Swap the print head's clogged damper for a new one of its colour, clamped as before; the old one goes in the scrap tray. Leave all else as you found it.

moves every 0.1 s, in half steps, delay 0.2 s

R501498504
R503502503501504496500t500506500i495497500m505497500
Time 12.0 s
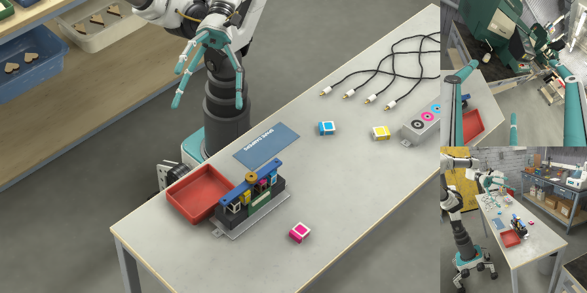C548 R481783546474529408404482521175t500404700i583548700m417548700e414738616

R508510500503510488500t500512500i490494500m510494500
R514518495503518480500t500512500i490494500m510494500
R520528493505526472500t500511500i491495500m509495500
R523532492506532469500t500511500i490495500m510495500
R524534494507534465500t500511500i491495500m509495500
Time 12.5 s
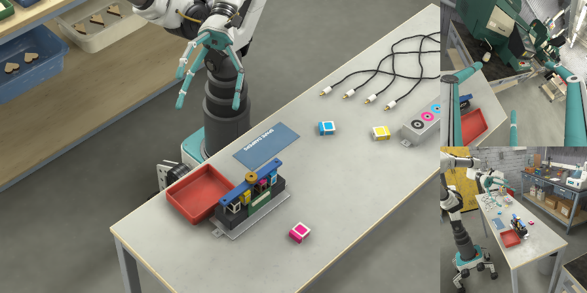C548 R482786546470533411405490528151t500418700i571541700m429541700e420735613

R524534494507534465500t500511500i491495500m509495500
R524534494507534465500t500511500i491494500m509494500
R524534494507536467500t500511500i491494500m509494500
R526534495507536467500t500511500i490494500m510494500
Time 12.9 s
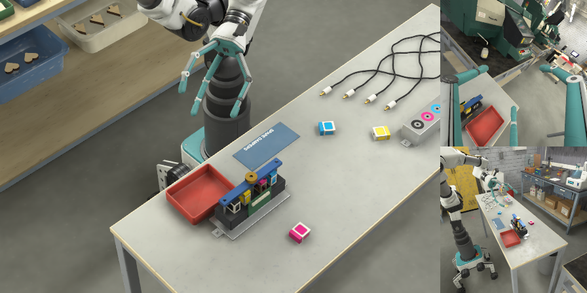C548 R485791545462543418410504544126t500432700i561535700m439535700e430731607

R526532495509536467500t500511500i490495500m510495500
R524532494509536467500t500511500i490495500m510495500
R524532494509536467500t500512500i490494500m510494500
R522532494509536467500t500512500i490494500m510494500
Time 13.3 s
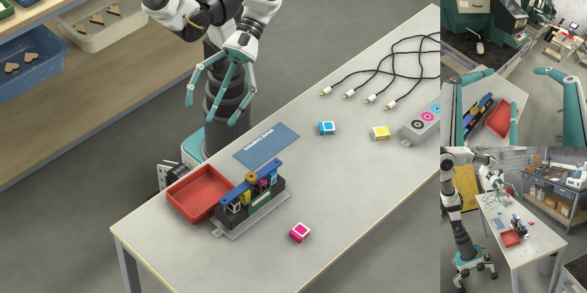C548 R489798544455554428423518561097t500447700i548528700m452528700e438730601

R522532494511534468500t500512500i490494500m510494500
R522532494511534468500t500512500i489494500m511494500
R522532494511534466500t500512500i489494500m511494500
R522532494511534466500t500506500i490494500m510494500
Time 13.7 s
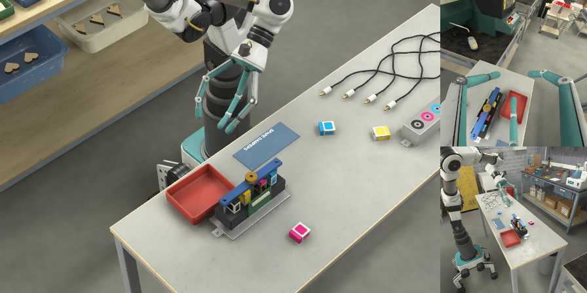C548 R493804543453566441441526576067t500462700i535520700m465520700e442732596

R520530493511534466500t500504500i495497500m505497500
R519530493513534466500t500505499i495497499m505497499
R519530491513534466500t500502500i499499500m501499500
R521532491513534466500
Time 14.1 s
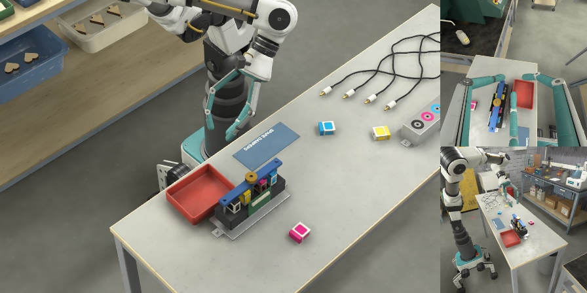C548 R497812542457579456466530589043t500473700i524514700m476514700e442736591

R519532491513534468500t500498500e481542464
R519532493513534468500
R519532493513534468500
R519532493513536468500
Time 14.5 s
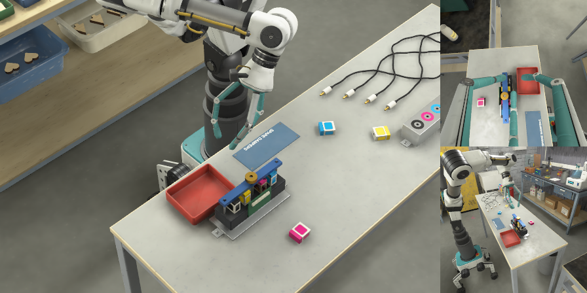C548 R500817542465588469486528595042t500473700i524514700m476513700e440741586

R519532493513536468500
R519532493515536469500
R519534491515536469500
R519532493515536469500
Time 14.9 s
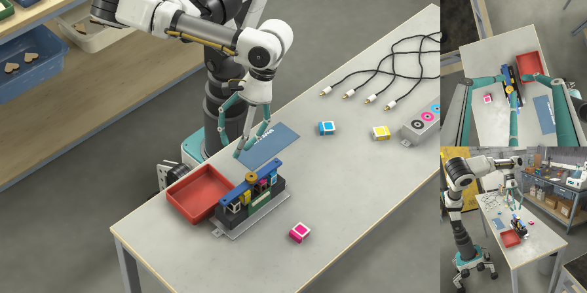C548 R504824540478596483513520597042t500472699i524514700m476513700e436747582

R519532493514536471500
R516530494514536473500
R516528496512532476500
R514522495511526482500
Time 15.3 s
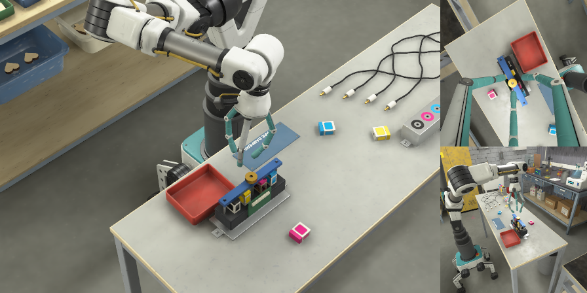C548 R508829540490599493532510594042t500472699i524514700m476513700e432754579

R509514498507518488500
hold
hold
hold
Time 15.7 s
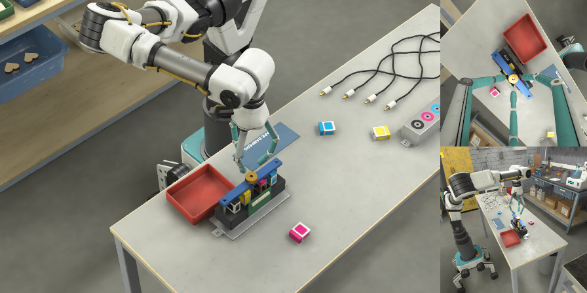C548 R510833539500600500546500589042t500472699i524514700m476513700e430758577

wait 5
R500496506
R500494506
hold
hold
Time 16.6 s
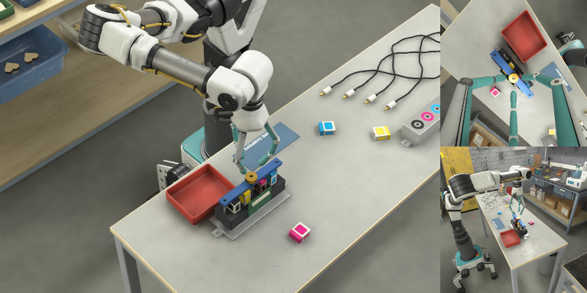C548 R510833539500600500546500589042t500472699i524514700m476513700e429758577

hold
hold
R503520503
R507542504
R510562503
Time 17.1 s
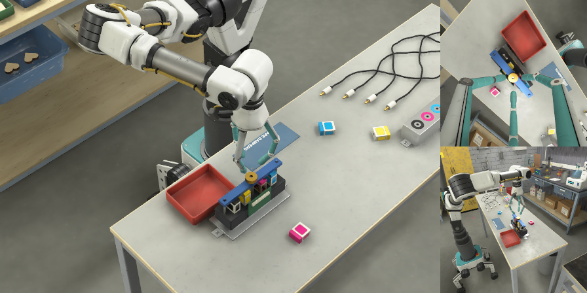C548 R510833539500600500546500589042t500472699i524514700m476513700e429758577

R510564501e506526479
R508558502e503526480
R505546503e500526484
R501528502e500516492
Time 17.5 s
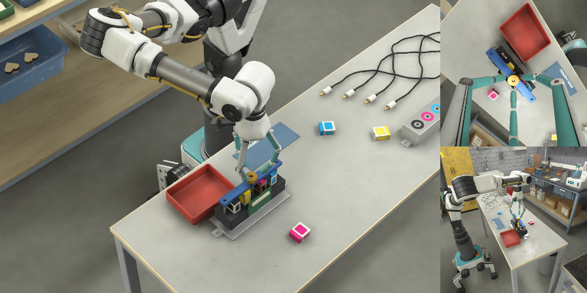C548 R512845539500600500546500589042t500472699i524514700m476513700e430761575

Re499510496
hold
hold
R501498504500498500500t500502500i497498500m503498500
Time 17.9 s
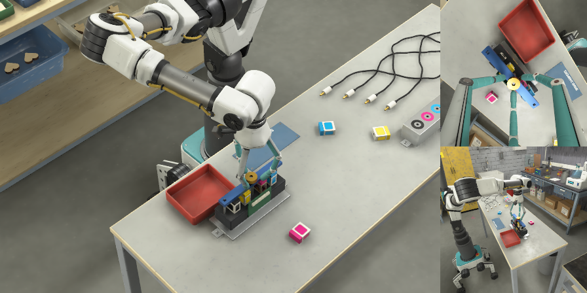C548 R512848539500600500546500589042t500472699i524514700m476513700e431762574

Rt500505500i495497500m505497500
R501498504500496500500i495497500m505497500
R501496504500492500500t500505500i495497500m505497500
R501496504498474499500t500505500
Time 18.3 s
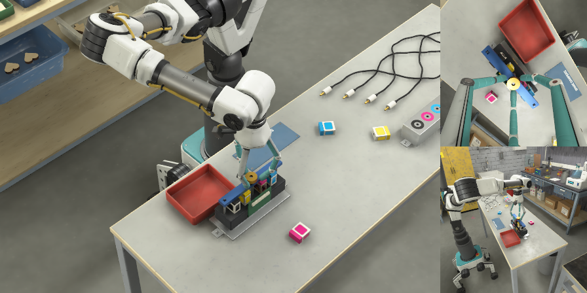C548 R512848539500600500545500589031t500477699i519511700m481511700e431762574

R501496502498450499500t500503499i495497498m505497498
R501498502500418500500t500512496i483491494m516491494
R499498502500390500500t500520493i474484489m525486489
R499496502500372500500t500517494i478484490m522490491e489534487
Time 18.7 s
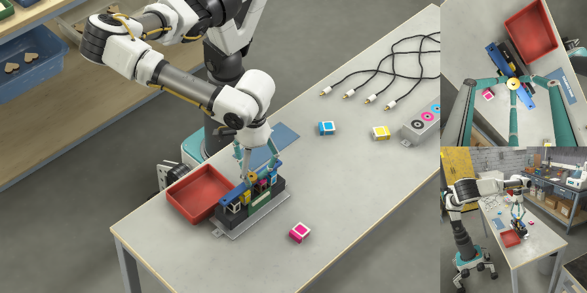C548 R512848539500600500517500599024t500480699i515511699m484507699e430763574

R499496502498364499500i479483490m522490491
R499496502498362499500i479482490m522491491
R499496502498362499500t500516495i478481490m523491491
R501496502500362500500t500517494i477480488m525490490
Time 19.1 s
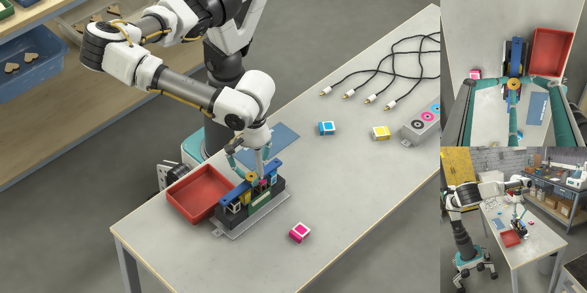C548 R512848539500600500454500589023t500481698i515511699m485507699e429768572

R501496502500362500500t500520493i473477486m529488488e494528490
R502496501500362500500t500523492i470475484m532486486
R502496501499362498500t500524491i468474483m533486485
R502494501501360498500
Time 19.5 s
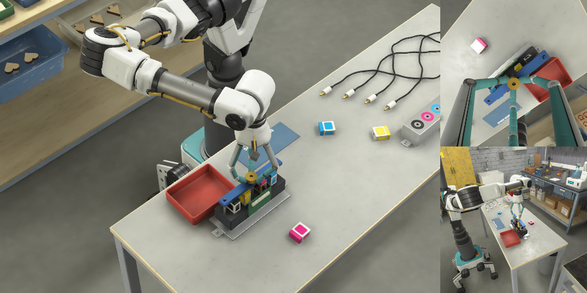C548 R512848539500600500403500522023t500482698i515511699m485508699e429771570

R502494501501360498500i470474484m534486485
R502496501500360500500
R504496501498362499500e496522493
R504494501499362498500
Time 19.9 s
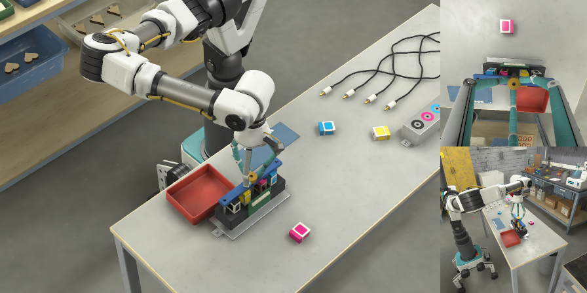C548 R512848539500600501410500456023t500482698i515511699m485508699e428773570

R504494501501362498500i470473483m534487485
R504494501501360498500
R505494503501360498500
R505494503500360500500
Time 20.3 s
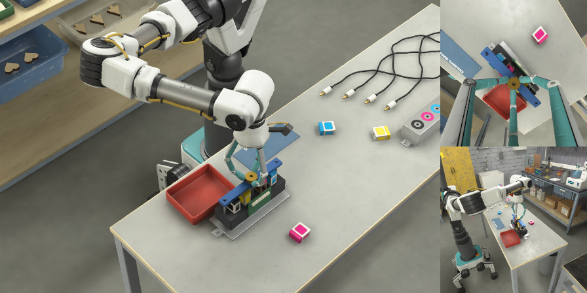C548 R511848539500600500466500406023t500482698i515511699m485508699e428776569

R505494503500360500500e495518495
R505494505500362500500i470472482
R505494505501368498500
R504494507501404498500i470473483m530483486
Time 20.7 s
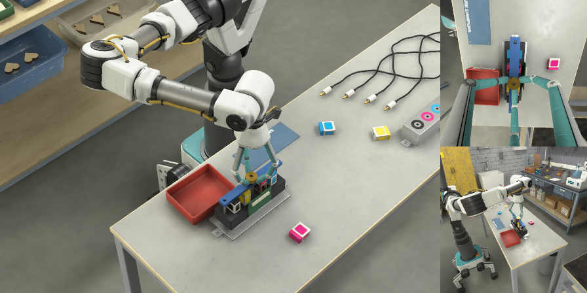C548 R512848539500600500542500409023t500481698i516510699m488511698e428777568

R504494507500446500500
hold
Rm529482486
hold
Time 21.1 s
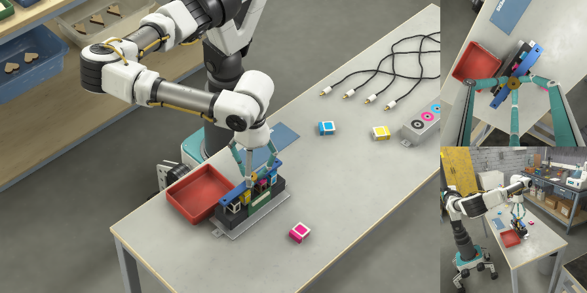C548 R512848539500600500575500434023t500481698i516509699m488510698e428778568

hold
Rt500513496i484486493m515491494
R502496509500506500500t500501500i500500501m501500500
R502496509500524500500t500499500i501500500m499501500
R502496507500550500500t500499500i502500500
R501496504500584500500t500498499i502500499m500500499
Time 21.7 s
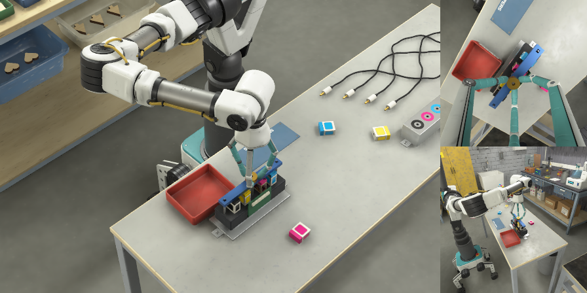C548 R512847539500600500574500432027t500479698i517511700m485512699e428778568

R501496504500614500500t500497500i502501500m500500499e498500501
R499498504500632500500i502502500m499499499
R499498504500640500500t500500501
R499498502500640500500t500502500
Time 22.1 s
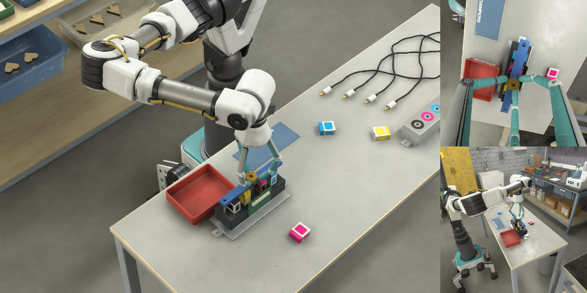C548 R512847539500600500528500404032t500476698i519511699m484514699e428777568

R501496502500642500500i501500500e497494503
R501496502500642500500m500499500
R501498504500642500500
R499498504500642500500
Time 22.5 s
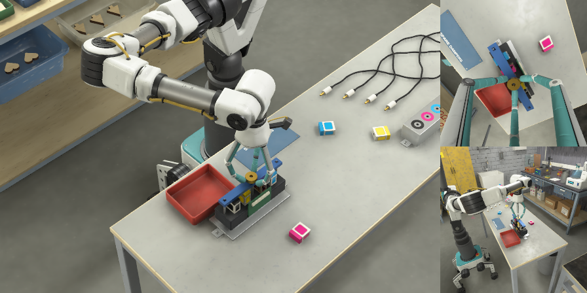C548 R512847539500600500452500412032t500478698i520512699m483513698e428775569

R499496504498642499500e497496503
R499496502498642499500
R501498502500642500500t500499500i501501500m499500500
R501498502500642500500i502501500m497501500
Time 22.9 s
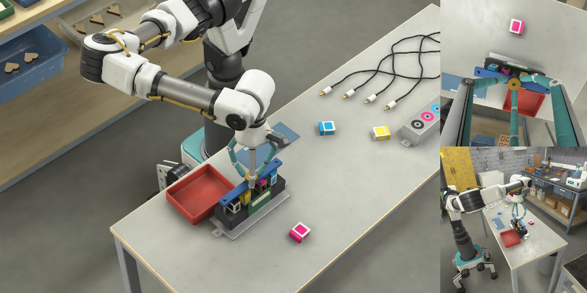C548 R512847539500600500404500473031t500478698i520512699m483512699e428773570

R501496502500642500500t500498501m496501501
R499496504500642500500t500498501e500488506
R499498504500642500500t500498501m498500501
R499498504499642502500t500498500
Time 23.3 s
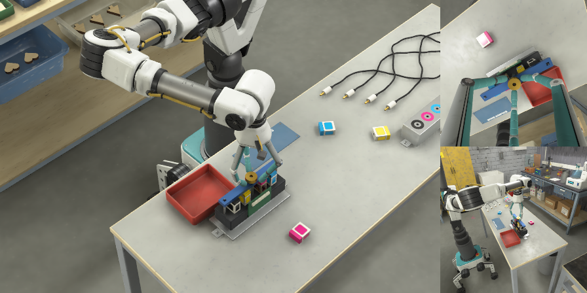C548 R512847539500600500413500549037t500476699i522513699m479513699e429770571

R501498502499642502500m499500500e505484505
R501496504499642502500t500499500
R501498502500642500500
R499496502500642500500
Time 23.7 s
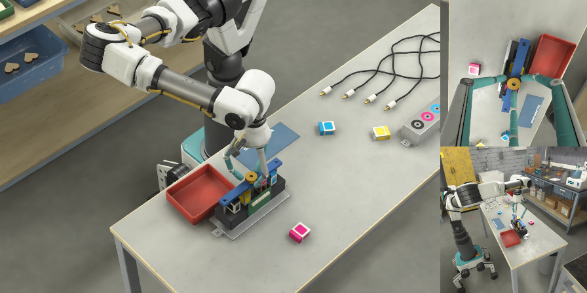C548 R512847539500600500484500599039t500474699i522513699m478513700e430766572

R501496504500642500500
R501496504500642500500e508476510
R501498504500642500500
R499498502500642500500
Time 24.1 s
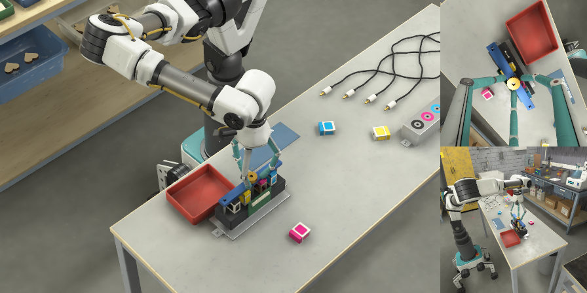C548 R512847539500600500551500586039t500474699i522513699m478513700e431761574

R499498502500642500500e511470513
R499496504500642500500
R501498504500634500500
R499496502500598500500
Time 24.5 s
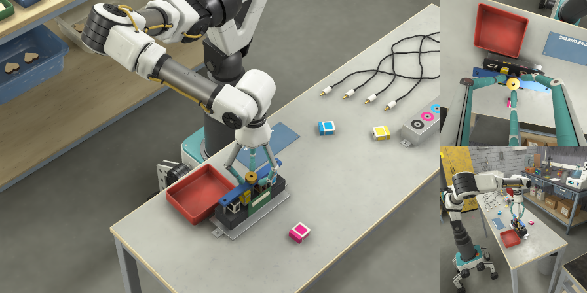C548 R512847539500600500597500525039t500474699i522513699m478513700e433756577

R501498502
hold
hold
hold
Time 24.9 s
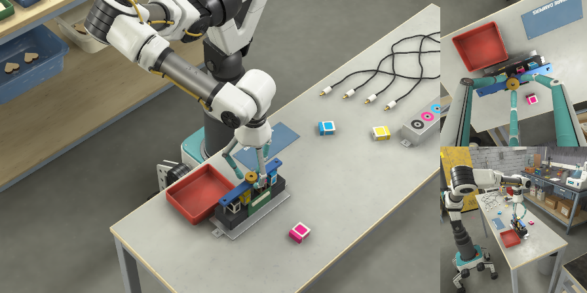C548 R512847539500600500598500482039t500474699i522513699m478513700e435752579

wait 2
Rt500504500i496498500m504497500
R499498504499494502500
R499498504499476502500t500504500i496498500m504497500e492518490
R499498504500452500500t500504500i497498500m503498500
R499498504500418500500t500504499i495497498m505497498
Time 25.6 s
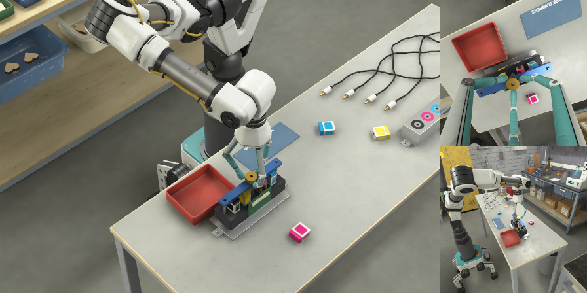C548 R512847539500600500599500483031t500478699i519511699m481511700e435752579

R499498502500390500500t500509497i488493496m512493496
R501496504500370500500t500510497i487492495m515492495
R501496504498362499500m515494495
R499496504498360499500e482544483
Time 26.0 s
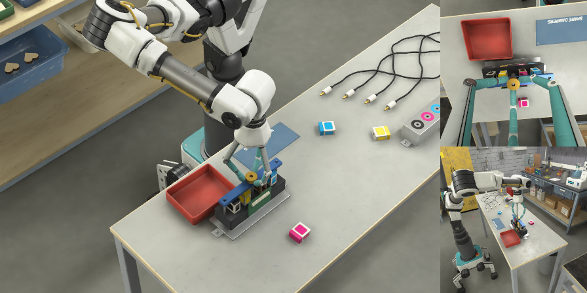C548 R512848539500600500596500528025t500480699i515510699m483508699e432757576

R499496504498360499500
R501496502500360500500
R501496502500360500500
R501496502500360500500
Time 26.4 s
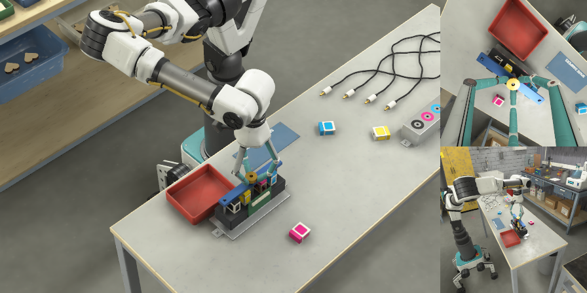C548 R512848539500600500548500588024t500481699i515509699m484508699e430763574

R501496502500360500500i488492496e489534487
R501496502500360500500
R501496502500360500500t500509497i486491495
R501496502500360500500i487492495
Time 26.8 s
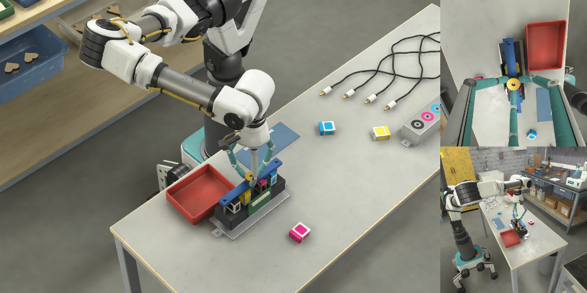C548 R512848539500600500464500593024t500481699i516509699m484509699e429767572

R501496504500360500500
R501496504501360498500t500510497i485490494m515492494e492528492
R501496504501360498500t500508498i487491495m513494496
R501496504501360498500i486491494m514493495
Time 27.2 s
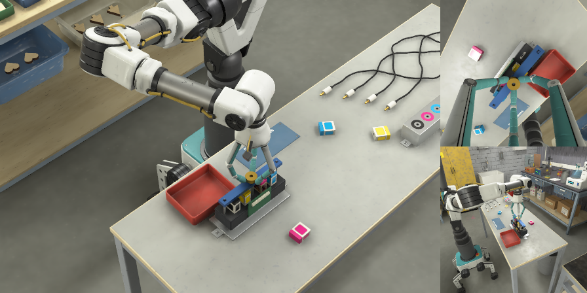C548 R512848539500600500409500541024t500481698i516510699m485509699e429770571

R501496504500360500500t500510497i484489494m516492494
R501496504498360499500t500509497i486491495m514493495e496522493
R501496504500360500500t500510497i484490494m516492494
R501494504500360500500t500512496i482488493m519491493
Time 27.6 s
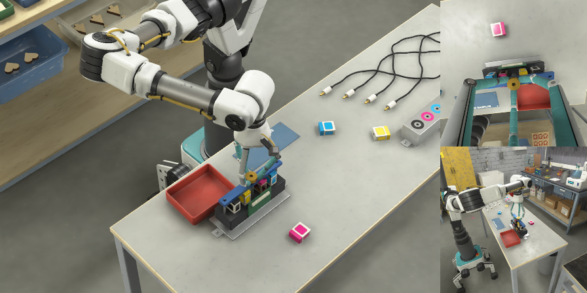C548 R512847539500600500406500465024t500482698i516510699m484509699e428773570

R501496504500360500500i481487492m520490492
R501496504501360498500t500507498i487491495m513494495e493524494
R501494504501360498500t500509497i485490494m515492494
R501494502500360500500t500510497i483489493m518491493
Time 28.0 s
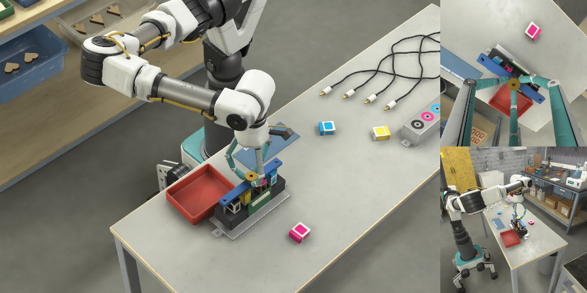C548 R512847539500600500450500414024t500482698i516510699m485510699e428775569

R501494502500360500500t500512496i481487492m520489492
R501496504500360500500m520490492
R501496504500368500500
R501496504500404500500m521491492e497516495
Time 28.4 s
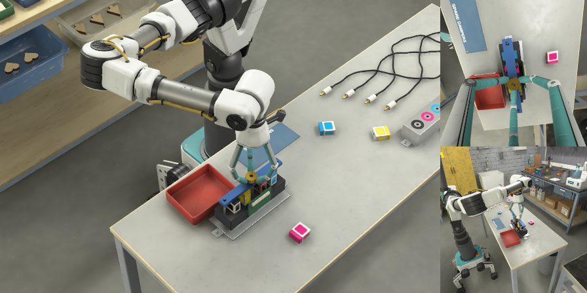C548 R512847539500600500525500403024t500482698i515510698m484509699e428777568

R501494504500446500500t500510497i485490494m518493494
Rt500508498i487491495m516494495
R501496504500494500500t500510497i485490494m518493494
Rt500512497i483488493m520491493
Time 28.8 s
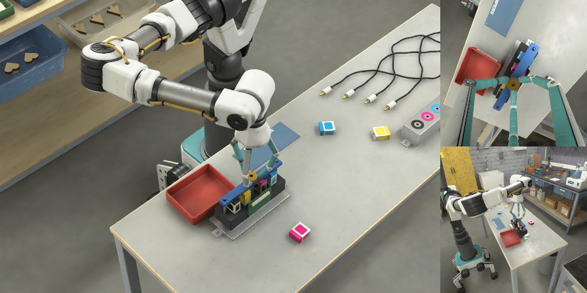C548 R512847539500600500569500428024t500481698i515510698m484509699e428778568

Rt500513496i482488492m521491492
Rt500506498i491494497m511495497
R501496504500502500500t500499500i500500501m500500501
R499496504500514500500t500499500i501501500m499501500
R499496504500536500500t500498500i501501500m499501500
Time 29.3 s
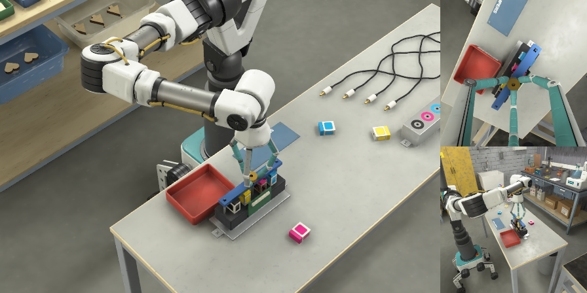C548 R512847539500600500570500429024t500481698i515510699m483509699e428778568

R499496502500566500500t500498500i502501499m499501499
R499498502500598500500t500497500i502501500m498501500
R501498502500620500500t500499500i502501500
R501498504500634500500t500499500i503501500m497501500e499498502
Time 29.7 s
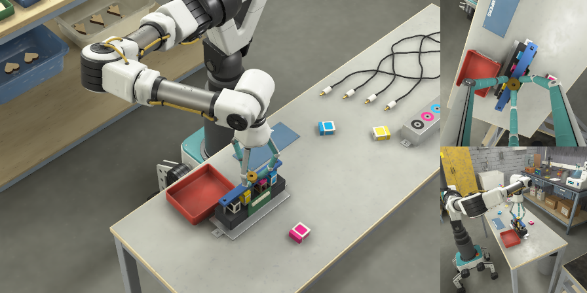C548 R512847539500600500553500415030t500478698i518511699m481511699e428777568

R501496504500638500500t500498501
R499498504499640502500i503501501m498501500
R499496502499640502500t500498501
R499496502500640500500
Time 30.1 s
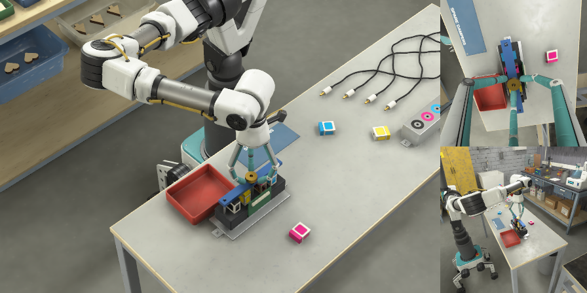C548 R512847539500600501473501404036t500476699i521512699m478512699e428776569

R501496502500640500500t500499500e497496503
R499498502500640500500
R499498502500640500500
R501498504499640502500
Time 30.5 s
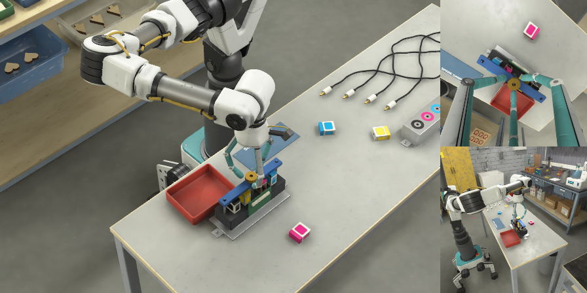C548 R512847539500600501413501451038t500474700i522513700m478513699e428774569

R501496504499640502500e499490504
R501496504499640502500
R501498502498640499500
R499498502498640499500
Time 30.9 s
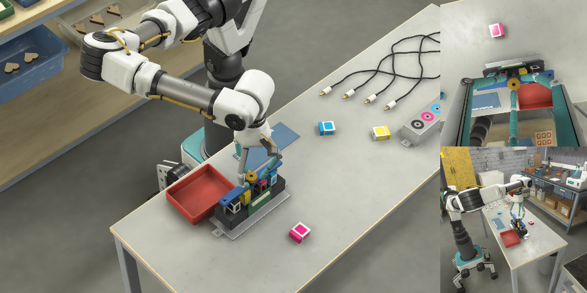C548 R512847539500600501401500517038t500474699i522513700m478513699e428771570

R499496504500640500500
R499496504500640500500e502486507
R501496504500638500500
R501498504500638500500
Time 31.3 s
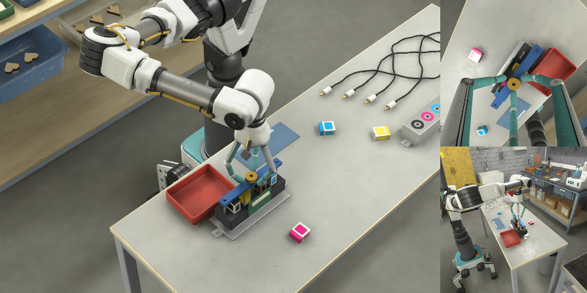C548 R512847539500600500442500581038t500474699i522513700m478513699e429768572

R501498502500640500500
R501496502500640500500e506478508
R501498502500640500500
R499498504499640502500
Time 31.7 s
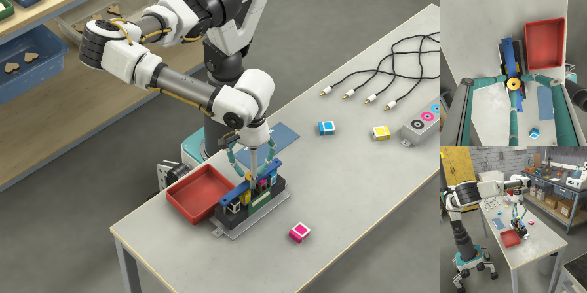C548 R512847539500600500515500599038t500474699i522513700m478513699e430764574

R499498504499640502500e512474509
R501496504500640500500
R501496502500640500500
R499498502500640500500
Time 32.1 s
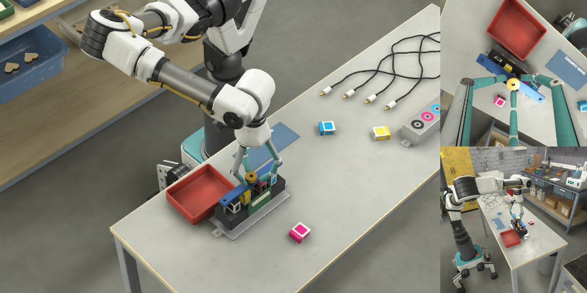C548 R512847539500600499580501559038t500474699i522513700m478513699e432759576

R499496502500616500500
R499496504500574500500
R499498504
hold
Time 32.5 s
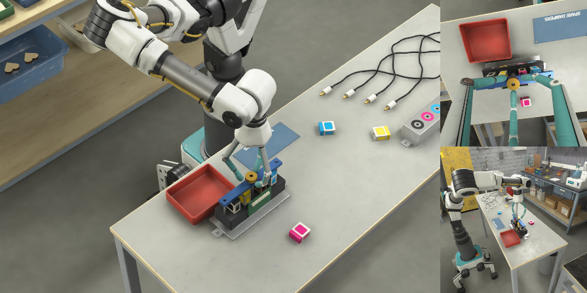C548 R512847539499600500600501491038t500474699i522513700m478513699e434753578

hold
hold
Rt500503500i497498500m502499500
R501496502500494500500t500505500i495497500m504498500
R501496502500476500500t500505500
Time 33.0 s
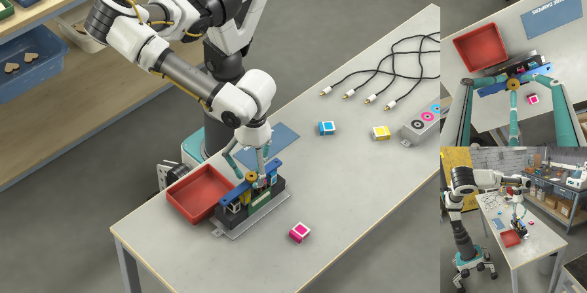C548 R512847539500600500598500482038t500474699i522513700m478513699e434753579

R501496502500452500500t500505500i496498500m504498500
R499498504498418499500t500503499i496498499m503498499e482536483
R499498502499390498500t500508497i490494496m510494496
R501498502501370498500t500514495i483489493m517490494
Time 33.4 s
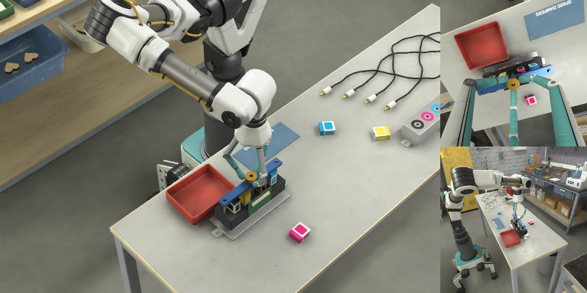C548 R512847539500600500600500504028t500479700i517510700m482510699e434754578

R501498502500362500500t500516495i481487492m520490493
R501496502500360500500
R501496502498360499500e488540484
R501496502500360500500m518491493
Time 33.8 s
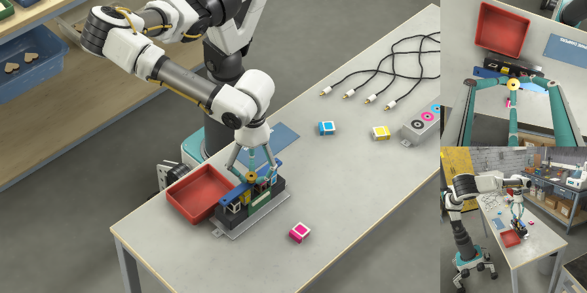C548 R512847539500600500578500563024t500481699i515510699m484509698e431760575

R501496502498360499500
R501496502500360500500
R501496502498360499500
R501496502500360500500e491532487
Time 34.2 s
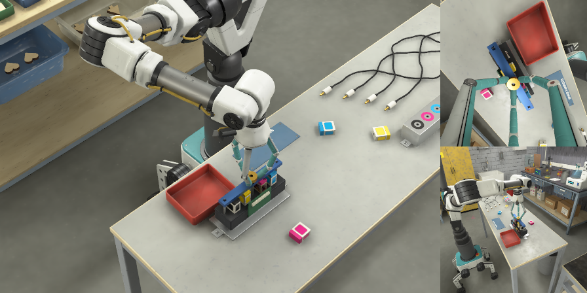C548 R512847539500600500511500599024t500482699i515510699m484509698e430765573

R501496502500360500500
R501496502500360500500i481486492
R501496504500360500500
R501496504501360498500
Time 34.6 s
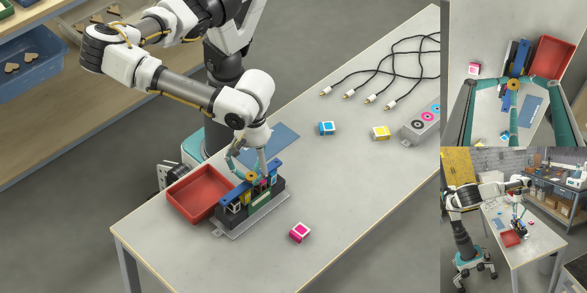C548 R512847539500600500438500578024t500482699i515510699m484509698e429769571

R501496504501360498500e494524492
R501496504500360500500
R501496504500360500500
R501496504500360500500e496522493
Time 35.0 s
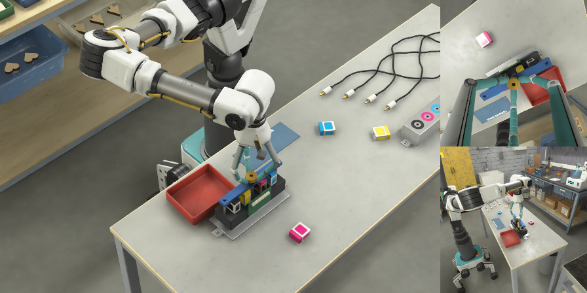C548 R512847539500600501401500512024t500482699i515510699m484509698e428772570

R501496504500360500500
R501496504501360498500
R501496504501360498500
R501496504500360500500
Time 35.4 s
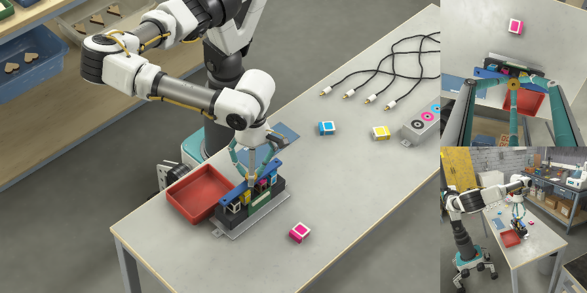C548 R512847539500600500421500439024t500482699i515510699m484509698e428774569

R501496504500360500500e498520493
R501496504500360500500
R501496504500360500500
R501496504500360500500i482485492m519490493
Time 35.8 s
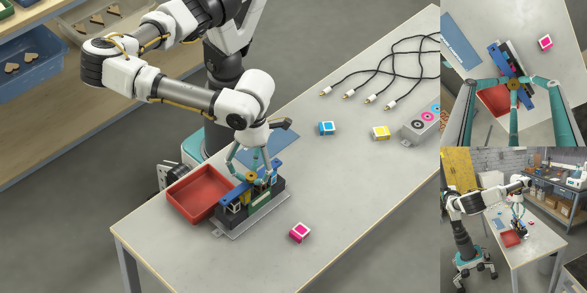C548 R512847539500600500496500400024t500482698i515510699m484509698e428776568

R501496504500366500500
R501496502500402500500
hold
hold
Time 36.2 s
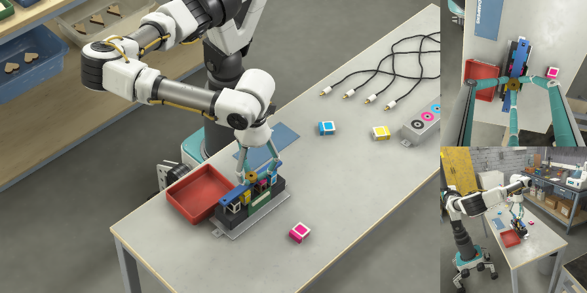C548 R512847539500600500564500423024t500482699i515509699m484509698e428777568

hold
hold
hold
hold
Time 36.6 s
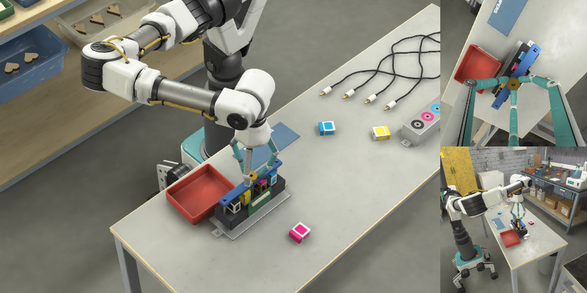C548 R512847539500600500570500429024t500481699i515509699m484509698e428777568

Rt500511496i487489494m514493495
R501496504500506500500t500504499i495496499m505498499
R499496504500524500500t500499500i501500500m499500500e496510499
R499496504500548500500t500499500i501501500m499501500
R499496504500582500500t500499500i501501500m499501500
R501496504500610500500t500498500i501501500m498501500
R501496504500630500500t500497500i503502500m497501500e498498501
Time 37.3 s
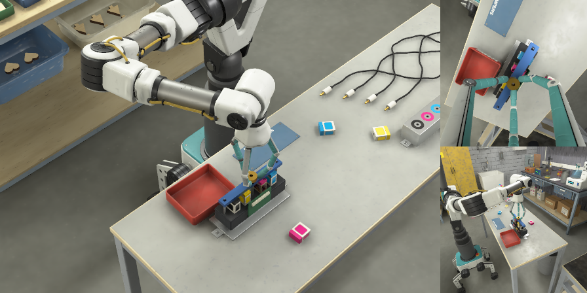C548 R512847539500600500553500415029t500479699i518510699m482511699e428778568

R501498502500636500500
R499498502500640500500t500498500i503502500m498501500
R499498502500640500500t500498500i502501500
R499498504500640500500m499501500
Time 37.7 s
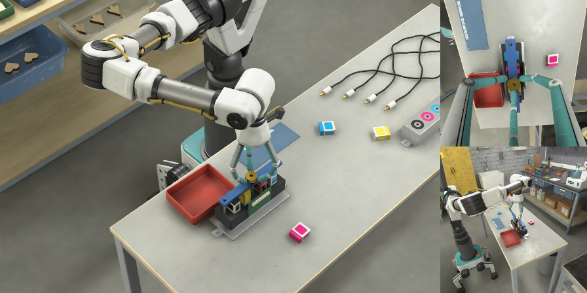C548 R512847539500600500493500400034t500476699i520512699m479512699e428776568

R501496504499640502500e497494503
R499498504499640502500i501500500m499500500
R501498502500640500500
R499498502500640500500
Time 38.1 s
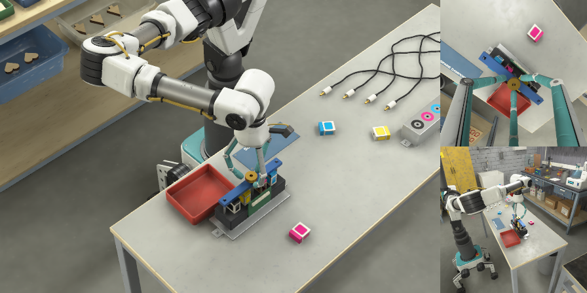C548 R512847539500600501425500434038t500474699i522513699m478513699e428774569

R501496502500640500500
R499496504499640502500e501490504
R501496502499640502500
R501498504500640500500
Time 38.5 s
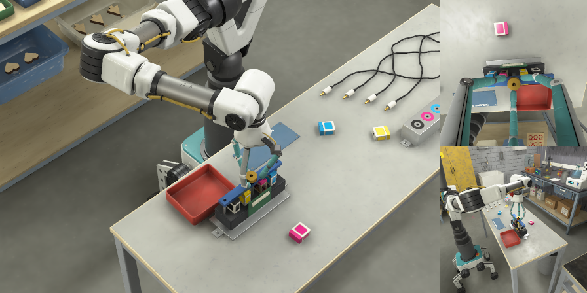C548 R512847539500600501400500506038t500474699i522513699m478513699e428771570

R499498502498640499500
R499498504500640500500e500486506
R499496504499640502500
R501496504500640500500e505486505
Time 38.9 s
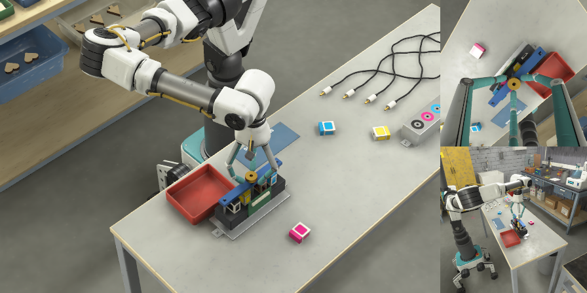C548 R512847539500600500441500581038t500474699i522513699m478513699e429769572

R501498502499640502500
R501498502500640500500
R501496502500640500500
R499496504500640500500e504478509
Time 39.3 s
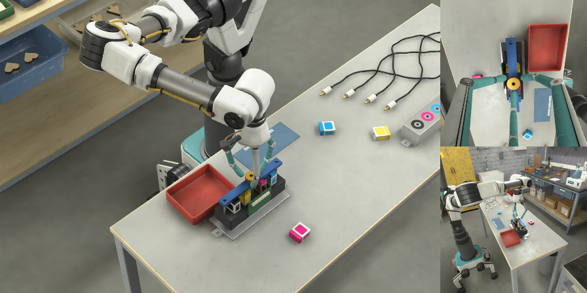C548 R512847539500600500505500600038t500474699i522513699m478513699e430765573

R499496504500640500500
R499498504500640500500
R501498502500640500500e511472511
R501498502500640500500
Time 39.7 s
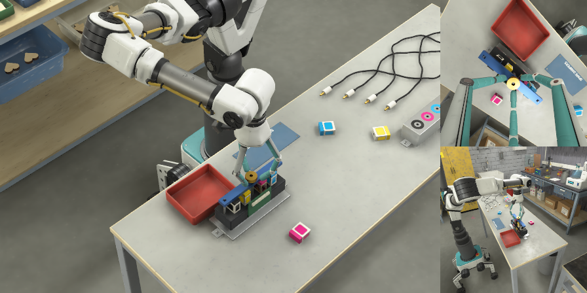C548 R512847539500600500574500567038t500474699i522513699m478513699e431760575

R501498504500632500500
R499498504500596500500
R499496504500554500500
hold
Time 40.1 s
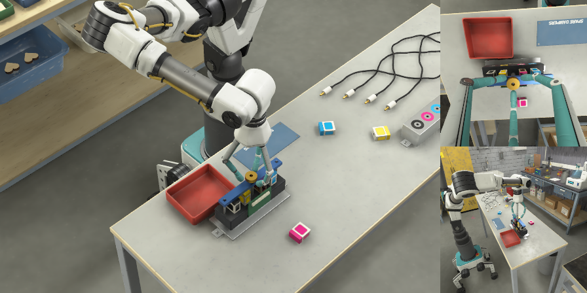C548 R512847539500600500600500497038t500474699i522513699m478513699e433754578

R499496502500506500500
hold
hold
R501498502
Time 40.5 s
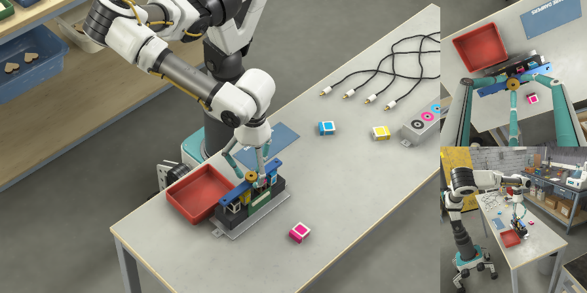C548 R512847539500600500598500482038t500474699i522513699m478513699e434753578

Rt500504500i496498500m504498500
R501500502500498500500
R501500502500486500500i496498500
R499498502500464500500t500503500i496498500m503498500
R499498502500434500500t500501500i498499500m501499500e487530486
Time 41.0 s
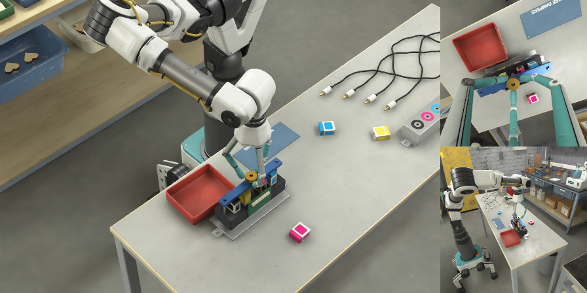C548 R512847539500600500598500482031t500478699i519511699m481511699e434753578

R499498502500402500500t500505499i492496498m507496498
R501498504500378500500t500511496i485491494m515492494
R499496502498366499500t500513496i485489494m516491494
R499496504498362499500i486487494m515492495e484542481
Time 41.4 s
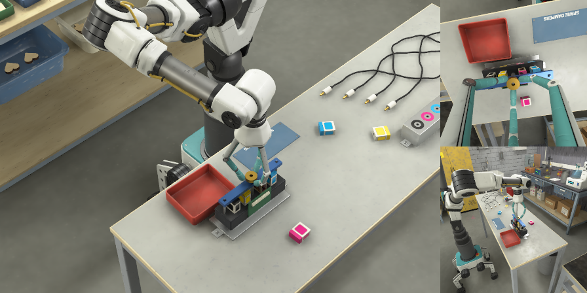C548 R512847539500600500598500520026t500479699i515511699m483509699e432757576

R499496502498360499500t500512496i486487494
R499496502500360500500t500513496i485486493m515492495
R499496502500360500500
R499496502500360500500t500514496i484484492m517491494e491534487
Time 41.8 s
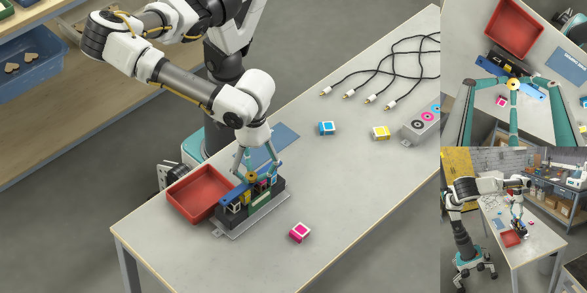C548 R512847539500600500557500582024t500481698i515511699m485509698e430763574

R499496502498360499500
R499496502498360499500
R502496501498360499500i484484492m516490494
R502496501500358500500
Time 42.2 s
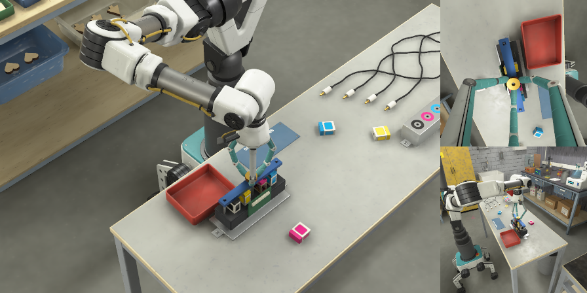C548 R512847539500600500482500598024t500481698i515511699m485509698e429768572

R502496501500358500500e495528488
R502496501500358500500
R502496501499360498500t500513496i484482492
R502496501501360498500
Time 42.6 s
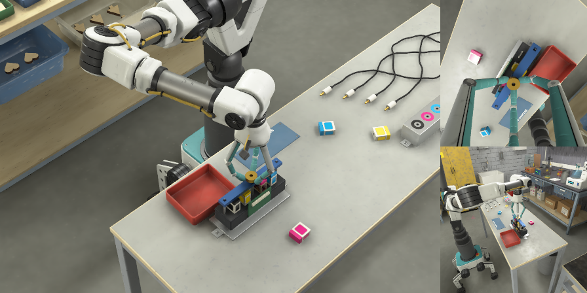C548 R512847539500600500413500548024t500481698i515511699m485509698e429771570

R503496503501360498500
R503496503500360500500e498518493
R503494503498360499500
R503496503498360499500i483486492m518490493
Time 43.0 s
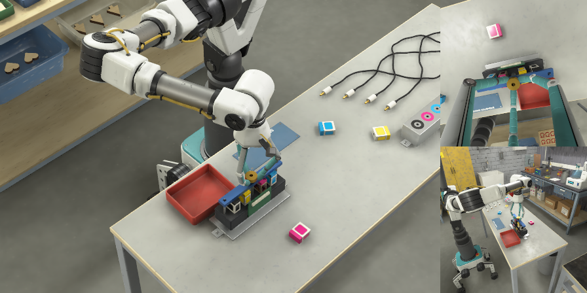C548 R512847539500600501402500483024t500481698i516509699m484509699e428773570

R503496503501358498500
R503496503501358498500e498520493
R503494505501360498500
R503496505500360500500
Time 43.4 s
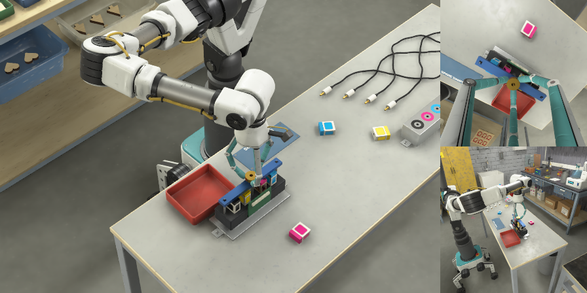C548 R512847539500600500443500418024t500481698i516508698m484509699e428775569

R503494505500360500500
R503496505500358500500e499514496
R501494504500358500500
R501496504500382500500
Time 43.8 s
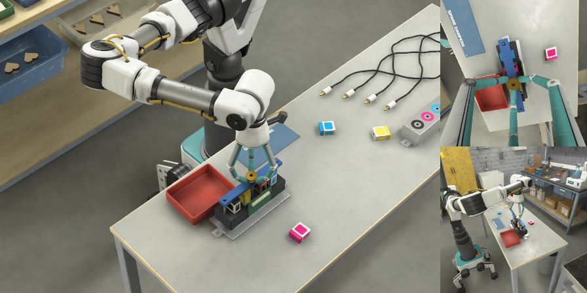C548 R512847539500600500526500404024t500481698i516508698m484508699e428777568

R501496504500424500500
hold
hold
hold
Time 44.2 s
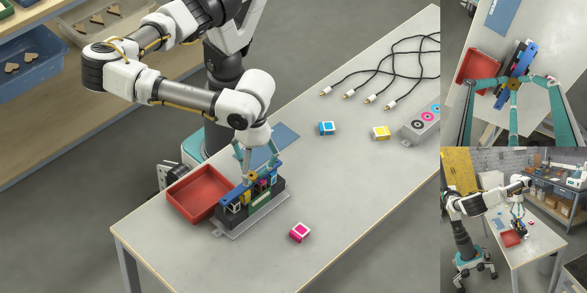C548 R512847539500600500570500429024t500481698i516508698m484508698e428778568

hold
R501496504500502500500t500510497i487490495m514493495
R501496504500506500500t500503499i496497499m505498499
R501496504500524500500t500499500i501500500m499500500
R499496504500548500500t500499500i501500500m499501500
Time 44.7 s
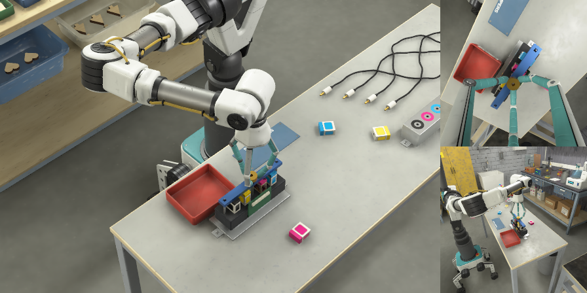C548 R512847539500600500571500430025t500480698i516509699m484509699e428778568

R499496504500584500500t500499500i501501500m499501500e498504499
R499496504500612500500t500498500i502501500m498500500
R499498502500630500500t500497500
R501498502500636500500t500499500
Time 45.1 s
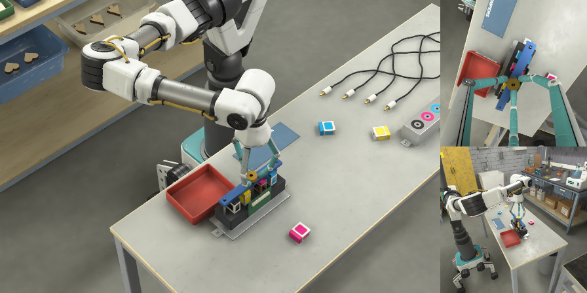C548 R512847539500600500540500408030t500478698i518510699m482510699e428777568

R501498502500640500500t500499500i503502500m497502500e499496502
R501496502500640500500t500499501
R499498504500640500500t500498501i502502500m498502500
R499496504500640500500
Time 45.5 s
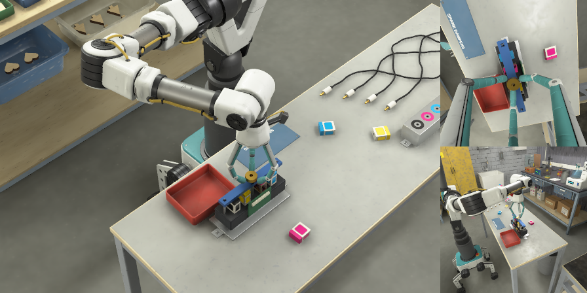C548 R512847539500600501474501403034t500476698i521511699m479511699e428776569

R499496504499640502500e499492504
R501496504499640502500m499501500
R501498502499642502500
R501498502498642499500e499494504
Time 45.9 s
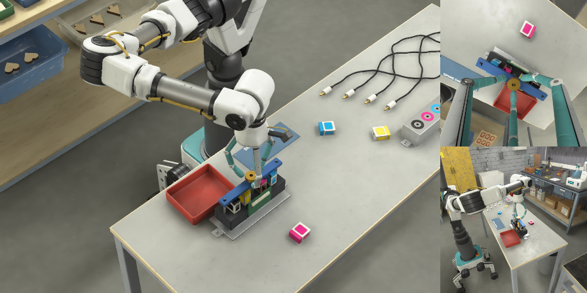C548 R512847539500600501409500458038t500475699i522512699m478512699e428773569

R499498504498640499500
R499496504500640500500
R499498502500640500500
R501496502500640500500e503486505
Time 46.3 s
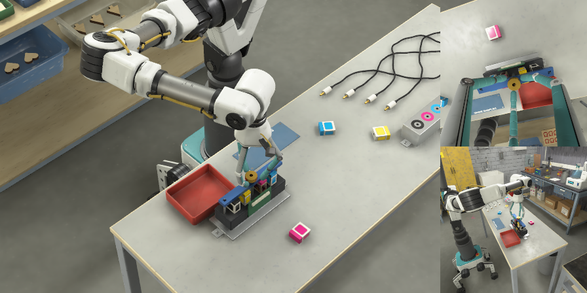C548 R512847539500600500403500525038t500475699i522512699m477513699e428771570

R501498502500640500500
R501498504500640500500
R501496504500642500500e502484507
R499496504499642502500
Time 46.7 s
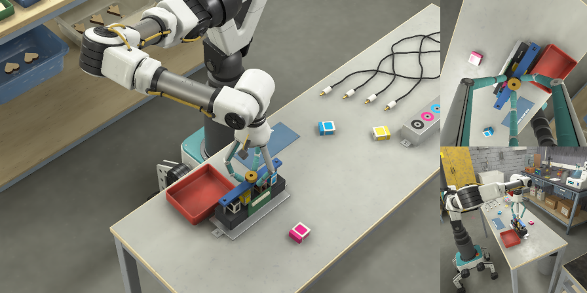C548 R512847539500600500449500586038t500475699i522512699m477513699e429768572

R499496502500640500500
R499498502500640500500
R501498504500640500500e506480508
R501498504500640500500
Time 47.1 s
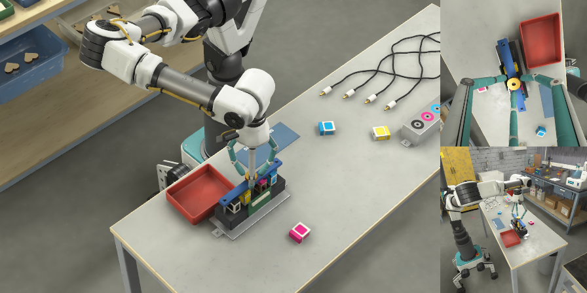C548 R512847539500600500525500597038t500475699i522512699m477513699e430764573

R501498504500640500500
R499498502500640500500
R499496502500640500500
R501496502500634500500e515470512
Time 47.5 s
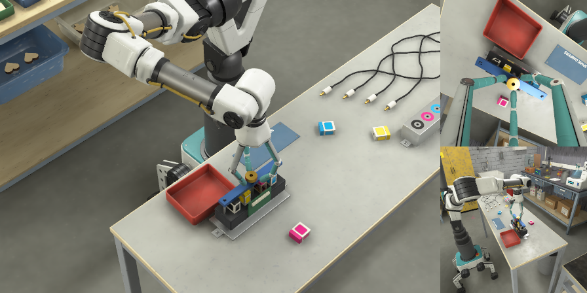C548 R512847539500600500586500551038t500475699i522512699m477513699e431759576

R501496504500598500500
hold
R499498504
R499498502500506500500
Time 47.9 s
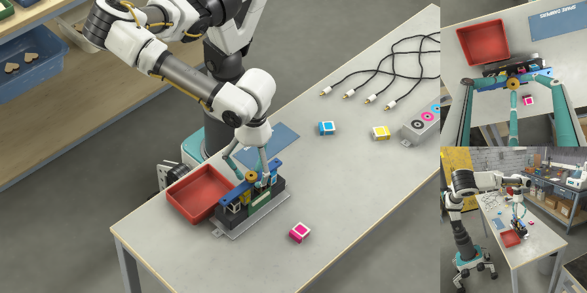C548 R512847539500600500599500484038t500475699i522512699m477513699e434754578

hold
hold
hold
R499498504500498500500t500505500i496498500m504498500
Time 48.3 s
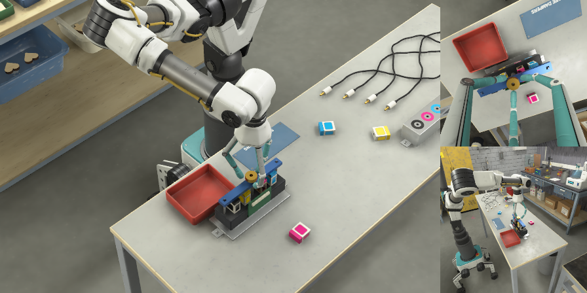C548 R512847539500600500598500481038t500475699i522512699m477513699e434754578

R499498504500494500500
R499496504500474500500t500505500
R501496504500450500500t500503500i497498500m504498500
R501496504500416500500t500502499m502499499
R501496502500390500500t500507498i492495498m508495498
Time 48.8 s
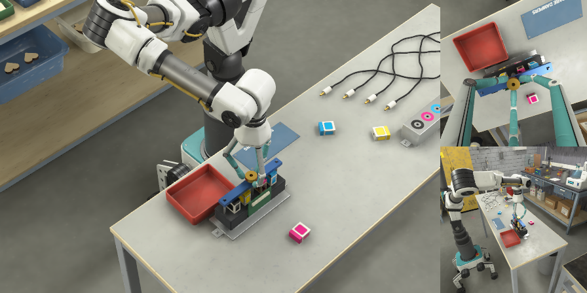C548 R512847539500600500599500488029t500479700i518510699m481511699e433755577

R501496502500372500500t500513495i485491494m515492494e484542481
R501496502500364500500t500514496i485491494m516491495
R501496502500360500500t500512496i488493495m513493495
R501496502500358500500t500513496i486491494m514492495
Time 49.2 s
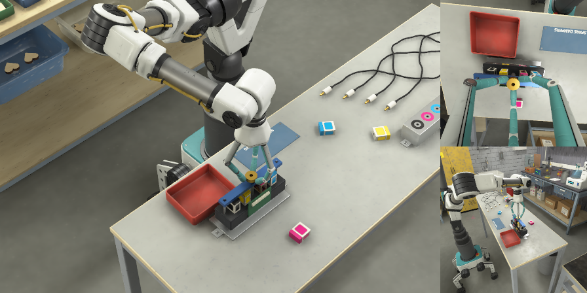C548 R512847539500600500584500554024t500481699i516509699m484510698e431760575

R501496502498358499500t500514496i483490494m516491494
R501496502498360499500t500515495i482489492m517490493e487536486
R501494502501360498500i482489493
R501494502500360500500
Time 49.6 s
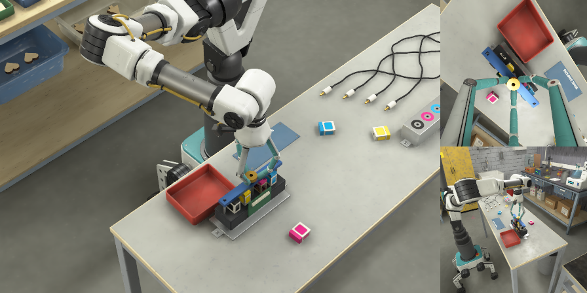C548 R512847539500600500530500595024t500481699i516509699m484510698e430765573

R501494502500358500500
R501494504498358499500
R501494504500358500500e492530490
R501494504501360498500
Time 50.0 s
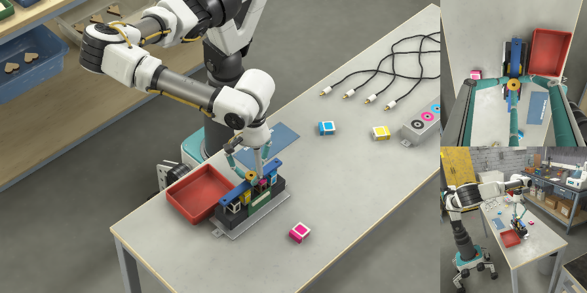C548 R512847539500600500454500589024t500482698i516509699m484510698e429768571

R501494504500360500500t500512497i483490494m515490495
R501494504500360500500t500514496i481489492m517489493
R501494504500360500500t500509498i488492495m511492496
R501494504500358500500i487491495m512492496
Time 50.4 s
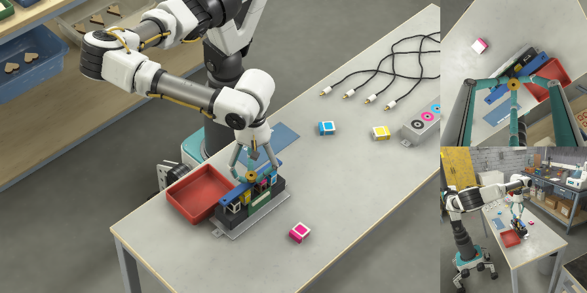C548 R512847539500600500405500531024t500482698i516509699m484510699e428772570

R501494504501358498500t500511497i485490494m514491495e494524492
R501494504501358498500t500513496i483489493m517490494
R501494504501360498500t500514495i482488492m518489493
R501494504500360500500
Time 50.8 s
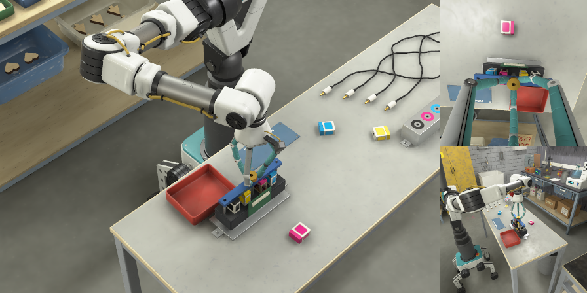C548 R512847539500600500416500446024t500482699i516510699m483510699e428774569

R501494504500360500500t500512496i484489493m516490494
R501494504500358500500t500513496i482488493m518489493e495520495
R501494504500358500500
R499494504500358500500
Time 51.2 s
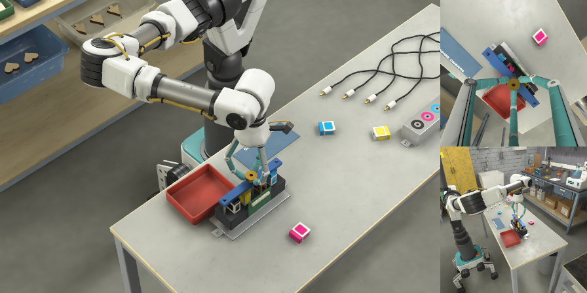C548 R512846539500600500479500402024t500482698i515509699m483510699e428776569

R499494504500360500500
R499494502500368500500t500512497i484490494m516490494
R499486502500404500500t500513496i482489493m518489493
R501474502500444500500
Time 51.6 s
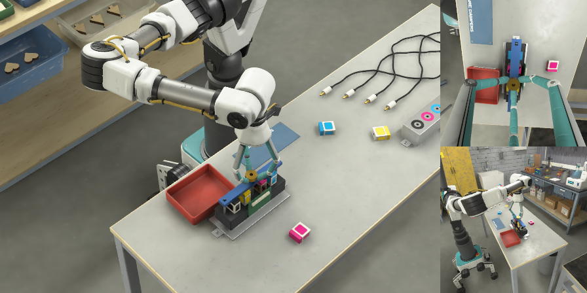C548 R512846539500600500546500411024t500482698i516509698m484510699e428777568

R501466504
R501466504t500509498i488493496m511493496
R499474504t500509497i487492495m512492495
Rt500511496i485491494m515491494
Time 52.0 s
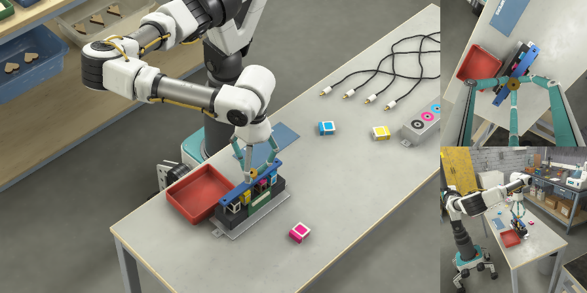C548 R512843539500600500572500431024t500482699i516509698m484510699e428776568

Rt500513496i483490493m517489493
R501496502t500514495i482490492m517489493
Rt500514496
Ri482490493
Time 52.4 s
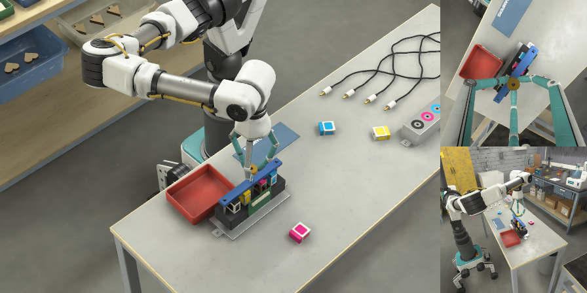C548 R512840539500600500572501431024t500481698i516509698m484510698e428775568

hold
R503498505
R520496520500502500500e508504494
R542496536
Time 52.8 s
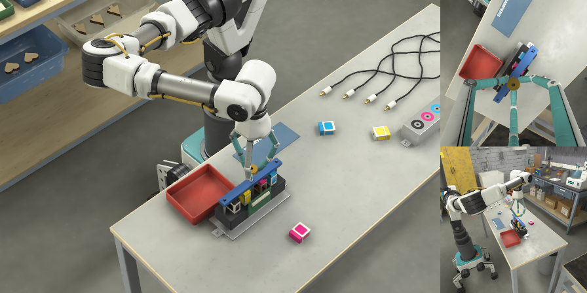C548 R512840539500600500572501431024t500481698i515509698m484510698e429775568

R569498558500504500500
R588504573
R598514582
R600524585499504498500
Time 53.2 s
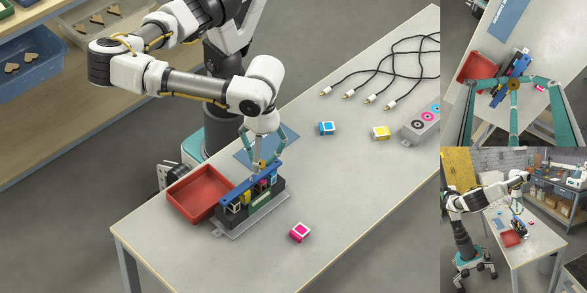C548 R521841546499600500571501430024t500481698i515509698m484510698e435772567

R596540582t500511497i485491495m514490495
R591556576501504498500t500513496i483490493m516489493e581486482
R581574567t500514496i482490493m517489493e580500478
R571590558
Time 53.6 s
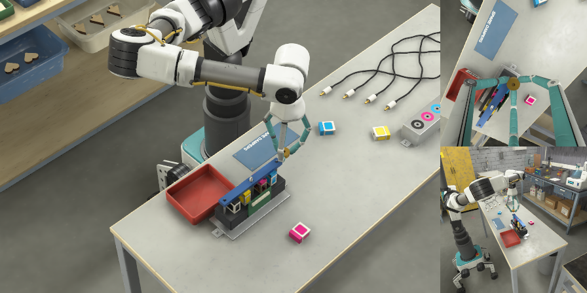C548 R537847559499600499570500428024t500481698i516509698m484509698e449765565

R554604547501502498500
R538610537
R522602525
R513586514
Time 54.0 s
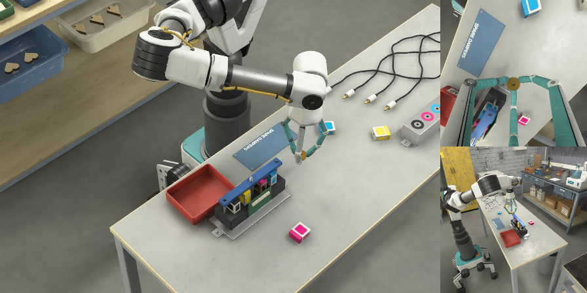C548 R547863567499600500569500428024t500481698i515509698m484509698e462766562

R504562507
R501540504t500511497i485491495m514491495
R501520502t500509498i488493496m511493496
hold
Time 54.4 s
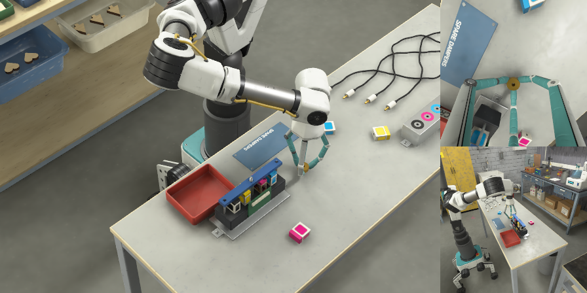C548 R549875568500600500569500428024t500481699i516509698m484509698e466770560

hold
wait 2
Rt500505499i494497498m506496498
Rt500500499i500500501m500500501
Rt500499500i501500500m499500500
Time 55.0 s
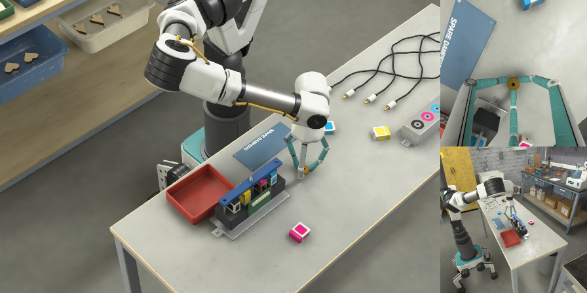C548 R549876568500600500569500428025t500481699i516509698m483510698e467770559

Rt500498500i501501500m499501500
Rt500498500i501501499m498501499
Rt500497500i502501500
Rt500494500i506503500m495503500
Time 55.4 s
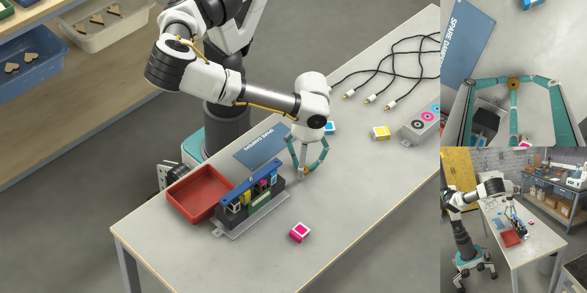C548 R549876568500600500569500428029t500478699i518510699m482511699e467770559

Ri506503501m495503501
Ri504503501
hold
R499488504i501501500
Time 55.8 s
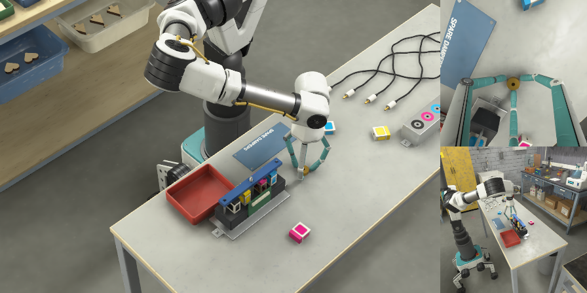C548 R549876568500600500569500428042t500472699i524513700m476514699e467770559

R499470504
R498440501e478490506
R493408496e466482512
R481384487500502500500e448480515
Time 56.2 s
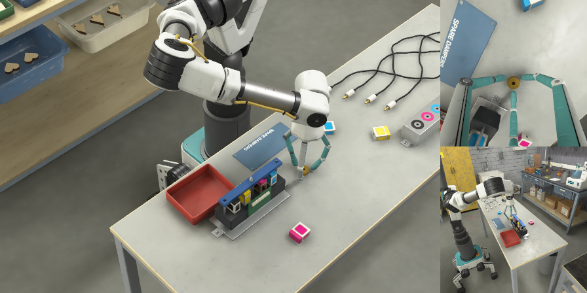C548 R549873568500600500569500428043t500472699i524514699m476514699e465769560

R465370474
R445376458
R427392441500502500500
R410418426
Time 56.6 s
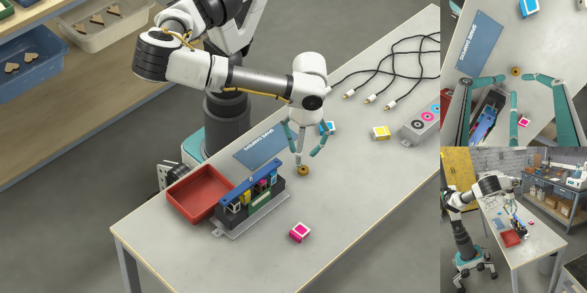C548 R544854564501600500568500427043t500472699i524514699m476514699e456765563

R398442417499502502500
R391466413499502502500
R389490410e412556512
R399510419499504502500e425558509
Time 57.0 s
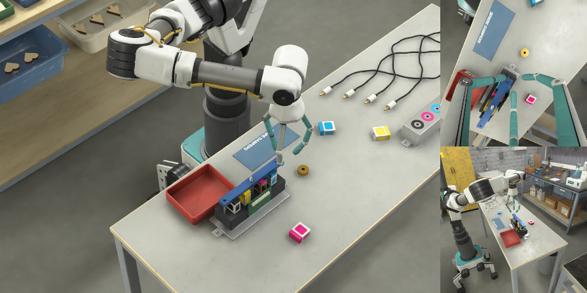C548 R526842549501600500568500426043t500472699i524514699m476514699e440768566

R420526435e441558505
R447534457m499500500e462542502
R473538478
R489534493
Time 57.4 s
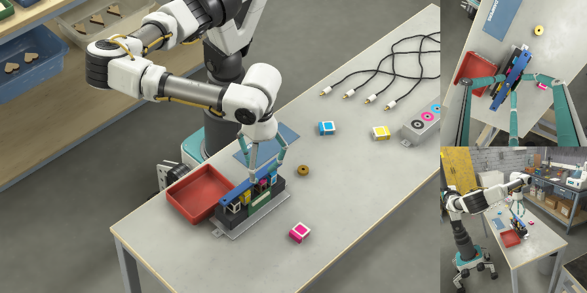C548 R514847539501600501566500425043t500472699i524514699m476514699e429777567

hold
hold
hold
hold
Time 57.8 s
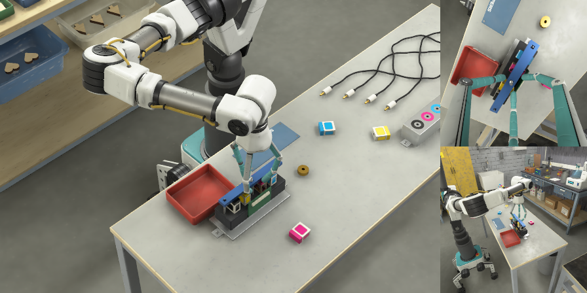C548 R513850538500600500566500425043t500472699i524514699m475514699e429779567

Rt500502500i498499500m502499500
Rt500504500i496498500m504498500
Rm504498500
Rt500504500i496498500m504498500
Rt500504500i496498500m504498500
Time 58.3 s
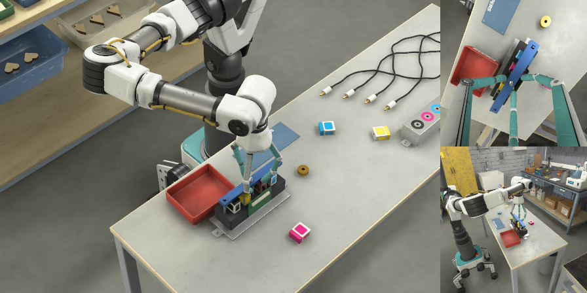C548 R513850538500600500566500425036t500476699i521512699m479512699e429779567

Rt500504500i496498500m504498500
Rt500499500i496497500m504498500
Ri500499500m504497500
Rm504497500
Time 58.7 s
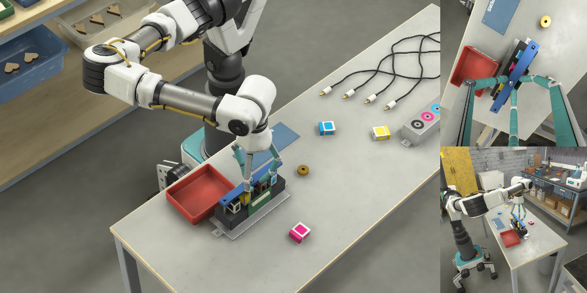C548 R513850538500600500566500425029t500477699i517510700m483510700e429779567

Rm504497500
Rm505497500
Rm505496500
Rm505496499
Rm506495499
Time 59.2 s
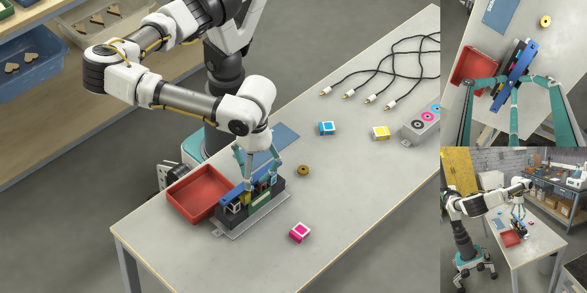C548 R513850538500600500566500425027t500476699i518510700m487509700e429779567

Rm506495499
hold
Rm506494499
hold
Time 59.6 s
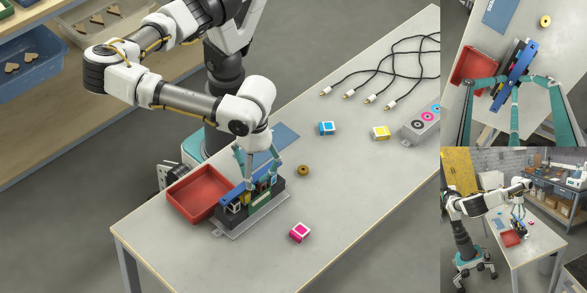C548 R513850538500600500566500425024t500476699i518510700m492508701e429779567

Rm506493498
Rt500503500i496498499m506493497
Rt500508498i489494497m512490494
Rt500513496i484491494m517486491
R501496504t500514496i486491495m517485491
R501484504t500515496i492491496m513484493
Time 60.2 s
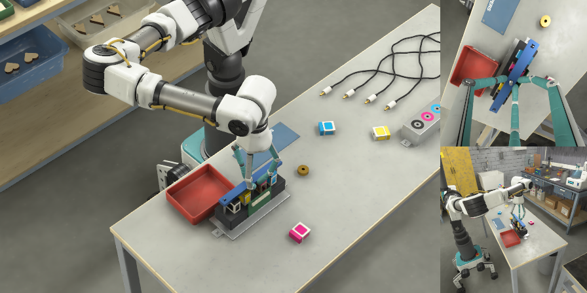C548 R513850538500600500566500425016t500478699i510508698m498508699e429779567

R501470504i494491497m512484493
R501458504t500514496
R502452507i494491497m511483493
R514448510
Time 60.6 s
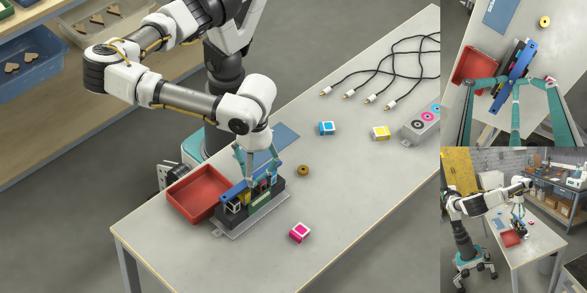C548 R513848538500600500566500425014t500478699i509507697m499507699e429778567

R533448515i494491497m509483494
R569472522
R599502531501500502500m506483495
R619536536e600470473
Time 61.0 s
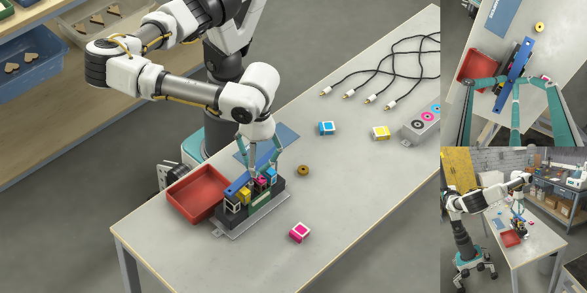C548 R519840540500600500566500425014t500476699i510505697m500506699e433773567

R625556537
R620570538502500501500t500516495i494492497m505482494
R618576538
R614582537i495493497
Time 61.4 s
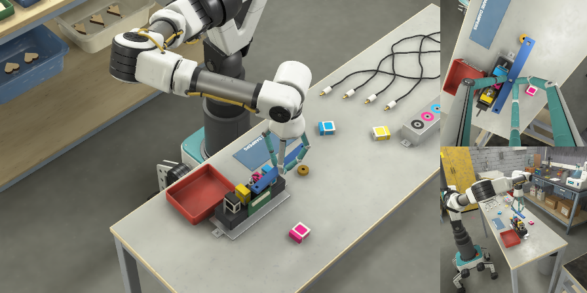C548 R539850545498600501566502425014t500476699i510505697m500505699e451767563

R612586536502500499500
R607590535i496493498m504483495
R598588530
R576578526e584538487
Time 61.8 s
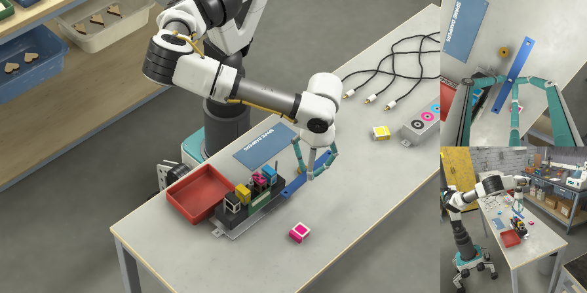C548 R555862550498600502566503425014t500475699i510504697m499505699e470768560

R549562517500500500500
R526538511
hold
Rt500518495i497492498
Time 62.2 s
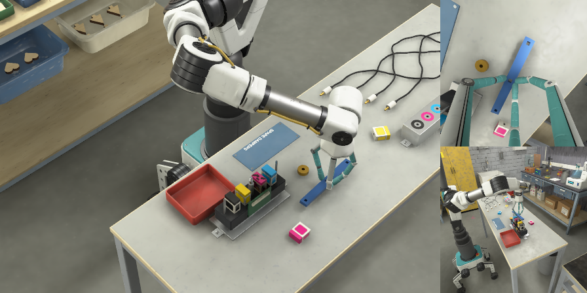C548 R565874553497600503566504425014t500475699i510504697m499505699e482773559

hold
hold
R499502502501500498500
R499506502502500499500
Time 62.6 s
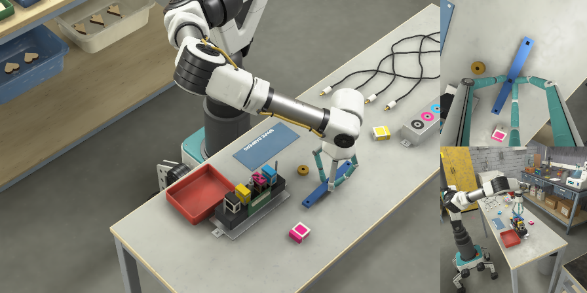C548 R566875553498600503566504425014t500475699i510504698m500505699e483773559

R499510502
R499512502504500501500
R499508502
hold
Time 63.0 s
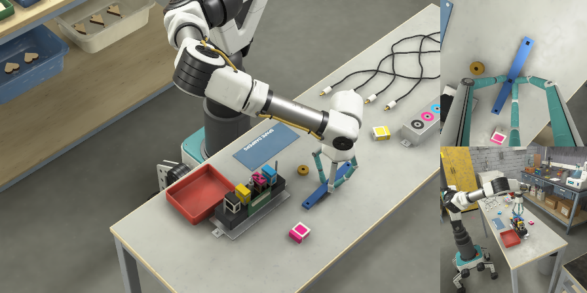C548 R566876553498600504566504425014t500475699i510504698m500505699e482774558

hold
Rt500493501i504502500m495503501
Rt500490502i503502499m496502500
Rt500490502i503502499m497502499
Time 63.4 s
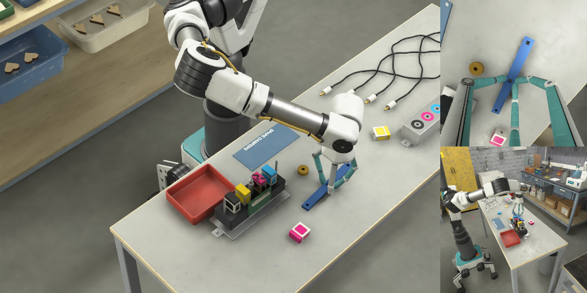C548 R565877553498600505566505425018t500472700i512504697m499505699e483775558

Rt500492501i504503500m496502500
Rt500494500i505503501m494503501
Rt500496499m493504502
Rt500497498m492505502
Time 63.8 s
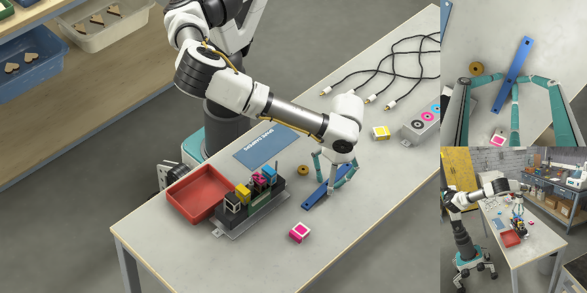C548 R565877553498600505566505425030t500462701i516507697m495507698e483775558

Rt500496499m492505503
Rt500493500m492505503
Rt500493500m492505503
Rm492505503
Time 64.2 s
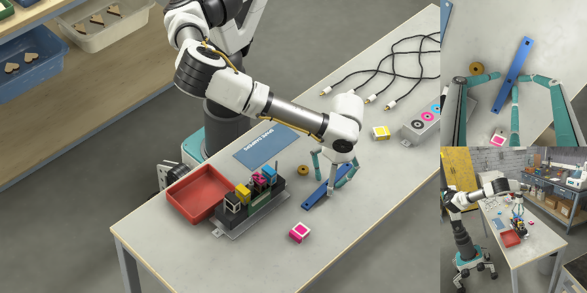C548 R565877553498600505566505425039t500455700i518508697m490510699e483775558

Rm492506503
Rm492506502
Rm492506502
R498488499m491505502
R494466498
R478434496m493503502
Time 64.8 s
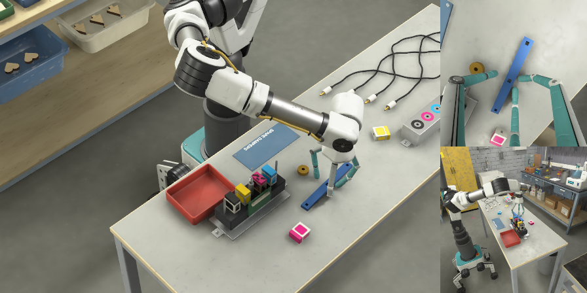C548 R565877553498600505566505425044t500452699i518508697m487513700e483775558

R455404492499500498500m500498500
R429388485t500499500i500501501m503495498
R411386478496500499500i499501502e395470513
R399392475m502497499e389482514
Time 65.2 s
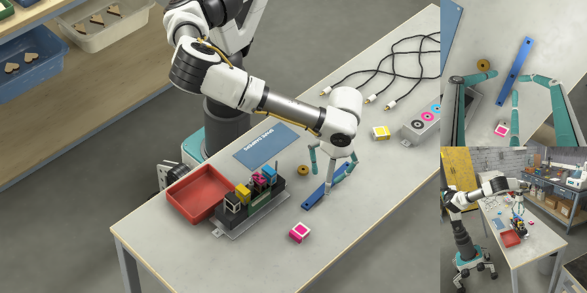C548 R561866552498600504566504425049t500452699i518508698m480515702e474769560

R391400473496500499500m501498500
R384410471
R376424469496500499500
R378450469
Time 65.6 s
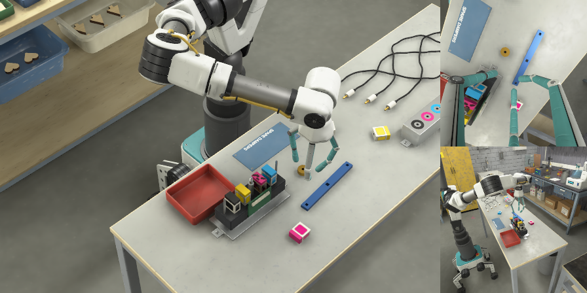C548 R543848547500600502566502425046t500451699i517509699m483510700e455766562

R385488472
R408524480498500501500
R442552486i500501500
R470562494
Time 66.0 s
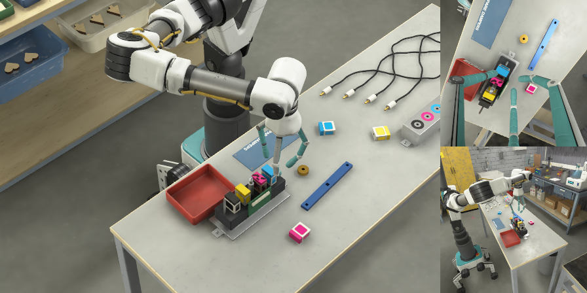C548 R526843542501600501566500425046t500451699i517509699m483510700e438771566

R492558500e489530493
R499542504e496524493
R501522504
hold
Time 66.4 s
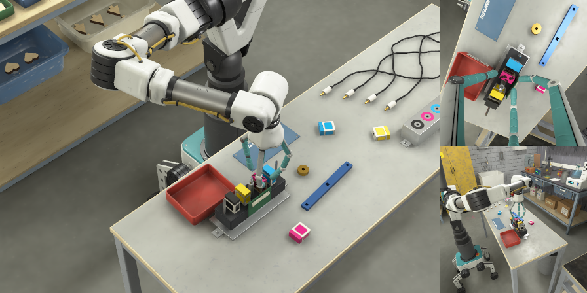C548 R520853540500600500566500425046t500451699i517510699m483510700e435776565

hold
hold
R499498502t500508500i497498501m504497500
Rm504498501
Rt500508500i497498501m504498501
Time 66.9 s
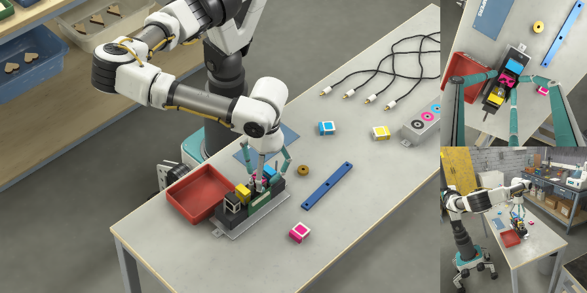C548 R520854540500600500566500425046t500452699i517510699m483510700e434776565

Rt500507500i495497500m505497500
Rt500508500i495497500m506496499
Rt500509499i494497499m506496498
Rt500510499i494496499m506496499
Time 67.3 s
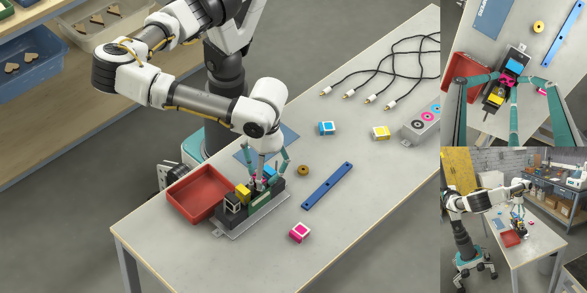C548 R520854540500600500566500425031t500460700i512507700m489507701e434777565

Ri494495498m506495498
Rt500510498i494494498m506494498
Ri494493497m507493497
Ri493492497m507492497
Ri494491497m506491497
hold
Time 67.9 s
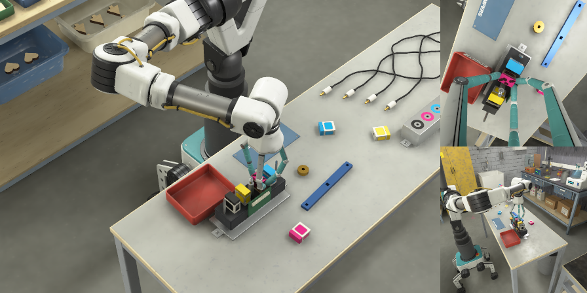C548 R520854540500600500566500425024t500460700i507504700m493504700e434777565

hold
R501488504t500501500i498499499m502498499
R501480504t500520496i477487488m523486488
R501474504t500539488i457475472m543475472
R501466504t500553480i447468458m554467457
R499446504t500551481m553468457
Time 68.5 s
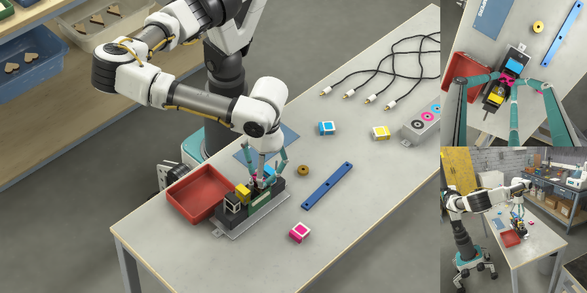C548 R520852540500600500566500425020t500462699i503504699m496504699e434776565

R497434503
R491408504500506500500
R482388506500514500500
R463388509500526500500
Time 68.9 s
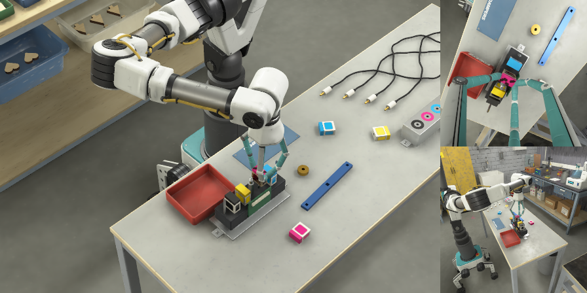C548 R520844540500600500566500425020t500463698i503505698m497505699e434773567

R443408512499534502500e459502520
R420454512499540502500
R403500514499544502500
R397544514500544500500
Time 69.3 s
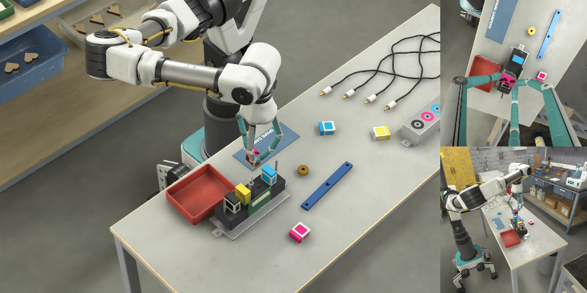C548 R512828541501600500553500415020t500463698i503505698m497505699e429772570

R396574516500544500500
R405592516500542500500
R411602516501540502500
R420604514501538502500
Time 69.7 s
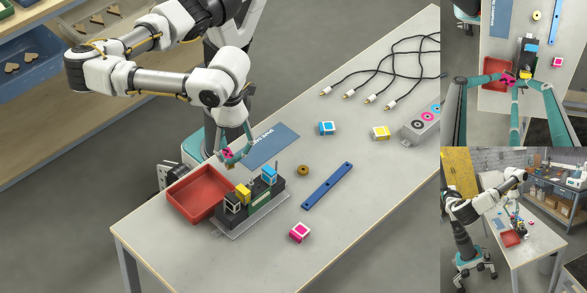C548 R495838543501600500530499405020t500463698i503505698m497505699e414788574

R427600511499538502500
R444580510499534502500
R461556508499526502500
R481530507500516500500
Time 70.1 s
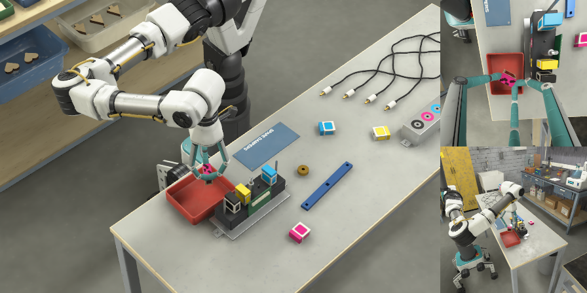C548 R482856545501600500507500400020t500463698i503505698m497505699e406811579

R492512506
hold
hold
hold
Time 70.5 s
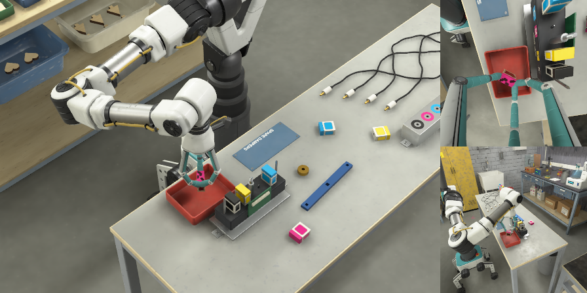C548 R480859545501600500502500400020t500463698i503505698m497505699e404817581

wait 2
R501516502499500502500
R501534502497500503500
R501548504
R501550504
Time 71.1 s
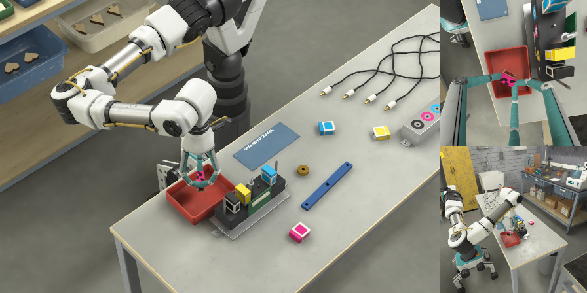C548 R480861545500600500502500400020t500463698i503505698m497505699e404817581

R501540504e493516511
R501528502e494510509
R501514502
hold
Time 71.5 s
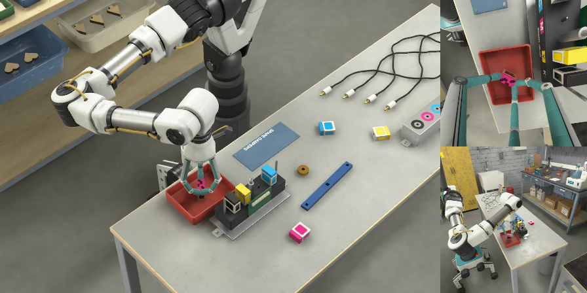C548 R480869545499600499502499400020t500463698i503505698m497505699e403819582

hold
hold
Rt500483500i505499501m496499500
Rt500475499
Rt500472499
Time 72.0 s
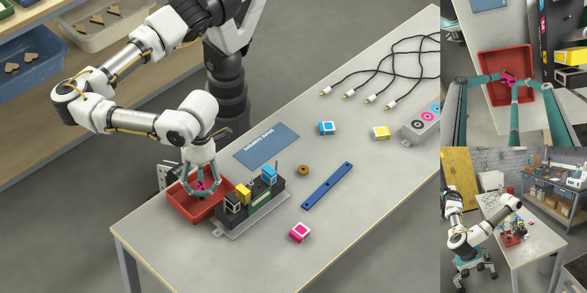C548 R480869545499600499502499400020t500463698i503505698m497505699e403819582

Rt500485500m498502501
Rt500505502
Rt500513502
Rt500511501
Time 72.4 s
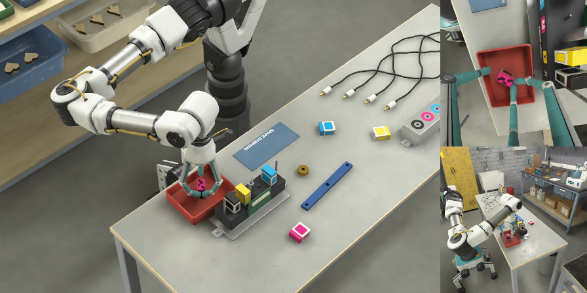C548 R480869545499600499502499400042t500435698i507504699m493504699e403820582

Rt500505500
hold
hold
R501476498
R502452494
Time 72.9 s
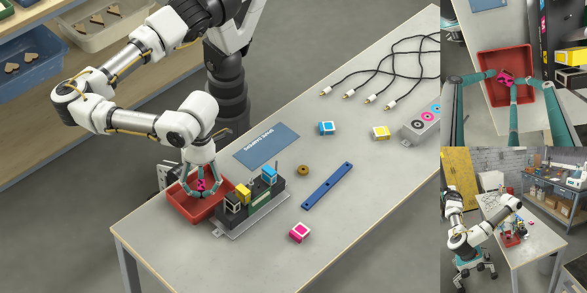C548 R480869545499600499502499400033t500448699i507504699m492504700e403820582

R504418486501508498500
R508398479503518497500
R512390476508530494500
R517398474510540492500
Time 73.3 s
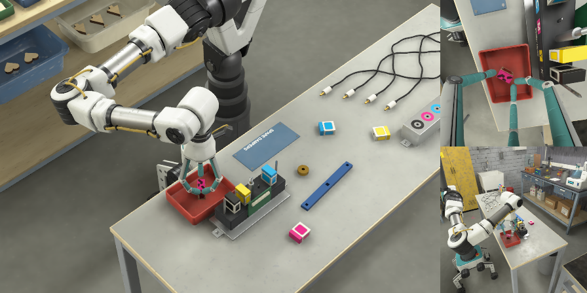C548 R481861544500600499500499400033t500448699i507504699m492504700e405814580

R521412475513546491500
R526426474513548491500
R530436475513548491500
R533446476513548491500
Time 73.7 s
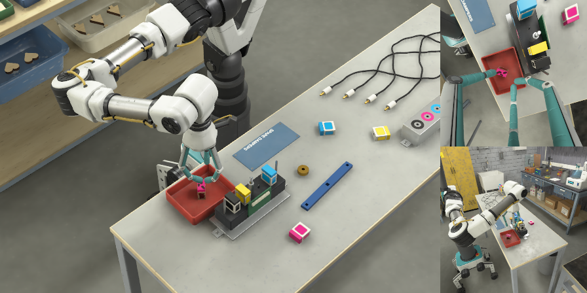C548 R484846539504600505479506402033t500448699i507504699m492504700e408802577

R535456476514548493500
R535464476516548494500
R537472477516548494500
R537476477518548494500
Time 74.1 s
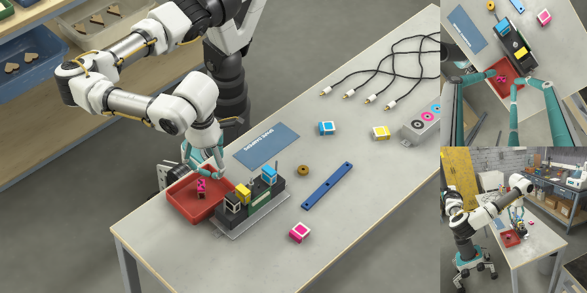C548 R489837535511599511454514412033t500448699i507504699m492504700e412793575

R539482479518548494500
R541486480518546496500
R541492480519546497500e529478485
R541496480519546497500e532484482
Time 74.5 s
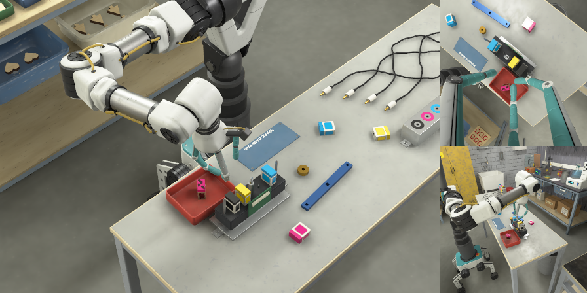C548 R496834532517597517433524430033t500448699i507504699m492504700e416786573

R543500480521546497500
R543504480521546499500
R543508480523546500500
R543512480523544500500
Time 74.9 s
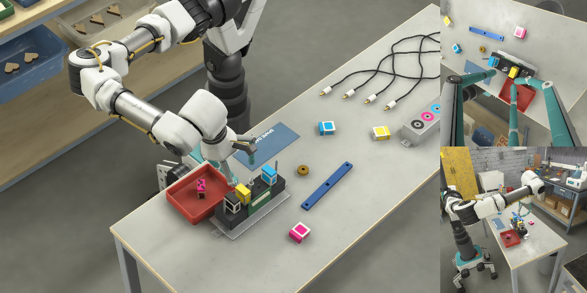C548 R503834528523594523418532452033t500448699i507504699m492504700e421783570

R542516482525544500500
R542518482524544502500
R542520482526544503500
R541524484526544503500
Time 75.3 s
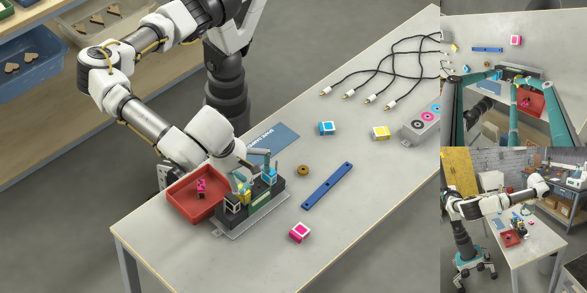C548 R510836525529591529409536479033t500448699i507504699m492504700e427781567

R541528484526542503500
R539530486528542505500
R539532486528542505500
R537536485530542506500
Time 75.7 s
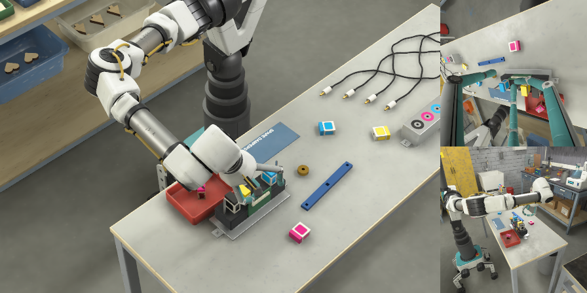C548 R518840522536586536407535510033t500448699i507504699m492504700e433780565

R537540485530540506500
R535542486529540508500
R534544488531540508500
R534546490531540508500
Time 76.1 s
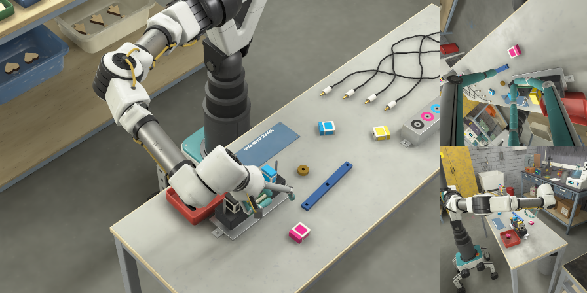C548 R524846519541582540410528534033t500448699i507504699m492504700e439782561

R529552491533538509500
R527556491533536509500
R522558494532534511500
R518556494528532510500
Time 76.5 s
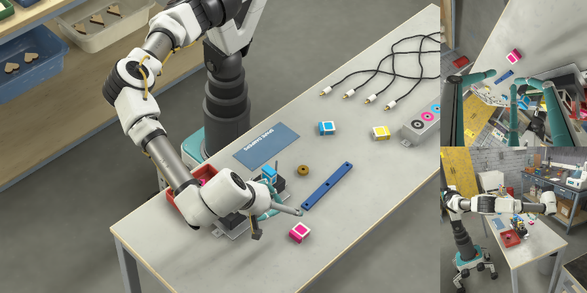C548 R530854518546576545419516556033t500448699i507504699m492504700e445786558

R513554499523524508500
R508550500514516504500e530512489
R503534503508508502500
R503516503502504501500
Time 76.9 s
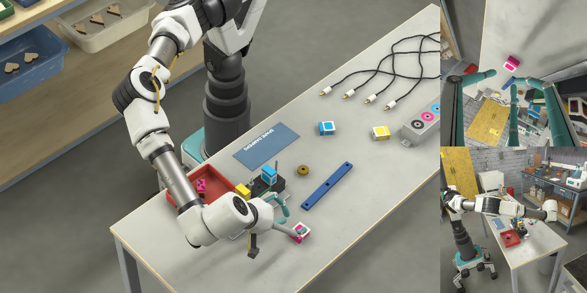C548 R533864516550571549429501571033t500448699i507504699m492504700e449790556

hold
hold
hold
hold
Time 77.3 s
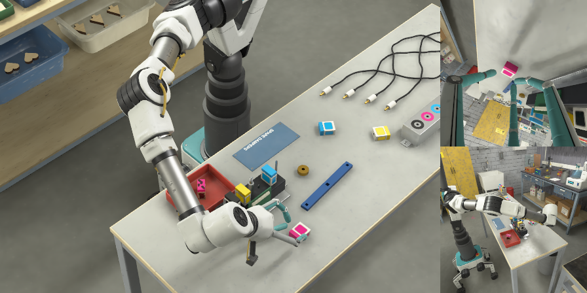C548 R533866516551570549431500572033t500448699i507504699m492504700e450789556

hold
R504510509
R507526512
R510538515e516514494
R512540516e520508495
R512536516
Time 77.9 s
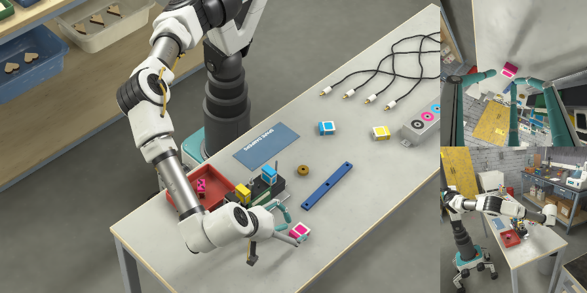C548 R534869517551571549431500572033t500448699i507504699m492504700e451790556

R510532515
R506520510
hold
hold
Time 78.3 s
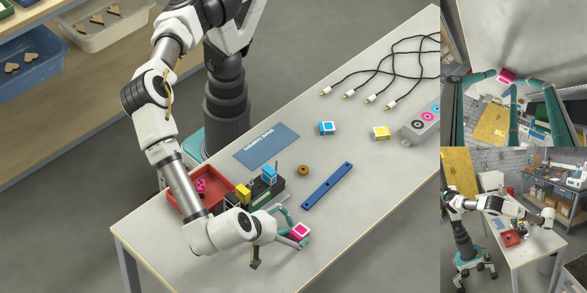C548 R536876519551570549431500572033t500448699i507504699m492504700e453790555

Ri502501501
Ri503502502
Ri504503503
Rt500516500i501501502m502499500
Ri501500502
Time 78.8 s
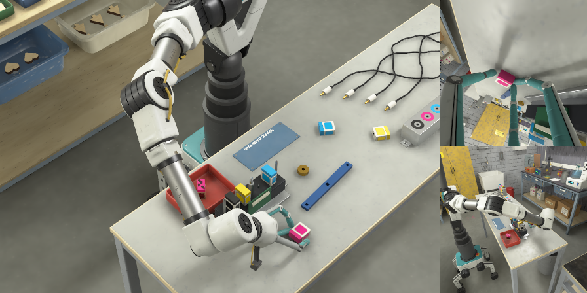C548 R536876519551571549431500572032t500449699i506504700m492504700e453790555

Rt500512500i501499501
Rt500510500i502498500m502498499
Rt500514499i502496499m504496498
Rt500517499i503494498m505494498
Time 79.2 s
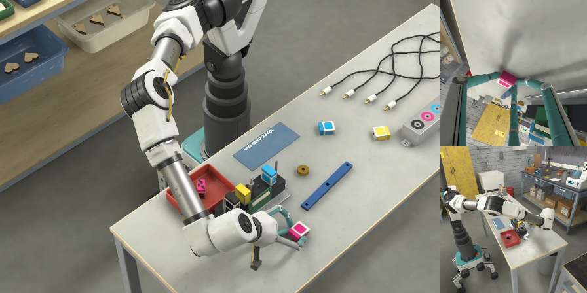C548 R536876519551571549431500572024t500460700i505505700m493505700e453790555

Rt500519498i503492498m506491498
Rt500521496i503489497m506488497
Rt500522494i501486497m505486496
hold
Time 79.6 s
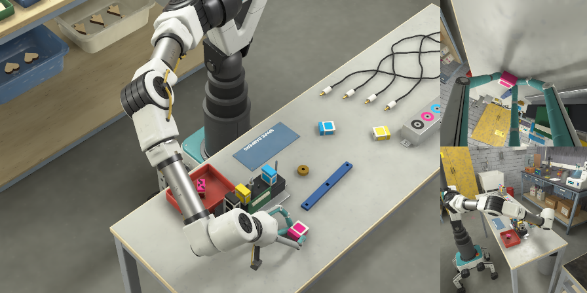C548 R536876519551570549431500572023t500463701i507506699m495506700e453790555

hold
hold
R499480502
R499456504
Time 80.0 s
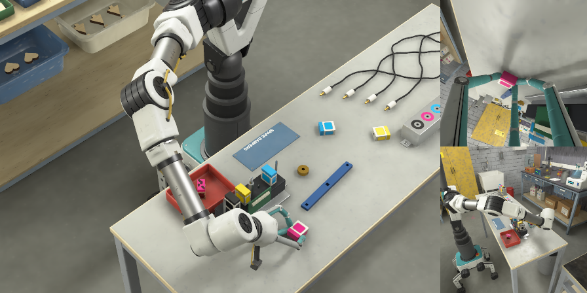C548 R536876519551570549431500572023t500463700i507506699m495506700e453790555

R495420505495500503500
R485390509488498507500
R468372510477498515500
R450366516470496521500
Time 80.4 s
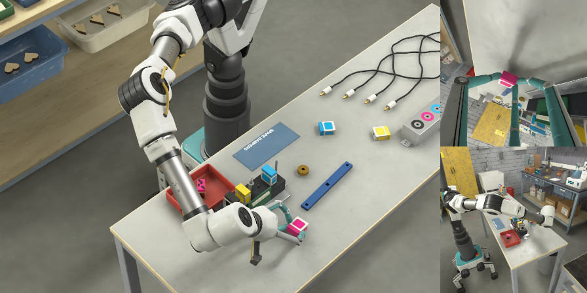C548 R535867519550572548431500572023t500463700i508505699m496506700e450785557

R431376519464496526500
R415392523462496527500
R401414523461496529500
R392432523459496530500
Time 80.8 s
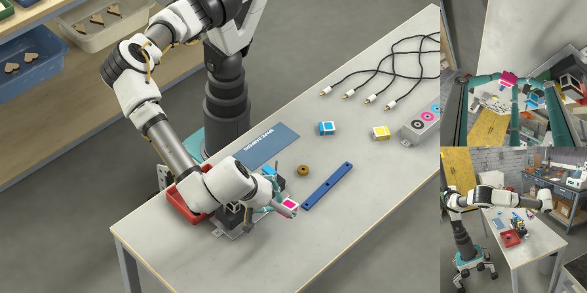C548 R525848520540585534429505570023t500463700i508505699m497506700e439770566

R386448523461494531500
R384460525460494533500
R379474526460494533500
R377484525460494533500
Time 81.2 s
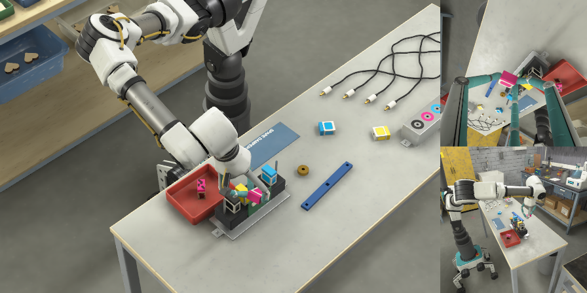C548 R506839523524596514426509567023t500463700i509505699m497506700e425762577

R375496527460494533500
R375504527462494533500
R375514527462494533500
R375522527462494533500e448472587
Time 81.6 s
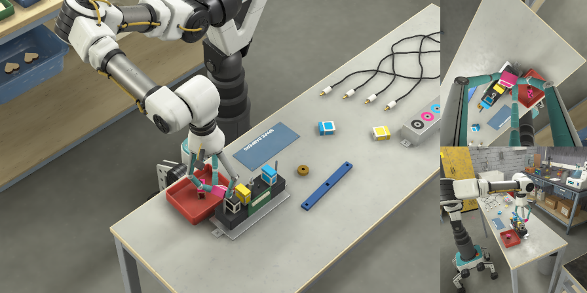C548 R482839525505599490422510562023t500463700i509505699m497506700e413759590

R377530525462494533500
R379538526462496533500
R384548525464496536500
R390556524464496536500
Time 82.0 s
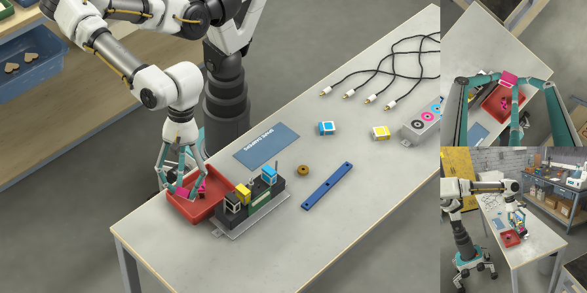C548 R463843527490595471419509558023t500463700i509505699m497506700e405754605

R396564524464496536500
R405572522464496536500
R418580522466496534500
R436584516468496533500
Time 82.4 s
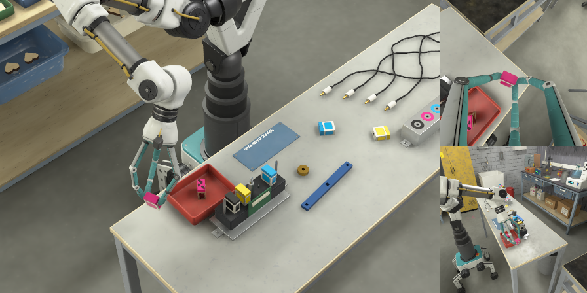C548 R444852529472583452417504555023t500463700i509505699m497506700e404748614

R460578512475498522500
R478566506484498514500
R491542504
hold
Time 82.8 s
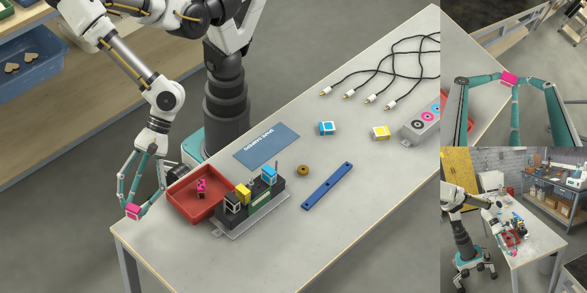C548 R435865530462571440415500553023t500463700i509505699m497506700e406752606

hold
hold
hold
R499508502502500494500
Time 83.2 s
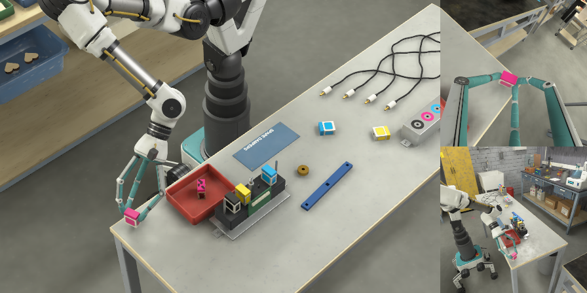C548 R434868530462569439415500553023t500463700i509505699m497506700e405754604

R498516501501500490500
R497522503501500490500
R497518503
R501512502
hold
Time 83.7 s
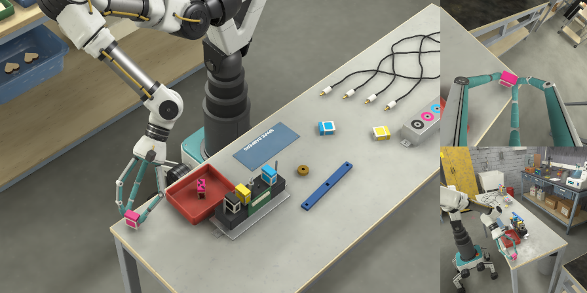C548 R434871530465571439415503553023t500463700i509505699m497506700e404755604

hold
hold
Rt500483500i513507500m486508500
Rt500476499i514508499m489507498
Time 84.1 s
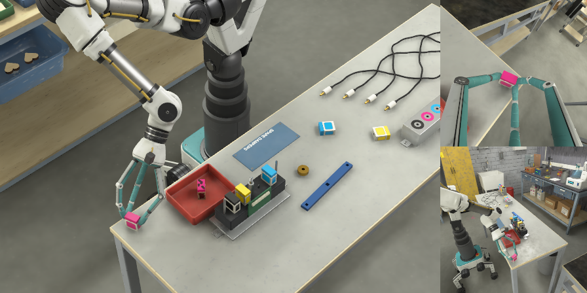C548 R434872530465571439415504553023t500463700i509506699m497506700e404756604

Rt500474499i513509499m489506497
Rt500492500i504504500m492504500
Rt500508501i498498501m496500502
Rt500512500i495497501m498498502
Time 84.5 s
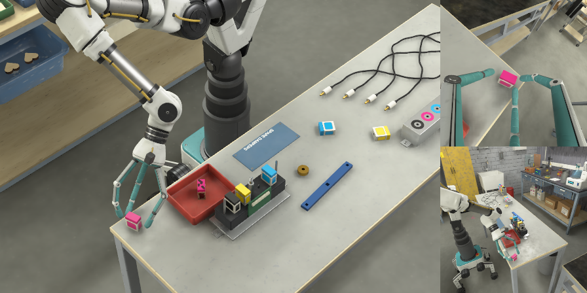C548 R434872530465572439415504553059t500438699i522513698m486512697e404756603

Rt500509500i496497501m501497501
hold
Ri499499500
hold
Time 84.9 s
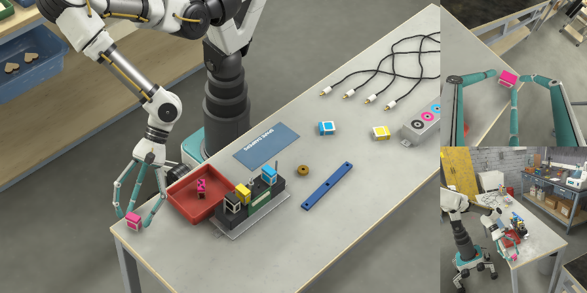C548 R434872530465571439415504553047t500451699i518510700m482510699e404756603

Rm500499500
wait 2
R498490501507500496500
R496486499517500490500
R495480495527500484500
R496480493534498480500
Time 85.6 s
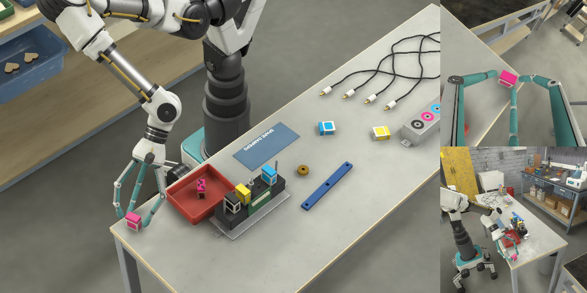C548 R434871530467575443415503553047t500451699i517510700m482510699e405754605

R496482491539498479500
R494484490539498477500
R497488489539496477500
R497490489540496475500
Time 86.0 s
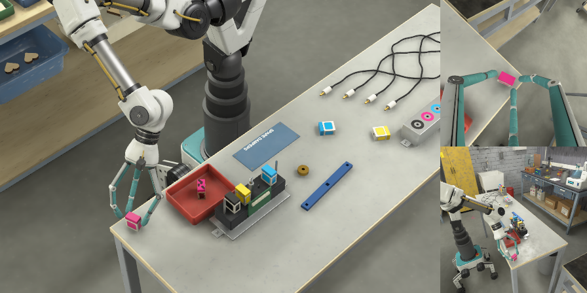C548 R434870530475587458415501553047t500451699i517510700m482510699e406748611

R496494491540496475500
R496494491540496475500
R496496493539496477500
R498494493537496479500
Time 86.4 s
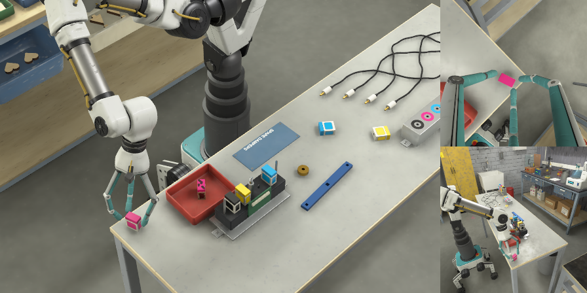C548 R433870529487597479415500552047t500451699i517510700m482510699e401754611

R499496496532498482500
R499496498523498485500
R499496502515498491500
hold
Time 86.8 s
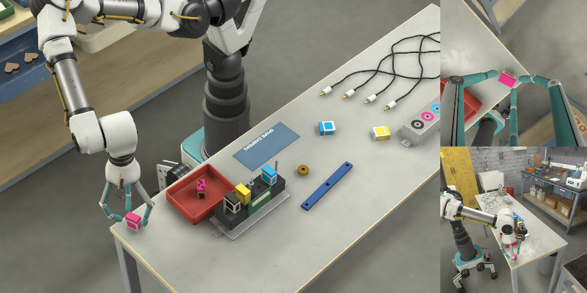C548 R434870529498600497414500551047t500451699i518510700m482510699e399762606

hold
hold
hold
Rt500514500i490494500m510494500
Ri488493500m512493500
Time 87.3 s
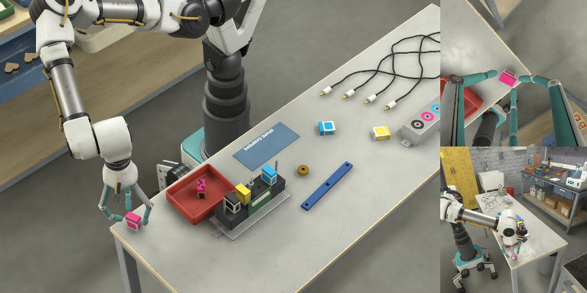C548 R434870529500600501414500550047t500451699i518510700m482510699e398763605

Rt500510500
Rt500506500i492495499m507496500
Rt500509499i490493498m509494498
Rt500513499i489491497m511492497
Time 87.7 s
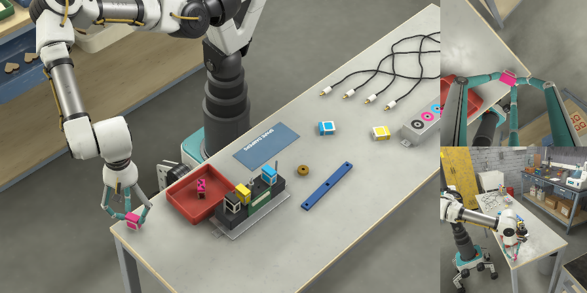C548 R434870529500600500414500550027t500460700i508506700m491506700e398763605

Rt500516498i489489495m512490495
Rt500519496i490488493m513488493
Rt500521495i491487492m513486491
hold
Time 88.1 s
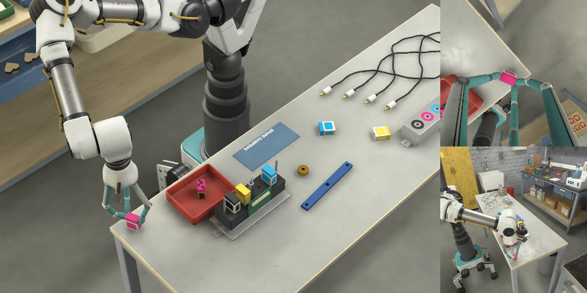C548 R434870529500600500414500550023t500461700i505505701m494505701e398763605

hold
hold
R507480504498502499500t500508498i491494496m507493496
R519460507498504499500t500528492i470482483m529481483
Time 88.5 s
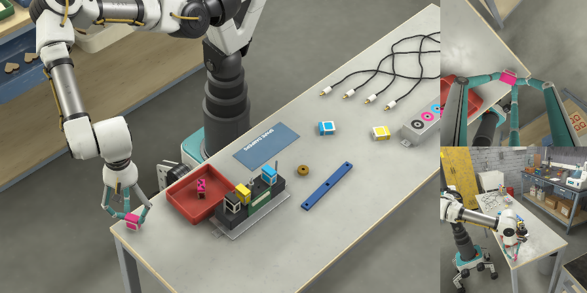C548 R434870529500600500414500550023t500462700i507505699m495505699e398763605

R548434513500508500500t500538488i460476474m539475474
R575420520500510500500i462475476m538474475
R599412524500512500500t500537489i462473475m538472474
R611412527500512500500t500537489i461472474m539471473
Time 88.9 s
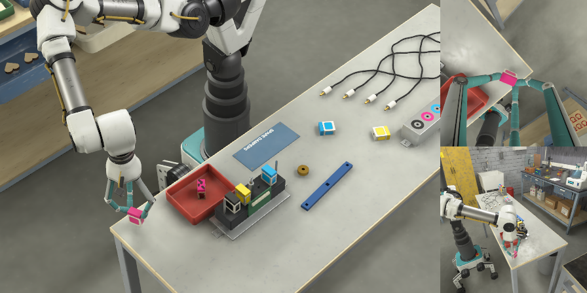C548 R440862530500600500415500553021t500464698i504506698m497507698e400759606

R618412529500514500500t500538489i460472473m540471472
R620416530500512500500t500539488i459471472m541470471
R622420531500512500500t500541487i458470470m542471470
R624424531501512498500i457472469m543471469
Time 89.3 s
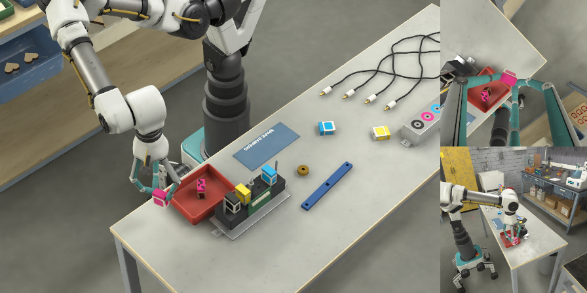C548 R458848534500600500420500559021t500463698i504506698m497506698e406752605

R626428532501512498500t500542486i456471468m544470468e564454476
R630432533501512498500t500543486i455470467m545469467e569456473
R632440533500512500500t500544485i454470466m546469466e566472464
R636448534501512498500t500545485i453469465m546468465e566482455
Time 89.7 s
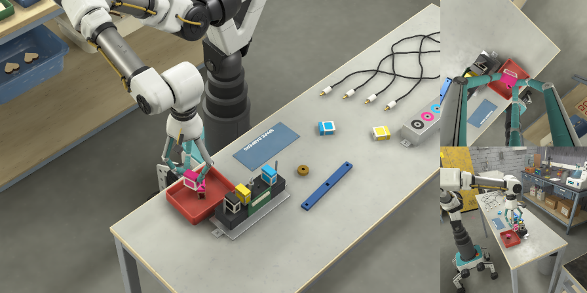C548 R481835539499600500424500565021t500464698i504506698m497507698e416744601

R636466534501514498500i452469464m547468464e564496445
R636484532501514498500t500546484i451468463m548467463e568502439
R622522531501516498500t500547483i450468462m549467462e566514433
R603558525501514498500t500548483i450467461m550466461e564516438
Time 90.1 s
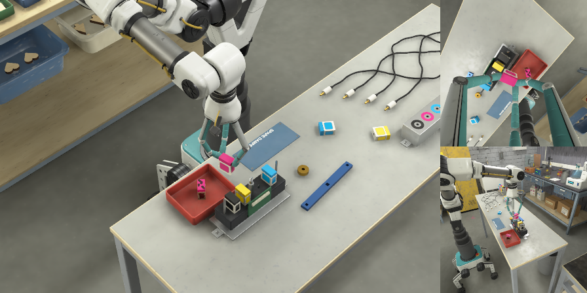C548 R503830544499600500429499571021t500464698i504506698m497507698e428741594

R568582518501510498500t500549482i449467459m551466459e547520448
R536590512
R514580508
R503566505
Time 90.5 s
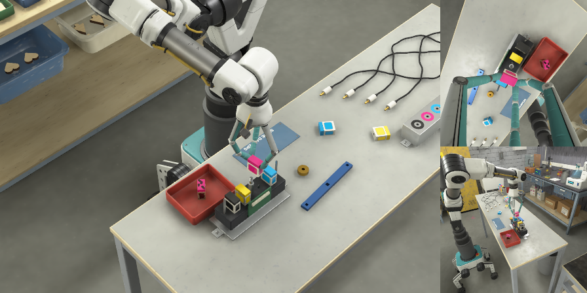C548 R514841547499600500433499574021t500464698i504506698m497507698e438743586

R501542504
hold
hold
R499498502
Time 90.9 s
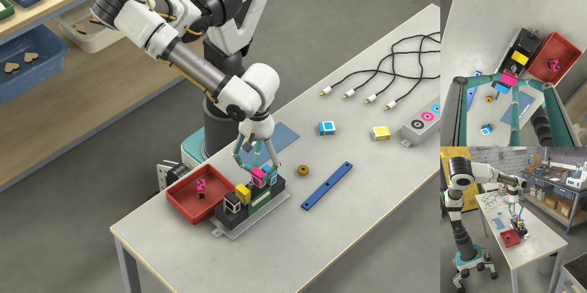C548 R515850547500600501433499574021t500464698i504506698m497507698e439745583

hold
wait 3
R503500505500508500500
R505502505502514501500
R507504506502516501500
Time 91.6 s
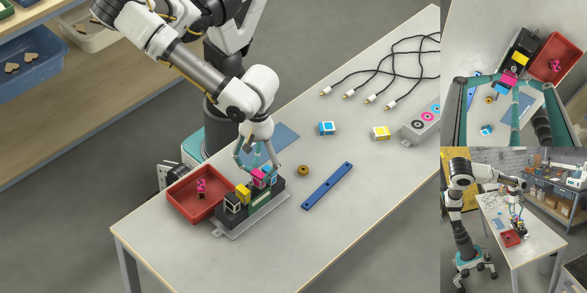C548 R515850547500600500433500574021t500464698i504506698m497507698e439745583

R507504504502516501500
R505506503
R501510504
R499512504
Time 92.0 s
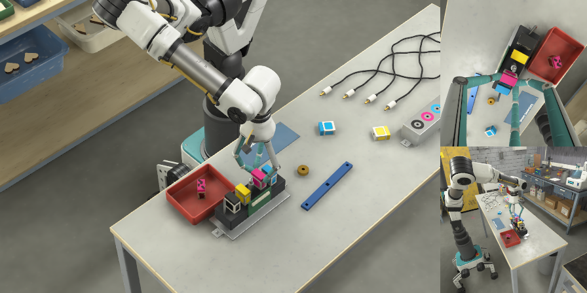C548 R516851547500600501440499580021t500464698i504506698m497507698e441744582

R499514504
hold
hold
hold
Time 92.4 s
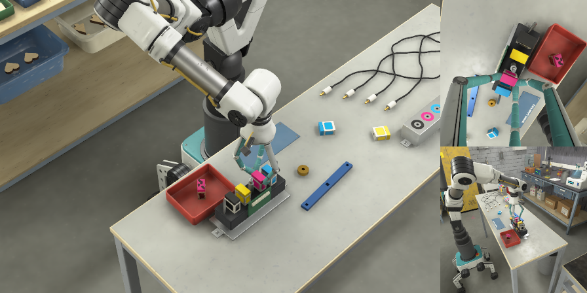C548 R515854547500600502441498581021t500464698i504506698m497507698e441745581

hold
R501502502
R501508502
R501512502
R499516502i449466460
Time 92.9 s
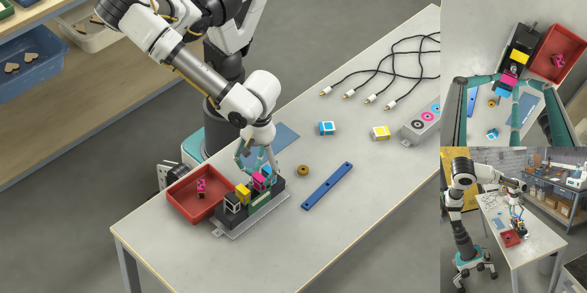C548 R516854547500600502441499581021t500465698i504506698m497507698e442745581

R499522502t500548483
R498526501
R498526501
hold
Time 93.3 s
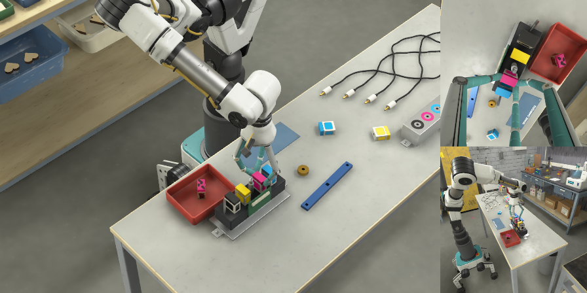C548 R516855547500600501441500581021t500465697i504507698m498507698e442745581

R498518501m550465460
R499510502t500548483
R499500502
R499492504
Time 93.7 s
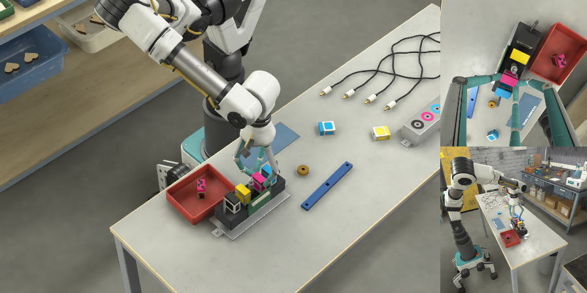C548 R516855547500600501441500581021t500465697i504507698m498507698e442745581

R499490504
hold
hold
hold
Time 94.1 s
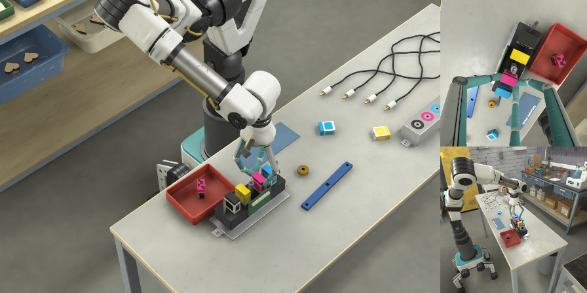C548 R516855547500600502441499581021t500465697i504507698m498507698e442745581

hold
hold
hold
Rt500476501i506499499m494498499
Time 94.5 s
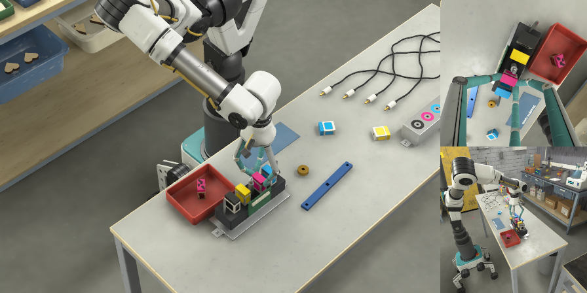C548 R516855547500600502441498581021t500465698i504507698m497507698e442745581

Rt500469501i514503501m485503501
R501494502500500500500t500469500i513504501
Rt500483499i516506503m483505503
Rt500503500i506503501m495502501
Rt500510500i501500500
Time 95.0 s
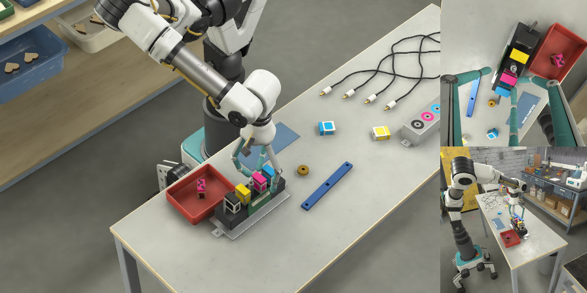C548 R516854547500600502441498581059t500432698i518510700m483510699e442745581

Rt500510501i497499500m503499500
Ri497499500
Rt500502501m502499500
Rt500501500
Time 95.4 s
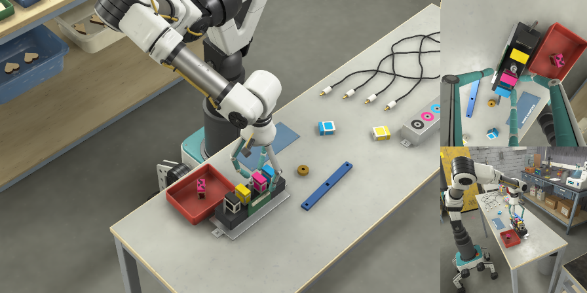C548 R516854547500600502441498581053t500443699i518510700m482511700e442745581

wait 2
R499476502t500506501i507504500m493504500
R505454503t500512501e485506502
R527432507498496499500t500513500e497504497
R554428514498492499500t500512500e516508486
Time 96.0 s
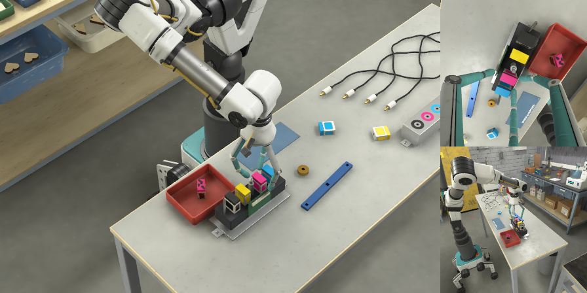C548 R516852547500600502441498581056t500450700i523513700m477513700e441745582

R592450520498488499500t500512500e554510469
R619480526500488500500t500512500e581522451
R635514530500488500500t500504499i494497498m506496498e598538437
R637538530498488499500t500516496i477487492m523487492e603556430
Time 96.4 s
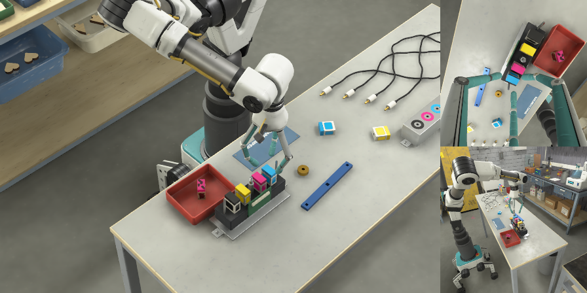C548 R528843549500600501437499578047t500467700i525514700m475515700e447745579

R632556531498488499500t500501500i499500500m500499500e602572428
R625570529499488498500t500500501i508505502m491505502e602578434
R611586526499488498500i514508504m486508504e597576445
R596596521499490498500e587578453
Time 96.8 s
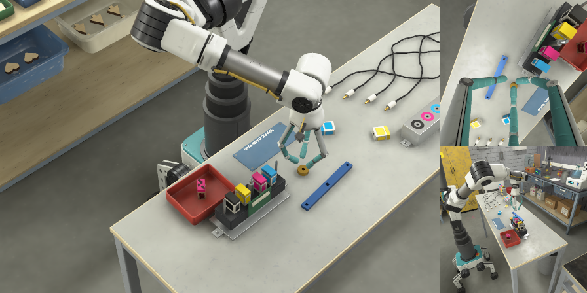C548 R549851554499600501432499573035t500472699i519511698m481511699e465754568

R566590516499492498500e566568464
R541574511499494498500e542554474
R519546507
R507522506
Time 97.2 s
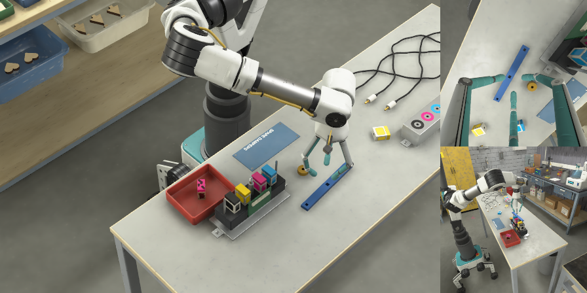C548 R562866556499600500428499570044t500471699i524514700m476514700e478765562

hold
hold
hold
hold
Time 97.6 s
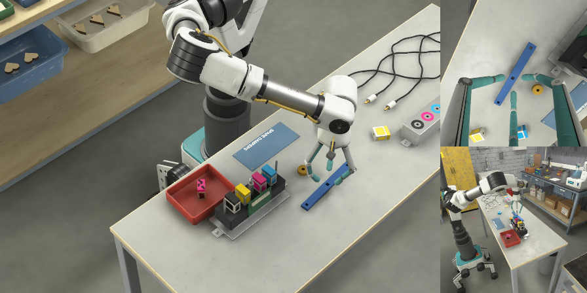C548 R563869556500600500427500569044t500471699i524514700m476514700e479766561

hold
R497514503
R497530505
R497542505500498500500
R499540504
R499528504
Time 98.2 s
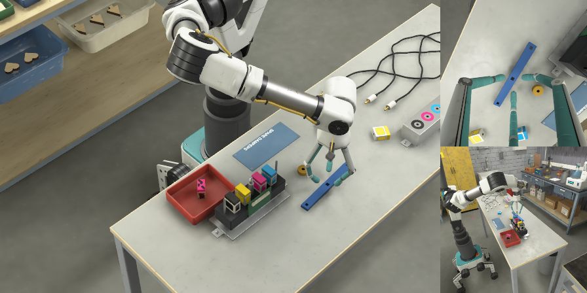C548 R563872557500600500427500569044t500471699i524514700m476514700e480768561

hold
hold
hold
hold
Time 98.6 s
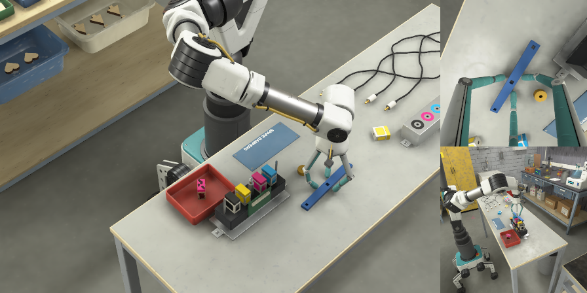C548 R563877557500600500427500568044t500471699i524514700m476514700e480769560

Rt500504500i496497500m505497500
hold
Rt500504500i496498500m505497500
Rt500504500i495498500m505497500
Rt500504501i495498500m505497500
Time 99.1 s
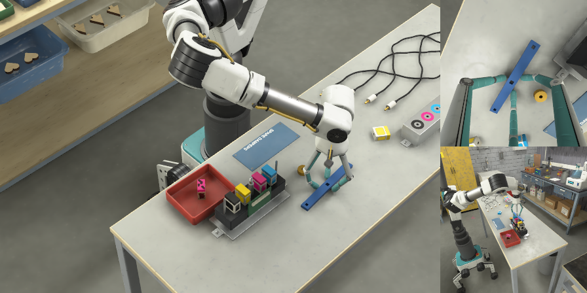C548 R563877557500600500427500568035t500475699i521512700m480512700e480769560

Rt500504501i496497500m505497500
Rt500499500i496497500m500500499
Ri495497499
Ri495496499
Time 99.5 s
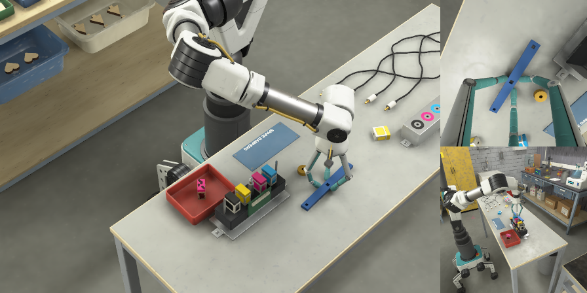C548 R563877557500600500427500568027t500478700i516510700m484510700e480769560

Ri495496500
Rt500505499i497497499m504497499
Rt500511497i492494496m511493497
Rt500516495i486491493m516490494
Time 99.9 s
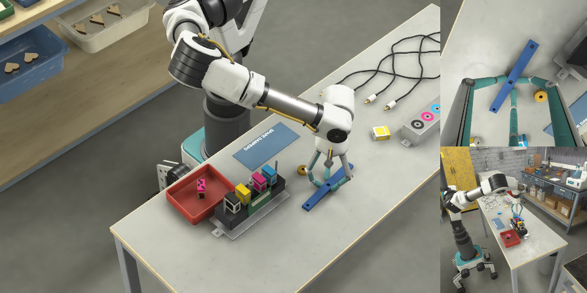C548 R563877557500600500427500568026t500475700i512508700m483510699e480769560

Rt500515495i487490494m512491495
R499486502t500516495i490488495
R498470501t500515496i495487497m504491498
R484446498500502500500m503490498
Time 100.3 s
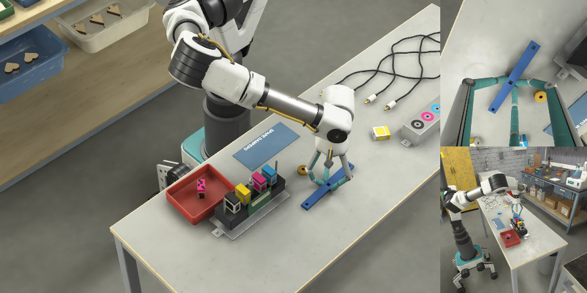C548 R563877557500600500427500568015t500478699i505508697m493508696e480769560

R461424492498504499500i496486497
R436412485e413480508
R415408477499504498500i497486497m503490498
R402412472498504499500
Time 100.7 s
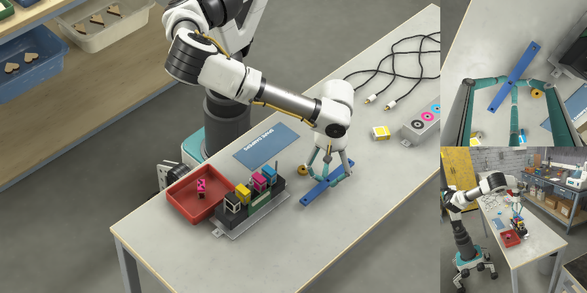C548 R559869556500600500428500569015t500477699i505507698m492507697e473765562

R395416468498506499500i498485497m502490498
R392422469
R390426469500506500500i498485496m500490498
R386432470500504500500e387528522
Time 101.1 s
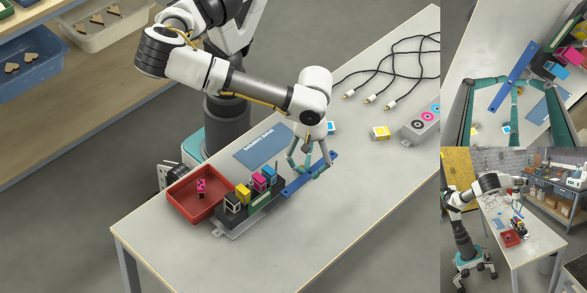C548 R544855550501600498430502571015t500477699i506506698m493506697e454763564

R385436467498506499500e387542522
R385448467i499487497m500490498e395548522
R390464469498506501500
R411486476
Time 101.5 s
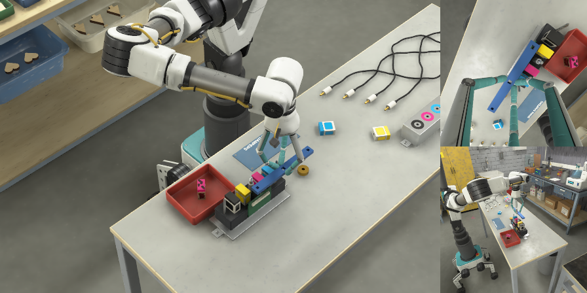C548 R523843544503600498432503573015t500476699i506506698m492505697e435769568

R442510486499504502500
R470520494
R490516499
hold
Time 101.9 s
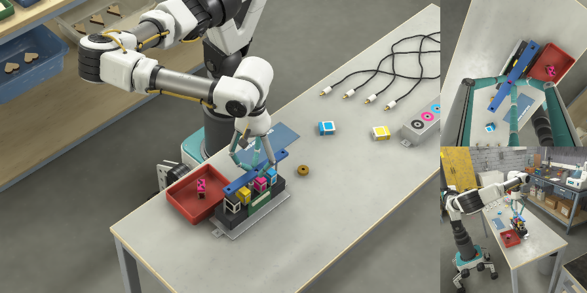C548 R511843541502600498433503575015t500476699i506506698m492505697e425775571

hold
hold
hold
hold
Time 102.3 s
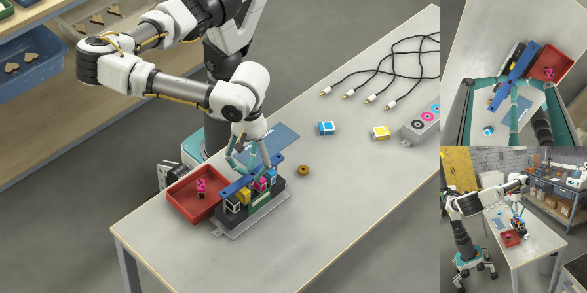C548 R511844540502600498434503575015t500476699i506506698m492505697e425775571

hold
R499500504499496498500
R497504505499492496500
R495510505
R497514505t500518494m499490498
R499518504
R501520502
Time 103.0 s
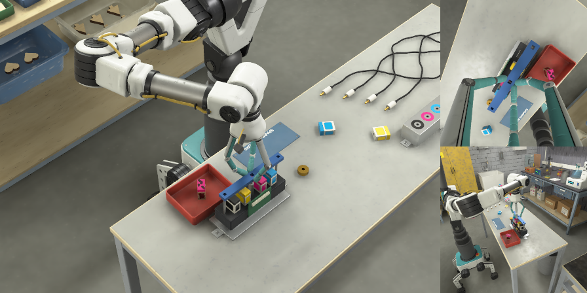C548 R510846540503600497431504573015t500476699i506506698m492505697e423778571

R499520502
R499520502
R499516502
hold
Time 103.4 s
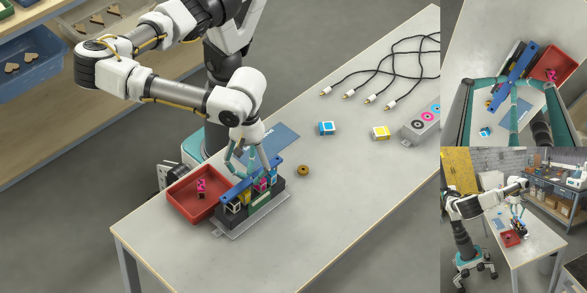C548 R510849541504600497431505572015t500476699i506506697m492505697e423778571

R499512502
hold
hold
hold
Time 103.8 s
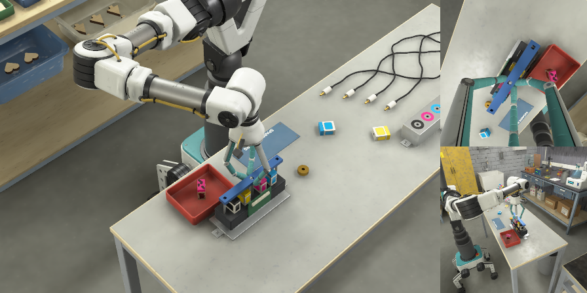C548 R510849541504600497431505572015t500476699i505506697m492505696e423779571

hold
R499500502
R499490502
R499482502
R499474502
R501468504
R501466504
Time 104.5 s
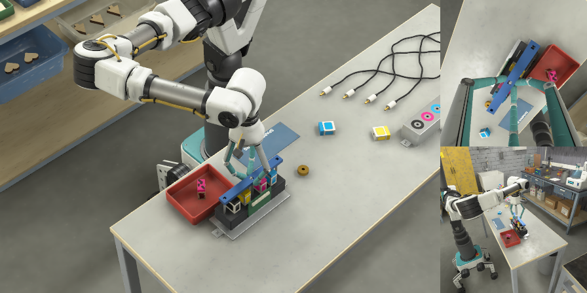C548 R510848540504600498431504572015t500476699i505506697m491506697e423778571

R501476504
hold
hold
hold
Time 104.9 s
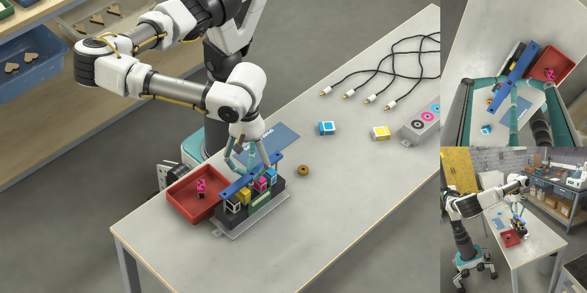C548 R510844540504600497431504572015t500476699i505506697m491505697e423777571

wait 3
R501500502
R501504502499500502500
R501510502
R501510502
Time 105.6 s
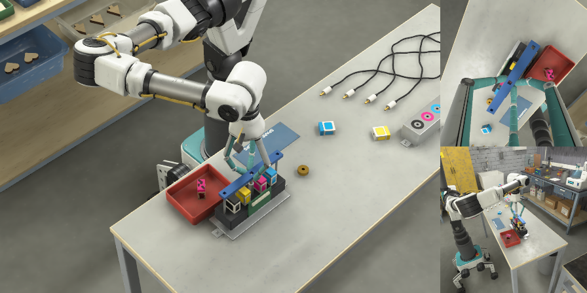C548 R510845540503600497431504572015t500476699i505506697m491505697e424776571

R501508504
hold
hold
hold
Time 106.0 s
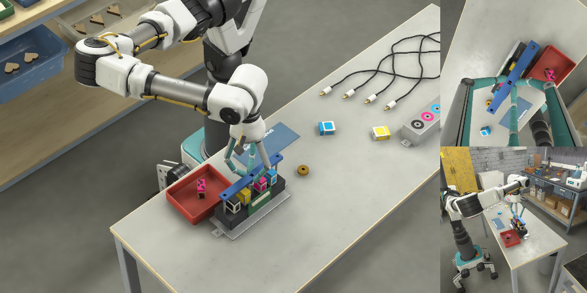C548 R510846540503600497431504572015t500476699i505506697m491505697e424777571

R499496502
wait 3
R501500502i500488498m501490498
R501504504
R501508504
R501510502
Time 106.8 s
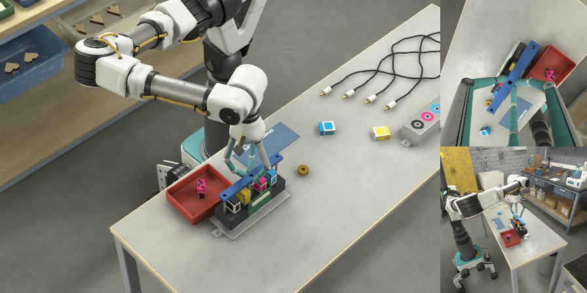C548 R510847540503600497431504572015t500476699i505506697m491506697e424777571

R499506502
hold
hold
hold
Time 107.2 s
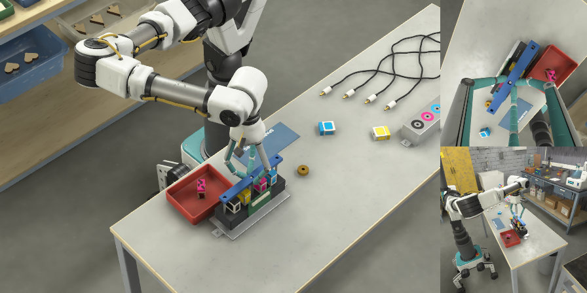C548 R510848540503600497431504572015t500476699i506506697m492506697e424777571

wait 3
R501502504
R501506504
R501510504e497518495
R499510502e495518497
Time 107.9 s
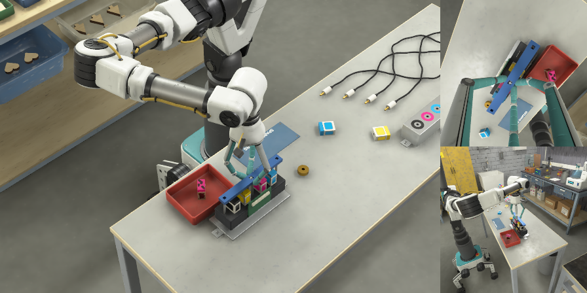C548 R510849540503600497431504572015t500476699i506506697m492506697e424777571

R499510502
hold
hold
hold
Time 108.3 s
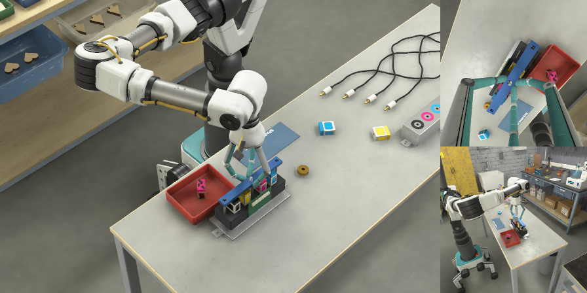C548 R510851540503600497431504572015t500476699i506506697m492506697e423779570

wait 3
R501488502
R501478502
R501470502
R501466504
R501468504
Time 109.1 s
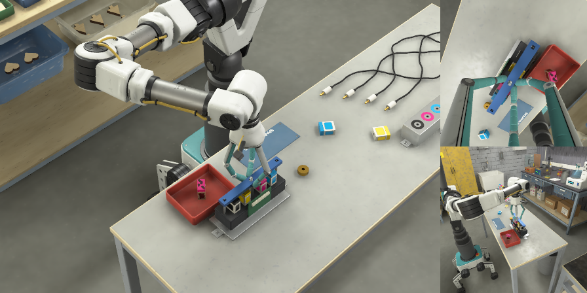C548 R510849540503600497431504572015t500476699i506506697m492506697e424778570

R501470504
R499478502
hold
hold
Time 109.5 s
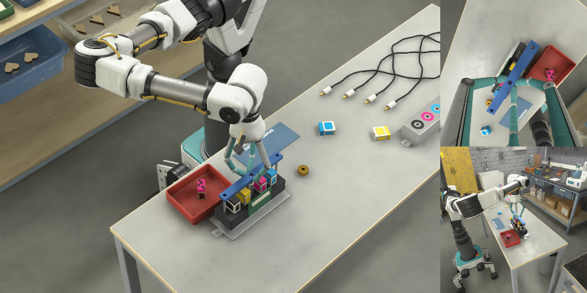C548 R510845540503600497431504572015t500476699i506506697m492506697e424777571

hold
R501496504
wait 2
R501500504
R501506504502500499500
R501510504
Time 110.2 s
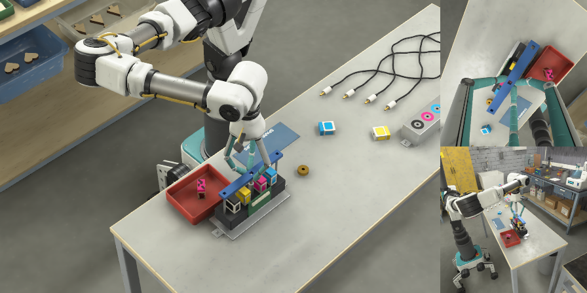C548 R510844540503600497431504572015t500476699i506506697m492506697e424776571

R499514504
R499510502500502500500
hold
hold
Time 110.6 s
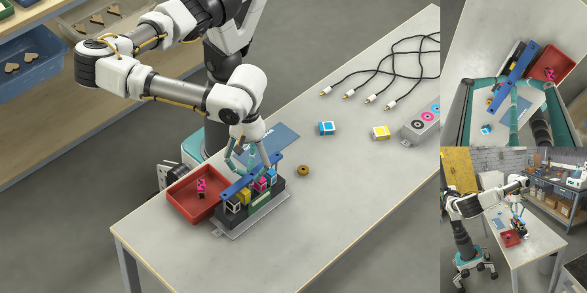C548 R510846541503600499431503573015t500476699i506506697m492506697e424778571

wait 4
R501500504
R501504504
R501508504
R499508504
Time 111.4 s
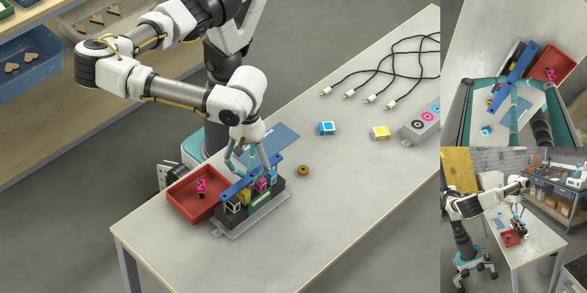C548 R510847540503600498432503573015t500476699i506506697m492506697e424778570

hold
R499500502
hold
hold
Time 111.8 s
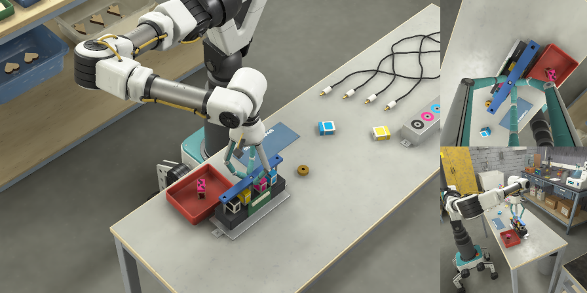C548 R510849541503600498432503573015t500476699i506506697m492506697e423778570

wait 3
R501502504
R501506504
R501510504
R499510502
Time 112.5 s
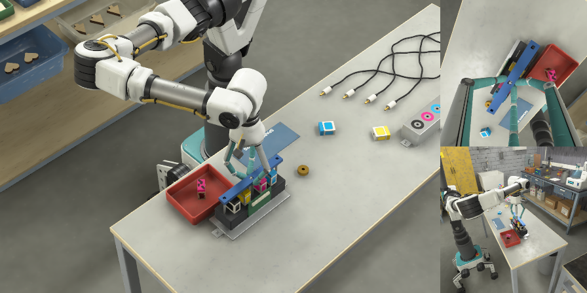C548 R510849541503600498432503573015t500476699i506506697m492506697e424778570

hold
R499502502
hold
hold
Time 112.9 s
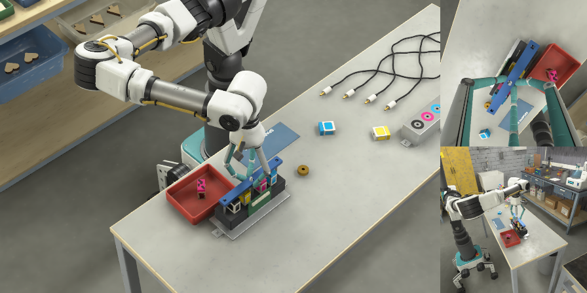C548 R510851540503600498432503573015t500476699i506506697m492506697e423779570

hold
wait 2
Rt500494500i503502499m496502499
Rm497502499
Rt500493500i504502499m496502499
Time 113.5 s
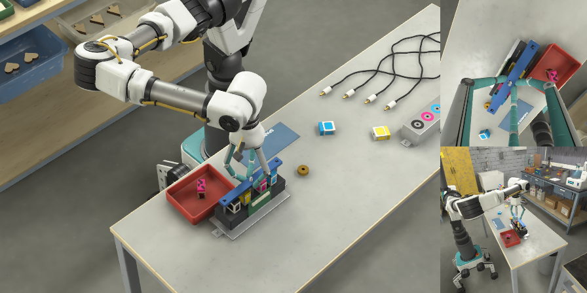C548 R510851540503600498432503573016t500475699i506506697m491506697e423779570

Rt500493500i504501499m495503500
Rt500494501i506503501m496502501
R501498504t500497500i504502501m498501501
Rt500498500i503501502m500500501
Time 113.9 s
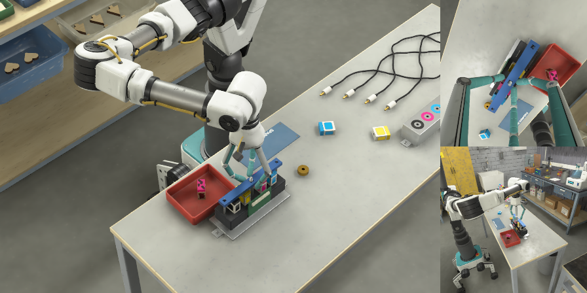C548 R510851540503600498432503573029t500467699i510508696m486509696e423779570

Rt500498500m501499502
Ri501499502
Rm500499501
Rt500499500m499500501
Ri502499501
Ri502498501
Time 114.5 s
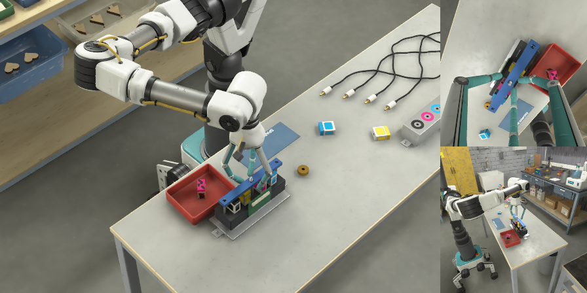C548 R510851541503600498432503573035t500463699i514508699m484509699e423779570

Ri503498501
R499488502t500509500i512506500m491505500
R499470502i514508500
R503456505500496500500i515509500m491505500
R510456511500488500500i503502500m497501500
R522464518499476502500i497499500
R536470528499466502500i496498500m501500500
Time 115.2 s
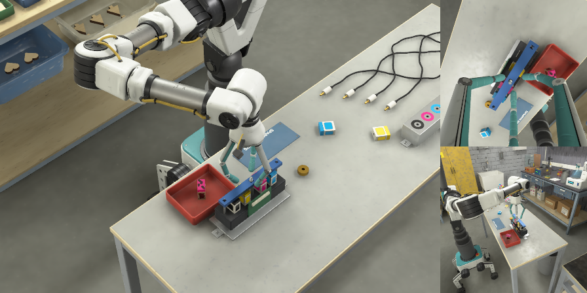C548 R510847541503600498431503572048t500471699i529517699m475514699e424777571

R552472539499458502500e540470490
R564476548499452502500i499499500e549468488
R571480552499450502500e556468486
R576488557499450502500
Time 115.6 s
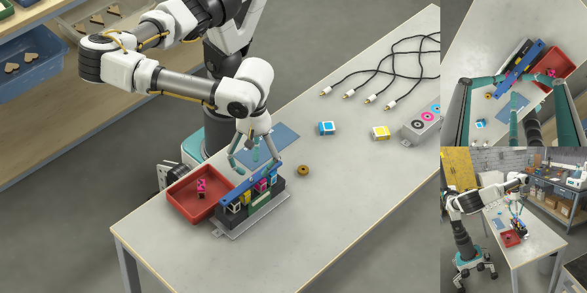C548 R516842545502600499419503558045t500471699i525515699m476514699e430771570

R578496558499452502500
R579506560500452500500
R578518558500452500500
R578530558502452501500
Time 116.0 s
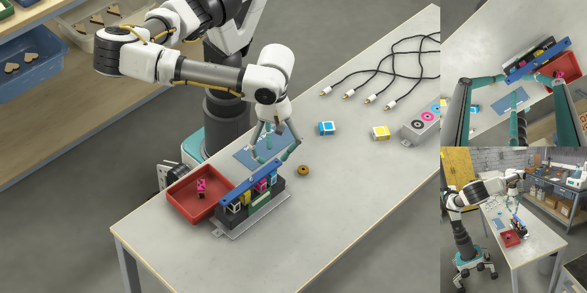C548 R528841553501600499406501534044t500471699i525514699m476514699e441764568

R572548554501450502500e574496480
R571566552502450501500e575510476
R560588545502454501500e567524472
R548604538500458500500e561532473
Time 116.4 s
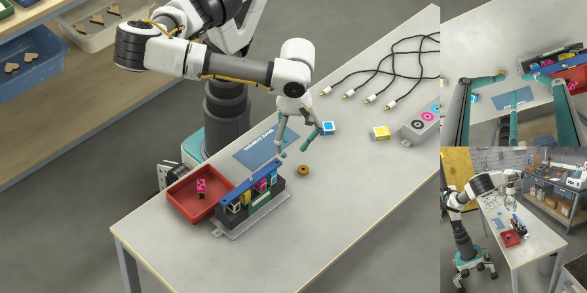C548 R541846562500600499400500507044t500471699i525514699m476514699e454762565

R530604527500468500500e546536475
R516590517501480498500e530538479
R508562508
hold
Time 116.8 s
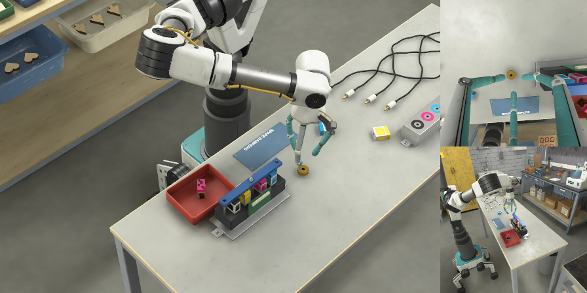C548 R548863568499600500401499484044t500471699i525514699m476514699e464766561

hold
R499502504
hold
hold
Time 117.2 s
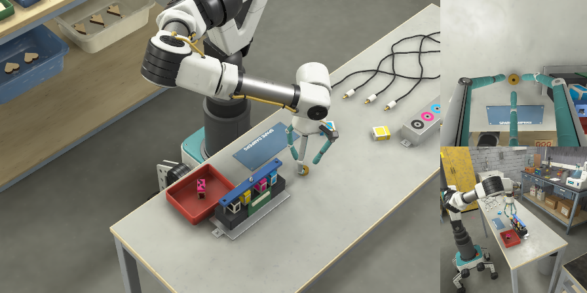C548 R549869568500600500402500482044t500471699i525514699m476514699e464768560

hold
R501496502
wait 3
R499514502
R499530504
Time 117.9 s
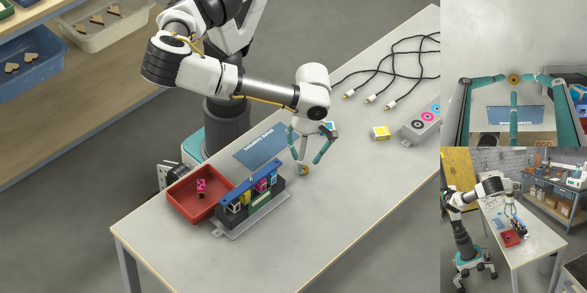C548 R549869568500600500402500482044t500471699i525514699m476514699e464768560

R499542504
R501540502
R501526502
hold
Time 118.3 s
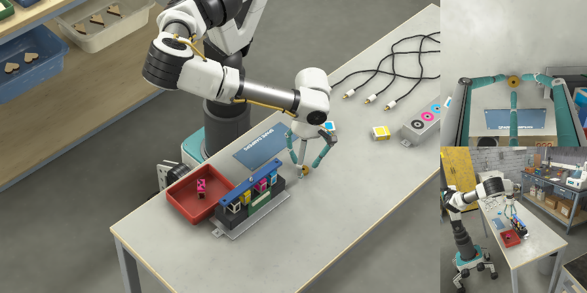C548 R549874568500600500402500482044t500471699i525514699m476514699e466770560

hold
hold
hold
Rt500505500i495497500m504497500
Rt500510500i490495500m509494500
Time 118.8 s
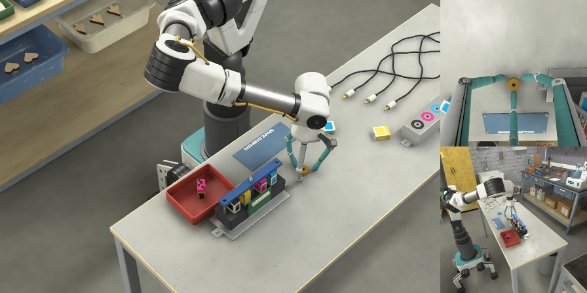C548 R549876568500600500402500482044t500471699i525514699m476514699e466770559

Rt500502500i497498500m503498500
Rt500507498i490495497m510494497
Rt500503500i497498500m503498500
Rt500503501i501501501m499501501
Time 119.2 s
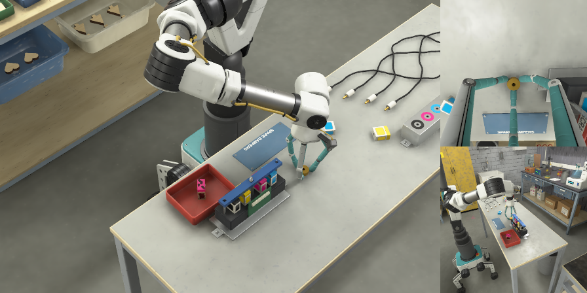C548 R549876568500600500402500482029t500478699i517510699m482510699e466770559

Rt500501500i496497499m505498499
Rt500507497i487492495m514492495
Rt500513494i479488491m521487491
Rt500514495i480490492m519489492
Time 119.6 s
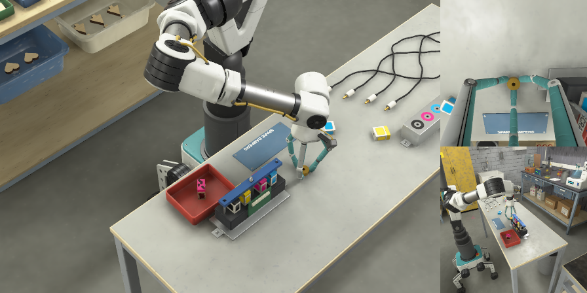C548 R549876568500600500402500482024t500480698i516508699m484509699e466770559

R499482504499498502500
R499456502
R494420498498490499500
R486392492498476499500e453478514
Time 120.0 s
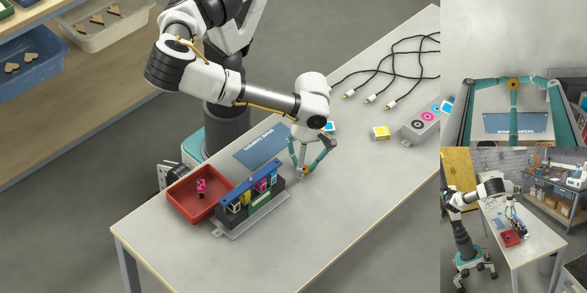C548 R549874568500600500402500481024t500481698i515509698m484509699e466770560

R474380483500462500500e443486514
R462384473500452500500
R455400465500450500500
R448418463500448500500
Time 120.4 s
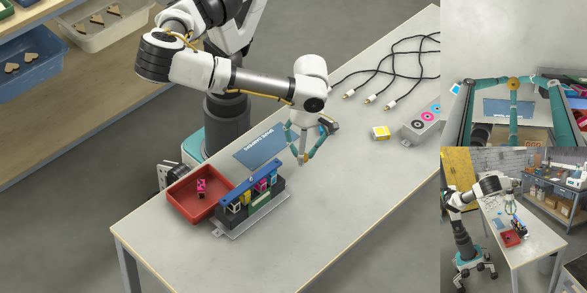C548 R545857565500600500406500465024t500481698i515509698m484509699e458766562

R444432460499448502500
R443446458499448502500
R442456455499448502500
R440464455499448502500
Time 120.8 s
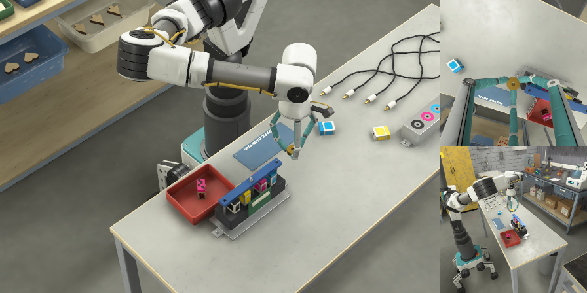C548 R537845558500600500420500440024t500481698i515509698m484509699e448767564

R438472454500448500500e445536504
R440478455500448500500e447538505
R440486455500448500500e451540504
R442490455498448501500
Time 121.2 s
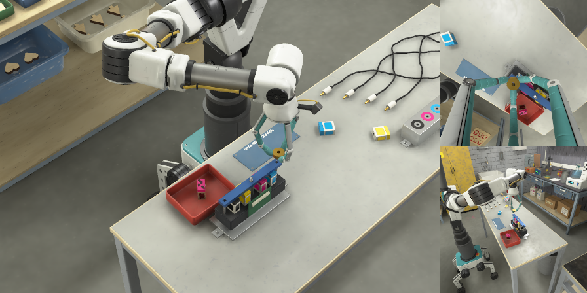C548 R527840551500600500441500419024t500481698i515509698m484509699e439772565

R444494460498448501500
R448500463498448501500
R455504467500450500500
R464508474500454500500
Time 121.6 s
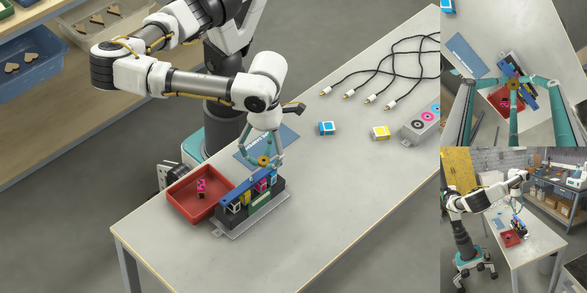C548 R517840543500600500470500405024t500481698i515509698m484509699e432777566

R474514483499462502500
R484518491499474502500t500512497m519490492
R493518496499468502500
R498512499500444500500
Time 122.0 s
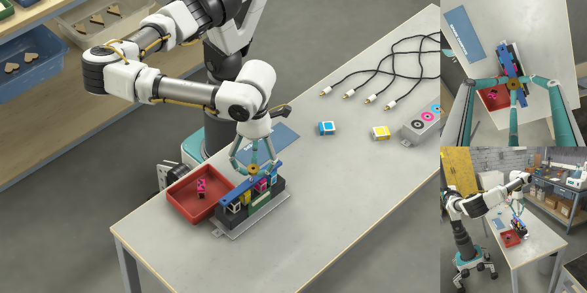C548 R512842539500600500489500401024t500481698i515509698m484509699e428780567

R499504502500416500500e495518497
R499498504500398500500
R499496504500392500500
R501498502500390500500
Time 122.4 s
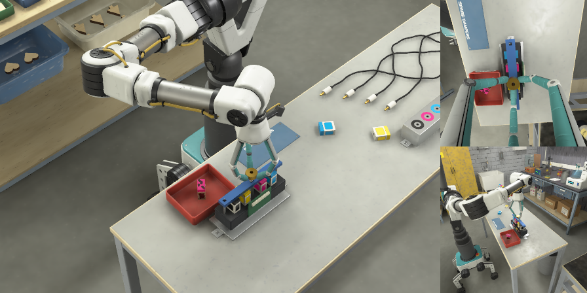C548 R512844539500600500527500404024t500481698i516509698m485509698e428782567

R501496502500410500500
R501496502500442500500
Ri480491492
hold
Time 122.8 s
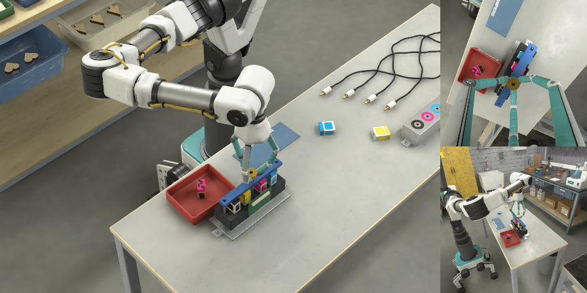C548 R512844539500600500573500431024t500481698i516509698m485509698e428782566

hold
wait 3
R501502504
R501508504
R501514504
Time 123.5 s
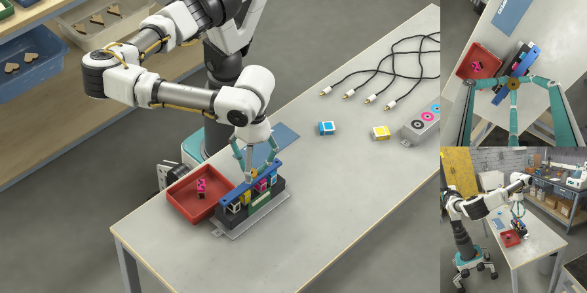C548 R512844539500600500574500433024t500481698i515509698m485509698e428782566

R499514504
R499510504
hold
hold
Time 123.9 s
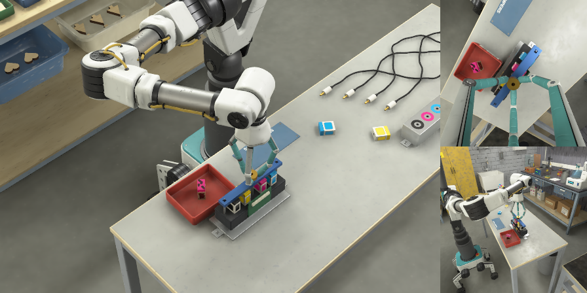C548 R512846539500600500574500433024t500481698i515509698m485509698e428783566

hold
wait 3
R499498502498522499500
R499498502498546499500
R499498502498584499500e496506501
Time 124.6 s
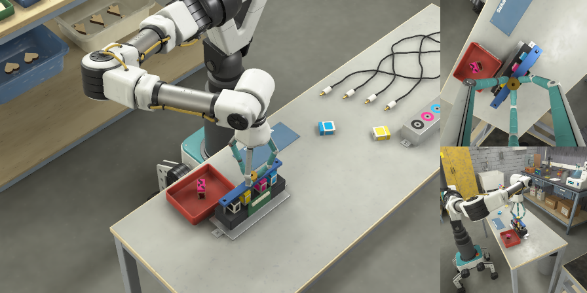C548 R512847539500600500573500431023t500481698i515509698m485509698e428783566

R501498502500612500500
R501498502500630500500
R501498504500638500500
R501498504498640499500e496504501
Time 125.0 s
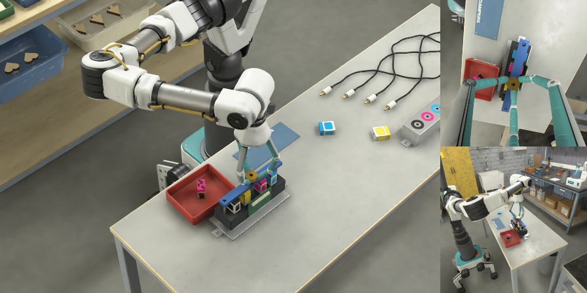C548 R512847539500600500518500402023t500481698i515509698m485509698e428782567

R501500504498642499500
R501500502500642500500
R501498502500642500500i480491493m519488492
R501498502500642500500
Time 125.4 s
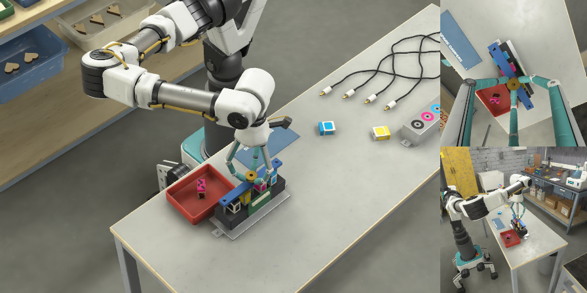C548 R512847539500600499451499413023t500481698i515509698m485509698e428782567

R501498502500640500500e498498501
R501498502500640500500
R501500502500642500500
R501500502498642499500
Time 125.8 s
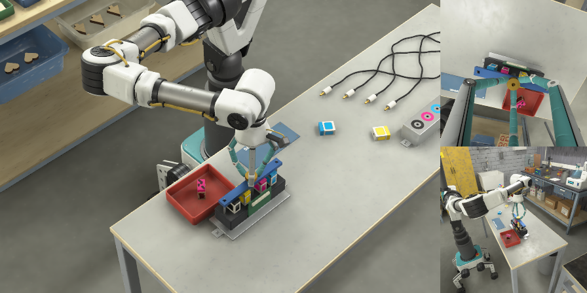C548 R512847539499600500404500472024t500481698i515509698m484509698e428780567

R501498502498642499500e497496503
R501498502500642500500
R501498502500642500500e498500501
R501500502500642500500
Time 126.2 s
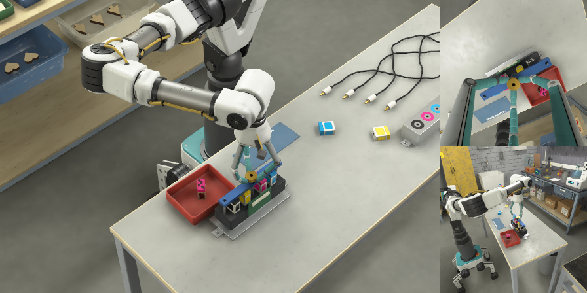C548 R512847539500600500413500549024t500482698i515510698m484509698e428778568

R501500502499642502500
R501500502500642500500e498500501
R501500502500642500500
R501500502500640500500
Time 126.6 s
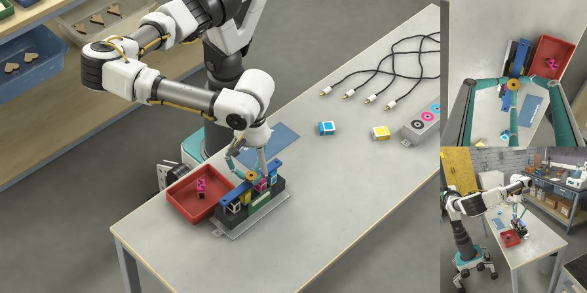C548 R512847539500600501473499596023t500482698i515510699m485509698e428777568

R501498502500640500500
R501500502500640500500e501494502
R501498502500642500500
R501500502500642500500
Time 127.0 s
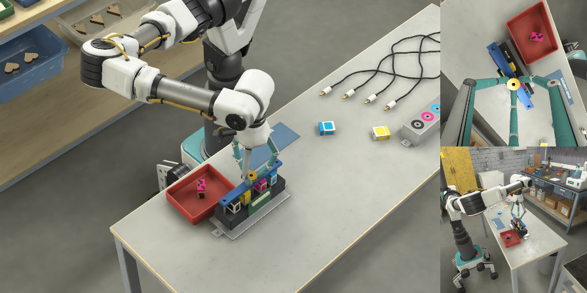C548 R512847539500600500549499587023t500481698i516509699m485509698e428775569

R501500502500642500500e499496502
R501500502500642500500
R499500502500634500500
R499500502500598500500
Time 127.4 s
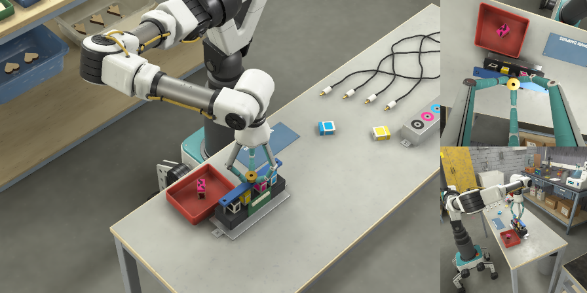C548 R512847539500600500596500527023t500481698i516509698m485509698e428774570

R499500502500556500500
hold
Ri479492492
hold
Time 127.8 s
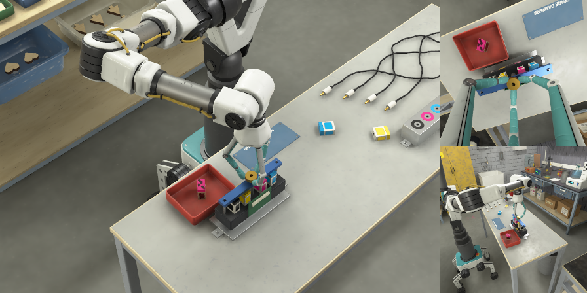C548 R512847539501600500599499484023t500481698i515509699m485509698e428772570

hold
R501498502500498500500t500506499i489495497m510494497
R499498502500492500500t500500501i500499500m501500500
R499498502500474500500t500499500i501500500m499501500
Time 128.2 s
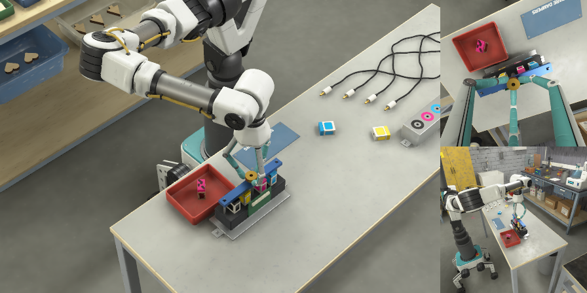C548 R512847539501600500599499483024t500481698i515509698m484509698e428772570

R499498502500450500500t500499500i501501500m499501500e497516495
R499498504500416500500t500498499i501501500m499501500
R501498504500388500500t500498500i502501500m498501500
R501496504498368499500t500498500m498501500
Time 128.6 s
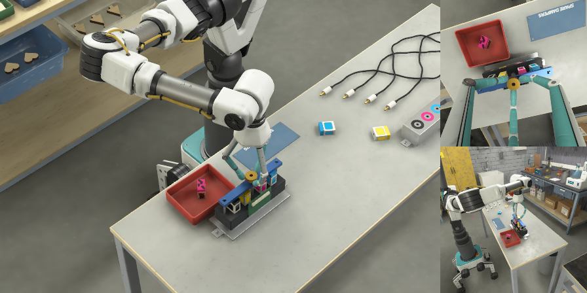C548 R512847539501600501600499506029t500478699i517511699m482510699e428773570

R501496504498360499500t500499500i503501500m498502500e498518493
R499496502500358500500t500499500i503501500m498502500
R499498502500358500500t500498500m498501500
R499498502500358500500t500498501m498501501e500518494
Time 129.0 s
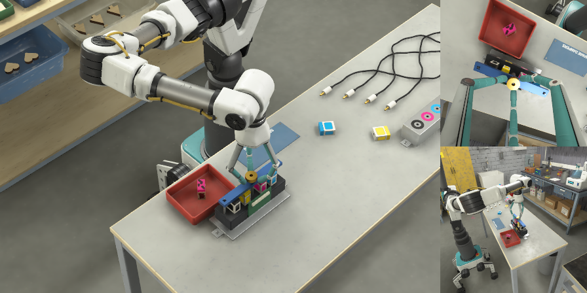C548 R512847539500600500569499572034t500477698i521512699m480512699e428775569

R501498504500356500500
R501496504500356500500i501501501
R501496502500356500500
R501496502498358499500e497516495
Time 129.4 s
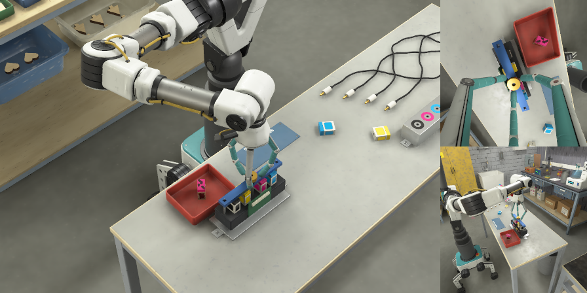C548 R512847539500600501497499600038t500475699i522513699m478513700e428777568

R501496504498358499500
R499498504500358500500
R499498504500356500500
R499498502500356500500e497514497
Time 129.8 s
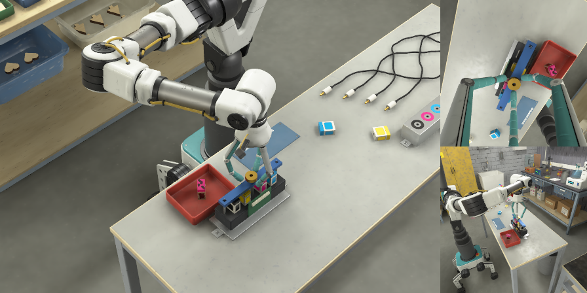C548 R512847539499600500426499568039t500475699i523513700m478513700e428778568

R501498502501356498500
R499498504500358500500
R501498504500358500500e497516497
R501496504500358500500
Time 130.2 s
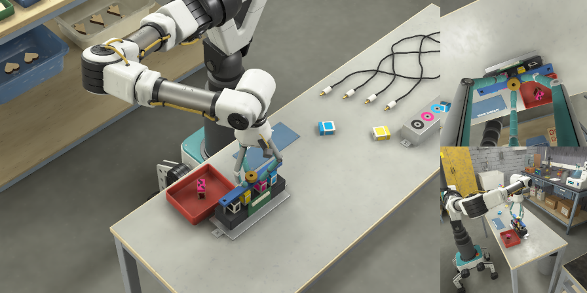C548 R512847539499600500400499494039t500475699i523513700m478513700e428779567

R501496504500356500500
R499496502500356500500
R499496502500356500500e495518497
R499498502500358500500
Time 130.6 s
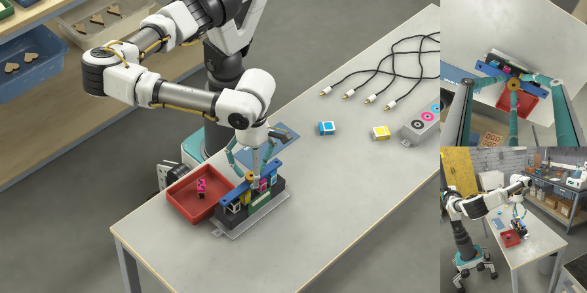C548 R512847539500600500434499425039t500475699i523513700m478513700e428781567

R499500502500358500500
R499498502500358500500
R501496504500356500500
R501496504500356500500
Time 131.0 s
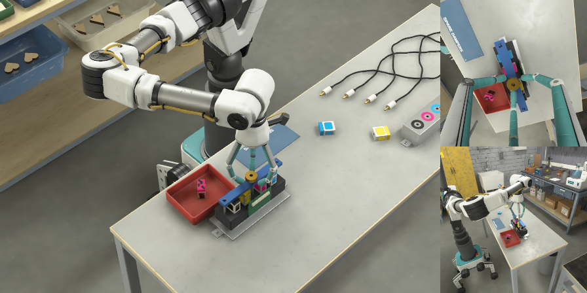C548 R512847539500600499508499400039t500475699i523513700m478513700e427783567

R501498502500364500500e494514498
R499498502500402500500
R499498502500444500500
hold
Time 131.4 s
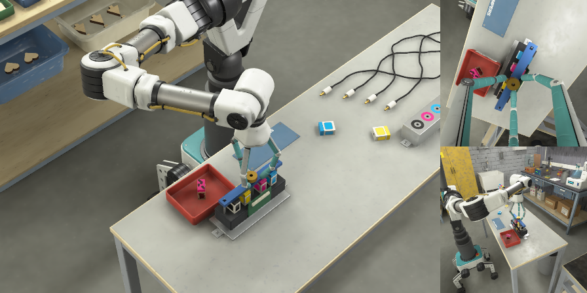C548 R512847539501600500573499432039t500475699i523513700m478513700e427783566

R501496504
hold
hold
R501496504500502500500t500505500i495497500m505497500
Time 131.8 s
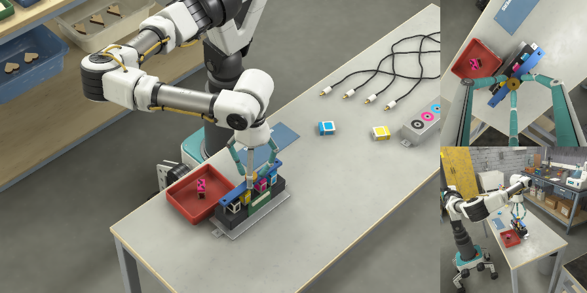C548 R512847539500600500579500439038t500475699i522513700m478513700e427784566

R501496504500508500500
R499496504500526500500t500505500i495497500m505497500
R499498502500550500500i496498499m503498499
R499498502500584500500t500508497i489494496m510494496
R501498502500612500500t500512496i485491494m515491494
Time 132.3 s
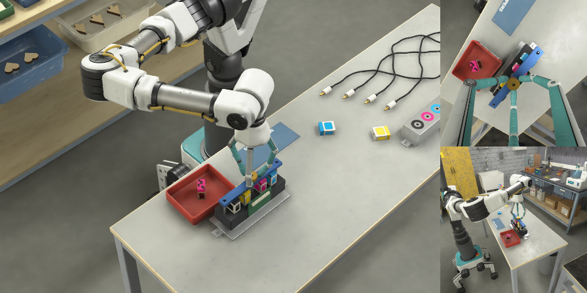C548 R512847539500600500572500431027t500480700i517510700m483510700e427783566

R501496504500630500500e500500500
R501496504500640500500t500511497i485493495
R501496504500642500500m514491495
R501496502500644500500t500511497i484492495m514490495
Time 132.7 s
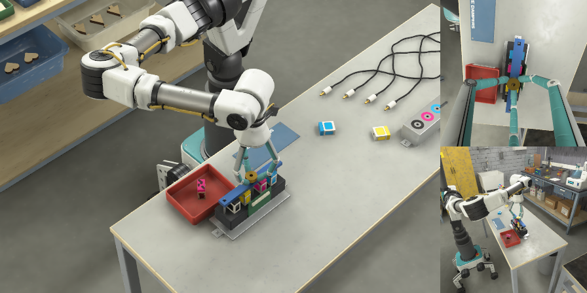C548 R512847539500600500514500401024t500481699i516509699m484510699e427782567

R501496502500644500500e499496502
R501496502500644500500t500512496i484491494m515489494
R501496504500644500500m516489494e500502500
R501496504500642500500i484491494m517489494
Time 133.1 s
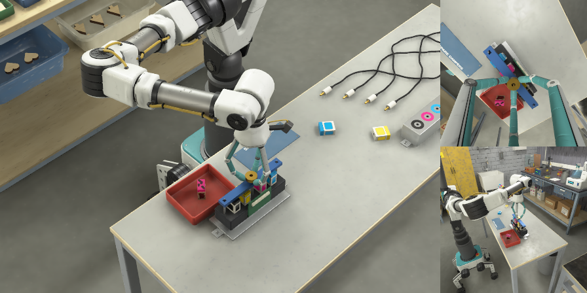C548 R512847539500600500431500427024t500482699i515509699m484509699e428781567

R501496504500642500500t500513496i483491494
R501496504500642500500i483490493m517489493
R501496502499644502500i482490493m518488493e500498500
R501496502499644502500
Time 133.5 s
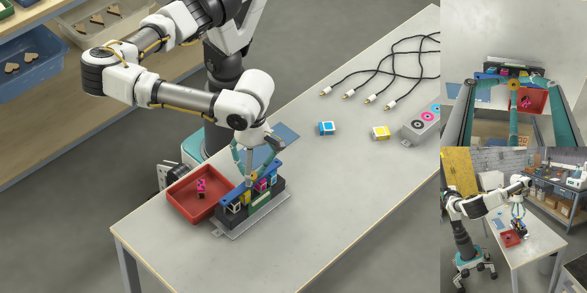C548 R512847539500600500400500498024t500482698i516509699m484510699e428780567

R501496502500644500500t500514495i480489492m519487492
R501496504500644500500
R501496504500644500500
R501496504500644500500e499496502
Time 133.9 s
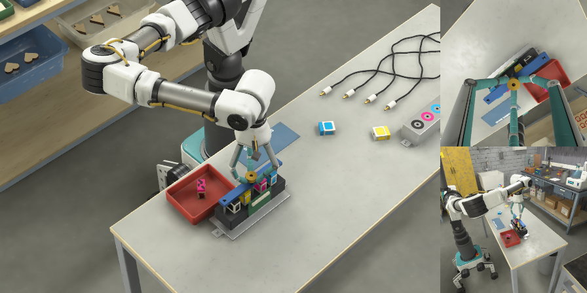C548 R512847539500600500422500563023t500482698i516509699m484510699e428779568

R501496504500644500500
R501496502500642500500
R501496502500642500500e499496502
R501496502499644502500
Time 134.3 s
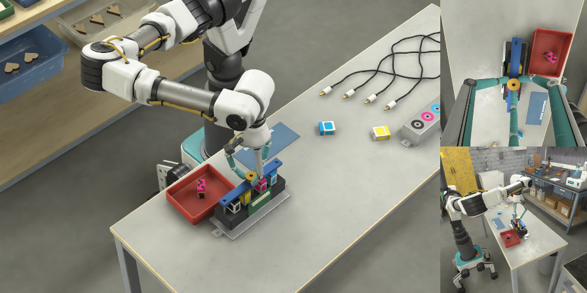C548 R512847539500600501491499600023t500482698i516509699m485510699e428777568

R501496502499644502500
R501496502499644502500i479491492e499496502
R501496502500644500500
R501498504500644500500
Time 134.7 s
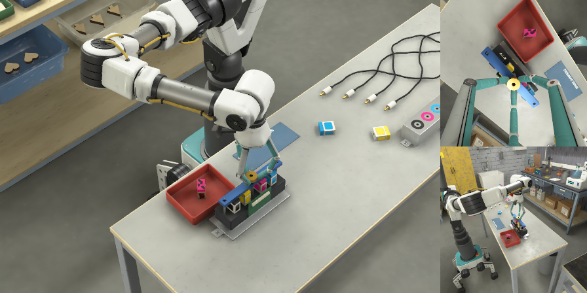C548 R512847539500600501565500576023t500482698i516509699m485509699e428775569

R501496502500644500500
R501496504500636500500
R501496502500598500500e497496503
R499496502498556499500
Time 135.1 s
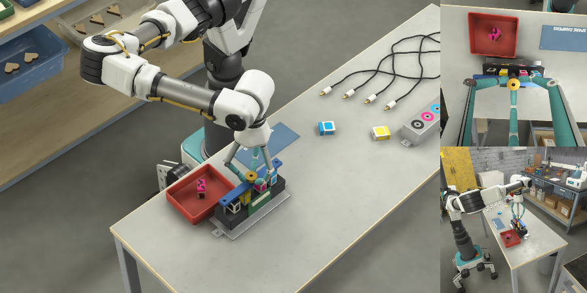C548 R512847539500600501600500507024t500481698i515509699m484509699e428773570

hold
hold
hold
hold
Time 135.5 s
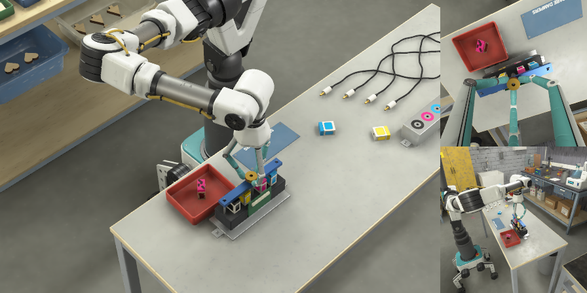C548 R512847539501600500598499483024t500481698i515509699m484509699e428773570

R501496502500498500500t500508498i490495497m509494497
R501496502500494500500t500499500i499500500m500500501
R501496502500476500500i501500500m499500500
R501498502500450500500t500499500i501501500m499501500
R499498504500416500500t500499500i501501500m499501500
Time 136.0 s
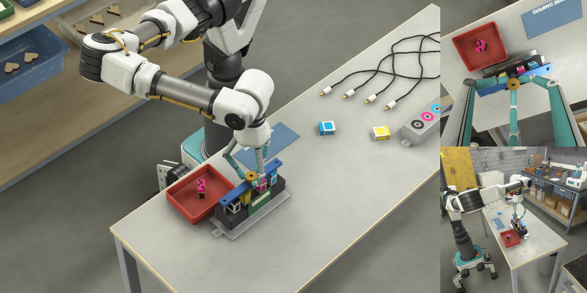C548 R512847539501600500599499486027t500479699i517510699m483509700e428773570

R499498504500388500500t500498500i502501500m498502500e498518493
R499496504500368500500t500497500i503501500m497502500
R499498504500360500500
R501498504500358500500i503502500m497502500e498520493
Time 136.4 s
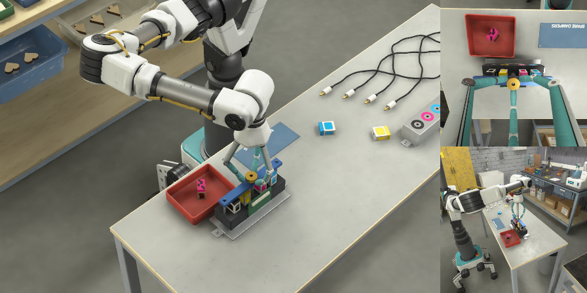C548 R512847539500600501588499548033t500476699i520511699m480511699e428774569

R501498502498358499500
R501496502498356499500t500499501
R499496502498356499500
R499496504500356500500e500518494
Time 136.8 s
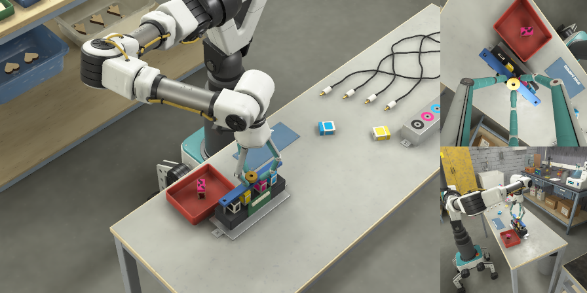C548 R512847539500600501537499593038t500475699i522513700m478513699e428776569

R499498504500358500500
R501498502500358500500
R501498504498356499500
R501496504498356499500
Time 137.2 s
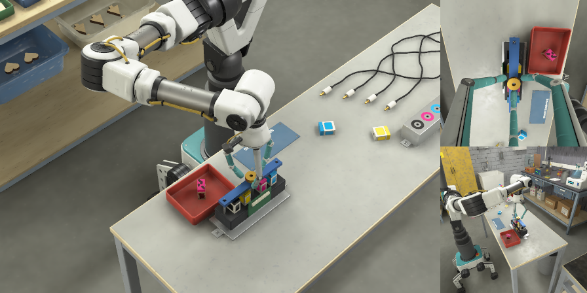C548 R512847539500600501459499591038t500474700i522513700m478513699e428778568

R499498504500356500500e497514497
R499498502500358500500
R499498502500358500500
R501496502500356500500e495516497
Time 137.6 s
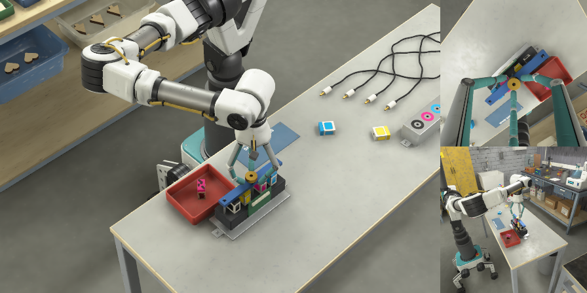C548 R512847539500600500406499534038t500474700i522513700m478513699e428779567

R501496504500356500500
R501498504500356500500
R499498504500358500500
R499496504500356500500
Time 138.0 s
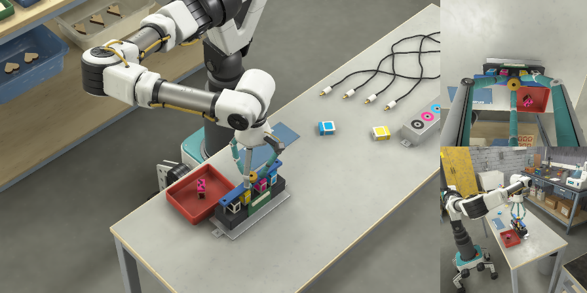C548 R512847539499600500410500456038t500474700i522513700m478513699e428780567

R499496504500356500500e497516497
R501496502500356500500
R501498502500358500500
R499498502501358498500
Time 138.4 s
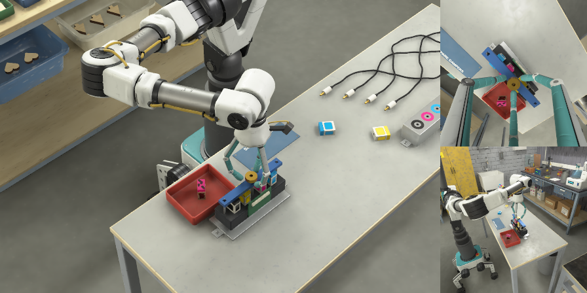C548 R512847539499600500469500405038t500474700i522513700m478513699e428782567

R499498502500358500500
R499498504500356500500e497514497
R501498502500364500500
R501498502500400500500
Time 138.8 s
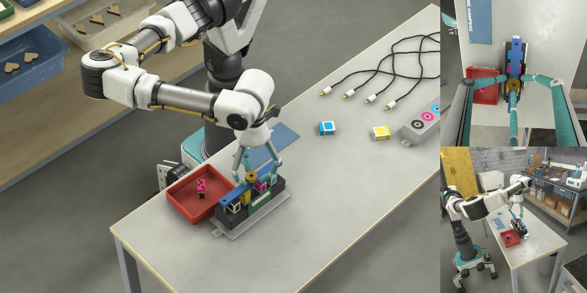C548 R512847539500600500555500416038t500474700i522513700m478513699e428783567

hold
hold
hold
R499496504
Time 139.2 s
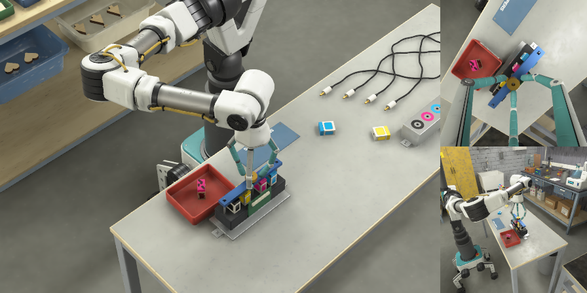C548 R512847539500600500579500439038t500474700i522513700m478513699e428783566

hold
Rt500506500i496497500m504498500
R501496504500502500500
R501494504500514500500t500506500i496497500m504498500
R501494504500534500500t500502500m501499500
R501496504500566500500t500506498i493497498m506496498
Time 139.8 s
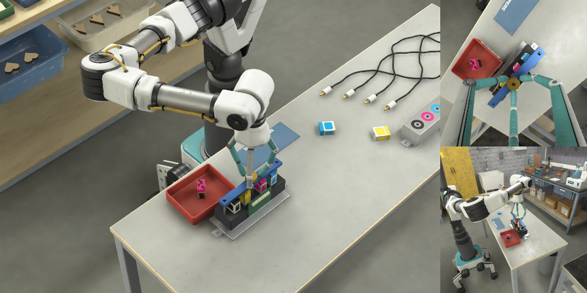C548 R512847539500600500579500439029t500480700i518510700m481511699e428783566

R501498502500600500500t500512496i486492495m514492495e498500501
R501498502500624500500t500517494i480489492m519488492
R499498502500636500500
R499496502500642500500e500502500
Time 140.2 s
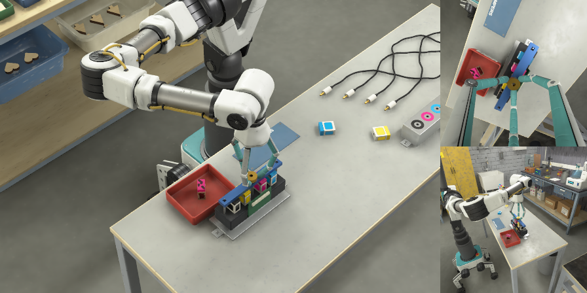C548 R512847539500600500551500414025t500482699i516509699m483510699e428783566

R499496502500642500500
R501496502500644500500t500515495
R501496502500644500500
R501496502499644502500e500498500
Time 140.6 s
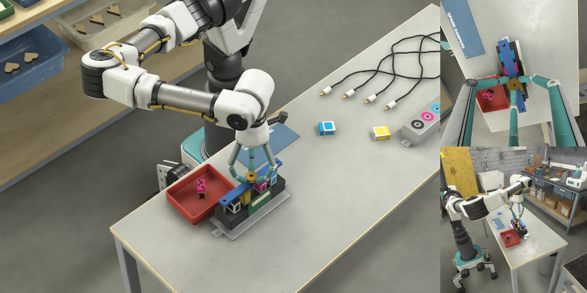C548 R512847539500600500475500403024t500482699i516509699m484510698e427782567

R499496504499642502500
R499496504499642502500
R499496504498642499500
R499496504498644499500
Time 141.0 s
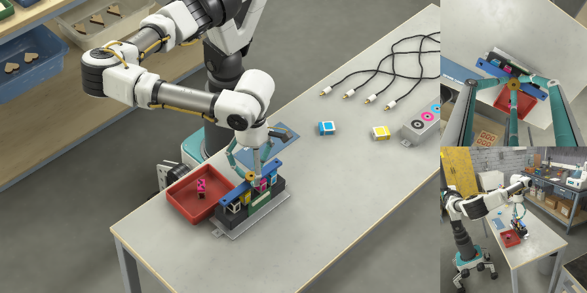C548 R512847539500600500409500459024t500482699i516509699m484510698e428781567

R499496504500644500500e497496503
R499496504500644500500
R501496504500644500500e500500500
R501496504500644500500
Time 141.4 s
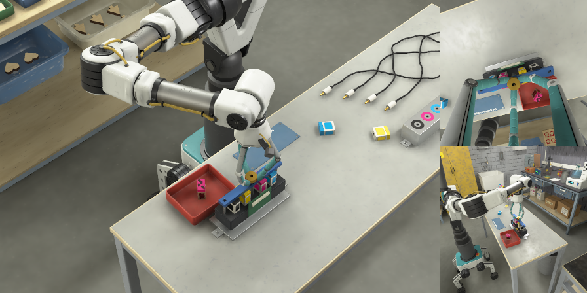C548 R512847539500600500404500527024t500482699i516509699m484510698e427779568

R501496504500644500500
R501496504500642500500
R501496504500642500500e499496502
R501496504500642500500
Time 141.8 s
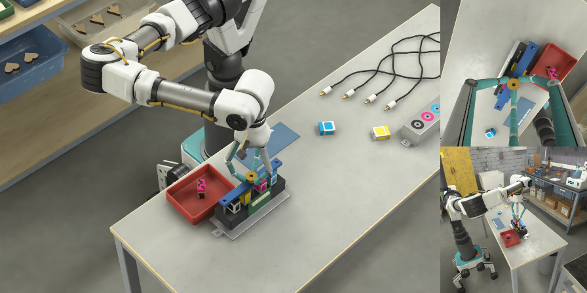C548 R512847539500600500453500588024t500482699i516508699m484510698e428778568

R501496504500644500500
R501496504500644500500e499496502
R501496504500644500500
R501496504500644500500
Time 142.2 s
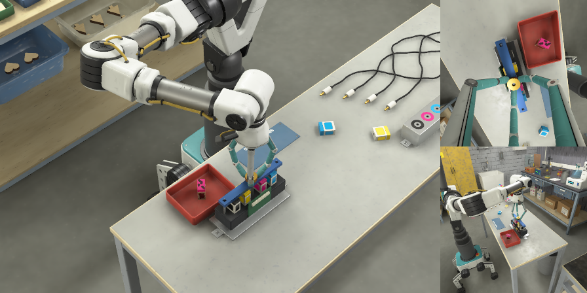C548 R512847539500600500529500596024t500482699i516508699m484510698e428776569

R501496504500644500500
R501496504500644500500e501494502
R501496502500642500500
R501496502500618500500
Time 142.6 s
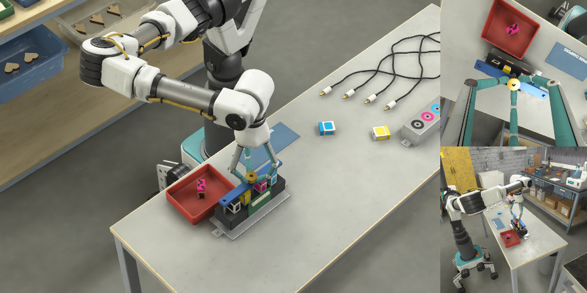C548 R512847539500600500589500545024t500482699i516508699m484510698e428774569

R501496502500576500500
Rm517488494
hold
hold
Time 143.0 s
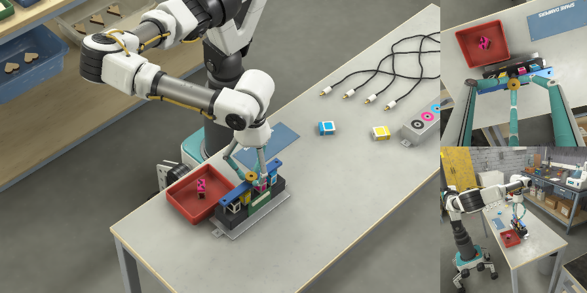C548 R512847539500600500599500486024t500482699i516508699m484510698e428772570

hold
Rt500511496i485493494m513491495
R501496504500494500500t500504499i495498499m504497499
R501496504500476500500t500499500i501500500m499500500
R501496504500452500500t500499500i501501500m499501500
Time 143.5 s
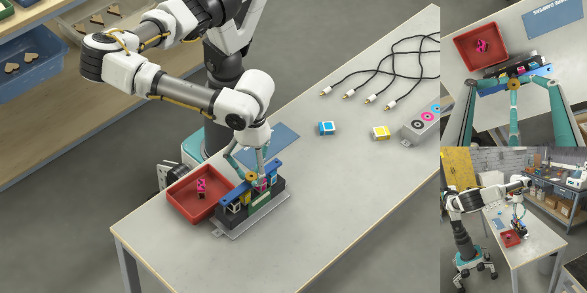C548 R512847539500600500599500484024t500481699i516509699m484509699e428772570

R501498502500418500500t500499500i502501500m499501500e495518495
R499498502500388500500t500498500i502501500m499502500
R499498502500368500500t500496500i504502500m497503500
R499498502500360500500t500495500i504502500m497502500
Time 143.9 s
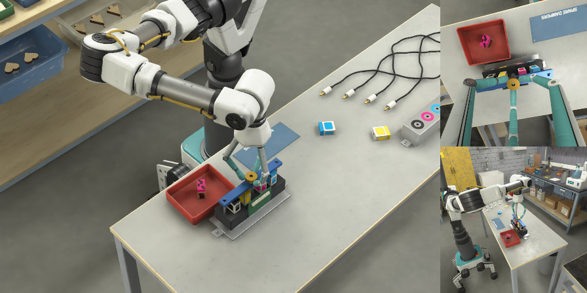C548 R512847539500600500599500513029t500479699i518510699m482510699e428774569

R501498504500358500500t500497500i503502500m497501500e493522494
R499498504500358500500
R499498504500358500500
R499496502500358500500
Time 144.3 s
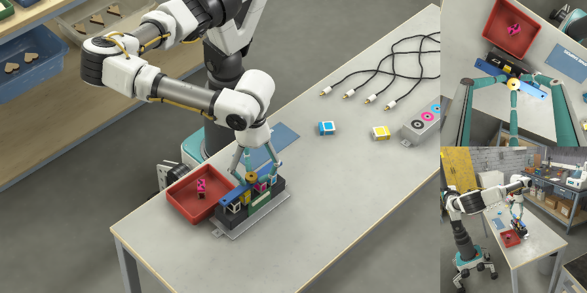C548 R512847539500600500562500579038t500474699i522512699m478512699e428776569

R501496502500356500500
R501498502500356500500e497516495
R501498504500356500500
R499498504501358498500
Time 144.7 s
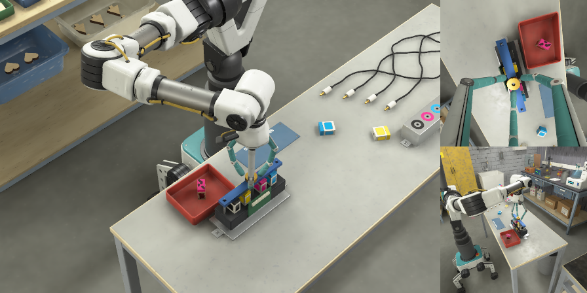C548 R512847539499600500477499597038t500474699i522512699m478512699e428777568

R499496504501358498500
R499496504501358498500e495518497
R501496502498356499500
R501498502498356499500
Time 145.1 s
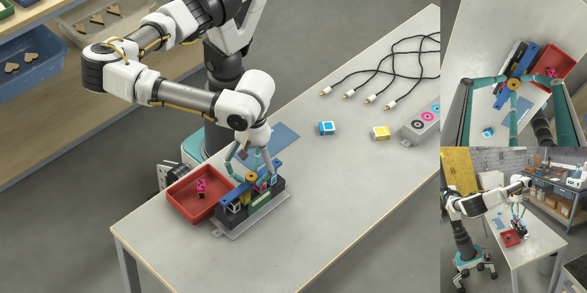C548 R512847539500600501420499560038t500474699i522512699m478512699e428779568

R501498502498356499500
R501496504500358500500e497514497
R499496504500358500500
R499498504500358500500
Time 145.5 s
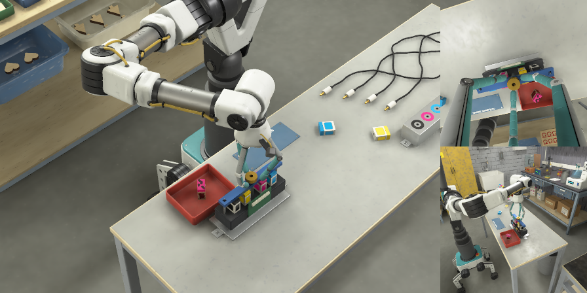C548 R512847539500600500403500475038t500474699i522512699m478512699e428780567

R499498502500358500500
R499498502500356500500e494514498
R499498502500356500500
R499498502500356500500
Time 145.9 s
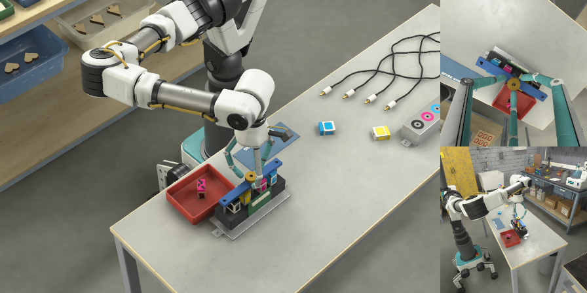C548 R512847539500600500442500419038t500474699i522512699m478512699e428781567

R501496502500358500500
R501496504500358500500e499510498
R501496504500358500500
R499498504500364500500
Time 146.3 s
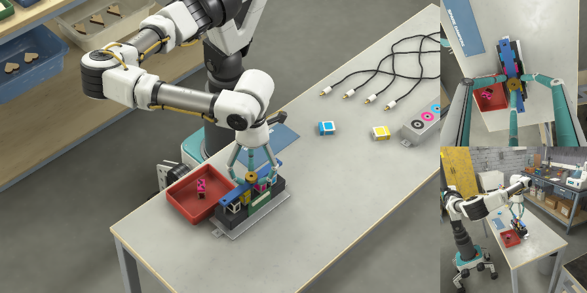C548 R512847539500600500518500402038t500474699i522512699m478512699e428782567

R499498502500400500500
hold
R501498502
hold
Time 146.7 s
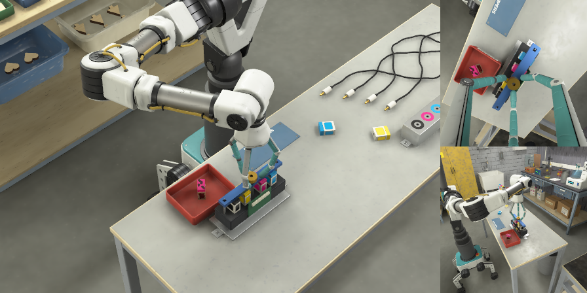C548 R512847539500600500578500437038t500474699i522512699m478512699e427783566

R501496504
hold
Rt500504500i496498500m504498500
R499498504500502500500
R499498502500514500500t500504500
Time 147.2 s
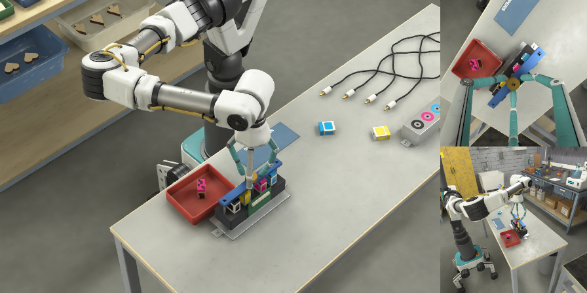C548 R512847539500600500579500439038t500474699i522512699m478512699e428783566

R499498502500536500500t500504500i496498500m504498500e496510499
R501496502498566499500t500504499i495497499m505497499
R501496504498598499500t500501500i499500500m501500500
R501496504500622500500t500505499i494498499m505497499
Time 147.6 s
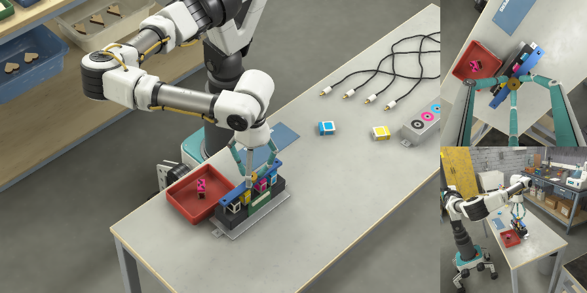C548 R512847539500600500572500431028t500480699i518510699m483510699e427783566

R501498504500636500500t500511497i486494496m512492496e500500500
R501498502500642500500t500516495i479489492m520486492
R501498502500644500500t500515495
R499496502500644500500
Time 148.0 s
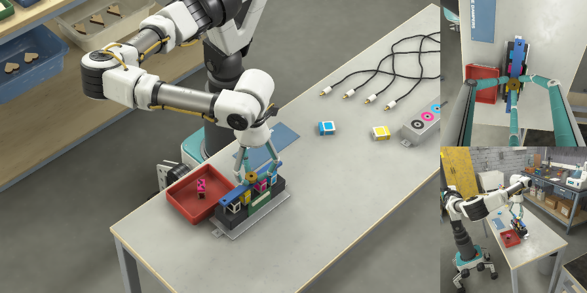C548 R512847539500600500505500400024t500482699i516508699m484510699e428782567

R499496502500644500500i480491492e498500501
R499498502500644500500
R501498504500644500500
R501496504500644500500
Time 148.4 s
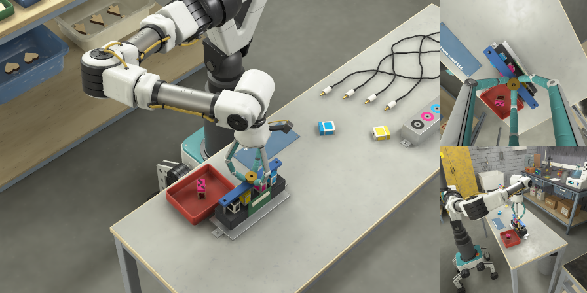C548 R512847539500600500439500421024t500482699i516508699m484510699e428781567

R501496504499642502500e498498501
R501498504499642502500
R501498504500642500500
R499496504500644500500i480491493m519486492
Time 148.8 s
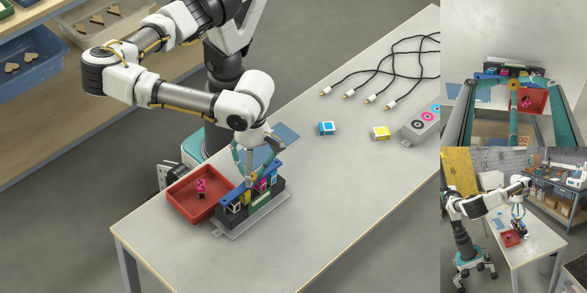C548 R512848539500600500400500498023t500482699i516508699m484510699e428780567

R499496504500644500500e498500501
R501498504500644500500
R501498504499644502500
R501498504499642502500
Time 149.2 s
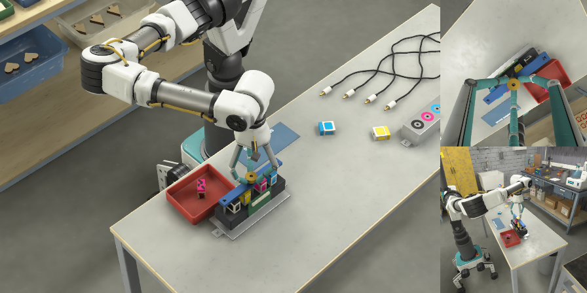C548 R512847539500600501422500563023t500482699i516508699m484510699e428779568

R501496504499642502500e499494502
R501496504500642500500i479492493m518485492
R501498504500644500500
R501498504500644500500
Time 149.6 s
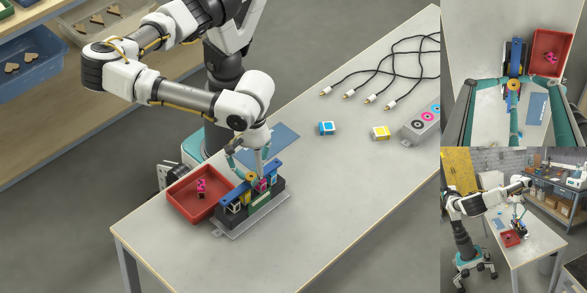C548 R512848539500600500500500600023t500482699i516509699m484510699e428777568

R501498502500644500500e497496503
R501498502500644500500
R501498502500644500500
R501498502500644500500e499492504
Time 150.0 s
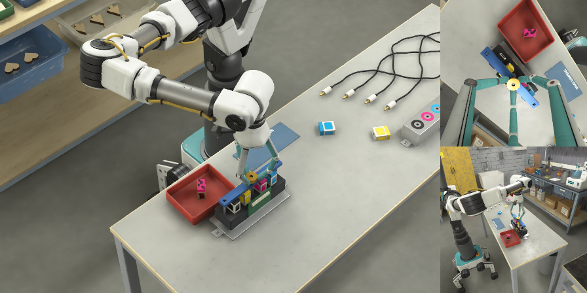C548 R512848539500600500565499576023t500482699i515509699m484509699e428776569

R501498502499642502500
R501498502500618500500
R501498502500576500500
Ri481491493m520487492
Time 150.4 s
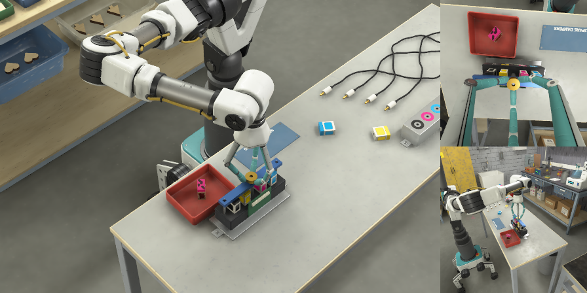C548 R512848539500600500600500499023t500482699i515509699m484509699e428773570

R499496502500512500500t500512496i484493494m517489493
Rt500509498i487495496m514491495
hold
Rt500507498i490496497m510493496
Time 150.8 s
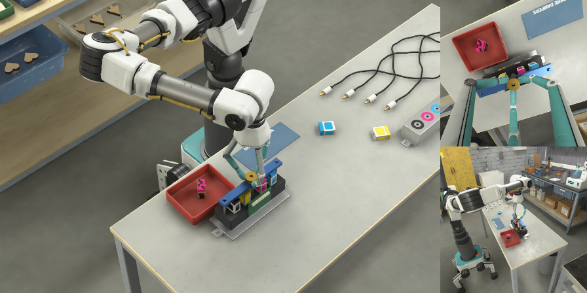C548 R512848539500600500599500483024t500482699i515509699m484509699e428772570

Rt500503499i496499499m503497499
R501498502500494500500t500500499i500500499m499500500
R501498502500476500500t500499500i501501500m499500500e497514495
R501498502500450500500t500498500i501501500m499501500
R499498502498416499500t500498500i502501500m498501500
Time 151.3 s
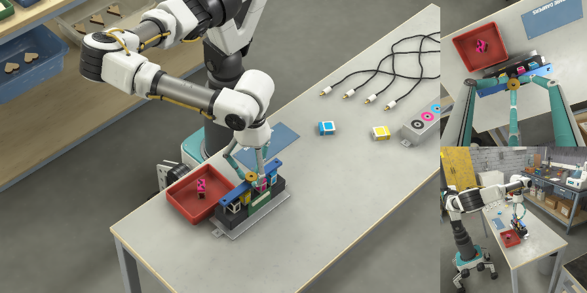C548 R512848539500600500599500485027t500480699i517509699m482510699e428773570

R499498504498388499500t500496500i503502500m497502500
R499498504500370500500e495520495
R501496504500362500500t500498500i503501500m498502500
R501496502500358500500i502501500
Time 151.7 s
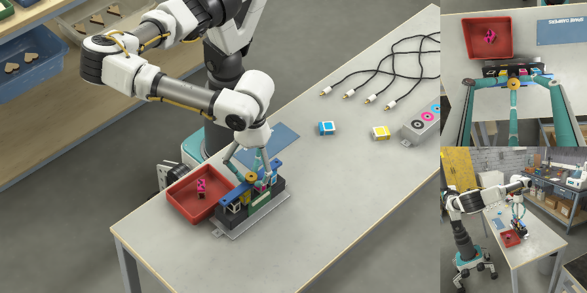C548 R512848539500600500595500531034t500476699i520511699m480511699e428774569

R501496502500358500500t500499500m499501500
R499498504500358500500e497516495
R499498504500358500500
R499498502498358499500
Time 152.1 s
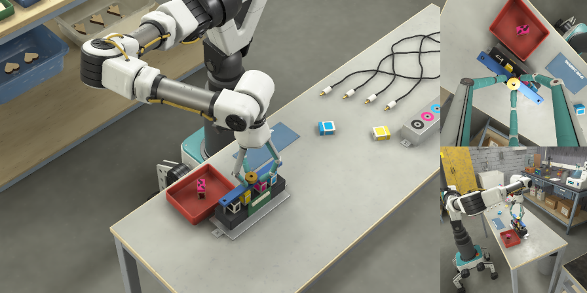C548 R512848539500600501546499589038t500475699i522512699m478513700e428776569

R499498502498358499500e497518495
R501496504498356499500
R501496504500356500500
R501498504500356500500
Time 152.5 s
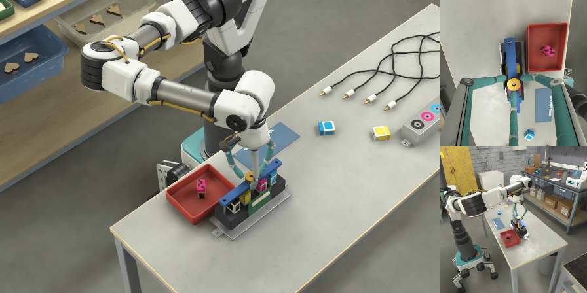C548 R512848539500600500469500595038t500474699i522512699m478513700e428778568

R499498504500358500500e499516496
R499498502500358500500
R499496502500358500500
R501496502500358500500
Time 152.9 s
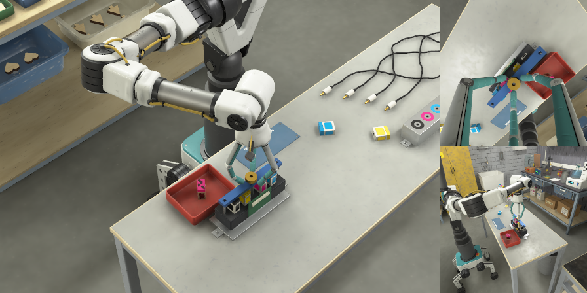C548 R512848539500600500406500535038t500474699i522512699m478513700e428780567

R501496504500358500500e497514497
R501498504500358500500
R499498504500358500500
R499498502500358500500
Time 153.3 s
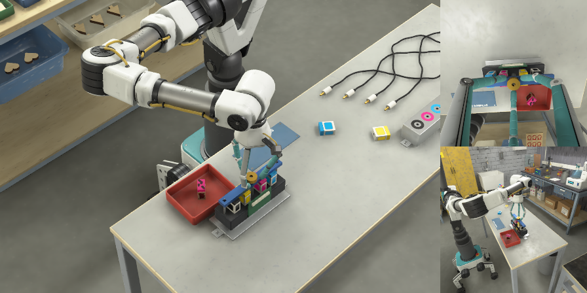C548 R512847539499600500406499467038t500474699i522512699m478513700e428781567

R501496502500358500500e497514497
R501496502500356500500
R499498502500356500500
R499498504500358500500
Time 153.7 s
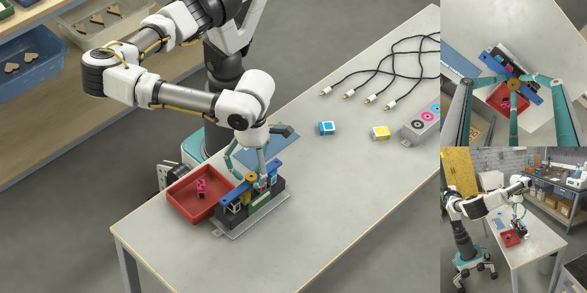C548 R512848539500600500457500410038t500474699i522512699m478513700e428782567

R499498504500358500500
R501496504500358500500e494514498
R501496502500364500500
R501498502500402500500
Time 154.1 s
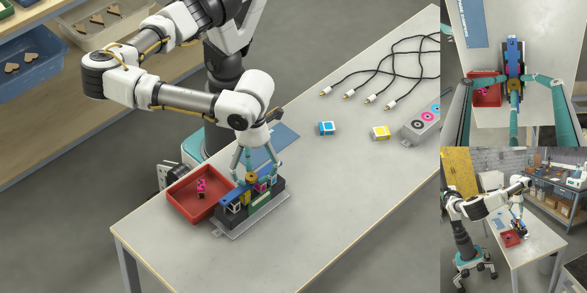C548 R512848539500600500535500406038t500474699i522512699m478513700e427783567

R499498502500444500500
hold
hold
hold
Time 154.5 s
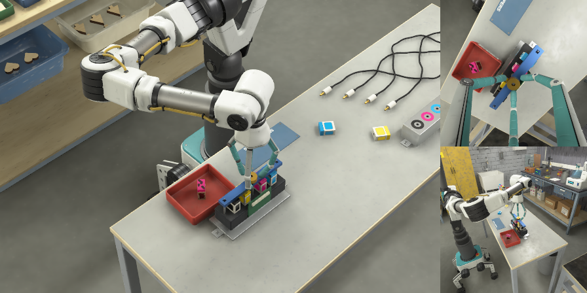C548 R512848539500600500578500437038t500474699i522512699m478513700e427784566

hold
R501496504500502500500t500504500i496498500m504497500
R501496504500506500500
R501496504500524500500m504498500
R501498504500550500500t500504500i497499500m503499500
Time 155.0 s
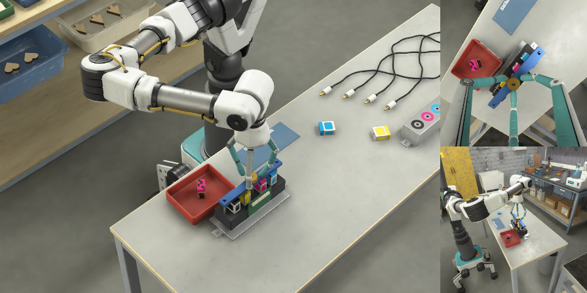C548 R512848539500600500577500437031t500477699i519511699m481511700e427784566

R501498502500584500500t500504499i494497498m507497498
R501498502500612500500t500511497i485491495m516491495e500500500
R501498502500632500500t500516495i479488492m522486491
R501498504500640500500t500516495m520486491
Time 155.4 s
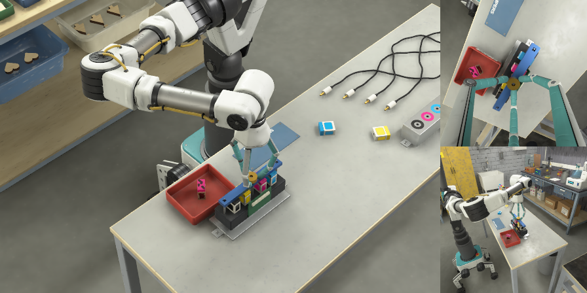C548 R512848539500600500556500417026t500480699i517509699m484511699e428783566

R501496504500644500500i480490493e500500500
R501496504500644500500t500512496i484493494m516488493
R501498504500644500500t500512496i483491494m517487493
R501498504500644500500t500514495i480489492m520486491
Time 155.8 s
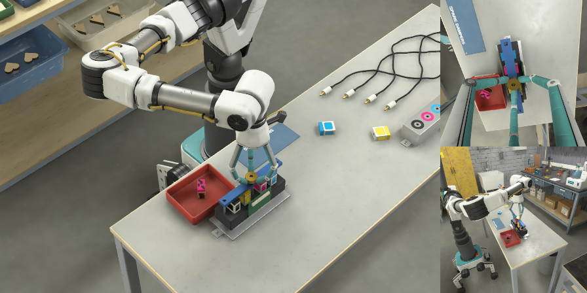C548 R512848539500600500482500402024t500482698i516509699m485510699e428782567

R501496504500644500500e498500501
R501496504500644500500t500516495i477488491m522484490
R501496504500644500500t500517494i476487490m523483489
R501496504500644500500
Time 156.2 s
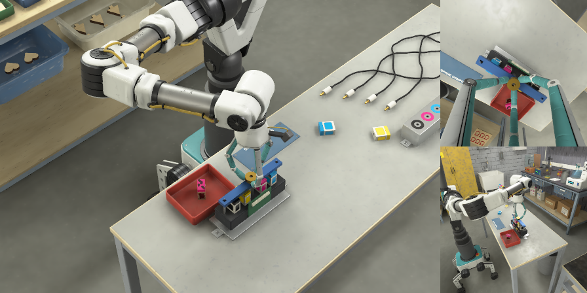C548 R512848539500600500417500444023t500482698i516509698m485510699e428781567

R501496504500644500500t500514495i480489492m520485491e498500501
R501496504500640500500t500516495i477488491m522484490
R501496504500624500500t500517494i475488490m523483489
R501496504500606500500
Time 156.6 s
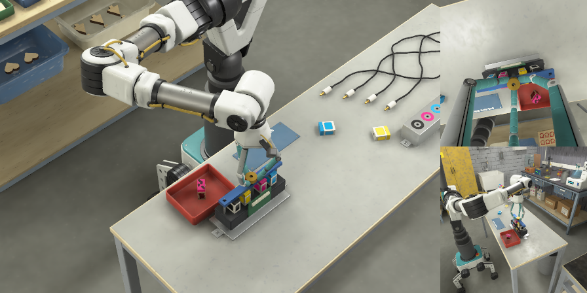C548 R512848539500600500402500521023t500482698i516509699m485510699e428780567

R501496504500590500500
R501496502500584500500
R501496502500582500500e500502500
R501496502500580500500
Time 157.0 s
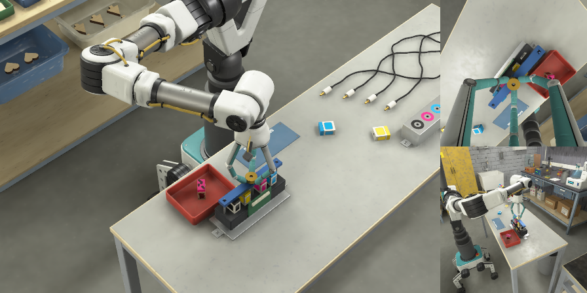C548 R512848539500600501431500572023t500482698i516509698m485510699e428779568

R501496502500580500500t500514496i479490492m518484492
R501496504500580500500t500516495i476489491m521483490
R501496504499582502500t500517495i474490490m521481490
R501496502499582502500m520480490e496500501
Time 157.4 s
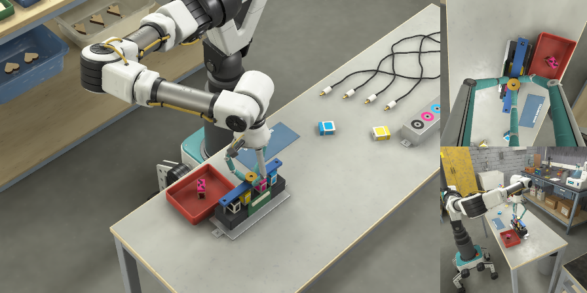C548 R512848539500600501469500595024t500482698i517508699m486511699e428778568

R501496502500582500500t500517494i472494490m519477490
R501496502498576499500i472497490m517475489
R501496502498556499500i470499490m516473490
Ri470499490m515471489
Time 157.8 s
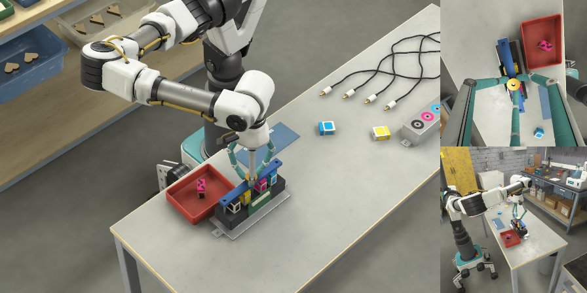C548 R512848539500600501514500599023t500482698i518503698m488514699e428777568

Rt500518494i472497490m513470490
hold
R502496501500502500500m512469489
hold
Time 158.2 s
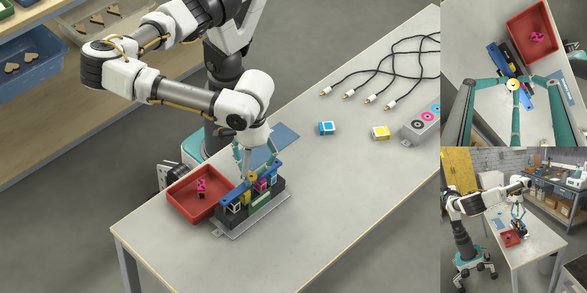C548 R512848539500600500532500595023t500481698i515507698m489514698e428777568

R502496501500502500500t500509498i486498496m509488496
R502496501500504500500t500501500i500499500m501501500
R499488502t500499500i501500500m500501500
R499472502500500500500t500498500i500501500m498500500
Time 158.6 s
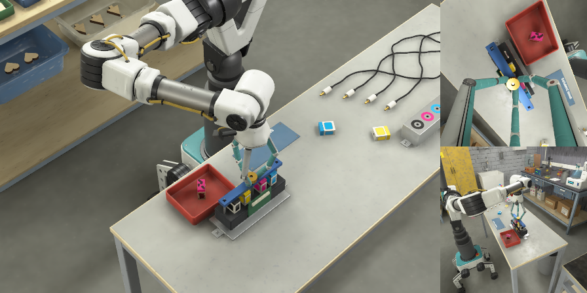C548 R512848539500600500532500595024t500480698i516508699m488513699e428777568

R498458506494496498500t500498500i500501500m498500500
R497454510486490496500t500498500i501501500m498501500
R495454519477484494500t500491500i508506500m489503500
R491452527469480492500t500485500i513509500m484504500
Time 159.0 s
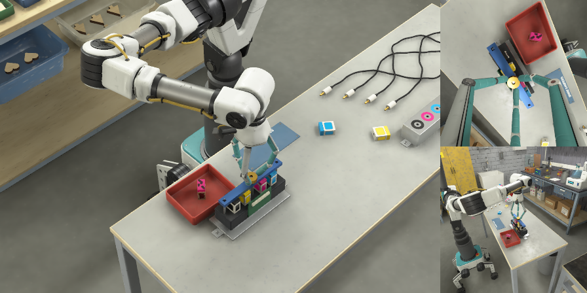C548 R512843539501600498532502595029t500478698i518509699m486515699e427775569

R489446532465476491500t500482501i515510500m482505500
R488442536461476490500t500490501m488504500
R488440538461476492500
R488442538458476493500m497500500
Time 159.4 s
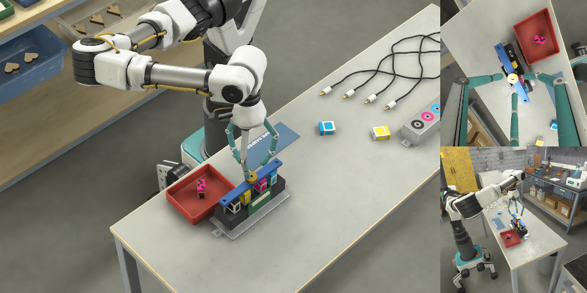C548 R511836542506598483522515596063t500460699i532518699m469520699e420778573

R485442540460476495500i501501500
R485444540460476495500
R487446540459478497500
R488448538457478497500
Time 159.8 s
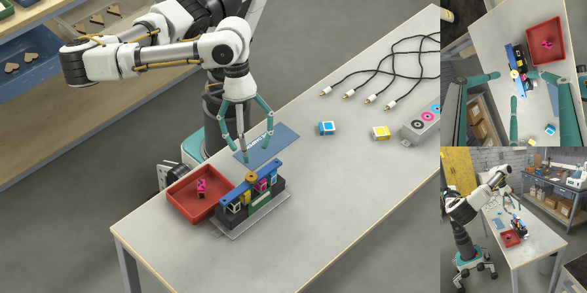C548 R509825547515591460509539592069t500459700i535520699m464520699e413783576

R488454536457480499500
R489460532458480501500
R491468527463484500500
R494476521470488502500
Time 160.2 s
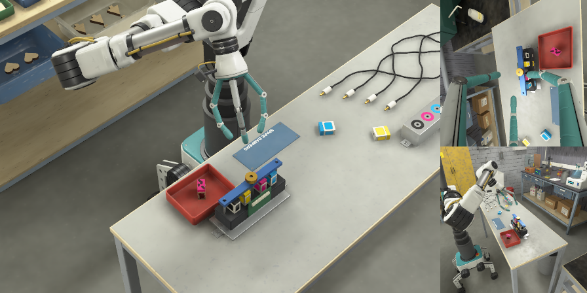C548 R508818551521580444500557582069t500459700i536520699m464520699e409787578

R498486514479492501500
R500492508
hold
hold
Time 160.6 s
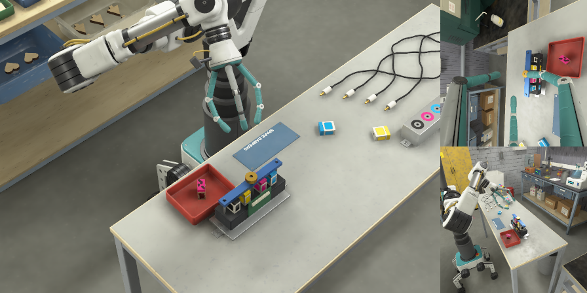C548 R507814553525570433494570571069t500459700i536520699m464520699e408789579

hold
hold
hold
hold
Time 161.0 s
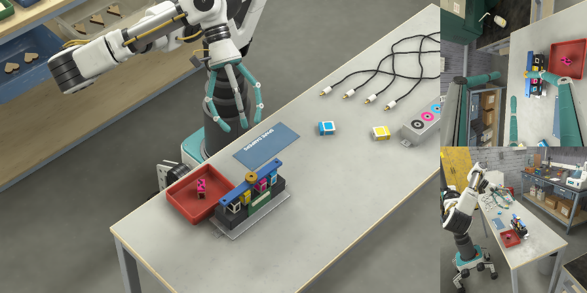C548 R507814553525570433494571571069t500459700i536520699m464520699e408789579

hold
hold
hold
hold
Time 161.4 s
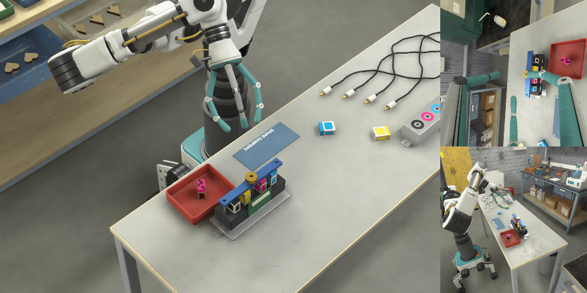C548 R507814553525570433494571571069t500459700i536520699m464520699e408789579

hold
hold
hold
hold
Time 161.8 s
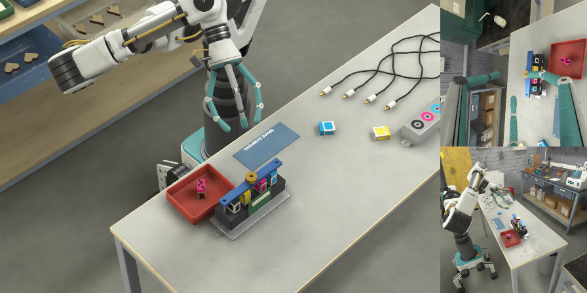C548 R507814553525570433494571571069t500459700i536520699m464520699e408789579

done
